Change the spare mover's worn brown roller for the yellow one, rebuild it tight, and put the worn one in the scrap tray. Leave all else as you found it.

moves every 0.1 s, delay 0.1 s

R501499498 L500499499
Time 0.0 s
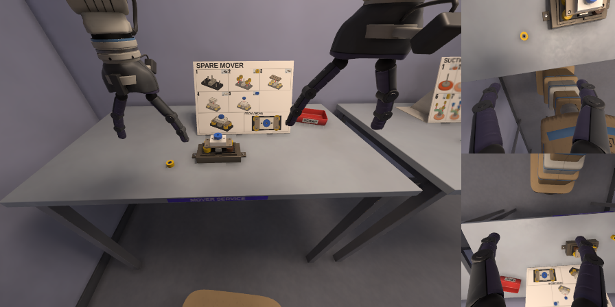C541 R548534310500600500400500509126t500426646i500574647e561478256 L458550322500600500600500491126t500575646i500426647e426483277

R501500498
Re504499505 L501500498
R500500499e508496506 Le498498504
Re512493507 Le496496505
Re516492508 Le495495506
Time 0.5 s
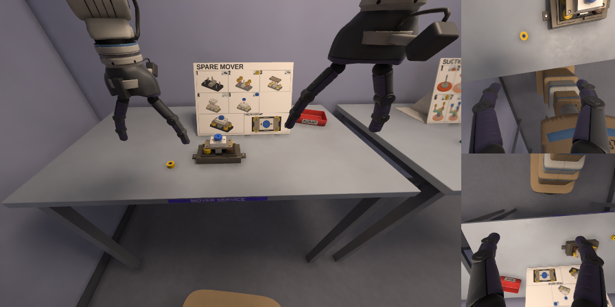C541 R548536311500600500400500509126t500426646i500574647e565478257 L458552323500600500600500492126t500575646i500426647e425484278

R501500498e518491509 Le494494507
Re519490510 Le494492507
Re519489511 L500500499e493491508
Re518489511 Le493491509
Re516489511 Le494490509
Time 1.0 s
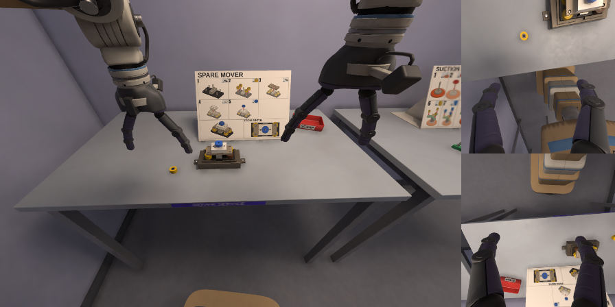C541 R548546312500600500400500509126t500426646i500574647e575481263 L458562324500600500600500491126t500575646i500426647e421489283

Re514489510 Le495490508
Re513489510 Le496490508
Re511490510 L500498498e496490508
Re509490509 Le497490508
Re508490509 Le498491508
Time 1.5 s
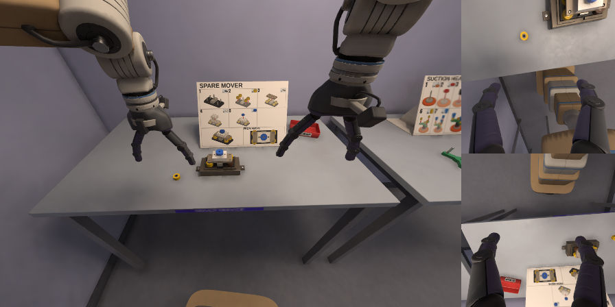C541 R548557313500600500400500509126t500426646i500574647e582486269 L458573325500600500600500491126t500575646i500426647e418494288

R500498499e507490509 Le498491507
Re506492508 Le499492506
R500498498e504493506 Le500494505
Re503494505 Le500495505
L500497498
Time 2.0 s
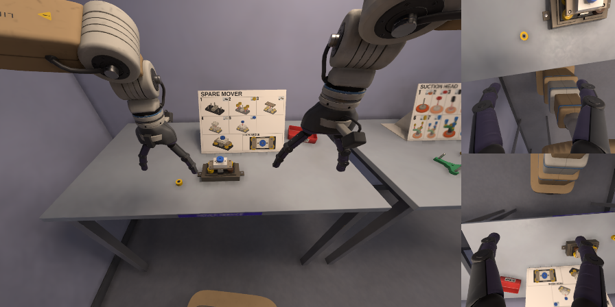C541 R548566314500600500400500509126t500426646i500574647e586490273 L458582326500600500600500492126t500575646i500426647e417499292

Re501498503 Le501497502
hold
hold
hold
hold
hold
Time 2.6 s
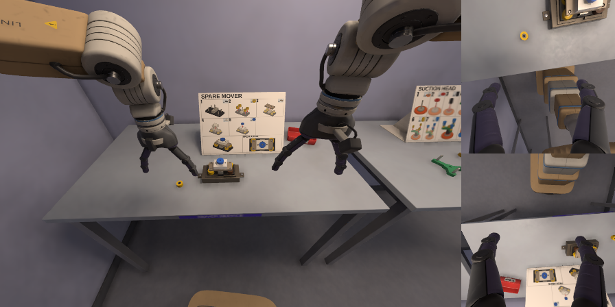C541 R548567314500600500400500509126t500426646i500574647e586491274 L458583326500600500600500491126t500575646i500426647e417499292

B504502500
B510505501
L500500501 B517508502
B523510503
B528513503
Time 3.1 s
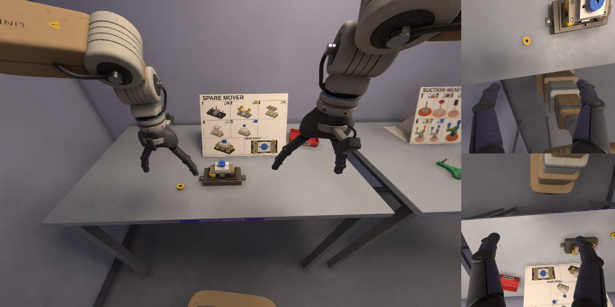C541 R549567315500600500400500509126t500426646i500574647e586491274 L458583327500600500600500492126t500575646i500426647e417499293

B533515504
B537517504
B539518504
B541519504
B541519505
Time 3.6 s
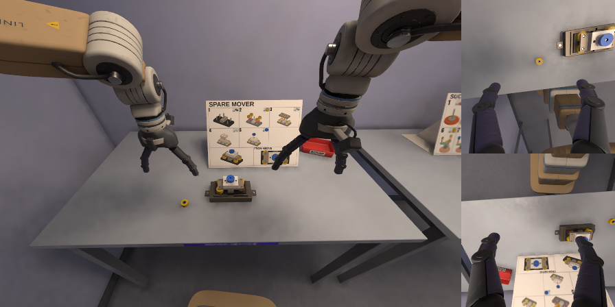C541 R548567314500600500400500509126t500426646i500574647e586491274 L458583326500600500600500491126t500575646i500426647e417499292

B541519505
L500498498 B540518504
B537517504
B533515504
B527512503
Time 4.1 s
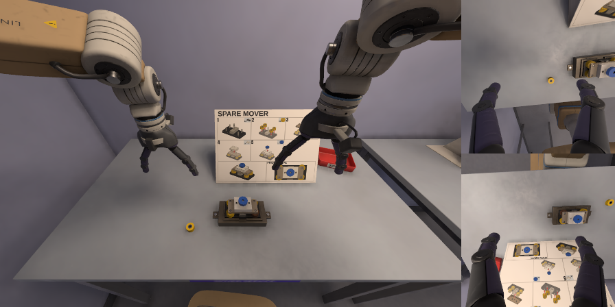C541 R549567314500600500400500509126t500426646i500574647e587491273 L458583326500600500600500491126t500575646i500426647e417499291

B522510502
B515507502
B508504501
hold
hold
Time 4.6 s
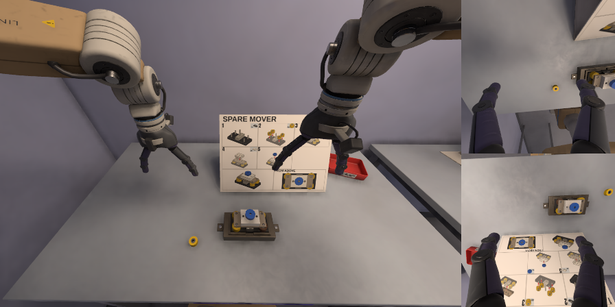C541 R549567313500600500400500509126t500426646i500574647e587491273 L458583326500600500600500491126t500575646i500426647e417499291

hold
hold
hold
hold
hold
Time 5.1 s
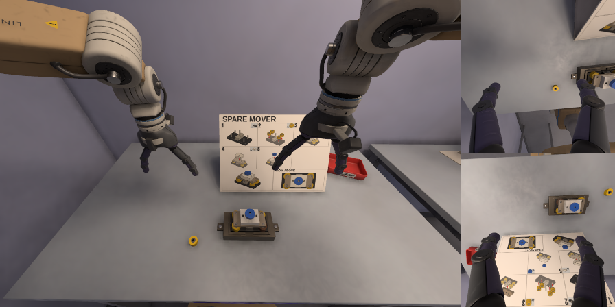C541 R548567314500600500400500509126t500426646i500574647e586491273 L458583326500600500600500491126t500575646i500426647e417499292

R496500497500504500500t500504500i500496500e496499500 L501500496502487500500t500496500i500505500
R491501496500509500500t500512500i500488500e492497499 L501501494505472500500t500488500i500512500
R486503495500514500500e489497499 L501501493507463502500t500488500i500512500e502497498
R483504494500519500500t500510499i500490499e489500502 L502501492507456503500t500490500i500511500e509494498
R479505493501523500500t500507500i500490500e488504507 L503502491507452504500t500493500i500511500e518493499
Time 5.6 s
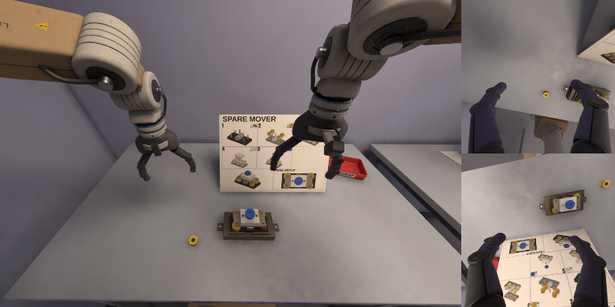C541 R542569312500600500406500533104t500439646i500560647e582490273 L459584324494599508586501551104t500561646i500440647e417498291

R476506493501526501500t500506500i500489500e487507510 L504502492507453505500t500495500i500511500e525493500
R474507492500528501500t500505500i500488500e484506507 L504502493506453506500t500495500i500511500e532494500
R473507492500529501500t500506500i500489500e481504505 L504503493505452507500t500494500i500511500e536497501
R473509492500529500500t500507500i500489500e481507507 L503503493503452508500t500493500i500511500e539499501
R474511492500528500500t500508500i500488500 L503502493502453508500t500492500i500511500e538503502
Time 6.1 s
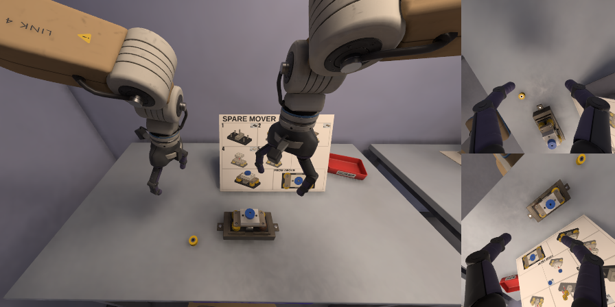C541 R527574309501600500435501576078t500449646i500543647e573492277 L460586320474597503514500599078t500551646i500457647e434495291

R476515493500526501500t500508500i500488500 L503502494500453508500t500492500i500512500e537507503
R479520494501522501500t500508500i500488500 L503503495499453508500t500492500i500512500e534511503
R484524495501517500500t500508500i500495500 L502503495498454508500t500492500i500510500e530514504
R489526495500512500500t500508500i500495500 L501503494496454507500t500492500i500505500e524516506
R493524496500507501500t500511500 L501503495495453506500t500489500i500504500e517519509
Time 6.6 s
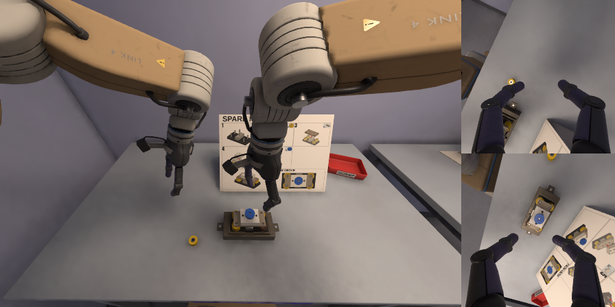C541 R518585306501600500463500593055t500460646i500532647e566501283 L461588317469592476438500579053t500540646i500470647e449500293

R497521498500504501500t500502500i500494499 L500503495494453505500t500488500e508519511
R499517498t500505499i500489498 L499503494493454504500t500497499i500507498e495517512
R499514498501501500500t500502500i500498500e500513508 L499503494492454503500t500496500i500501500e480517513
R499511498t500507499i500496499 L498503493492453501500t500498500e461515515
R500508499t500503500i500506501 L497503492492453500500e441515513
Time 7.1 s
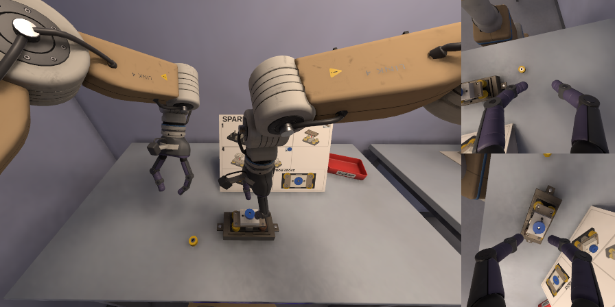C541 R517595306500600500467500595039t500469646i500525646e565507287 L462590314504584447400500493039t500529646i500473647e441509299

R500504499 L497503491492454498500e424520508
L497503491493456497500i500499500e418525499
L498501493495465497500e431524492
L499500495497476497500
L501499497498487498500
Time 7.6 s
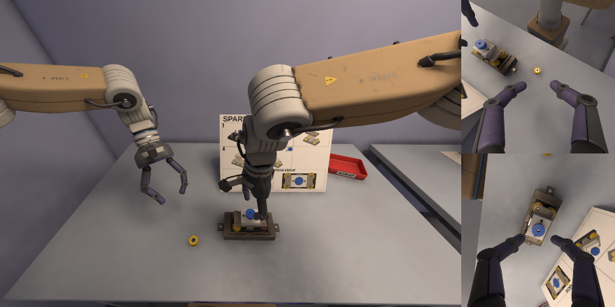C541 R517596306500600500467500594043t500470646i500530647e566508287 L462592311539578452423500437040t500528646i500472647e405520298

hold
hold
hold
hold
hold
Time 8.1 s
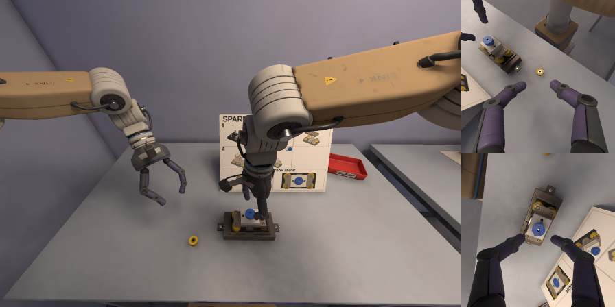C541 R517596306500600500467500594043t500470646i500530647e566508287 L462591311542577452425500434040t500528646i500472647e402521298

R501498498 L501498497
R502497497 L502498496
hold
hold
hold
R501508500
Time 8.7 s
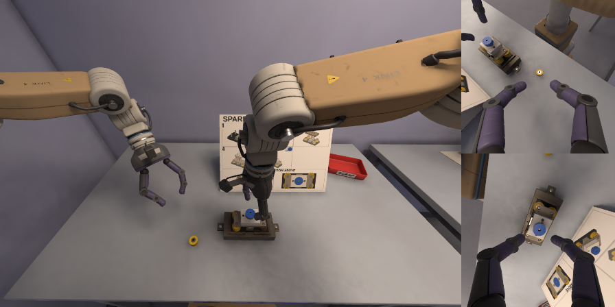C541 R517596306500600500467500594043t500470646i500530647e566508287 L462591311542578452425500434040t500528646i500472647e402521297

R500516501
R500519501
R501518499t500504500i500495500
R501514499500500501500
R501510498t500504500i500495500
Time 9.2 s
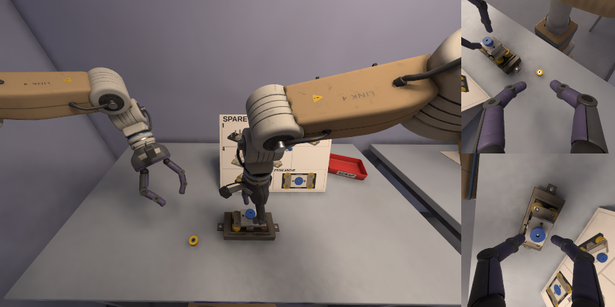C541 R517605306500600500467500594040t500472646i500528647e565514290 L462591311542578452425500434040t500528646i500472647e402521297

R501505498500500500500t500504500i500495500
Rt500504500i500495500
R501499499t500504500i500495500
Rt500504500i500495500
Rt500504501i500499500
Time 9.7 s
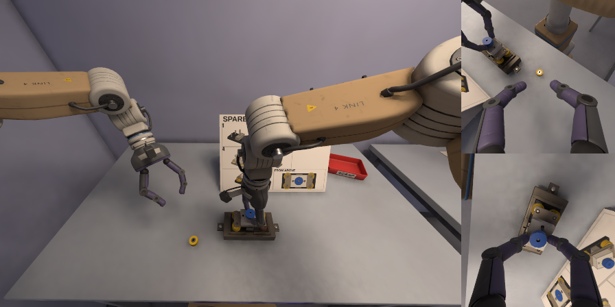C541 R517607306500600500467500594027t500478646i500522647e565516290 L462591311542577452425500434040t500528646i500472647e402521297

R501498499500496500500t500502499i500496498
R501498499500476500500t500505498i500490496
R501499499500453500500t500509496i500484494e495491496
R501499498500442500500
R501498498500441500500
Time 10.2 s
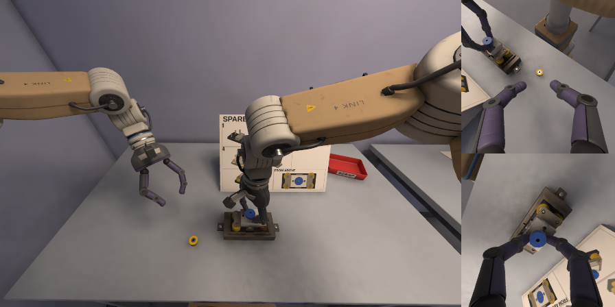C541 R517607306500600500428501569025t500479646i500520646e563512289 L462591311542577452425500434040t500528646i500472647e402521297

R501498499500440500500i500486496e494488493
R501498499500440501500
R501498499500441500500t500509497
R501499499500440500500e492489492
R501499499500441500500
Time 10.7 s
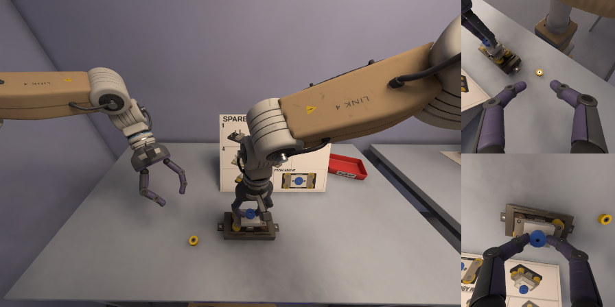C541 R517607306501600500407500464024t500479645i500520646e560506285 L462591311542577452425500434040t500528646i500472647e402521297

R501498499500442500500e497497498
R501499499500442500500e501502502
R501499499500442500500e502503502
R501498499500440500500
R501499499500441500500e500500500
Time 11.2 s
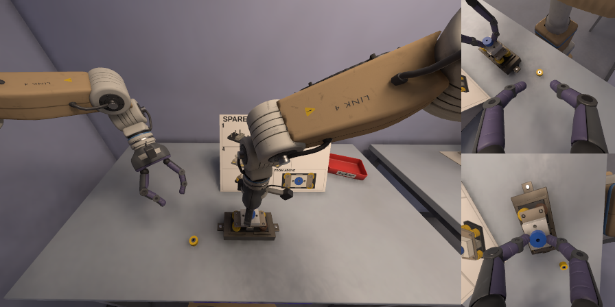C541 R517607306500600500501500400024t500479645i500520647e559505284 L462591311541577452425500434040t500528646i500472647e402521297

R501499499500440500500e501502502
R501499499500441501500e501501501
R501499499500440501500e500501501
R501499499501441500500e500501501
R501499499501440500500e500502501
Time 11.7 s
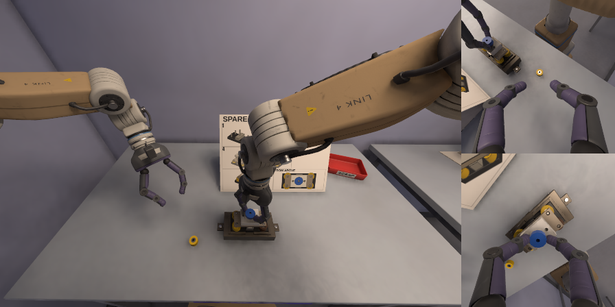C541 R517607306500600500586500449024t500479645i500520647e559505285 L462591311542578452425500434040t500528646i500472647e402521298

R501499499500441500500e500501500
R501499499500440500500e499501500
R501499499500440500500e500501501
R501499498500440500500e501503502
R501499499500440500500t500507498i500489496
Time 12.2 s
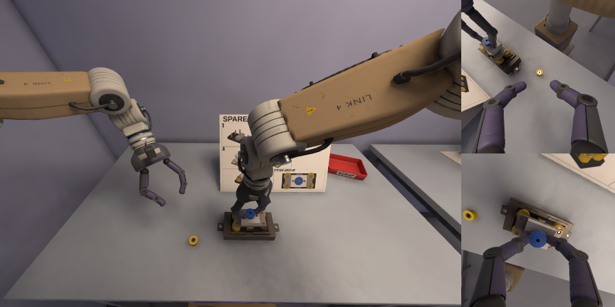C541 R517607306500600500584500554024t500479645i500520647e560505285 L462591311542577452425500434040t500528646i500472647e402521298

R501499499500440500500t500502499i500496499
R501499498500443500500t500499500i500501500
R501499498499466500500t500497500i500504500
R501499499499489501500t500495500i500505500
R501499499t500494500i500506500
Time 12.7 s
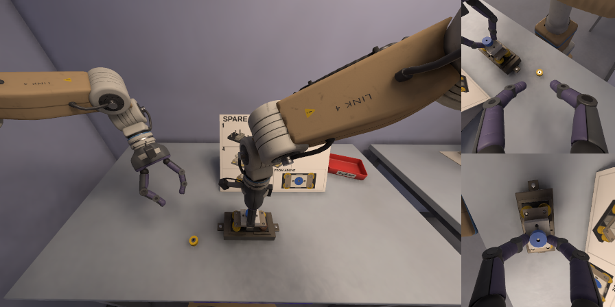C541 R517607306500600500513500599030t500477646i500523647e557502282 L462591311542577452425500434040t500528646i500472647e402521298

R501499498500500500500t500497500i500504500
hold
R501498499501504500500
R501499499501525500500
R501499499501548500500
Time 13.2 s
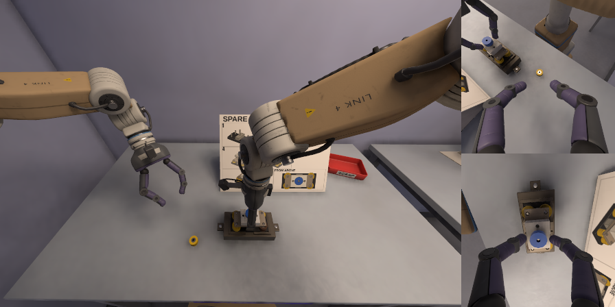C541 R517607306500600500519500598038t500472646i500527647e558503283 L462591311542577452425500434040t500528646i500472647e402521297

R501499499500558500500
R501499499500560500500
R501499499500559500500
R500498498500558500500
R500498498500559499500
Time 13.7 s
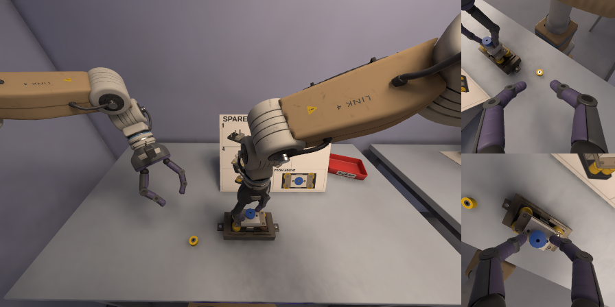C541 R517607306500600500596500529038t500472646i500527647e562509287 L462591311542578452425500434040t500528646i500472647e402521297

R501499499500560499500
R501499499500560500500
R501499498500558500500
R501499498500559500500
R501499499500558500500e501510504
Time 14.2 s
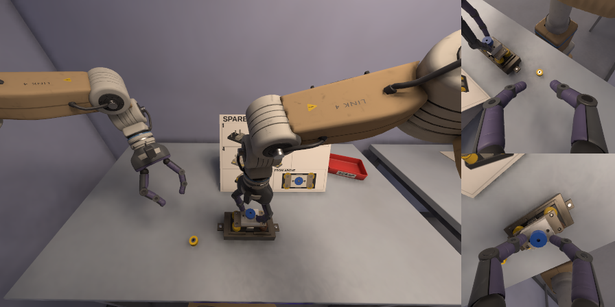C541 R517607306500600499568499427038t500472646i500527647e565516291 L462591311542578452425500434040t500528646i500472647e402521297

R501499499500559500500e500505502
R500499498500559500500e499503501
R501499498500560500500e499503501
R501498499500559500500e499503501
R501498499500560500500e498498499
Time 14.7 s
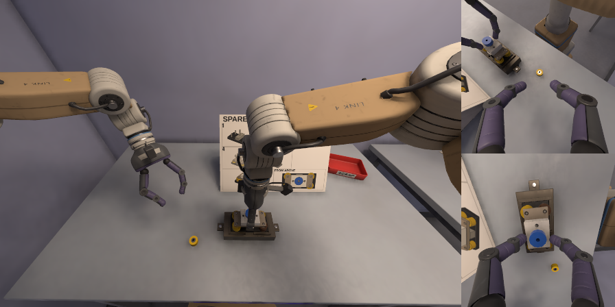C541 R517607306499600500464499407038t500472646i500527647e566517291 L462591311542577452425500434040t500528646i500472647e402521297

R501499499500560500500
R502499498500559500500e499501500
R502499498500559500500e499500500
R501498499500559500500e498500500
R501499499500560500500t500504501i500495500e499502501
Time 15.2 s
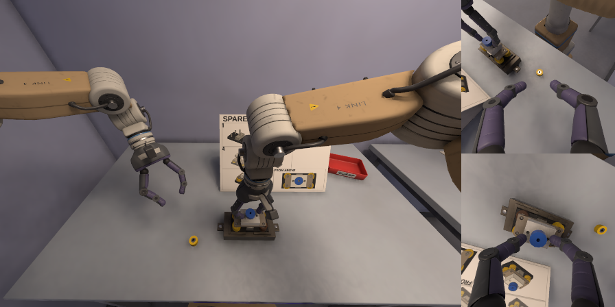C541 R517607306500600500400500504038t500472646i500527647e566517291 L462591311542578452425500434040t500528646i500472647e402521297

R501499499500559500500e499500500
R501499498500560500500t500505500i500495500
R501498498500559500500t500506500i500495500e500504501
R501498499500556500500t500506500i500495500e499500500
R501499499501535500500t500501500i500495500
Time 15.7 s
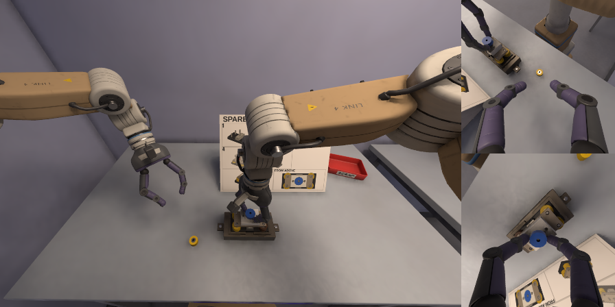C541 R517606306500600500449500586027t500478646i500522647e565518291 L462591311542577452425500434040t500528646i500472647e402521297

R500499498501508500500t500504498i500494498
R500499498500477500500t500508497i500489496
R501499499500453500500t500511496i500485494
R501499499500442501500
R501499499500440501500t500511496i500485495
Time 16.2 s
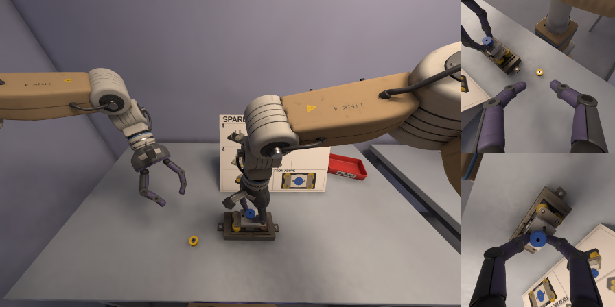C541 R517607306500600501428500569024t500479646i500520646e565516291 L462592311542577452425500434040t500528646i500472647e402521297

R501498499500441500500i500486495
R501498499500442500500e494489494
R501499499500442500500
R501498499500441500500
R501498499500441500500
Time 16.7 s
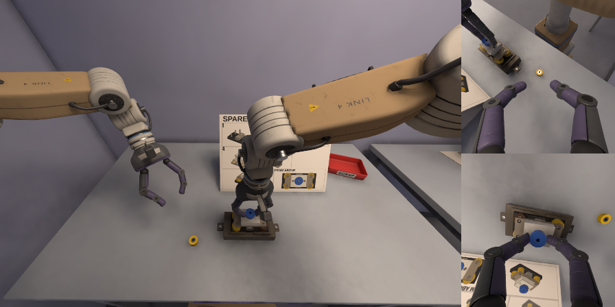C541 R517606306500600500411500455024t500479646i500520646e563510288 L462591311542577452425500434040t500528646i500472647e402521297

R501499499500440500500e492488493
R501499498500440500500
R501498498500441500500
R501499499500440501500e496496497
R501499499500440501500e498499499
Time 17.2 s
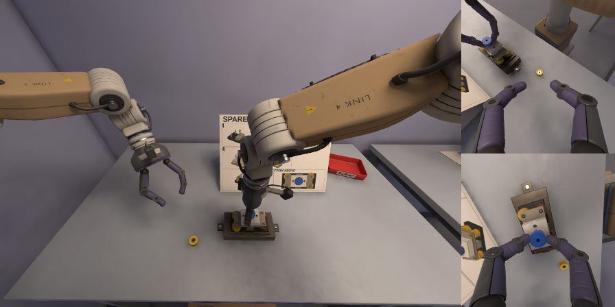C541 R517607306500600499490499400024t500480646i500520646e560505284 L462592311542577452425500434040t500528646i500472647e402521297

R501498499500441500500e499501500
R501499499500441500500e499502501
R501499498500440500500e498501500
R501499498501440501500e500502501
R501499499500440501500e501502501
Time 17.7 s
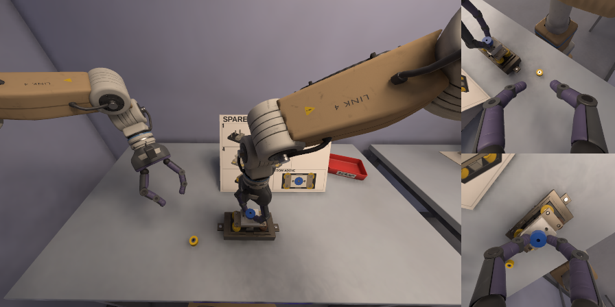C541 R517607306500600499591499458024t500480646i500520646e559505284 L462591311542577452425500434040t500528646i500472647e402521297

R501499499500440500500e498501500
R501499499500440500500e498501500
R501499499500441500500e499501501
R501499499500441500500e500501501
R501499499500440500500t500508498i500489497e501502501
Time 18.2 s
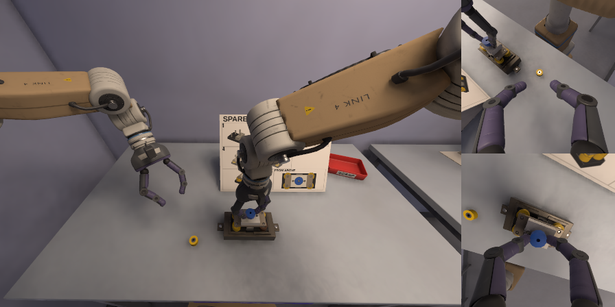C541 R517607306501600500584499554024t500480646i500520646e559505284 L462591311542577452425500434040t500528646i500472647e402521298

R501499499500440501500t500503499i500496499
R501499499500444501500t500499500i500501500
R501499499500465500500t500497500i500503500
R501499498500487500500t500495500i500505500
Rt500495500i500506500
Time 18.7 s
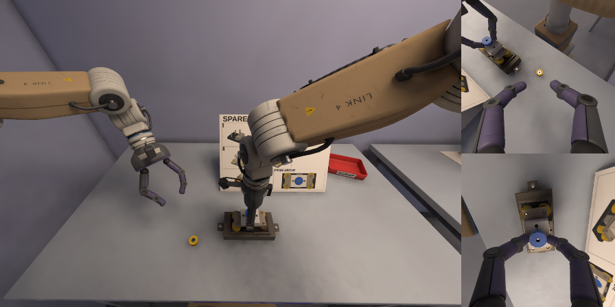C541 R517607306501600500513500599029t500477646i500522647e558503283 L462591311542577452425500434040t500528646i500472647e402521298

Ri500504500
hold
hold
R501499499500525500500
R501499499500550500500
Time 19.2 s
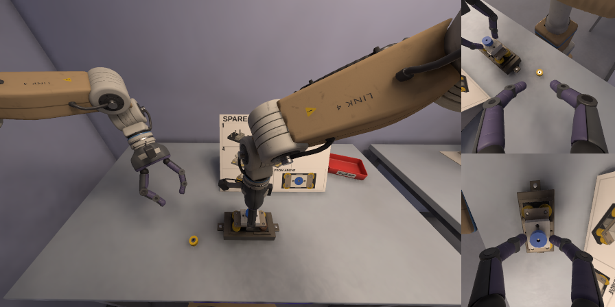C541 R517606306500600500527500596038t500473646i500527647e558503283 L462591311542578452425500434040t500528646i500472647e402521298

R501499499500559500500
R501498499500559500500
R501498499500559500500
R501499498500560499500
R501499498500559499500
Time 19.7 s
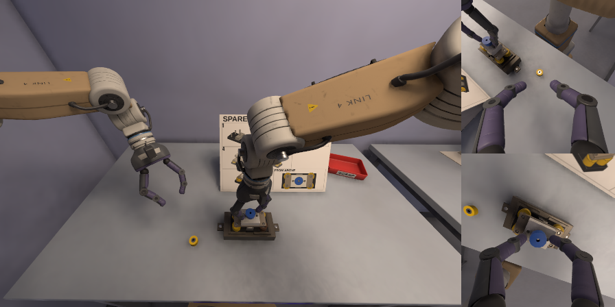C541 R517606306500600499598500519038t500473646i500527647e562509288 L462591311542578452425500434040t500528646i500472647e402521297

R500499499501560500500
R501499499501560500500
R501499499500559500500
R501499498500559500500
R501499498500559500500e500508503
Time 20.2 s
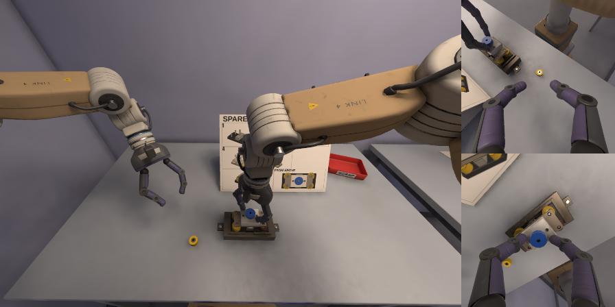C541 R517606306500600500560500420038t500473646i500527647e566516291 L462591311542578452425500434040t500528646i500472647e402521297

R501499499500560500500e499502501
R501498499500560500500e499500500
R501499498500559500500e499501500
R501499498500559500500e498501500
R501498499500560500500e499500500
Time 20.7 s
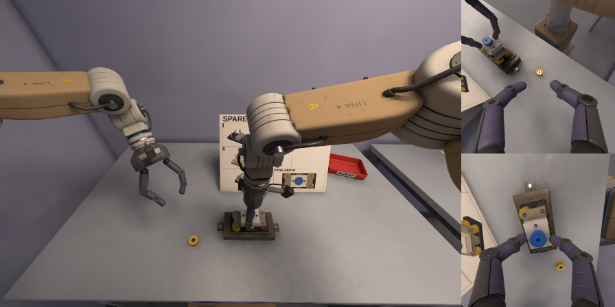C541 R517606306500600500453500412038t500473646i500527647e566517291 L462591311542577452425500434040t500528646i500472647e402521297

R501498499500559500500e499500500
R501499498500558500500e499503501
R501499498500559500500e499501500
R501499499500560500500e499501500
R501499499500560500500t500505500i500495500e499499500
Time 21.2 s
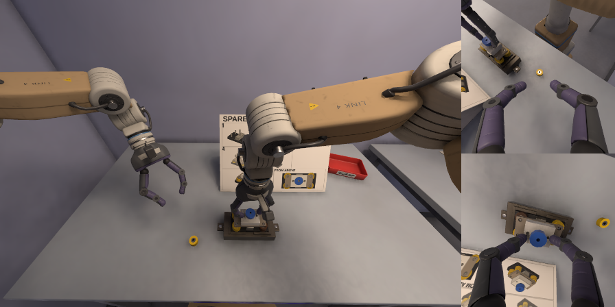C541 R517606306500600500400500503038t500473646i500527647e565517291 L462591311542577452425500434040t500528646i500472647e402521297

R501499498500560501500e500502501
R501498498500560501500t500505500i500495500e500500500
R501499499500560500500t500505500i500495500
R501499499500555500500t500505500i500495500
R500499499500534500500t500501499i500498499
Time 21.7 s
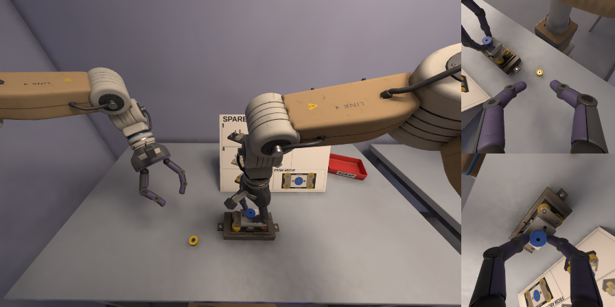C541 R517606306500600500458500591027t500478647i500522647e566519292 L462591311542578452425500434040t500528646i500472647e402521297

R501499499500508500500t500505498i500493497
R501499498500477500500t500509497i500488496e498492497
R501498498500453500500t500511496i500486495
R501498499500442500500
R501498499500440501500i500485495
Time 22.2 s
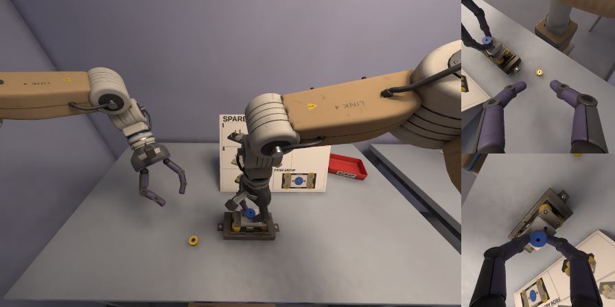C541 R517606306500600500414500552024t500480646i500520646e565516291 L462591311542577452425500434040t500528646i500472647e402521297

R501498499500441501500
R501498499500440500500t500510497
R501498499500440500500
R501498498500441500500
R501498498500440500500
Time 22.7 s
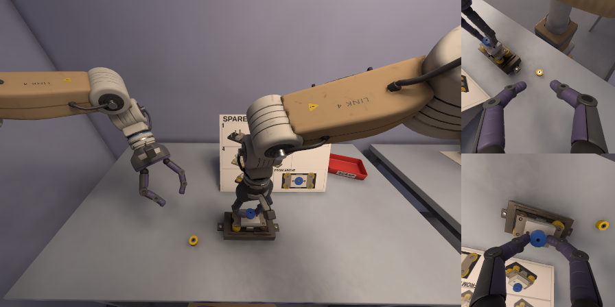C541 R517606306500600500416500445024t500480646i500520646e564511288 L462591311542577452425500434040t500528646i500472647e402521297

R501499499500441500500e493488493
R501498499500441501500
R501498499500440501500
R501499498500440500500
R501499499501441500500
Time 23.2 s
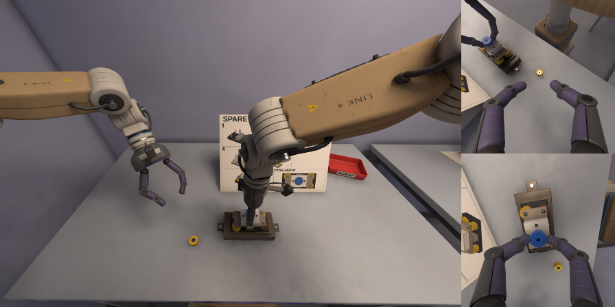C541 R517606306500600499502499400024t500480646i500520646e560505285 L462591311542577452425500434040t500528646i500472647e402521297

R501498499500441500500e497498498
R501498499500440500500e501503502
R501499499500440500500
R501499499500442500500e499500500
R501498499500441500500e501503502
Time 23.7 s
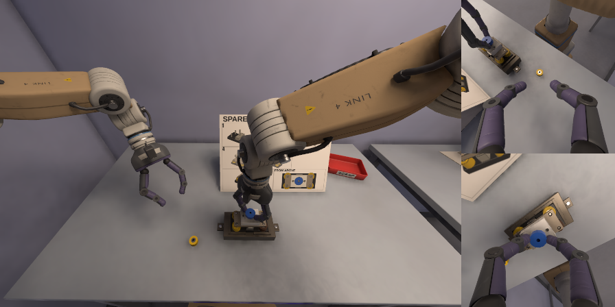C541 R517606306501600499595499468024t500480646i500520646e559504284 L462591311542578452425500434040t500528646i500472647e402521298

R501499499500441501500e501502501
R501499499500440501500e500500500
R501498499500441500500e500502501
R501499499500441500500
R501499499500441500500t500507498i500489497e499500500
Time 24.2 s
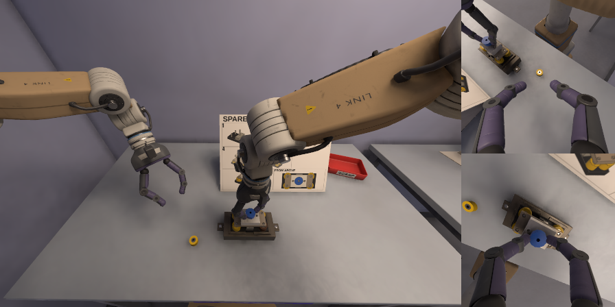C541 R517606306501600500577500563024t500480646i500520646e559504284 L462591311542577452425500434040t500528646i500472647e402521297

R501499499500440500500t500503499i500496499
R501499499500444501500t500499500i500501500
R501499499500465501500t500497500i500503500
Rt500495500i500505500
Rt500494500i500506500
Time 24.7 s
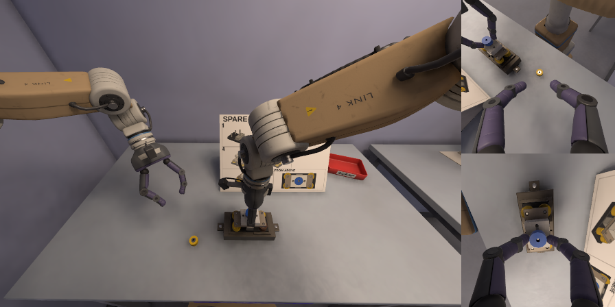C541 R517606306500600500512500599032t500475646i500524646e558502282 L462591311542577452425500434040t500528646i500472647e402521298

Rt500496500i500504500
R501498498500504500500
R501498498500525500500
R501499498500547500500
R501499499500557500500
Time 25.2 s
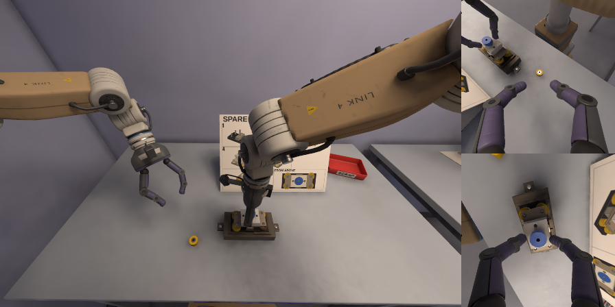C541 R517606306500600500556500583038t500472646i500527647e559504284 L462591311542578452425500434040t500528646i500472647e402521298

R501499499500558499500
R501499499500560499500
R501499498501560500500
R501499498501560500500
R501499499500559500500
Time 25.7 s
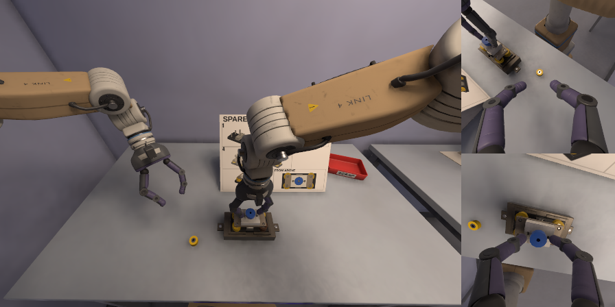C541 R517606306500600500599500484038t500472646i500527647e563510288 L462591311542578452425500434040t500528646i500472647e402521297

R501499499500559500500
R501499498500558499500
R501499498500559500500e501510504
R501499498500559500500
R501498498500558500500e500505502
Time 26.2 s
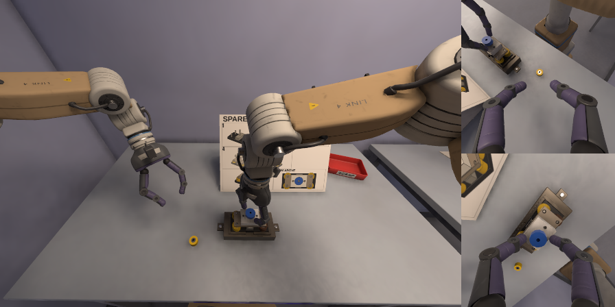C541 R517606306500600500540500408038t500472646i500527647e566516291 L462591311542577452425500434040t500528646i500472647e402521297

R501498499500559500500
R501499499500558500500e499500500
R500499498500560500500
R501498498500559500500e498498499
R501499499500560500500
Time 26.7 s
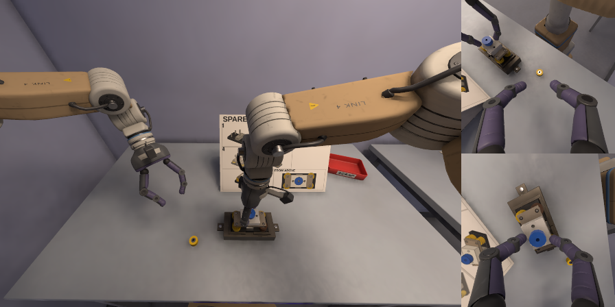C541 R517606306500600500435500424038t500472646i500527647e566517291 L462591311542577452425500434040t500528646i500472647e402521297

R501499499500558500500e499500500
R501499498500558500500t500505500i500495500e500500500
R501498498500560500500e500500500
R501499498500559500500t500505500i500495500e500501500
R501499499500558500500t500505500i500495500e499500500
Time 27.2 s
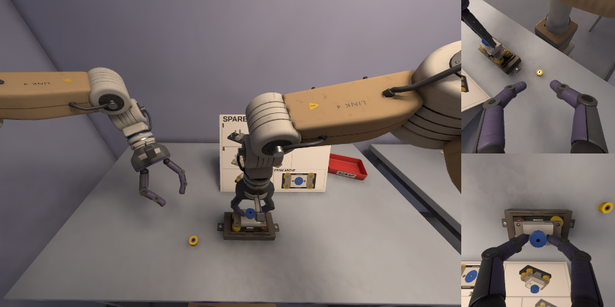C541 R517606306500600500403500526029t500477646i500523647e566517291 L462591311542577452425500434040t500528646i500472647e402521297

R501499499500554500500t500505500i500495500
R501498499501535500500t500501500i500499500
R501499498501509501500t500504498i500494498
R501499498500477501500t500507497i500488496
R501499499500452500500i500489496e496490496
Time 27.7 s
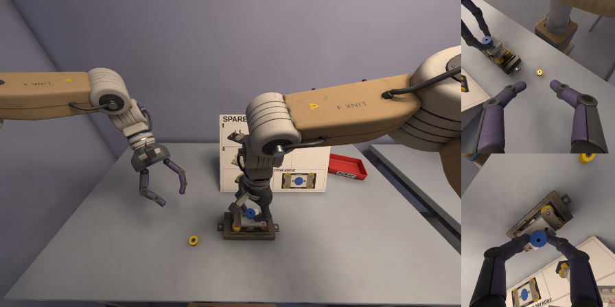C541 R517606306500600500419499559025t500479646i500521647e566518291 L462591311542577452425500434040t500528646i500472647e402521297

R501499499500442500500t500505498i500491497
R501498498500441500500t500506498i500490497
R501498498500440500500t500507498i500489497
R501498498500440500500t500509497i500488496
R500498498500441500500t500510497i500486495
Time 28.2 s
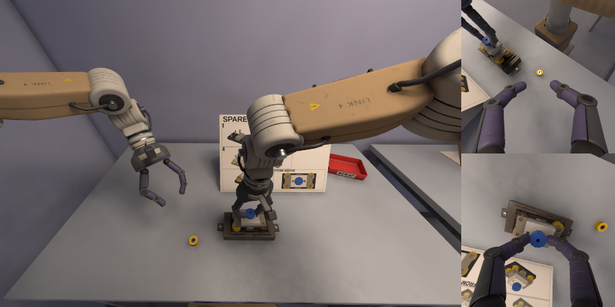C541 R517606306500600500417500444024t500479646i500520646e564512289 L462591311542577452425500434040t500528646i500472647e402521297

R501499498500440500500
R501499499500441500500
R501498498500441500500i500487496e492489493
R500498498500441500500
R500499498500440501500
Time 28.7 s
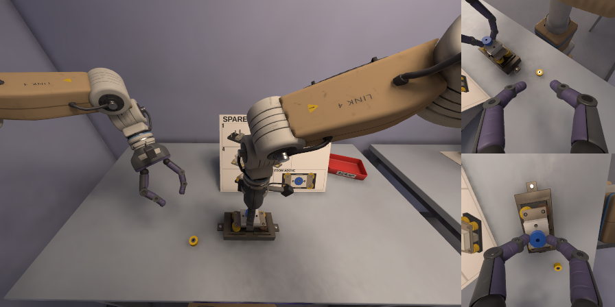C541 R517606306500600500515500401024t500479646i500520646e561506285 L462591311542577452425500434040t500528646i500472647e402521297

R501499498500441501500
R501498499500442500500e496497497
R501499498500440500500e498501500
R501499498500440500500e499502501
R501499498500441500500e500503502
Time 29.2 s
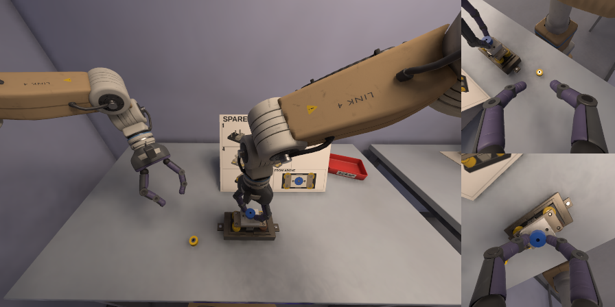C541 R517606306500600500591499459024t500479646i500520646e559504284 L462591311542577452425500434040t500528646i500472647e402521297

R501499498500441500500
R501499498500441500500e499500500
R501499498500440500500e501503502
R501499498500442500500e501503502
R501499498500441500500t500507498i500490497e500501500
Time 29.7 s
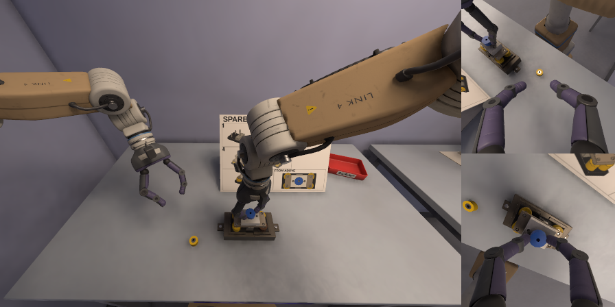C541 R517606306501600500570499572024t500480646i500520647e559504284 L462591311542577452425500434040t500528646i500472647e402521297

R501499498500440500500t500502499i500496499
R501499498500444500500t500499500i500501500
R502499499500465500500t500496500i500503500
Rt500494500i500504500
Rt500494500i500505500
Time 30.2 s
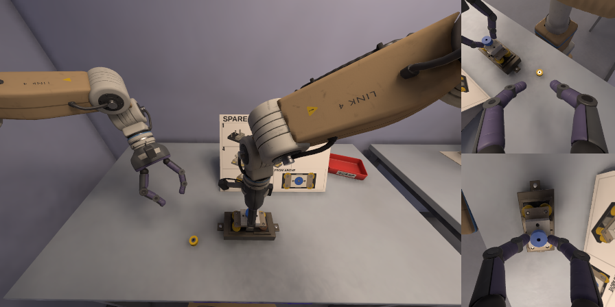C541 R517606306500600501512499599033t500475646i500524647e558502282 L462591311542578452425500434040t500528646i500472647e402521297

Ri500503500
R500499499500500500500t500499500
hold
R501499499500513500500
R501498499500537501500
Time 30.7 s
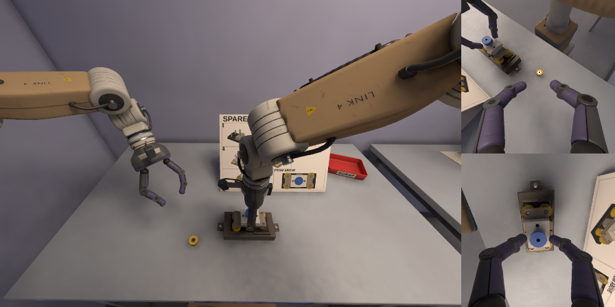C541 R517606306501600500520500598037t500473646i500527647e558502282 L462591311542577452425500434040t500528646i500472647e402521297

R502498499500554501500
R502499498499559500500
R501499498500558500500
R500499499500559500500
R500499499500560500500
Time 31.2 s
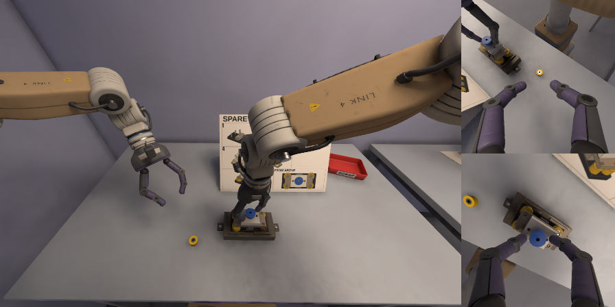C541 R517606306499600500595501530037t500473646i500527647e563508287 L462591311542578452425500434040t500528646i500472647e402521297

R501499499500559500500
R501499498500559499500
R501499499500559499500e501508504
R501499499501560500500
R501499498500559500500
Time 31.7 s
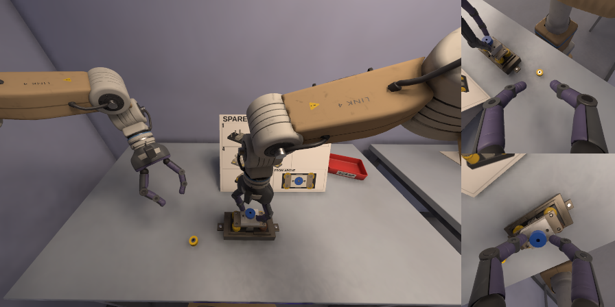C541 R517606306500600500568500427037t500473646i500527647e565514290 L462591311542578452425500434040t500528646i500472647e402521297

R501499498500559500500
R500499499500559500500e498506502
R501499499500560500500e497501500
R501499499500559500500e497499499
R501499499500559500500
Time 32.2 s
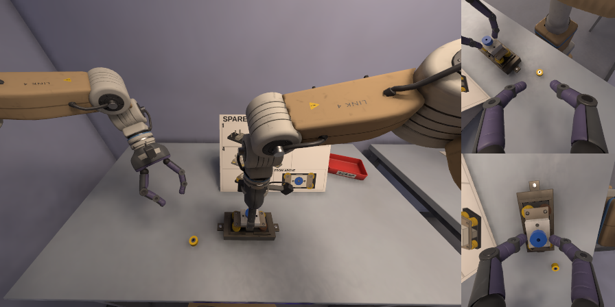C541 R517606306500600500464500407037t500473646i500527647e565516291 L462591311542578452425500434040t500528646i500472647e402521297

R501499499500559500500e498502501
R501499498500559500500e497498499
R500498498500560500500e498498499
R501499499500560500500t500505500i500494500e499503501
R501499499500560500500e500503501
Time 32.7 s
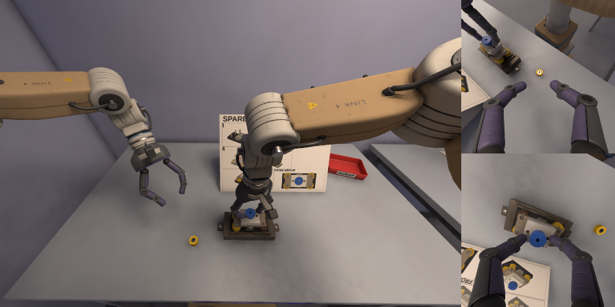C541 R517606306500600500400500492036t500474646i500526647e565516291 L462591311542578452425500434040t500528646i500472647e402521297

R501499499500559500500t500505500e499500500
R501498499500558500500t500505500i500494500e501502501
R501498499500547500500t500501500i500494500
R501499498500522501500t500502500i500496499
R501499498500492500500t500506498i500492497
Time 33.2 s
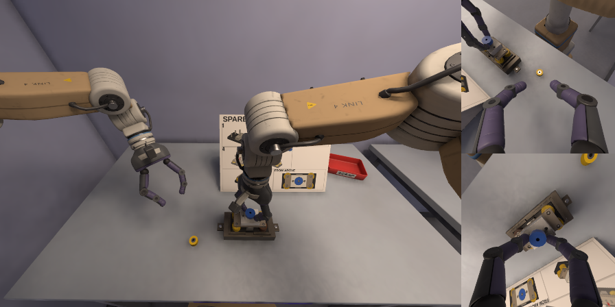C541 R517606306500600500427500569026t500477646i500520647e566518291 L462591311542577452425500434040t500528646i500472647e402521297

R501499498500463500500t500510497i500487495e496493497
R501499499500446500500t500507497i500489496
R501499499500441500500t500506498i500491497
R501499499500441500500t500506498i500490496
R501499499500442501500t500508498i500488496
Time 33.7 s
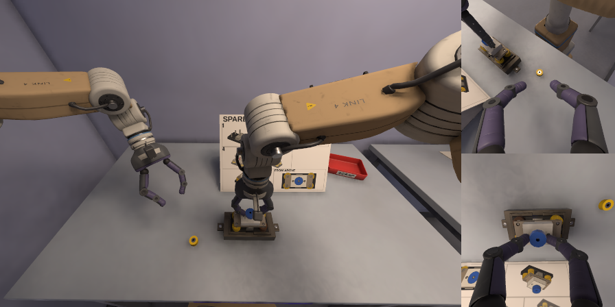C541 R517606306501600500401501485025t500478646i500520647e564513289 L462591311542577452425500434040t500528646i500472647e402521297

R501498499500442501500t500509497i500487495
R501498499500440500500t500510497i500486495
R501499499500441500500t500509497i500485495e493488493
R501499499500442500500
R501498499501441500500
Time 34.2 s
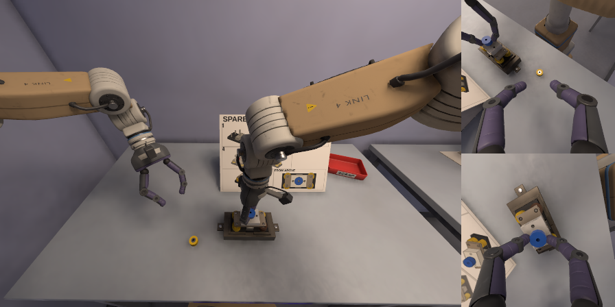C541 R517606306500600500469500405024t500479646i500520647e561507286 L462591311542577452425500434040t500528646i500472647e402521298

R501499499500440501500
R501499499500440501500
R501498499500440500500e496496497
R501499499500441500500e498500499
R501499499500441500500e500502501
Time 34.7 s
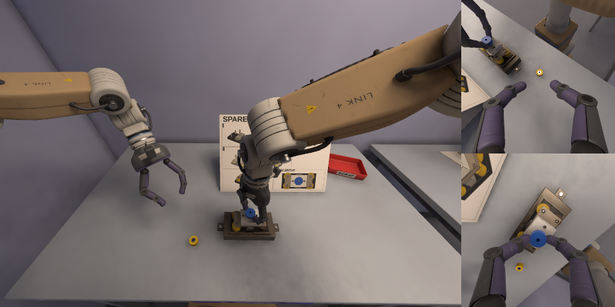C541 R517606306500600500573500431024t500479646i500520647e559504284 L462591311542577452425500434040t500528646i500472647e402521298

R501498499501441501500e501502502
R501499499500442501500
R501499499500441500500e499501500
R501499499500440500500e501504502
R501499499500440500500e500503502
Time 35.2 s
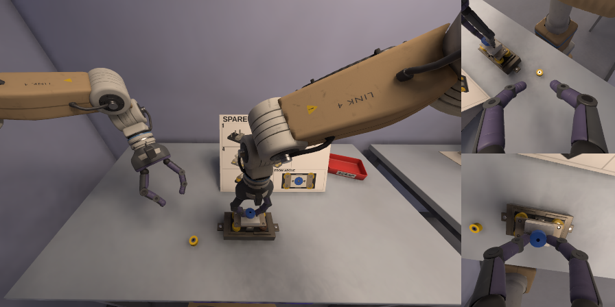C541 R517606306500600500593500536024t500479646i500520647e559504284 L462591311542577452425500434040t500528646i500472647e402521298

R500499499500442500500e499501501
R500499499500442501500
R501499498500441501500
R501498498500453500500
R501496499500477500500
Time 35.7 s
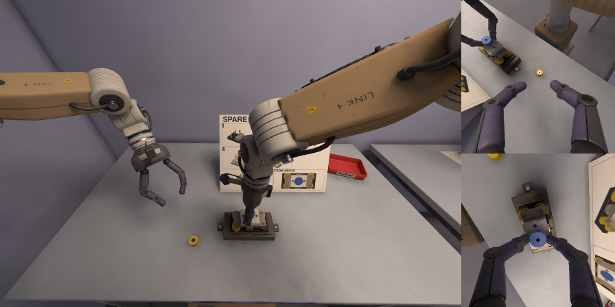C541 R517606306500600500516500599024t500479646i500520647e557502282 L462592311542577452425500434040t500528646i500472647e402521298

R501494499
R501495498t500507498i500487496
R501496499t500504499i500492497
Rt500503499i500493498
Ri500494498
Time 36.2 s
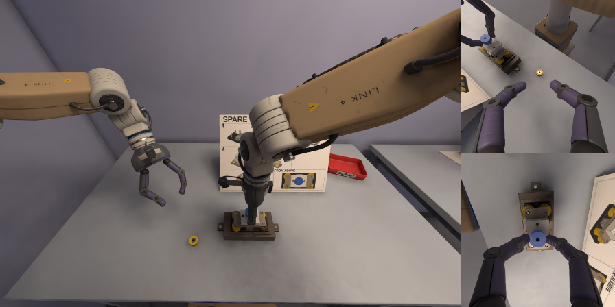C541 R517604306500600500512501599025t500478646i500520647e558501281 L462592311542577452425500434040t500528646i500472647e402521298

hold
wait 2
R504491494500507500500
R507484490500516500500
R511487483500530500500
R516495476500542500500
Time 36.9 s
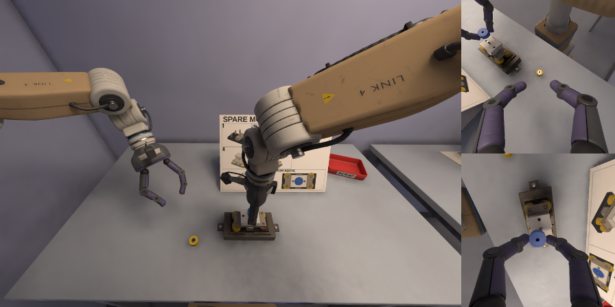C541 R520600303500600500536500593025t500478646i500520647e562498280 L462592311542577452425500434040t500528646i500472647e402521298

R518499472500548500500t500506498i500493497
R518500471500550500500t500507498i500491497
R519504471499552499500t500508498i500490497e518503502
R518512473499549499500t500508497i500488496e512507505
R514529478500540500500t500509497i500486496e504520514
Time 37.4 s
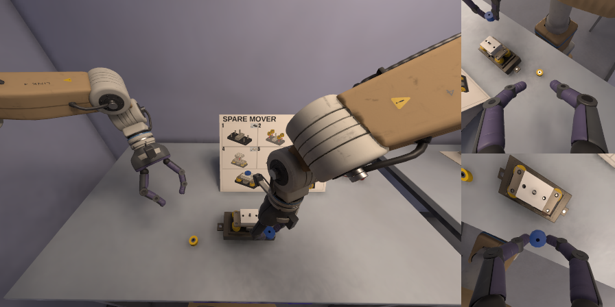C541 R529603288500600500596500527024t500479646i500520646e573499282 L462591311542577452425500434040t500528646i500472647e402521298

R511545484500529500500t500509497i500486495e495532521
R506547490500516500500
R502540496
R501528498i500486495
R501518498500500500500t500507498i500489497
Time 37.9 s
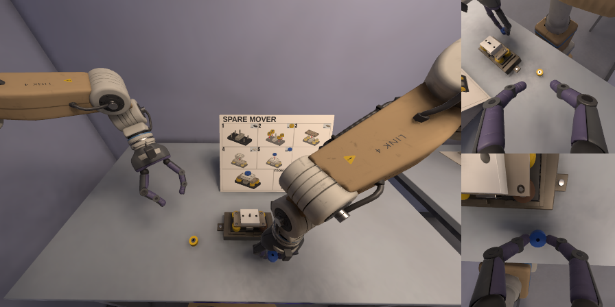C541 R532626284500600500600500499024t500479646i500520646e569516291 L462592311542578452425500434040t500528646i500472647e402521297

R501508499t500502499i500496499
Rt500499500i500501500
Rt500497500i500503500
Rt500495500i500505500
Rt500487500i500513500
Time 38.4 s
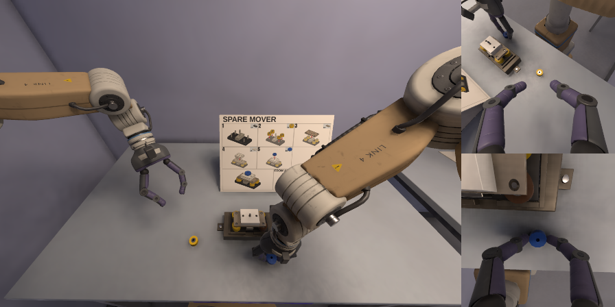C541 R532627284500600500600500499033t500474646i500523647e569518292 L462592311542577452425500434040t500528646i500472647e402521298

Rt500490500i500511500
Rt500494500
R501498498
R501493498
R501486499t500493500i500507500
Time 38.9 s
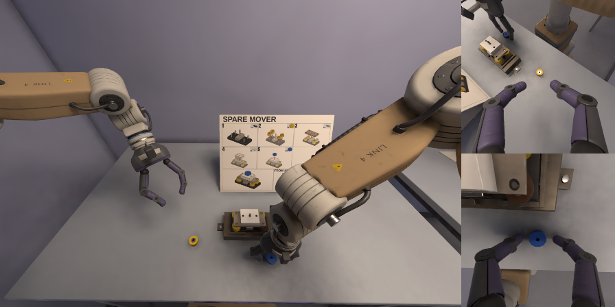C541 R532626284500600500600500499051t500466646i500533647e569517291 L462592311542577452425500434040t500528646i500472647e402521298

R500479499t500481500i500519500
R499474500t500472500i500528500
R499469503
R497468506
R493470510t500497500e503479488
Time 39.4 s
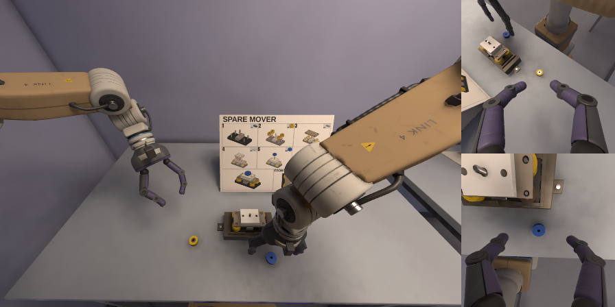C541 R530610286500600500600500499107t500437646i500561647e573506287 L462592311542577452425500434040t500528646i500472647e402521298

R490474513
R488479519
R486483523
R485489523
R484494523
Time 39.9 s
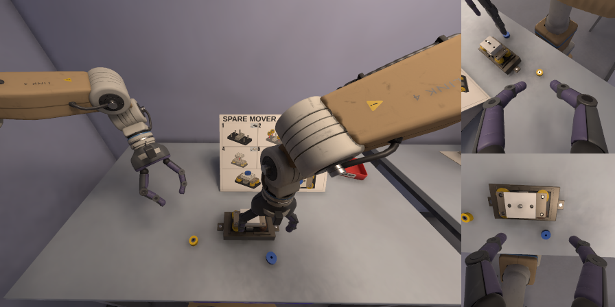C541 R523601298500600500600500499108t500437646i500562647e569501283 L462591311542578452425500434040t500528646i500472647e402521297

R486498521
R489499517
R493501513
R495502508
R497504505
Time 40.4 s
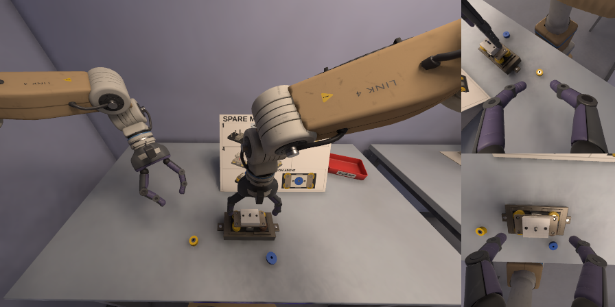C541 R518602305500600499600500499108t500437646i500562647e562504284 L462591311542578452425500434040t500528646i500472647e402521297

R499505502
R500503500
hold
hold
hold
R501506499
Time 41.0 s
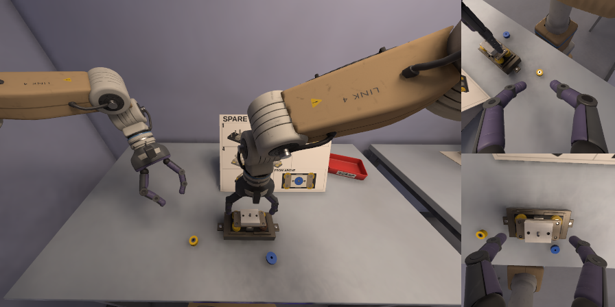C541 R517604306500600500600500499108t500437646i500562647e561505285 L462591311542578452425500434040t500528646i500472647e402521297

R502515499
R502519498
R501518498
R501515498
R500510499
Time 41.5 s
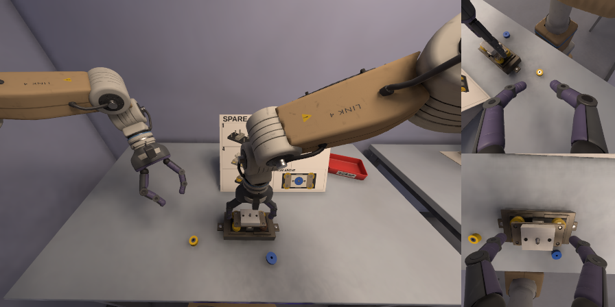C541 R517612306500600500600500499108t500437646i500562647e560511288 L462591311542578452425500434040t500528646i500472647e402521297

R501504499
hold
hold
Rt500506500i500495500
hold
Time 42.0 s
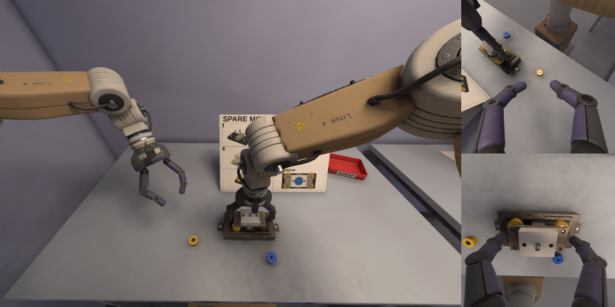C541 R517614306500600500600500499103t500440646i500560647e560512288 L462591311542577452425500434040t500528646i500472647e402521297

hold
Ri500495500
Rt500501500i500495500
Rt500501500i500495500
Rt500503500i500495500
Rt500499500i500498500
Rt500504501i500492501
Rt500508501i500486501
Rt500511500i500484500
R500494499
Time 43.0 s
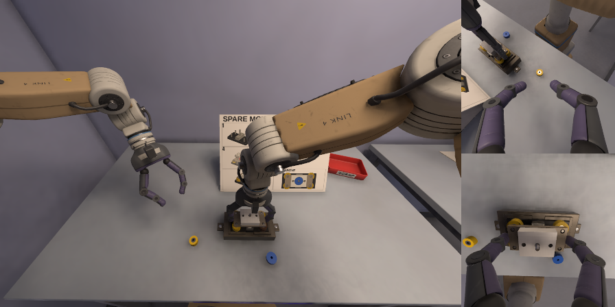C541 R517614306500600500600500499092t500444647i500552647e560512288 L462591311542577452425500434040t500528646i500472647e402521297

R500489499t500512500i500483500
R501483498
R501479498
R501479499
R501483499
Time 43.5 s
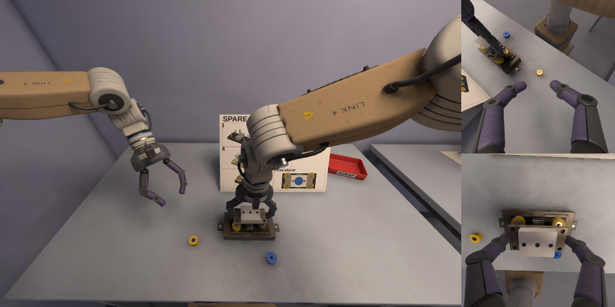C541 R517606306500600500600500499091t500445646i500552647e562507286 L462591311542577452425500434040t500528646i500472647e402521297

R501489499
hold
hold
hold
hold
R515499497 L513500497
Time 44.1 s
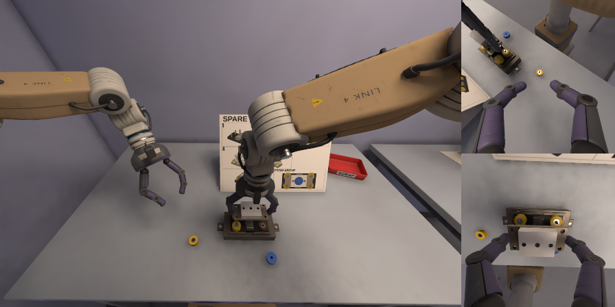C541 R517604306500600500600500499091t500445646i500552647e562505285 L462591311542577452425500434040t500528646i500472647e402521297

R531499496e524493499 L528502495
R544498496 L543505493
R551498495 L554506491501499500500
R553499494 L558507490
R554498494 L560507490
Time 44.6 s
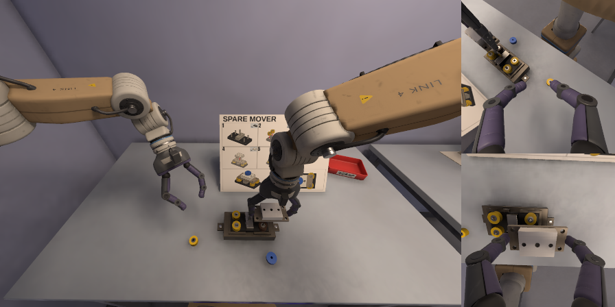C541 R540604304499600500600501499091t500445646i500552647e581502283 L485595308541578453425500434040t500528646i500472647e414527304

R554498494 L561508491e547510510
R553499494e550510490 L562508491e550508507
R547498495e548516490 L560508491
R541499495e540516489 L557508491
R529499496e527514492 L544512493
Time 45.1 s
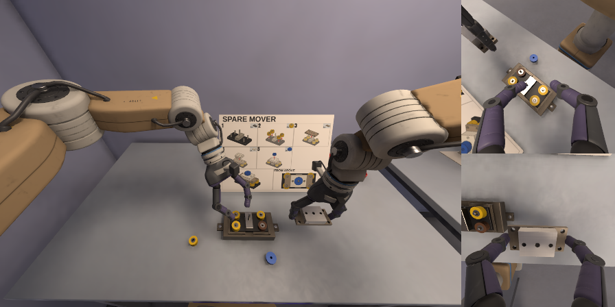C541 R564604302499600500600501499091t500445646i500552647e607506276 L514599304541578452425499434040t500528646i500472647e440531307

R519498497e516508494 L530516495
R508498498 L515517498
L504515499
L499508499
hold
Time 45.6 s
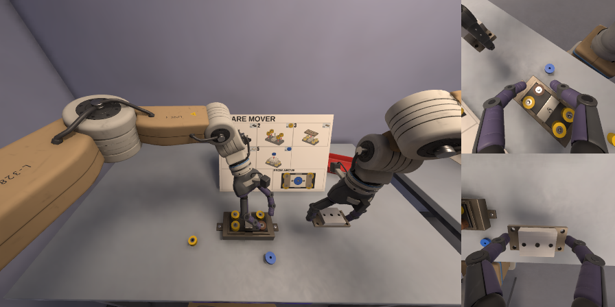C541 R572604302500600500600500499091t500445646i500552647e611508274 L526607302541578453425500434040t500528646i500472647e449537306

R499498499 L499499499
hold
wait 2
R498498499 L498498499
R497498500 L497498500
hold
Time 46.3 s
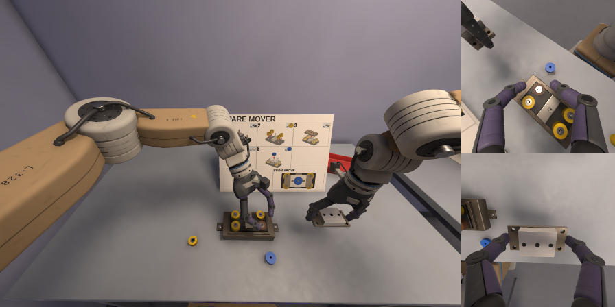C541 R571604302500600500600500499091t500445646i500552647e611508275 L526608303542578453425500434040t500528646i500472647e449537306

hold
hold
L498510498
L498520498t500494500i500506500
L498520498
L498514499t500494500
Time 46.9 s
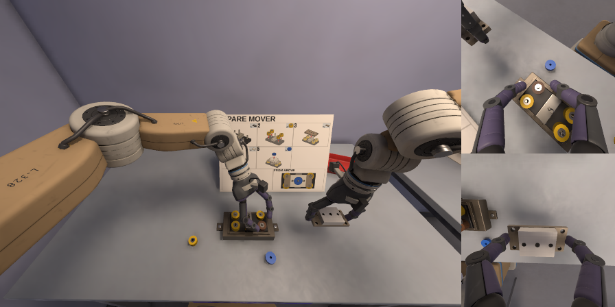C541 R571604302500600500600500499091t500445646i500552647e611508275 L525613303542578453425500434035t500526646i500475647e449541306

L499508499t500494500i500506500
Lt500494500i500506500
Lt500494500i500506500
Lt500498499i500503499
Lt500495498i500508497
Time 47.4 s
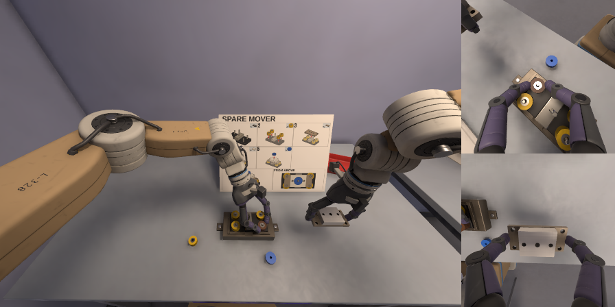C541 R571604302500600500600500499091t500445646i500552647e611508275 L525617303542578453425500434022t500519647i500480648e450542306

Lt500492496i500512495
Lt500491497i500514495
Lt500490497i500514495
L498497498
L498489498
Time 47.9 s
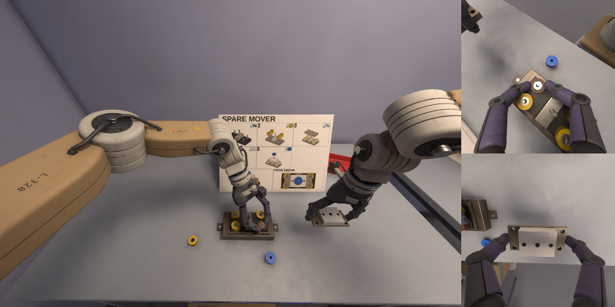C541 R571604302500600500600500499091t500445646i500552647e611508275 L525617303542578453425500434020t500518646i500481647e450542306

L498480498
L494469495
L488463488
L476470475e465487505
L465483464e454497504
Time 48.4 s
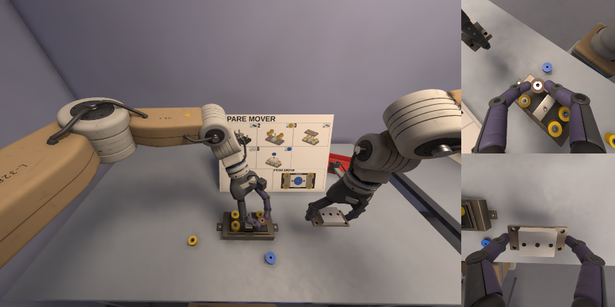C541 R571604302500600500600500499091t500445646i500552647e611508275 L522603299542578454426501433020t500518646i500481647e439535307

L458498458e451508500
L457513457e454516498
L465530464
L476542475
L486545485
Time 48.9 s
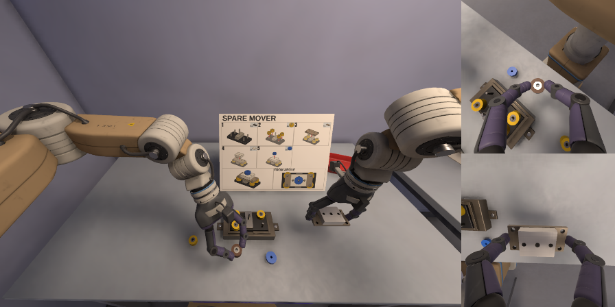C541 R571603302500600500600500499091t500445646i500552647e611507275 L502612279542578454426501433020t500518646i500481647e418544307

L494540493
L498530497
L500518498t500493498i500510497
L500508499t500498499i500504499
L499502499t500501500i500499500
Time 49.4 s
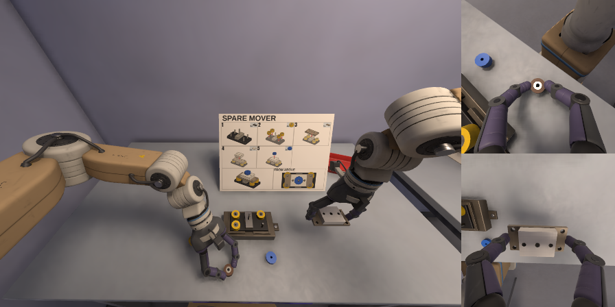C541 R571603302500600500600500499091t500445646i500552647e611507275 L500626277542578453425500434021t500518646i500481647e419554306

Lt500503500i500497500
Lt500505500i500495500
Lt500512499i500489499
Lt500509500i500492500
Li500495500
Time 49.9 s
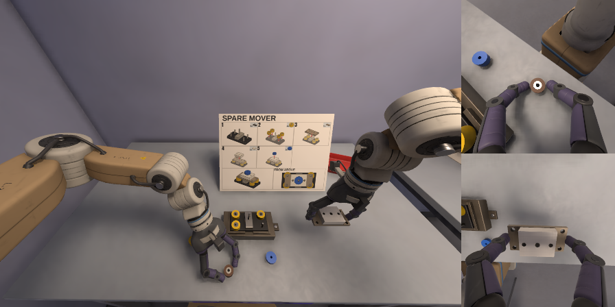C541 R571603302500600500600500499091t500445646i500552647e611507275 L500626277542578453425500434041t500529646i500472646e419554306

Lt500501500
L500499499
L501499499
hold
hold
hold
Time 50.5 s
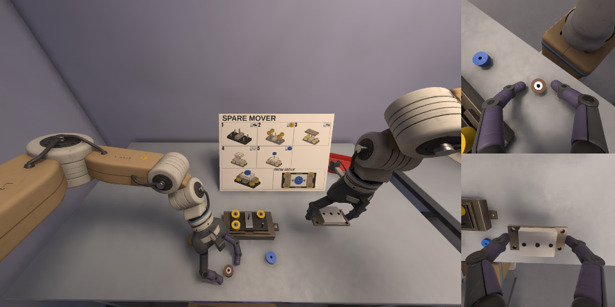C541 R571603302500600500600500499091t500445646i500552647e611507275 L501626277542578453425500434043t500530646i500471647e419554306

L498485500
L496471501e494480501
L487467507e486475499
L476468515e477475496
L463481525e470481491
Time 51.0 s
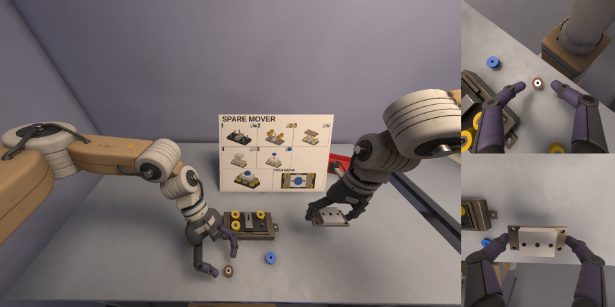C541 R571604302500600500600500499091t500445646i500552647e611508275 L495615281542578454425501433043t500530646i500471647e412545305

L453492532
R499498499 L453500531
L462504525
L476510516
L487513508
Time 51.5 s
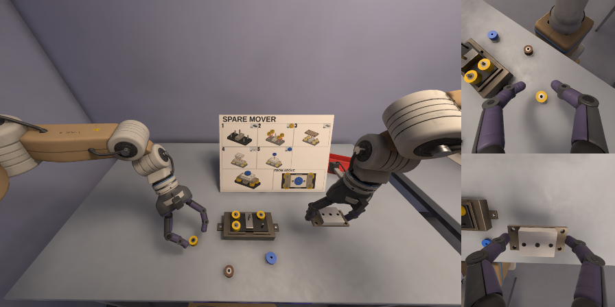C541 R571604302500600500600500499091t500445646i500552647e611508275 L475615295542578453425501433043t500530646i500471647e400541300

L496509502
hold
hold
hold
hold
L499510498
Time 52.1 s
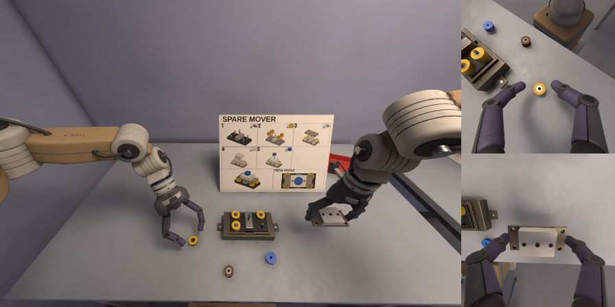C541 R571604302500600500600500499091t500445646i500552647e611508275 L474618296542578453425500434043t500530646i500471647e400542300

L498521498t500495500i500505500
L499521498
L499515499500500500500t500495500i500505500
L500508498t500495500i500505500
L500502499t500495500i500505500
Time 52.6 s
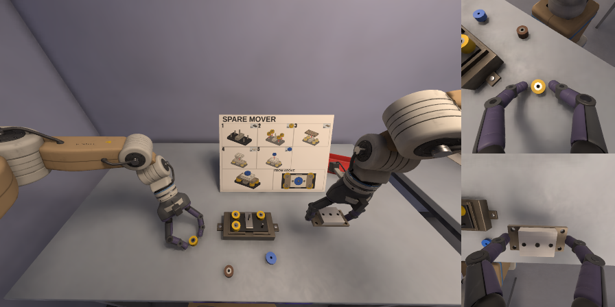C541 R571604302500600500600500499091t500445646i500552647e611508275 L473627296542578453425500434033t500525646i500476647e402548301

Lt500495500i500505500
Lt500495500i500505500
Lt500495500i500505500
Lt500499499i500503499
Lt500496498i500508497
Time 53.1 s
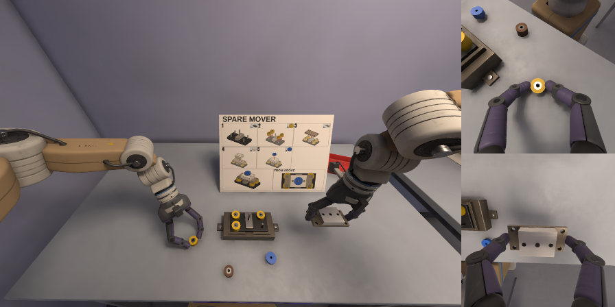C541 R571604302500600500600500499091t500445646i500552647e611508275 L473627296542578453425500434022t500519646i500480647e402548301

Lt500493497i500513495
L500496498t500491497i500513495
L500484498t500491497
L502469499e498481501
L511455500
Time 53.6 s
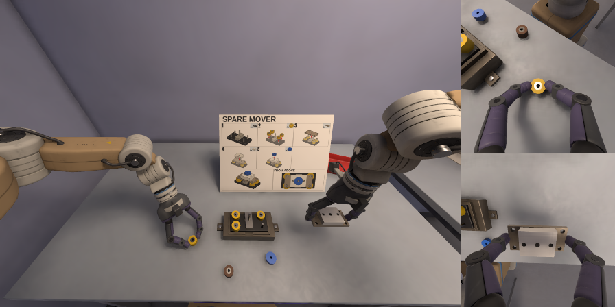C541 R571604302500600500600500499091t500445646i500552647e611508275 L473620296542578453425500434020t500519646i500482646e400544300

L521449502
L536455504
L549468505
L561480506
L566491507e562495513
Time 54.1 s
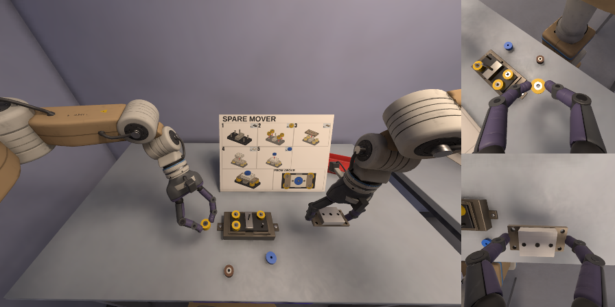C541 R571604302500600500600500499091t500445646i500552647e611508275 L492601299541578453425500434020t500519646i500482646e417534306

L565498507e565496506
L561502507
L548510505
L533518503
L517521502
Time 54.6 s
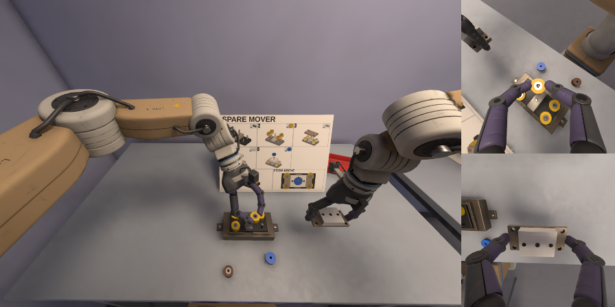C541 R571604302500600500600500499091t500445646i500552647e610508275 L523603302541578452425499434020t500519646i500482646e447536306

L504518501
L499510500
hold
hold
hold
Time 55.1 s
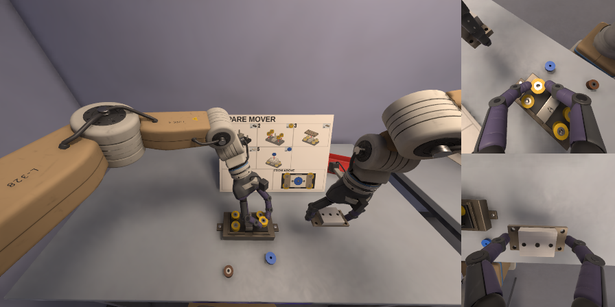C541 R571604302500600500600500499091t500445646i500552647e611508275 L526610303542578453425500434020t500519646i500482646e449539306

L499500499t500489496i500516494
L499501499t500488496
L499503498i500517494
L498506498
L498509498
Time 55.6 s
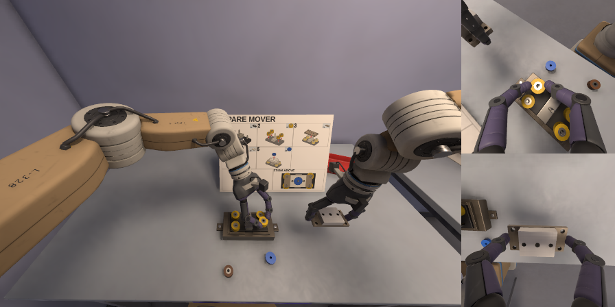C541 R571604302500600500600500499091t500445646i500552647e611508275 L526612303542578453425500434020t500518646i500482646e450540306

L499510499
L499510499
L499509499
L499505499
hold
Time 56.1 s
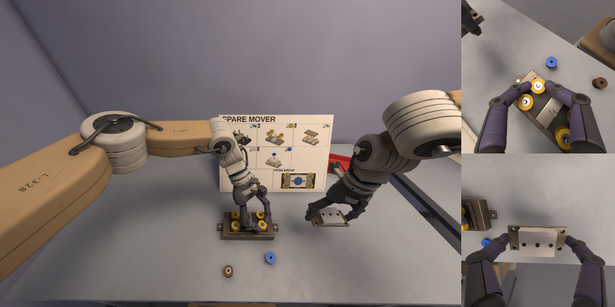C541 R571604302500600500600500499091t500445646i500552647e611508275 L526617303542578453425500434020t500518646i500482646e451543306

hold
Lt500491497i500513496
Lt500497499i500504499
Lt500501500i500499500
R497498499 L498497498t500503500i500497500
R487498500 L498488498t500505500i500495500
R474498501 L497477499t500509500i500491500
R464498501 L489467500502500502500t500507500i500493500
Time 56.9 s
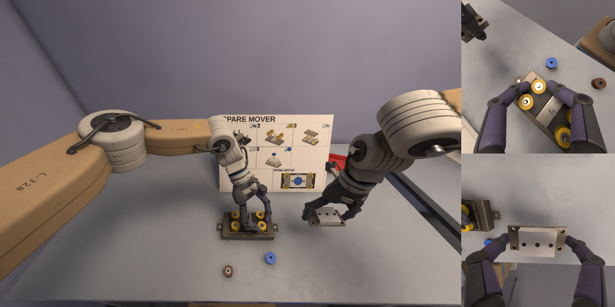C541 R564604303500600500600500499091t500445646i500552647e606508278 L525610303541578453425500434035t500527646i500475647e449541306

R456498502 L479461500504501504500t500504500
R454498502 L464468501507501506500e473467501
R454498502 L450478503510500509500
R454498502 L440486505512500511500
R455498503 L438489505513500512500
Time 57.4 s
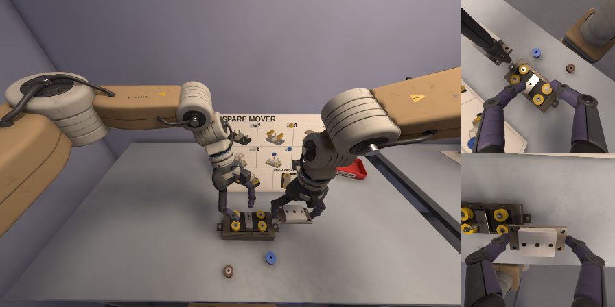C541 R542604304500600500600500499091t500445646i500552647e587508286 L505598305531589466425501433040t500529646i500472647e433525306

R455498503e458501507 L436491505513501513500
R456499502 L436491505513501514500
R463499501 L439491505513500513500e473471484
R469498501 L441492505512500512500e474470481
R478498501 L451493504510500511500e481474482
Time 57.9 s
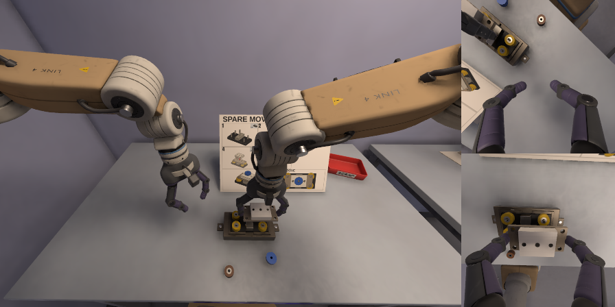C541 R521604306500600499600500499091t500445646i500552647e567510288 L471594309510599490425501434040t500529646i500472647e414511298

R485498501 L462494503508500509500e487481485
R494498500 L473495502506500507500e492489490
R499498499501500501500 L483496501504500505500e495495495
L492498500e498498499
L498499499
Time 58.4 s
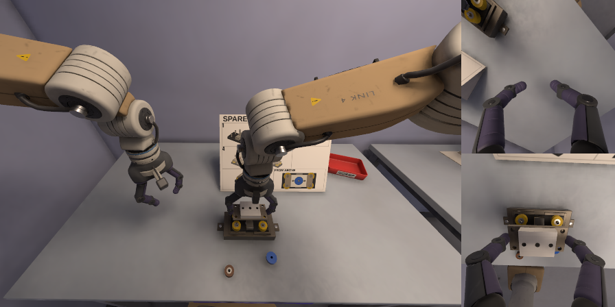C541 R517604306500600500600500499091t500445646i500552647e564510288 L457593311500600500425500434040t500529646i500472647e409505293

hold
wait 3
R502499499
R504499499 L503498498
hold
hold
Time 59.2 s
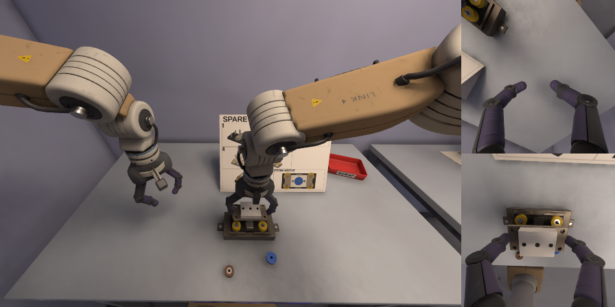C541 R517604306500600500600500499091t500445646i500552647e564510288 L457593311500600500425500434040t500529646i500472647e409505293

hold
hold
R500499498500500499500
hold
R501502499
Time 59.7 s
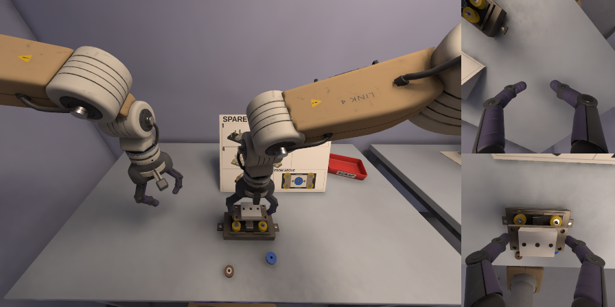C541 R517604306501600500600499499091t500445646i500552647e563510288 L457593311500600500425500434040t500529646i500472647e409505293

R501506499
R501510499
R501512499
R501513499
R501512498
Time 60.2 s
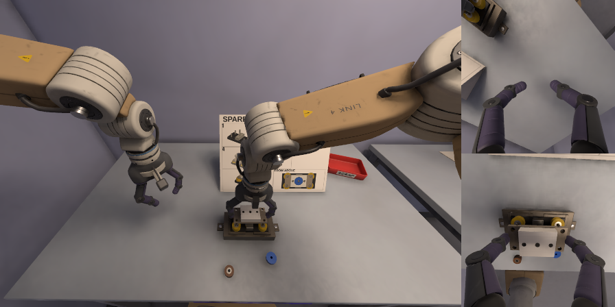C541 R517611306501600500600499499091t500445646i500552647e562514290 L457593311500600500425500434040t500529646i500472647e409505293

R501510498
R501508498
hold
hold
R501498499
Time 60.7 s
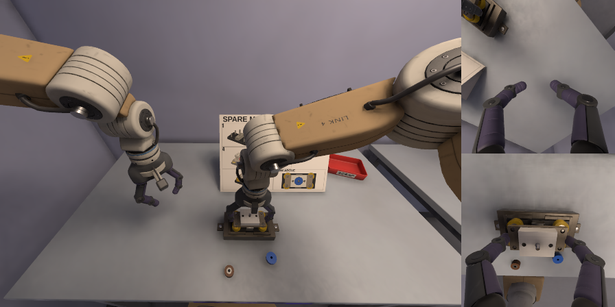C541 R517615306501600500600499499091t500445646i500552647e562517291 L457593311500600500425500434040t500529646i500472647e409505293

hold
R501499499t500509501i500488500
Rt500503500i500496500
Rt500499500i500501500
Rt500497500i500503500
R501497499t500495500i500505500
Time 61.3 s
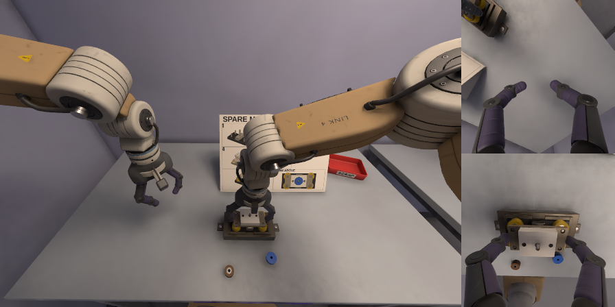C541 R517615306501600500600499499095t500443646i500554647e562517291 L457593311500600500425500434040t500529646i500472647e409505293

R501489499t500494500i500507500
R502480497t500497500i500505500
R505473492500499500500
R509471485500498500500t500511500i500494500
R518479473500497500500t500515500i500489500
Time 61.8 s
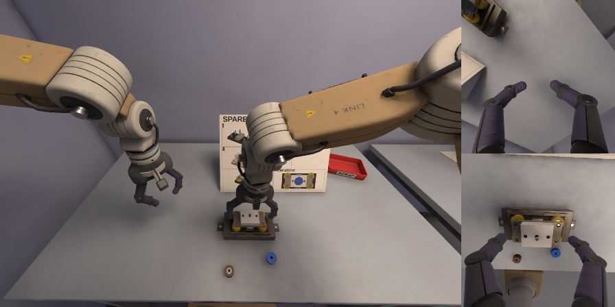C541 R518606304500600501600500500105t500439646i500560647e566509288 L457593311500600500425500434040t500529646i500472647e409505293

R525492462499495500500t500512500i500489500
R527504459499495500500i500489500
R524514463499496499500t500502500i500488500
R516523474499497499500t500503500i500488500
R509529485499498500500t500506500i500488500e498518508
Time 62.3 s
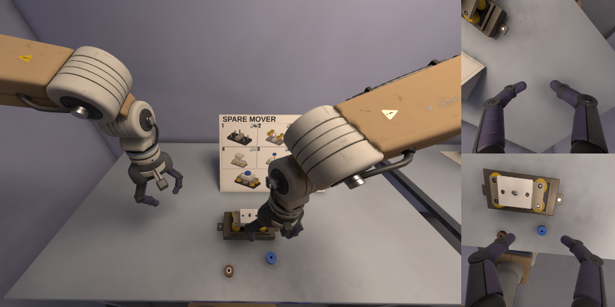C541 R531608286501600501600499508071t500453646i500541647e576510289 L457593311500600500425500434040t500529646i500472647e409505294

R504527493t500508500i500488500
R502518497t500508500i500495500
R501509498t500511500i500495500
Rt500502500i500495499
Rt500505499i500488498
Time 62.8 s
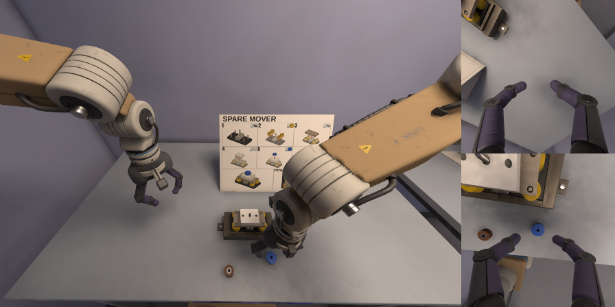C541 R532617284500600500600500509048t500466646i500531647e575515291 L457592311500600500425500434040t500529646i500472647e409505293

Rt500502500i500498500
Rt500507499i500495499
Rt500503500i500505501
R500499500
hold
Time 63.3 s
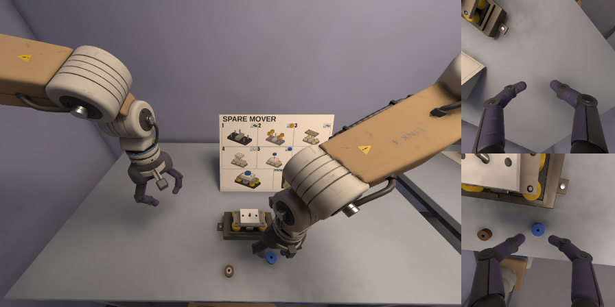C541 R532617284500600500600500509039t500470646i500526646e575515291 L457592311500600500425500434040t500529646i500472647e409505293

hold
hold
R500512498
R500523499t500504500i500495500
R501522499
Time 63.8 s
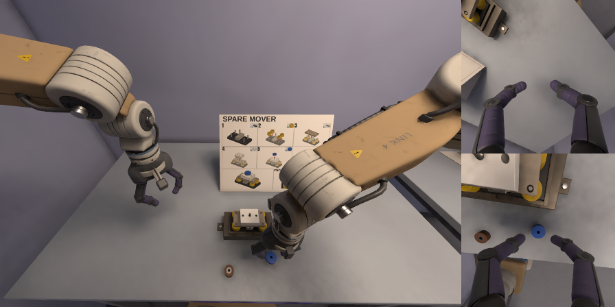C541 R531622284500600500600500509041t500471646i500529647e573520293 L457592311500600500425500434040t500529646i500472647e409505293

R502516499501499500500t500504500i500495500
R501509499t500504500i500495500
Rt500504500i500495500
R500499498t500504500i500495500
Rt500504500i500495500
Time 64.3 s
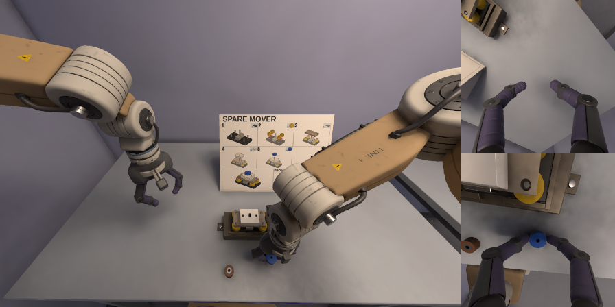C541 R532627284501600500600499510028t500477646i500521647e572524294 L457592311500600500425500434040t500529646i500472647e409505293

Rt500501500i500498499
Rt500504499i500493498
Rt500507497i500487495
Rt500510497i500485495
R501497499t500509497
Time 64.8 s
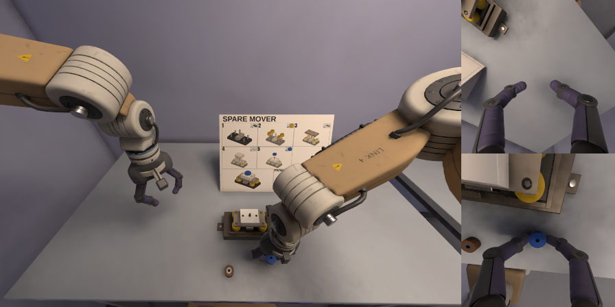C541 R531627284501600500600499510024t500478646i500519646e572524294 L457592311500600500425500434040t500529646i500472647e409505293

R501486499t500510497i500486495
R500473499
R499458501500497500500
R497448504500491500500
R493452511500479500500e507465484
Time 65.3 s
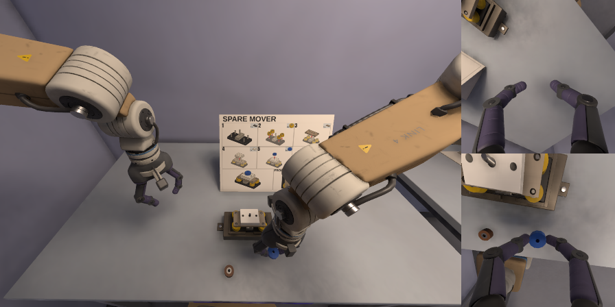C541 R530608286500600501598500520024t500479646i500519646e576511289 L457592311500600500425500434040t500529646i500472647e409505293

R489463518499468500500e498474486
R485477522499460500500
R483490524500456500500
R483496525500454500500
R484498524500455500500
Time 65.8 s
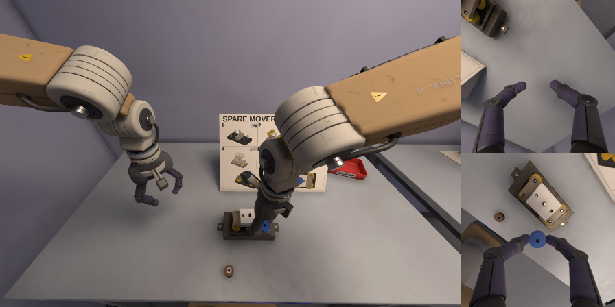C541 R522600299500600499555500583024t500479646i500519646e570503285 L457592311500600500425500434040t500529646i500472647e409505293

R486499522501460501500
R489500518501466501500
R493505512501477500500
R496509506501487500500
hold
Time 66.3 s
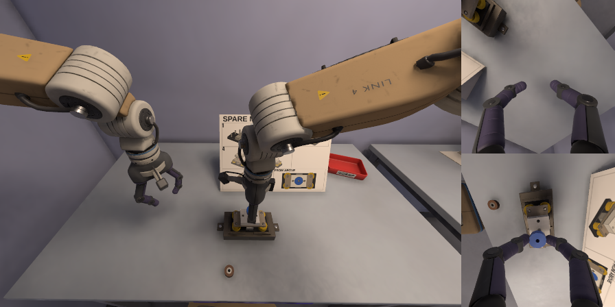C541 R517602306500600500513500599024t500479646i500519646e562505285 L457592311500600500425500434040t500529646i500472647e409505293

R501501499
hold
hold
hold
R500500500500499500500
R501503500
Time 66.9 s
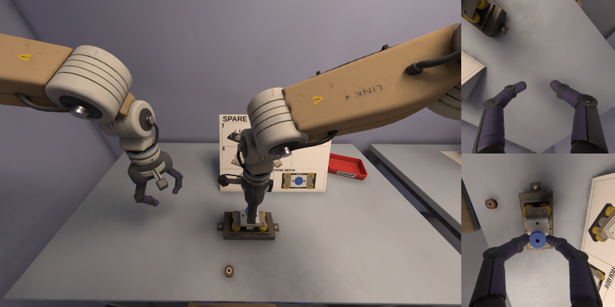C541 R517603306500600500512500599024t500479646i500519646e561505285 L457592311500600500425500434040t500529646i500472647e409505293

R501505498
R501506498
R501506499
hold
hold
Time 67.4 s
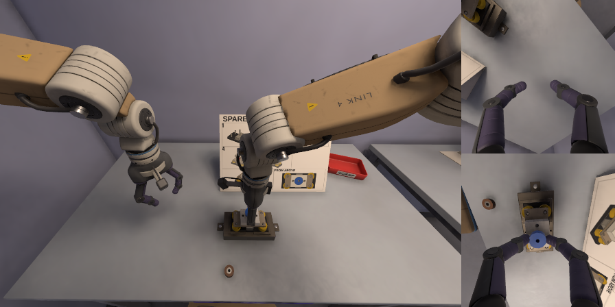C541 R517606307500600500512500599024t500479646i500519646e561507286 L457592311500600500425500434040t500529646i500472647e409505293

hold
R501499498500525501500
R501499498500550501500
R501499498500559500500
R500499499500559500500
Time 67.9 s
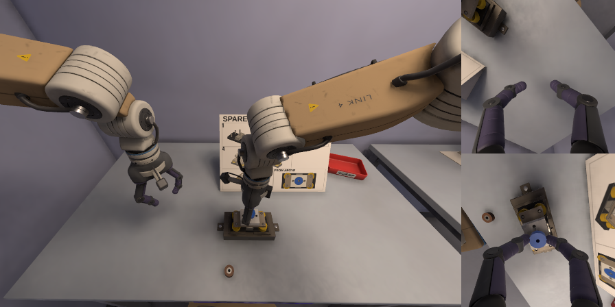C541 R517606306499600500556500583024t500479646i500520646e563510288 L457592311500600500425500434040t500529646i500472647e409505293

R500499499500559500500
R500499498500559500500e501511505
R500499498500559500500
R500499499500560500500
R500499499500560500500e499505502
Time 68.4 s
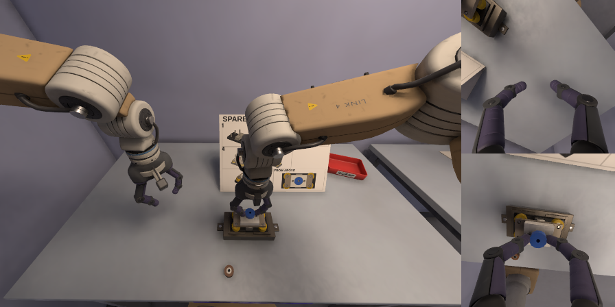C541 R517606306500600500599500486024t500479645i500520646e565517291 L457592311500600500425500434040t500529646i500472647e409505293

R500499498500560500500
R500499498500559500500e498501500
R500499499500560500500e499501500
R500499499500561500500e497499499
R500499499500561500500e498500500
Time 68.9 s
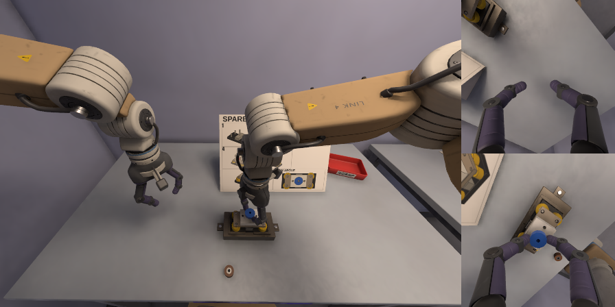C541 R517606306500600500530500405024t500480645i500520646e565517291 L457592311500600500425500434040t500529646i500472647e409505293

R500499499500558500500e498500500
R500499499500559500500e499503501
R500499499500559500500e498501500
R500499499500560500500e500500500
R501499499500560500500e500500500
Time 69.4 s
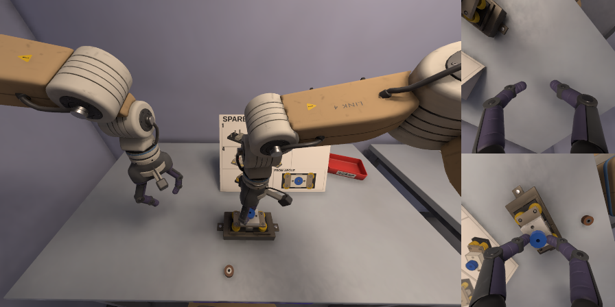C541 R517606306500600500420500440024t500479646i500520646e565517291 L457593311500600500425500434040t500529646i500472647e409505293

R501499499500559500500e500500500
R501499499500560500500
R501500499500559500500e500501500
R501499499500559500500 L501499499
R501499499500559500500t500507498i500489497e499500500
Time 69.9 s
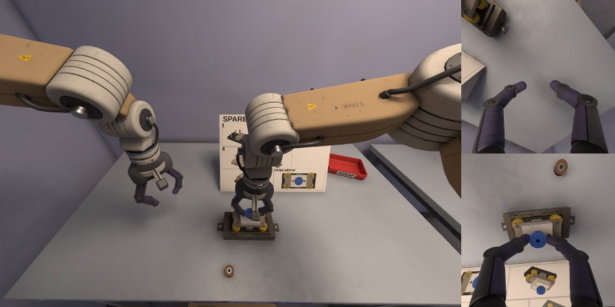C541 R517606306500600500411500546024t500479646i500520646e565517291 L457592311500600500425500434040t500529646i500472647e409505293

R501500499500559500500t500502499i500496499
R501499498500556500500t500499500i500501500e501505502
R502499498500535500500t500497500i500503500
Rt500495500i500505500
Rt500496500
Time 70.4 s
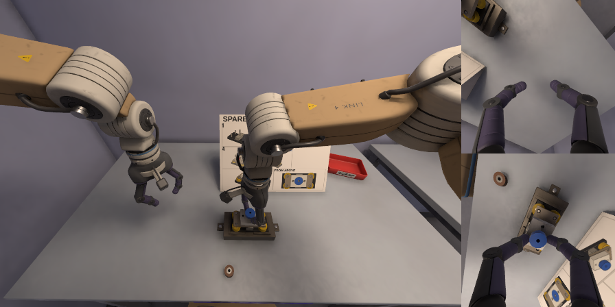C541 R517606306500600500467500594029t500477646i500522647e566518292 L457593311500600500425500434040t500529646i500472647e409505293

Rt500498500
R500499499500496500500t500499500i500502500
R500499499501476500500
R501499499501453501500
R502499498500442501500t500499500
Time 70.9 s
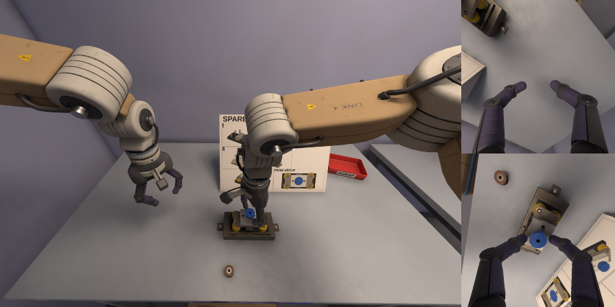C541 R517607306500600500444500583036t500473646i500526647e565517291 L457593311500600500425500434040t500529646i500472647e409505293

R502498499500442500500
R500498499500441500500e494487494
R500499499500440500500
R501499499500441500500
R501498499500441500500
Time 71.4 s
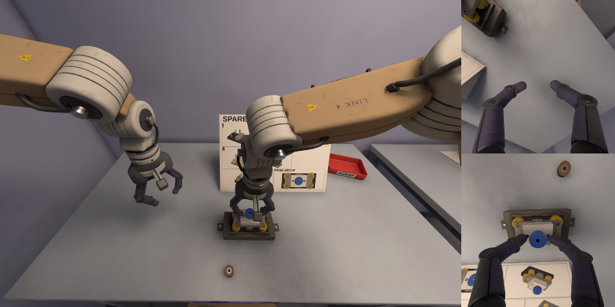C541 R517607306500600499403500475037t500473646i500526647e563511288 L457593311500600500425500434040t500529646i500472647e409505293

R501498498500441501500e493488493
R501498498500441501500
R501499499500441500500
R501499499500440500500
R501498499500440500500e496496497
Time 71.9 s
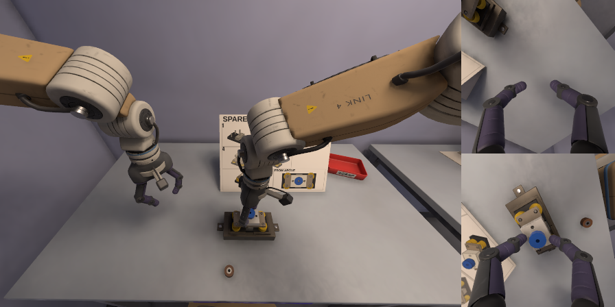C541 R517607306500600499470499405037t500473646i500526647e559505285 L457593311500600500425500434040t500529646i500472647e409505293

R501498499500442500500
R501499499500441501500e499499499
R501499498500441501500e502502502
R501499499501442500500e502503502
R501499499501442500500e500502501
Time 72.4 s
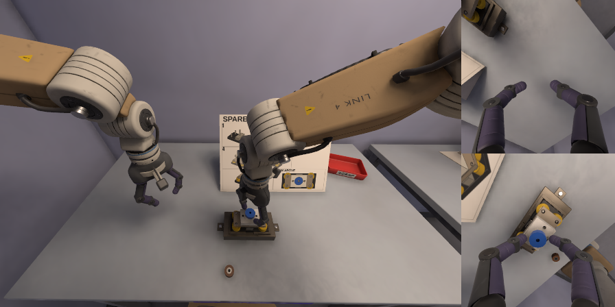C541 R517607306501600500573499432037t500473646i500526647e559505284 L457593311500600500425500434040t500529646i500472647e409505293

R501499498500442500500e500501500
R501498499500440500500e500501501
R501498499500441500500
R501499499500441500500t500504500i500495500e500501501
R501499498500440500500e502503502
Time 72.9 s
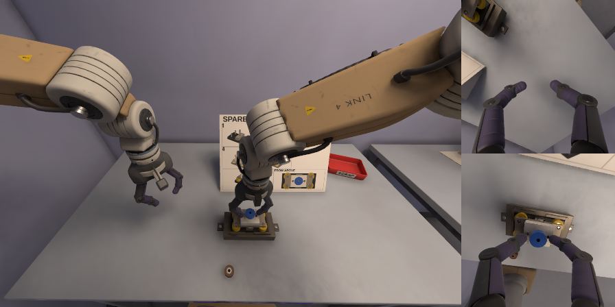C541 R517606306501600501594499535037t500473646i500526647e559504284 L457593311500600500425500434040t500529646i500472647e409505293

R501499499500441500500t500504500i500495500
R501499499500441500500t500504500i500495500
R501498498500445500500t500504500i500495500
R501498498499465500500t500499500i500499500
R500498499499492501500t500502499i500493497
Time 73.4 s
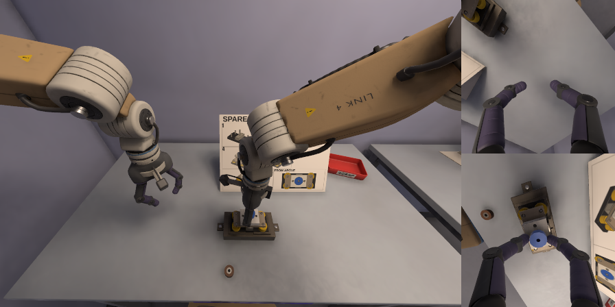C541 R517606306501600501514499599027t500478646i500522647e557501282 L457593311500600500425500434040t500529646i500472647e409505293

R500499499500523501500t500506498i500487496
R501499499500547500500t500509497i500485494
R501499498500557500500
R501499498501559500500t500509497i500485495
R501499498500559500500
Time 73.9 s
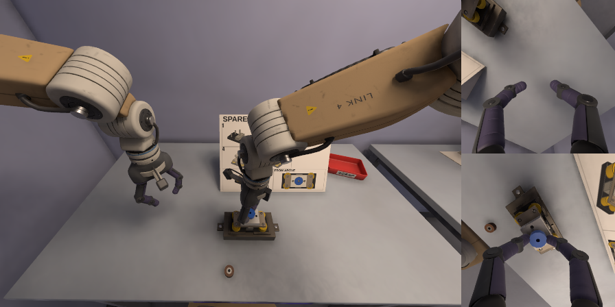C541 R517606306500600500580500560024t500479645i500520646e560505285 L457593311500600500425500434040t500529646i500472647e409505293

R501499498500560500500
R501499498500559499500
R501499499500560499500
R501499499500559500500
R501499498500559500500
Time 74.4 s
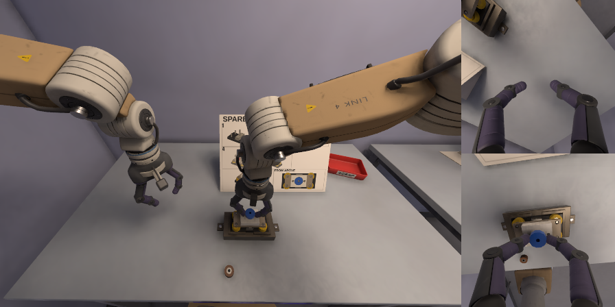C541 R517606306501600500593499463024t500479645i500520646e563512289 L457593311500600500425500434040t500529646i500472647e409505293

R501499498500560500500e502508504
R501499499500559500500
R501499499500558499500
R501499499500559499500e501509503
R501499499500560500500e500501500
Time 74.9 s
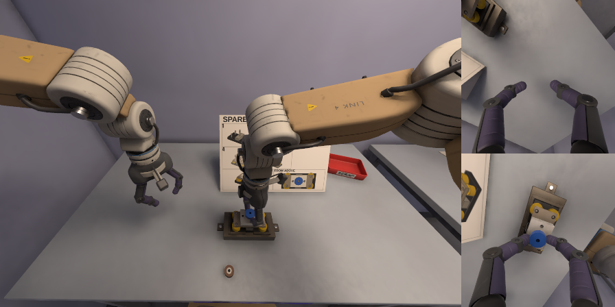C541 R517607306500600499496499400024t500479645i500520646e565517291 L457593311500600500425500434040t500529646i500472647e409505293

R501499499501559500500
R501499499500560500500e499500500
R501499498500559500500
R501499498500559500500e500500500
R501499499500560500500
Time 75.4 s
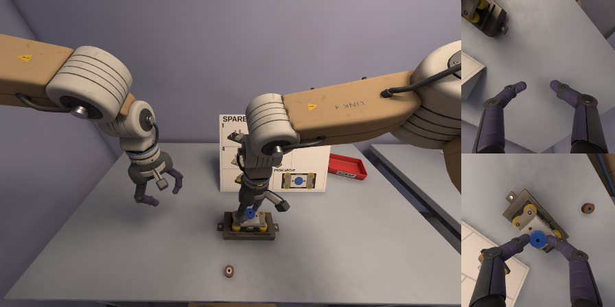C541 R517607306500600500413500450024t500479645i500520646e565517291 L457593311500600500425500434040t500529646i500472647e409505293

R501499498500559500500e500500500
R501499498500560500500e500500500
R501499498500558500500e500500500
R501499498500560500500t500507498i500489496
R501499498500559500500t500502499i500496499e501502501
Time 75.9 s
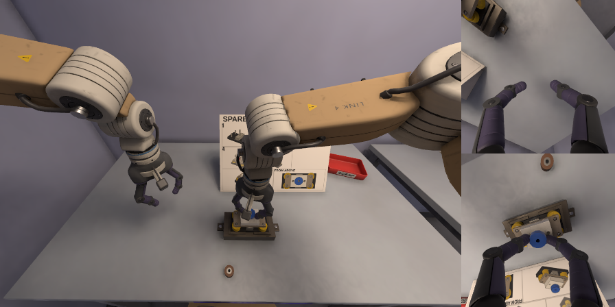C541 R517607306500600500417500556024t500479645i500520646e565518291 L457593311500600500425500434040t500529646i500472647e409505293

R501499498500556501500t500499500i500501500e500500500
R501499498500534500500t500496500i500503500
R501499499500512500500t500495500i500504500
hold
Rt500499500i500503500
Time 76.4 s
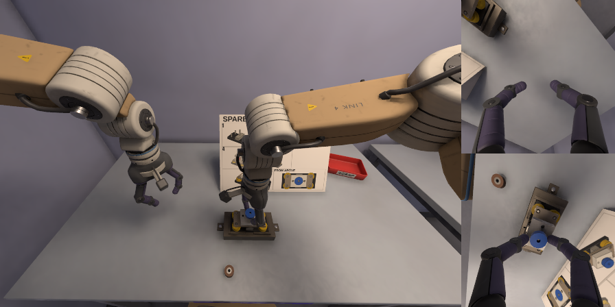C541 R517607306500600500468500595033t500475645i500524647e566518292 L457593311500600500425500434040t500529646i500472647e409505293

R501499499500496500500t500499501
R501499498500476500500
R501498498501456500500i500501500
R501498499500447501500
R501499499500446500500e496489495
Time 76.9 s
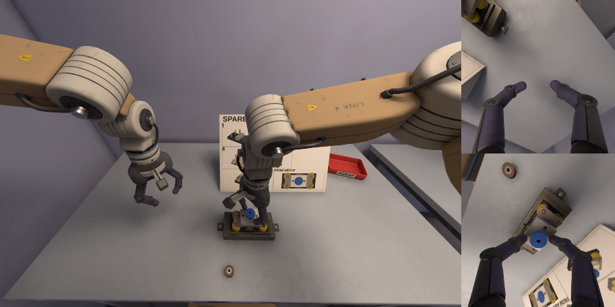C541 R517607306500600500423500564037t500473646i500526647e565516291 L457593311500600500425500434040t500529646i500472647e409505293

R501499499500445500500
R501498498500444500500
R501498499500444501500e495490495
R501499499500446500500
R501499499500444500500
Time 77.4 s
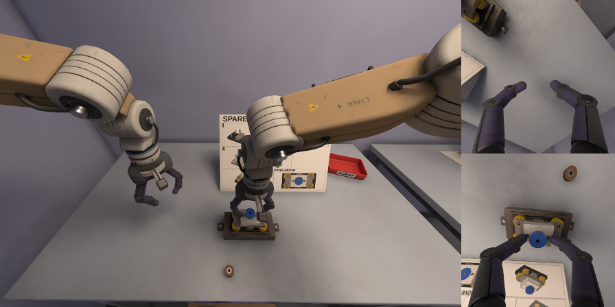C541 R517607306500600500403500476037t500473646i500527647e562509288 L457593311500600500425500434040t500529646i500472647e409505293

R501498498500444500500
R501498499500444500500e492489493
R501499499500444500500
R501499499500446501500e496496497
R501498499500445501500e499499499
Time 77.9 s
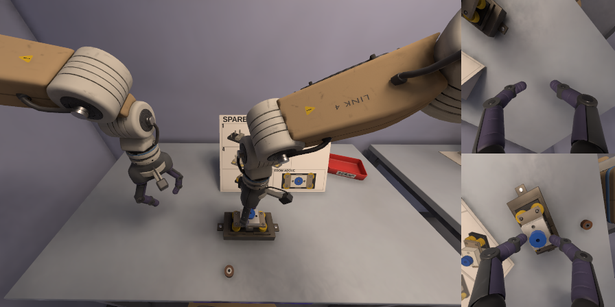C541 R517607306500600499472500404037t500473646i500527647e559505285 L457593311500600500425500434040t500529646i500472647e409505293

R501498499500445500500e499501500
R501499498500444500500e499501500
R501499498500444500500e499502501
R501498499501445500500e500502501
R501499499500446500500e500502501
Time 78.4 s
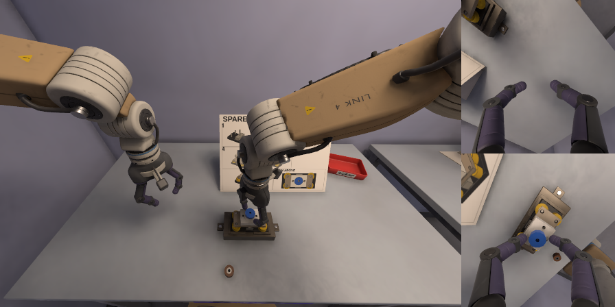C541 R517606306501600499569499427037t500473646i500527647e559505284 L457593311500600500425500434040t500529646i500472647e409505293

R501499499500445500500
R501499499500446501500e500501501
R501498498500445501500e502502502
R501498499500445500500e501502501
R501499499500444500500t500506500i500495500
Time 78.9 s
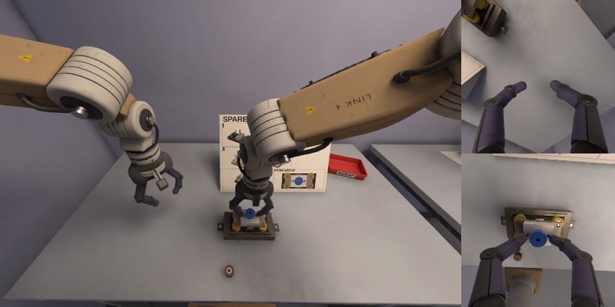C541 R517606306500600500597500522037t500473646i500527647e559504284 L457593311500600500425500434040t500529646i500472647e409505293

R501499498500445500500e500500500
R501498498500445500500t500506500i500495500
R501499499500445500500t500506500i500495500e497497498
R501499499500449500500t500502499i500497499
R501499499500468501500t500506498i500492497
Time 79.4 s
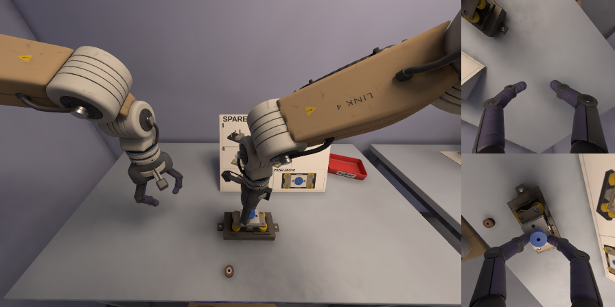C541 R517606306501600500521499598026t500479647i500522647e558503283 L457593311500600500425500434040t500529646i500472647e409505293

R501499499500493501500t500509496i500486495
R501499499500523500500t500510497i500485495
R501498499500547500500t500510496i500485495
R501498499500558500500
R501499499500559500500
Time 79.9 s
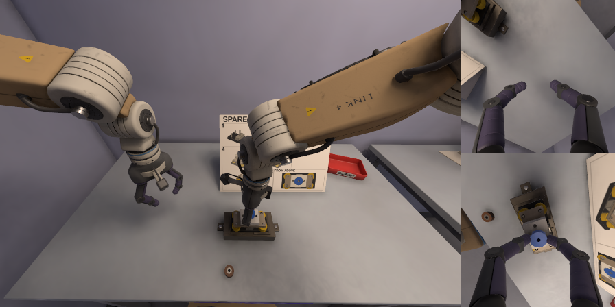C541 R517607306500600500556500583024t500480646i500521646e560505285 L457593311500600500425500434040t500529646i500472647e409505293

R501499499501558500500
R501498498500559500500
R501498498500560500500
R501499498500559500500
R501499498500560499500
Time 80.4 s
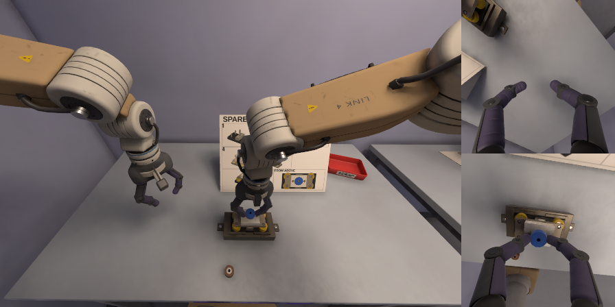C541 R517607306500600500597500475024t500480646i500521646e564512289 L457593311500600500425500434040t500529646i500472647e409505293

R501498498500560499500e501509504
R501499498500560500500e501506502
R501499498500560500500
R501498498500558500500
R501498498500560500500e502509504
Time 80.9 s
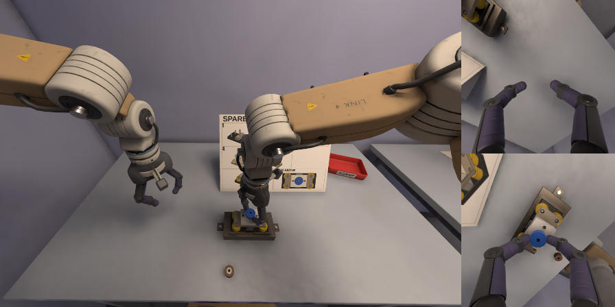C541 R517606306500600499531499405024t500480646i500520646e565516291 L457592311500600500425500434040t500529646i500472647e409505293

R501499499500560500500e499502501
R500499499500559500500e499500500
R500498498500559500500e499500500
R501498498500558500500e500500500
R501499498500559500500e500500500
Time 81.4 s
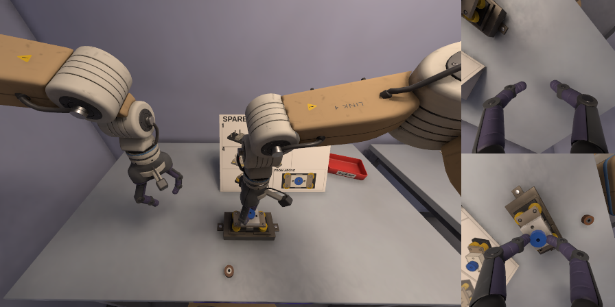C541 R517607306500600500427500432024t500479646i500520646e565517291 L457593311500600500425500434040t500529646i500472647e409505293

R501499498500559500500
R501498498500560500500e500501500
R500498499500560500500e499498499
R500498498500559500500e499500500
R501499498500560500500t500508498i500490497
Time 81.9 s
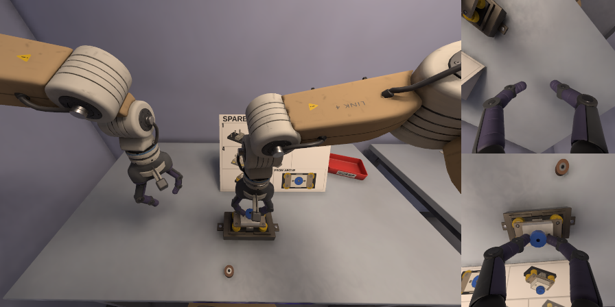C541 R517606306500600500407500535024t500480646i500520646e565517291 L457592311500600500425500434040t500529646i500472647e409505293

R501499499500559500500t500503499i500496499e501502501
R501499499500556500500t500499500i500501500e500500500
R501499498501534500500t500497500i500503500
R501499499501513500500t500495500i500505500
hold
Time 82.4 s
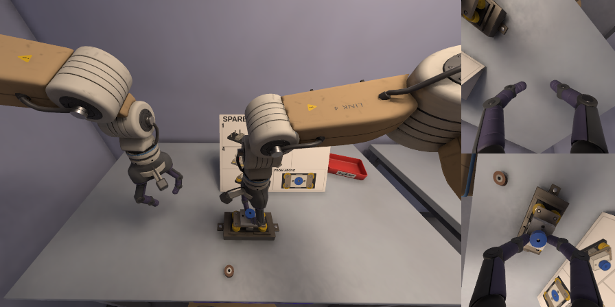C541 R517607306500600500466500594029t500477646i500523647e566518292 L457593311500600500425500434040t500529646i500472647e409505293

Rt500497500
R501499498500495500500
R501498498500475500500t500499500i500501500
R501498499499453500500e497490496
R501499499499443500500
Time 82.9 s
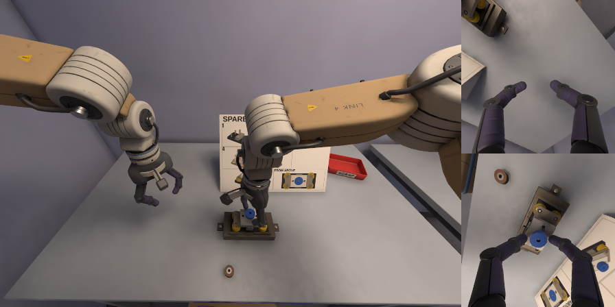C541 R517607306500600500444500583036t500473646i500526647e565516291 L457593311500600500425500434040t500529646i500472647e409505293

R501499499500441500500
R501498499500440501500
R501499499500441500500e495488494
R501499498500441500500
R501498498500442500500
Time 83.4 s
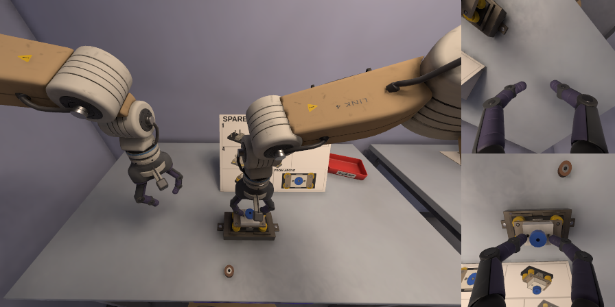C541 R517607306500600500401500486037t500473646i500526647e562510288 L457593311500600500425500434040t500529646i500472647e409505293

R501498499500441500500e493489493
R501499499500440500500
R501499499500440500500
R501499499500440500500
R501498499500440500500e498498499
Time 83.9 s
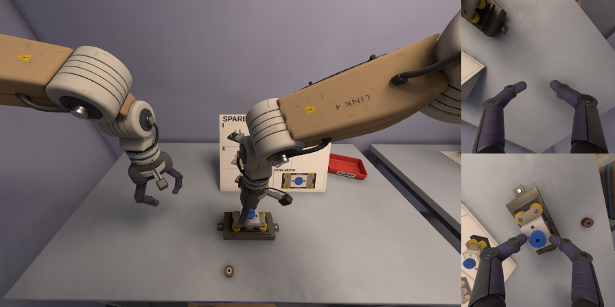C541 R517607306501600500469500405037t500473646i500526647e559505284 L457593311500600500425500434040t500529646i500472647e409505293

R501498498500440500500
R501499499500442500500e501502501
R500499499500441500500
R500499499500441500500e501502501
R501499498500440500500e502502502
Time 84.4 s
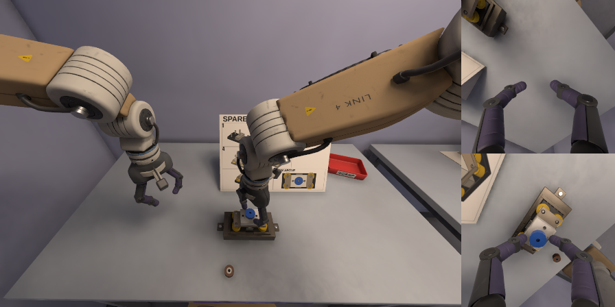C541 R517606306501600501580500440037t500473646i500526647e559504284 L457592311500600500425500434040t500529646i500472647e409505293

R501499498500441500500e501501501
R501499499500441500500t500505500i500495500e501501501
R501499499500441500500e501501501
R501498499500441500500t500505500i500495500e500500500
R501498499500441500500t500505500i500495500e501501501
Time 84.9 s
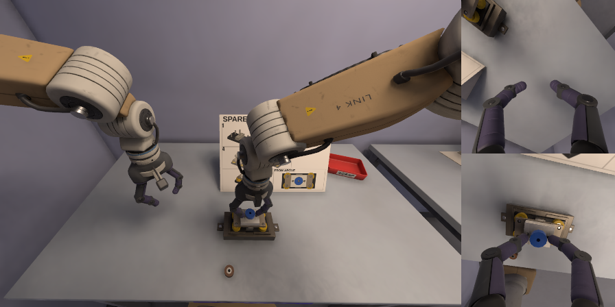C541 R517607306500600501594500535029t500477646i500523647e559504284 L457593311500600500425500434040t500529646i500472647e409505293

R501499498500445501500t500505500i500495500
R501499499500466501500t500502499i500496499
R501499499500491500500t500505498i500491497
R501499499500522500500t500508496i500486494
R501499499500547500500t500510497i500485495
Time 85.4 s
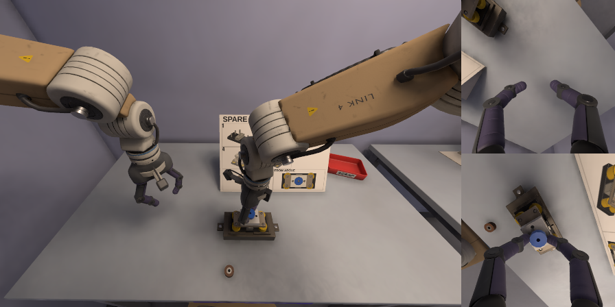C541 R517607306500600500560500580025t500479646i500521647e559504284 L457593311500600500425500434040t500529646i500472647e409505293

R501499499500558500500t500510497i500485495
R501498498500560500500
R501498498500560500500
R501499499500560500500
R501499499500560500500
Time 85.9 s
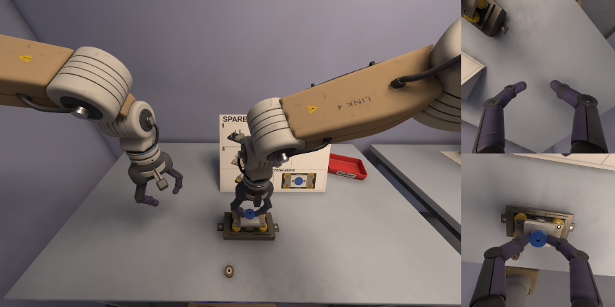C541 R517607306500600500597500474024t500479646i500520646e563511288 L457593311500600500425500434040t500529646i500472647e409505293

R501499498500559499500
R501499498500560499500e500510504
R501499499500559500500e500506502
R501499499500559500500
R501498498500559500500
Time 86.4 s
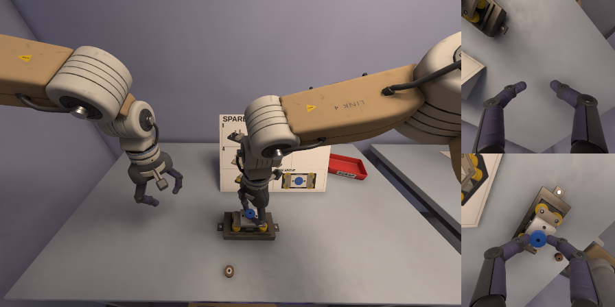C541 R517607306500600500519500402024t500479646i500520646e565516291 L457592311500600500425500434040t500529646i500472647e409505293

R501499498500559500500e500504502
R501499499500560500500
R501498498500560500500e499503501
R501499498500559500500e498498499
R501499499500559500500e498498499
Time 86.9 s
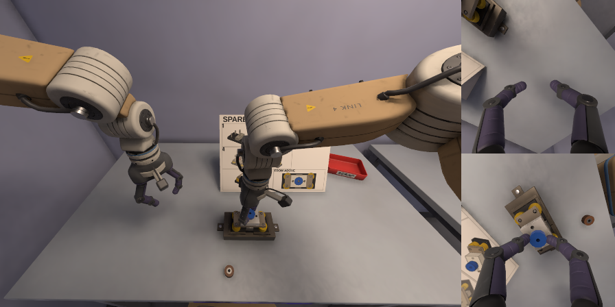C541 R517607306500600500427500432024t500479646i500520646e565517291 L457593311500600500425500434040t500529646i500472647e409505293

R501499499500559500500e500501500
R501499498500560500500e501503501
R501498498500560500500e501502501
R501499499500560500500e501502501
R501499499500560500500t500508497i500489496e501500500
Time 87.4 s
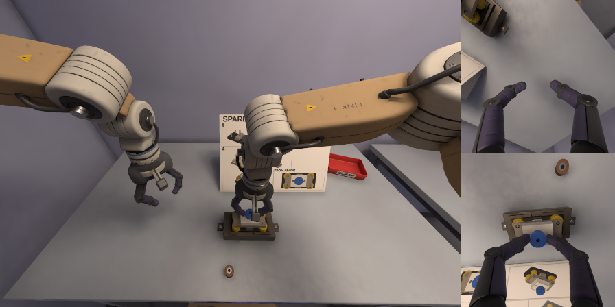C541 R517607306500600499406500535024t500479646i500520646e565518291 L457593311500600500425500434040t500529646i500472647e409505293

R501499498500560501500t500503499i500496499
R501499498500556500500t500499500i500501500
R501499499500534500500t500497500i500503500
R501499499501512500500t500494500i500504500
Rt500494500i500506500
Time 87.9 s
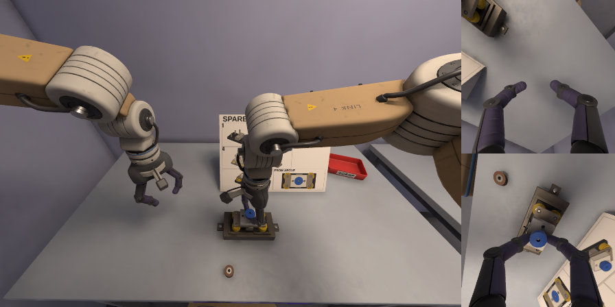C541 R517607306500600500466500594029t500477646i500522647e566520292 L457593311500600500425500434040t500529646i500472647e409505293

Rt500496500i500504500
R501499499500495500500
R501498499500475500500
R501498498500453500500e496489496
R501499498500443500500
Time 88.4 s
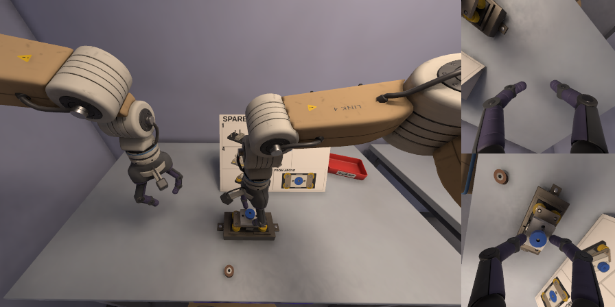C541 R517607306500600500435500576038t500472646i500527647e565518291 L457593311500600500425500434040t500529646i500472647e409505293

R501499499500441500500
R501498499500441500500e494489495
R501498499500442500500
R501499499500442500500
R501499499500440500500e493489494
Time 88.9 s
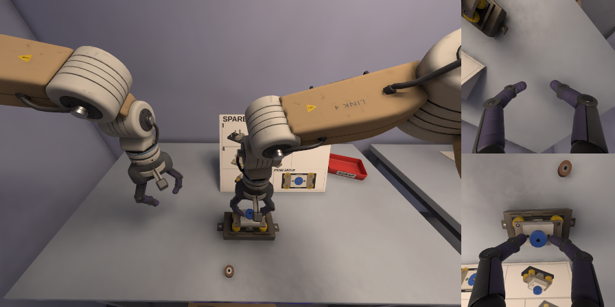C541 R517607306501600500403500475038t500472646i500527647e563512289 L457593311500600500425500434040t500529646i500472647e409505293

R501498498500441500500
R501498498500441500500
R501499499500441500500e493489493
R500499499500442500500
R501498498500441500500e496495496
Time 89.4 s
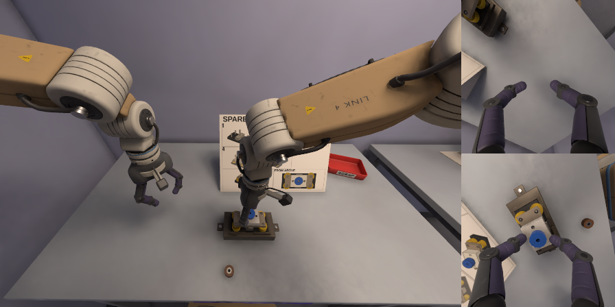C541 R517607306501600500480500402038t500472646i500527647e559506285 L457593311500600500425500434040t500529646i500472647e409505293

R501498499500441501500
R501499499500441501500e500500500
R501499499500441500500e501502502
R501499499500442500500
R501498499500441500500e500501500
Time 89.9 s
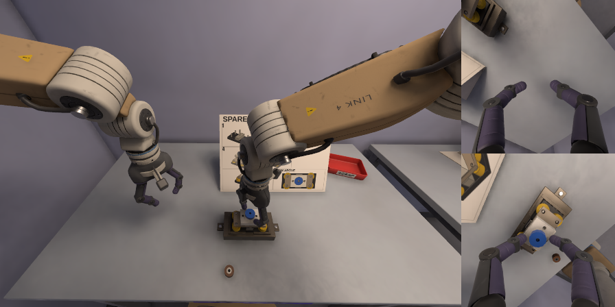C541 R517607306500600500579500439038t500472646i500527647e559504284 L457593311500600500425500434040t500529646i500472647e409505293

R501498498500441500500e502503502
R501499498500440500500t500505500i500495500e501501501
R501499499500441500500e500501501
R501499499500440500500t500505500i500495500e500502501
R501499499500441501500t500505500i500495500e500501500
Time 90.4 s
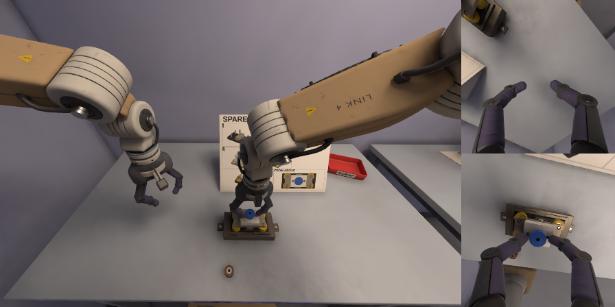C541 R517607306500600500594500534030t500476646i500523647e559505284 L457593311500600500425500434040t500529646i500472647e409505293

R501498499500444501500t500505500i500495500e502502502
R501498499500466500500t500501500i500498500
R501499499500492500500t500504498i500493497
R501499499500523500500t500508496i500487495
R501499498500548500500t500510496i500485494
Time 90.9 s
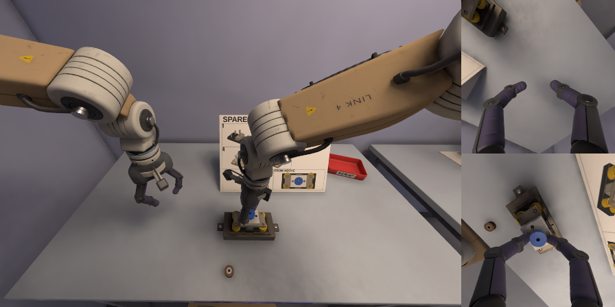C541 R517607306500600500567500575025t500479646i500521646e560506285 L457593311500600500425500434040t500529646i500472647e409505293

R501499499500557500500i500486495
R501498499500560500500t500510497i500486495
R501498498500560500500
R501499498500559500500
R501499498500559499500
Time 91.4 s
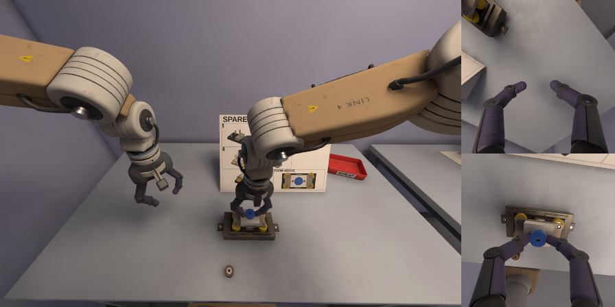C541 R517607306499600500597501475024t500480646i500520646e564512289 L457593311500600500425500434040t500529646i500472647e409505293

R501498498500560499500
R501499498500559500500e501508503
R501499498500559500500
R501498498500559500500
R501499498500559500500e499503501
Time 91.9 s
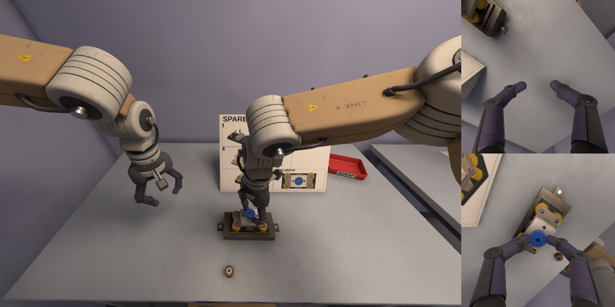C541 R517607306500600500530500405024t500479646i500520646e566517291 L457593311500600500425500434040t500529646i500472647e409505293

R501499499500560499500
R501498498500558499500e497501500
R501499498500558500500e499500500
R501499499500559500500e499498499
R501498499500560500500e500500500
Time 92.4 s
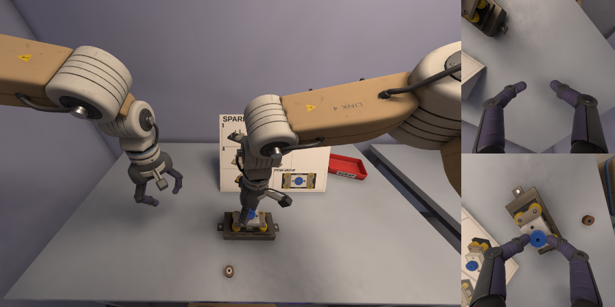C541 R517607306501600500420500440024t500479646i500520646e565517291 L457593311500600500425500434040t500529646i500472647e409505293

R501498498500560500500e500500500
R501499498500559500500e501502501
R501499499500559500500e500500500
R501499499500560500500
R501498498501559500500t500507498i500490497e501500500
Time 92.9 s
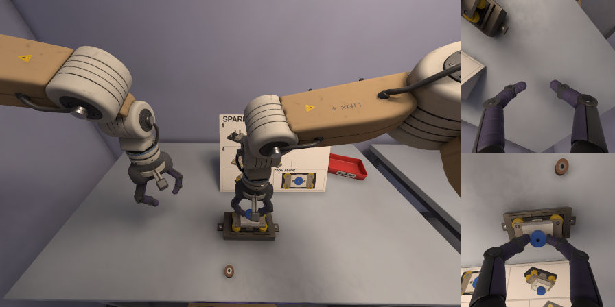C541 R517607306501600499412501547024t500479646i500520646e565518291 L457593311500600500425500434040t500529646i500472647e409505293

R501499498501558500500t500503499i500496499
R501499498500555500500t500499500i500501500
R502499500500535500500t500496500i500503500e502505502
Rt500494500i500504500
Rt500496500
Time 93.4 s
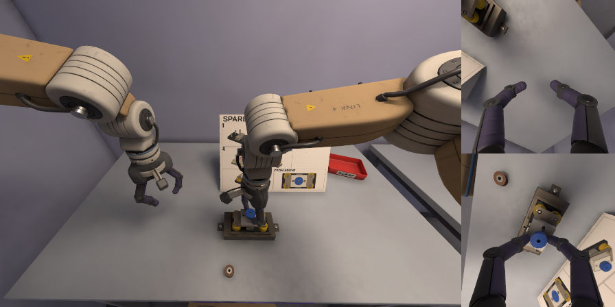C541 R517607306500600500467501594031t500476646i500523646e565519292 L457593311500600500425500434040t500529646i500472647e409505293

hold
R501499498500496500500t500499500i500502500
R501499499500476501500
R501498499501454501500t500499500
R501498499501443501500
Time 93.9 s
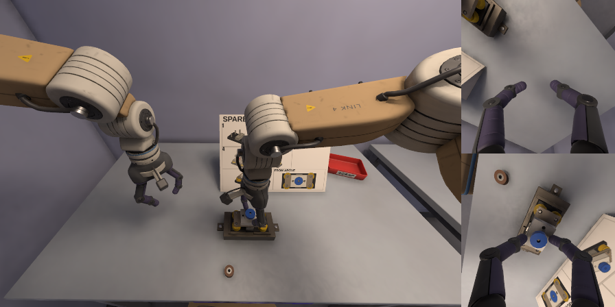C541 R517607306500600500436500576037t500473646i500526647e565517291 L457593311500600500425500434040t500529646i500472647e409505293

R501499498500442500500t500505500i500495500e496488495
R501499498500441500500t500505500
R501498499500442500500t500505500i500495500
R501498499500441500500t500505500i500495500
R501499499500446500500t500499500i500495500e493489494
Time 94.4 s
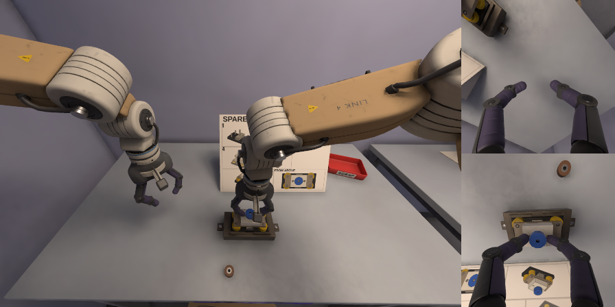C541 R517607306500600500403500476027t500478646i500522647e563511289 L457593311500600500425500434040t500529646i500472647e409505293

R501499499500466500500t500501500i500499500
R500499499500492500500t500505498i500494498
R501499499500523500500t500510497i500489496
R501499499500547500500t500507498i500493498
R501499498500557500500t500505498i500495498
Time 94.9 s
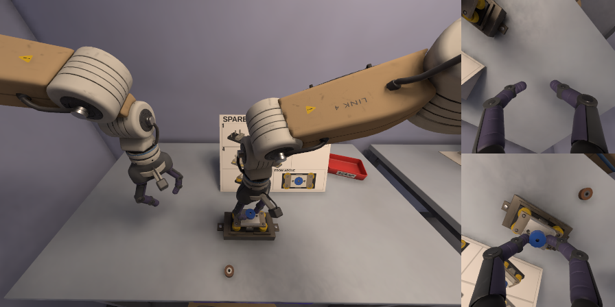C541 R517607306500600499402500481025t500478646i500520646e563512289 L457593311500600500425500434040t500529646i500472647e409505293

R501499499501560500500i500494498e505511505
R501499499500559500500t500506498i500492497
R501498499500558500500t500503500i500496499
R501499499500558500500t500501500i500498500e503512505
R501499499501556500500t500499500i500501500
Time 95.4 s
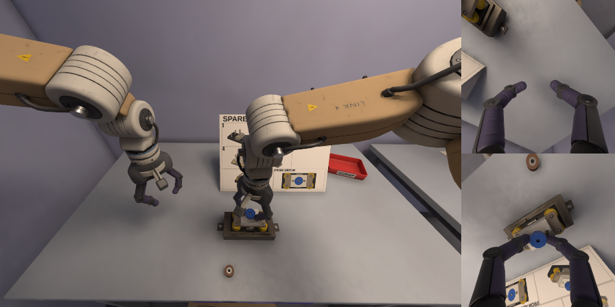C541 R517607306499600500432500573026t500478646i500521646e566518292 L457592311500600500425500434040t500529646i500472647e409505293

R501499498500534500500t500496500i500503500
R501499498500512500500t500495500i500505500
hold
hold
R500487498500498500500t500497500i500504500
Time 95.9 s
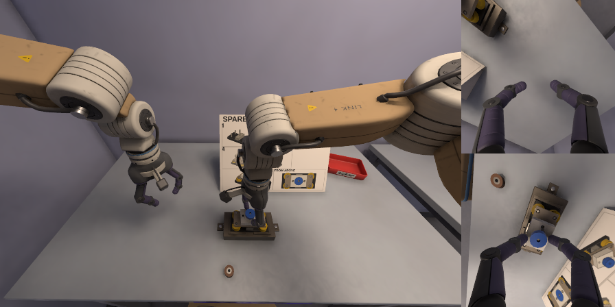C541 R517607306500600500468500595036t500473646i500526647e566520292 L457593311500600500425500434040t500529646i500472647e409505293

R500476497500494500500e498476491
R498480492501482499500e493474489
R495488487502469497500e489481490
R493495484502460497500e487487492
R492498482503455497500
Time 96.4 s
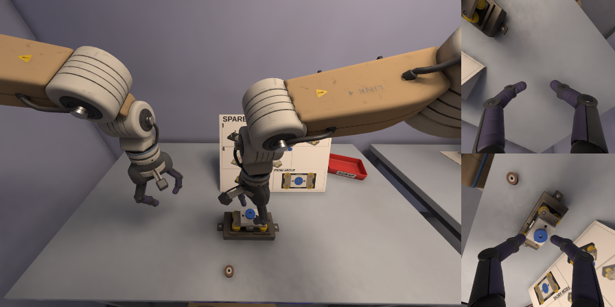C541 R515599302503600503432500573042t500471646i500529647e562509287 L457593311500600500425500434040t500529646i500472647e409505293

R492499481503453498500
R493499480503453498500
R493499481504453499500
R492499481504453500500
R493498481504453501500
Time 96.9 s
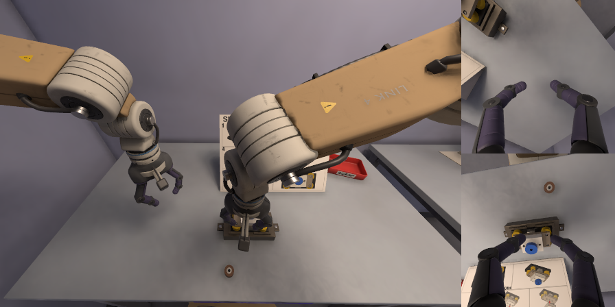C541 R510600293500599511400500501042t500471646i500529647e559504284 L457593311500600500425500434040t500529646i500472647e409505293

R493499481504453502500
R494499482504453502500
R493499482503453503500
R493499483502454503500e512500502
R494501483502455504500e512502503
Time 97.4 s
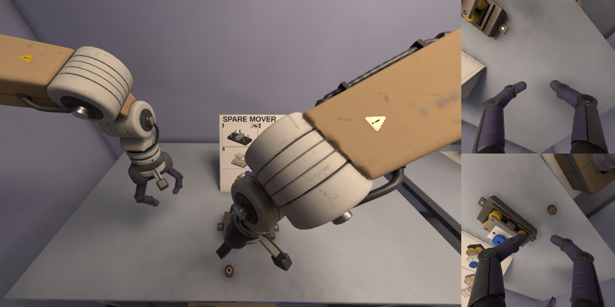C541 R505599283483598511444500417042t500471646i500529647e563503284 L457593311500600500425500434040t500529646i500472647e409505293

R494511484502456504500
R495522486501461504500
R497530490500473503500
R499532494500486501500
R500527496
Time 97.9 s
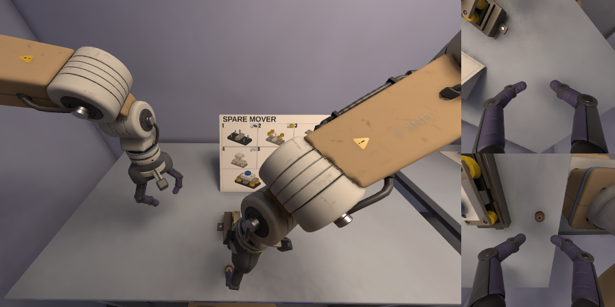C541 R502610277475597499499499400042t500471646i500529647e563513290 L457593311500600500425500434040t500529646i500472647e409505293

R501517498
R501509499
R501502499500500501500
hold
R501498499
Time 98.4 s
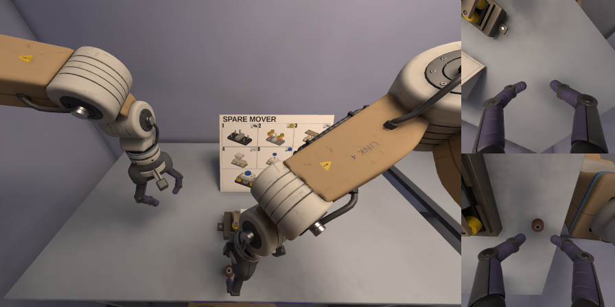C541 R502618276474597499502499400042t500471646i500529647e562518291 L457593311500600500425500434040t500529646i500472647e409505293

R501500499
R501510499501500500500
R501520499t500505500i500495500e493514503
R500521500
R500516500t500505500i500494500
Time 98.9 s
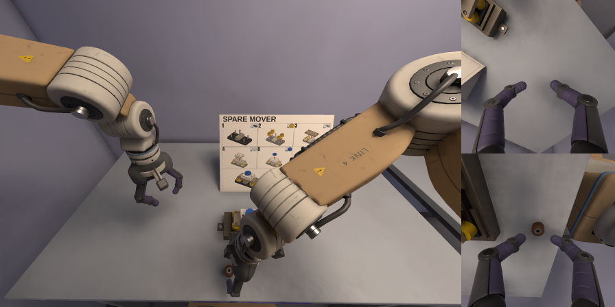C541 R502623276475597499502500400038t500473646i500527647e560523292 L457593311500600500425500434040t500529646i500472647e409505293

R501508498501500501500t500505500i500494500
Rt500505500i500495500
Rt500505500i500494500
Rt500505500i500494500
Rt500501499i500498499
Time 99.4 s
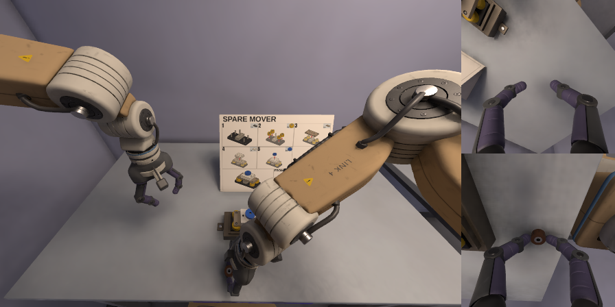C541 R502627276474597500502500400024t500480646i500520647e560525293 L457593311500600500425500434040t500529646i500472647e409505293

Rt500504498i500493497
Rt500508497i500487495
Rt500510496i500485494
R501497499t500510497i500486495
R501490499
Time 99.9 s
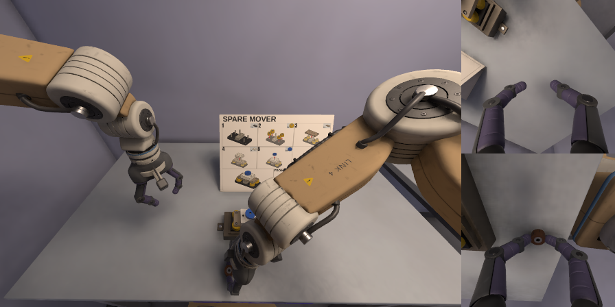C541 R502627276474597500502501400021t500481645i500518646e560524293 L457593311500600500425500434040t500529646i500472647e409505293

R501482499
R501476499i500486495
R501474499
R500478499
R500485499
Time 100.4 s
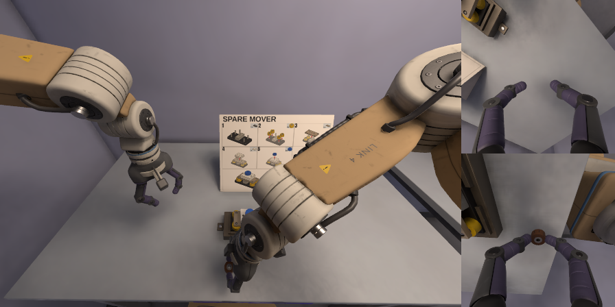C541 R502615277474597500502501400021t500481646i500518646e562516291 L457593311500600500425500434040t500529646i500472647e409505293

R500492499
R501497499
hold
hold
B500499501
B499494508
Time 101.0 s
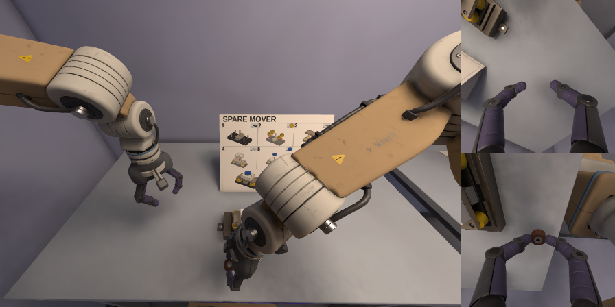C541 R502614277474597500502501400021t500481646i500518646e563514290 L457593311500600500425500434040t500529646i500472647e409505293

B497485522
B495474538
B494464551
B493457562
B492454567
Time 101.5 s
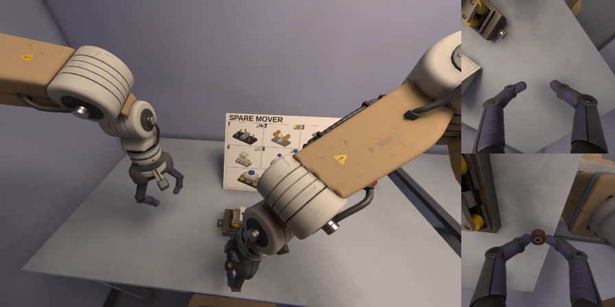C541 R503614276474597500502501400021t500481646i500518646e565514291 L458592311500600500425500434040t500529646i500472647e411505290

B492452569
B493453567
B493457561
B493463553
B495472540
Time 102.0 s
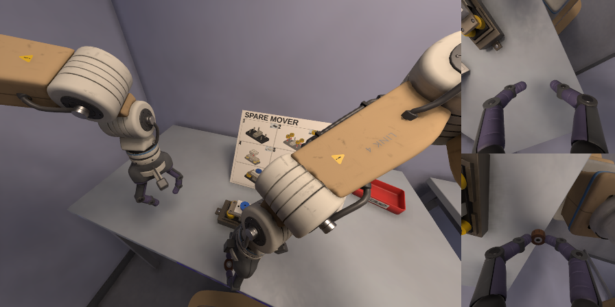C541 R502614277474597500502500400021t500481646i500518646e563515291 L457593311500600500425500434040t500529646i500472647e409505291

B497483524
hold
hold
hold
hold
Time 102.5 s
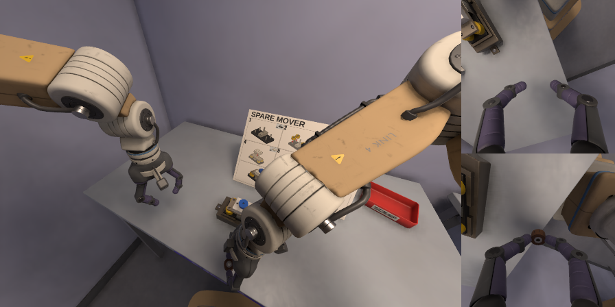C541 R502614277474597500502500400021t500481646i500518646e563515290 L457593311500600500425500434040t500529646i500472647e409505293

hold
hold
hold
hold
R510496501500504500500
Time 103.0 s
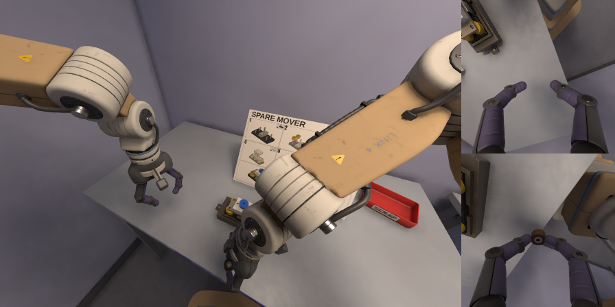C541 R503614277474597500501500400021t500481646i500518646e563514290 L457593311500600500425500434040t500529646i500472647e409505293

R522494504500509500500
R538496508500515500500
R550498512500521500500
R558499514500525500500e553496494
R560499514500525500500e554495488
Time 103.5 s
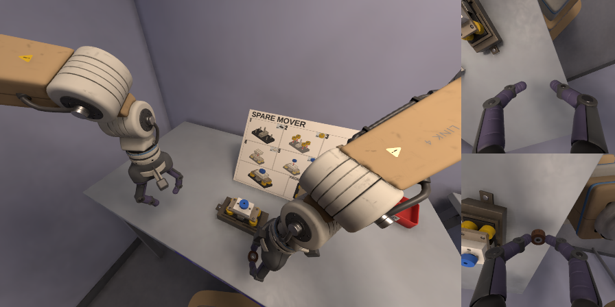C541 R523612282475596508471500404021t500481646i500518646e583512289 L457593311500600500425500434040t500529646i500472647e409505293

R563499514500526499500e558499484
R562499515500526499500e558502479
R561499515500526499500
R561499515500527499500
R562499515500527499500e555517464
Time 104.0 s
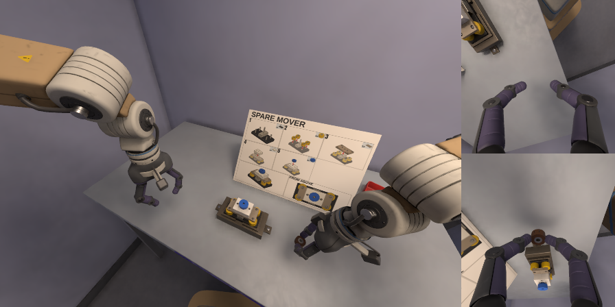C541 R560612292482596520425500434021t500481646i500518646e615514276 L457593311500600500425500434040t500529646i500472647e409505293

R560499515500526499500e549526463
R563499517500527499500e542524460
R561499518500526499500e531522464
R559498519501525498500e523519470
R560498520501525498500e515514476
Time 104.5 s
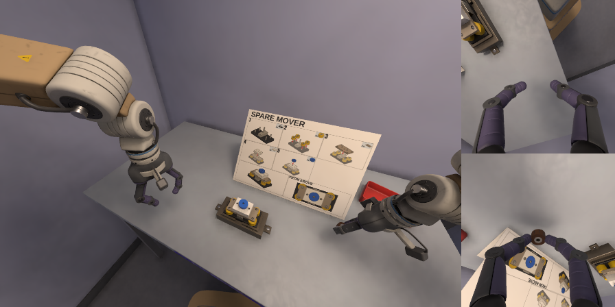C541 R591613301493597525404500473021t500481646i500518646e637527254 L457593311500600500425500434040t500529646i500472647e408505294

R558498522500524499500e509506483
R559498524500524499500
R557498526501523498500
R557498528500523498500
R556497529500522499500
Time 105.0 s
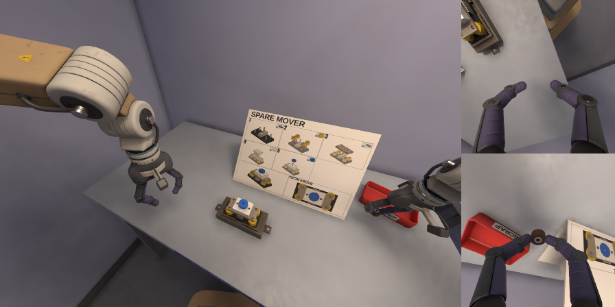C541 R627613316505597524402500521021t500481646i500518646e639529249 L457592311500600500425500434040t500529646i500472647e408505294

R554497528501521499500
R547497525501518498500
R538497521501515498500
R525500516501510498500
R513503510501505498500
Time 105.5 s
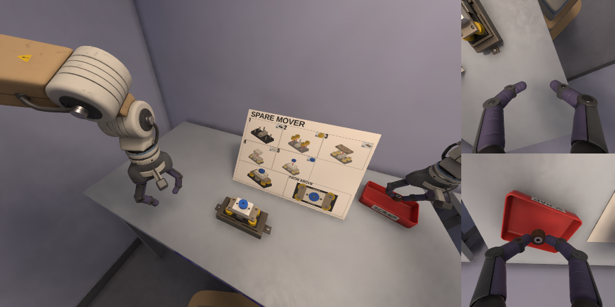C541 R648614326512597522412500547021t500481646i500518646e635530259 L457592311500600500425500434040t500529646i500472647e408505293

R505502505501502499500
R501500501501501499500
hold
R498497500
R498499500
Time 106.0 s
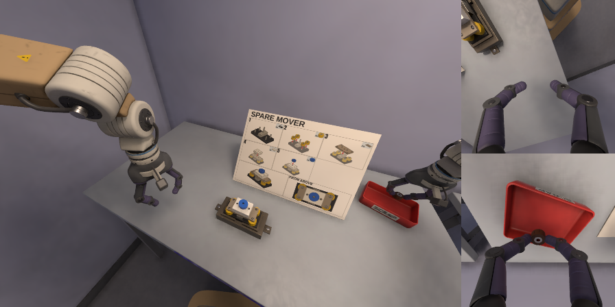C541 R649614328513597523413501548021t500481646i500518646e634531260 L457592311500600500425500434040t500529646i500472647e408505293

R497505500
R496512500501500501500
R497517500
R499519499
R499515499
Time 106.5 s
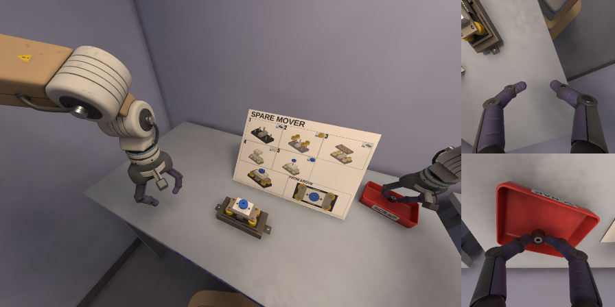C541 R649622328512597523413500549021t500481646i500518646e634535261 L457592311500600500425500434040t500529646i500472647e408505293

R499510499500500500500t500507497i500490497
R498504499t500503499i500497499
Rt500499500i500501500
Rt500497500i500503500
Rt500495500i500504500
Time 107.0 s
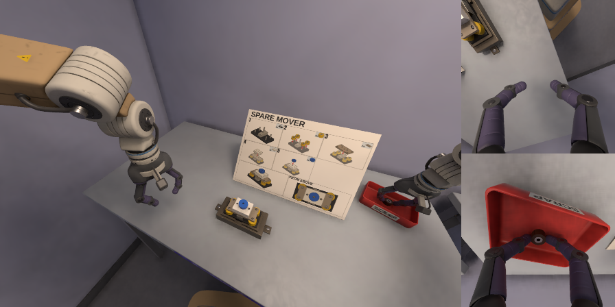C541 R648626328512597523413500549025t500480646i500521647e634536262 L457592311500600500425500434040t500529646i500472647e408505293

Rt500491500i500508500
Rt500493500i500506500
Rt500496500
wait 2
R498498498
hold
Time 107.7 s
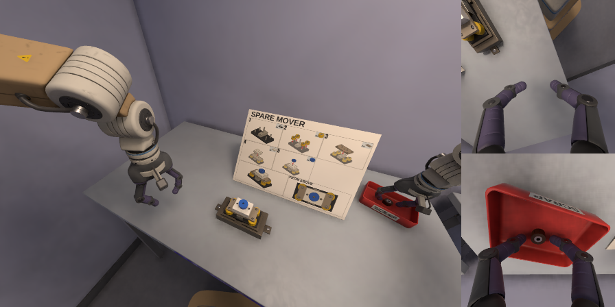C541 R648626328512597523413500549039t500471646i500527647e634536261 L457592311500600500425500434040t500529646i500472647e408505293

hold
hold
R498487499
R498476499
R498463497
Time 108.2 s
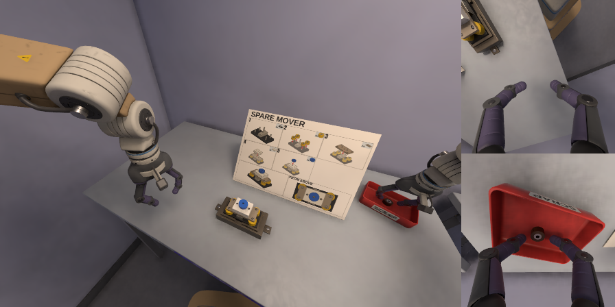C541 R648621328512596523413499549039t500471646i500527647e634534260 L457592311500600500425500434040t500529646i500472647e408505293

R499454495498500500500t500494500i500507500
R503450488496500502500t500490500i500510500
R506450483494500503500
R507454481493500503500e490474504
R505462483494500503500e488475507
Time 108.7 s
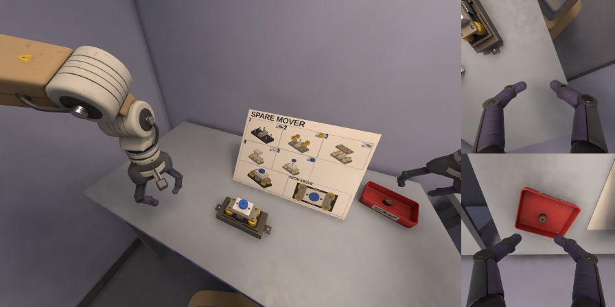C541 R650596322509598517412500548058t500462646i500536647e633522258 L457592311500600500425500434040t500529646i500472647e408505293

R503471487495501502500e489483508
R502481491497501501500e491488508
R501490495
R499495497499500500500
hold
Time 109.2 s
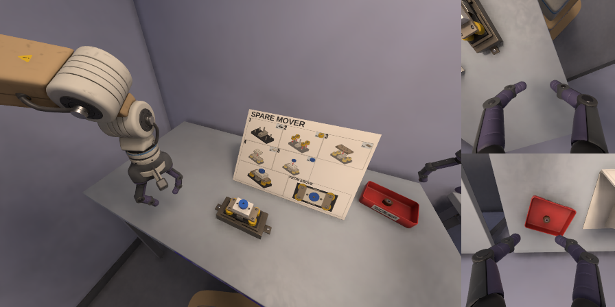C541 R652587318506599512413499549059t500462646i500537647e631516259 L457592311500600500425500434040t500529646i500472647e408505293

hold
R499499499
hold
hold
hold
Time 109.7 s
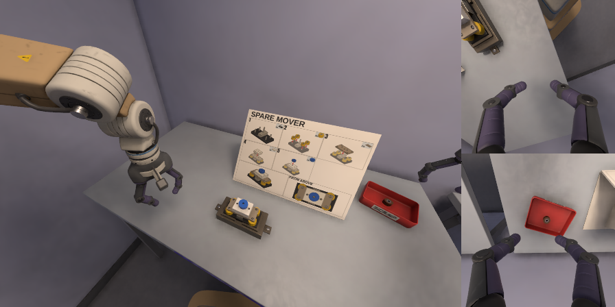C541 R652588318506599512413500549059t500462646i500537647e630516259 L457592311500600500425500434040t500529646i500472647e408505293

hold
hold
hold
hold
hold
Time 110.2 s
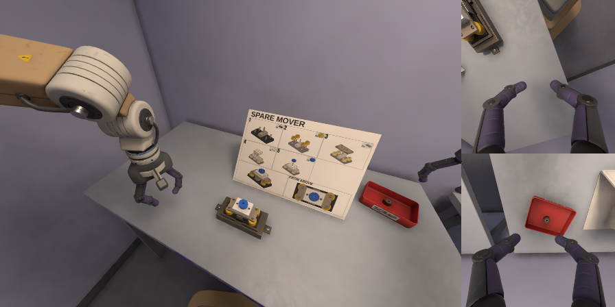C541 R652588318506599512413500549059t500462646i500537647e630516259 L457592311500600500425500434040t500529646i500472647e408505293

hold
hold
hold
hold
hold
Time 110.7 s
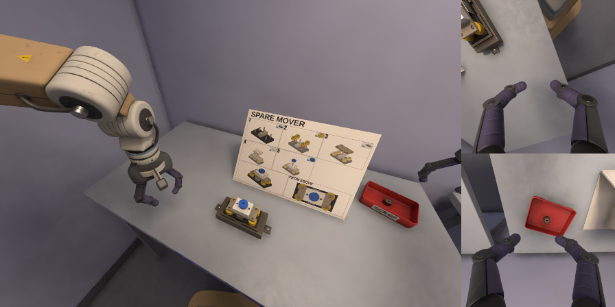C541 R652588318506599512413500549059t500462646i500537647e630516259 L457592311500600500425500434040t500529646i500472647e408505293

done
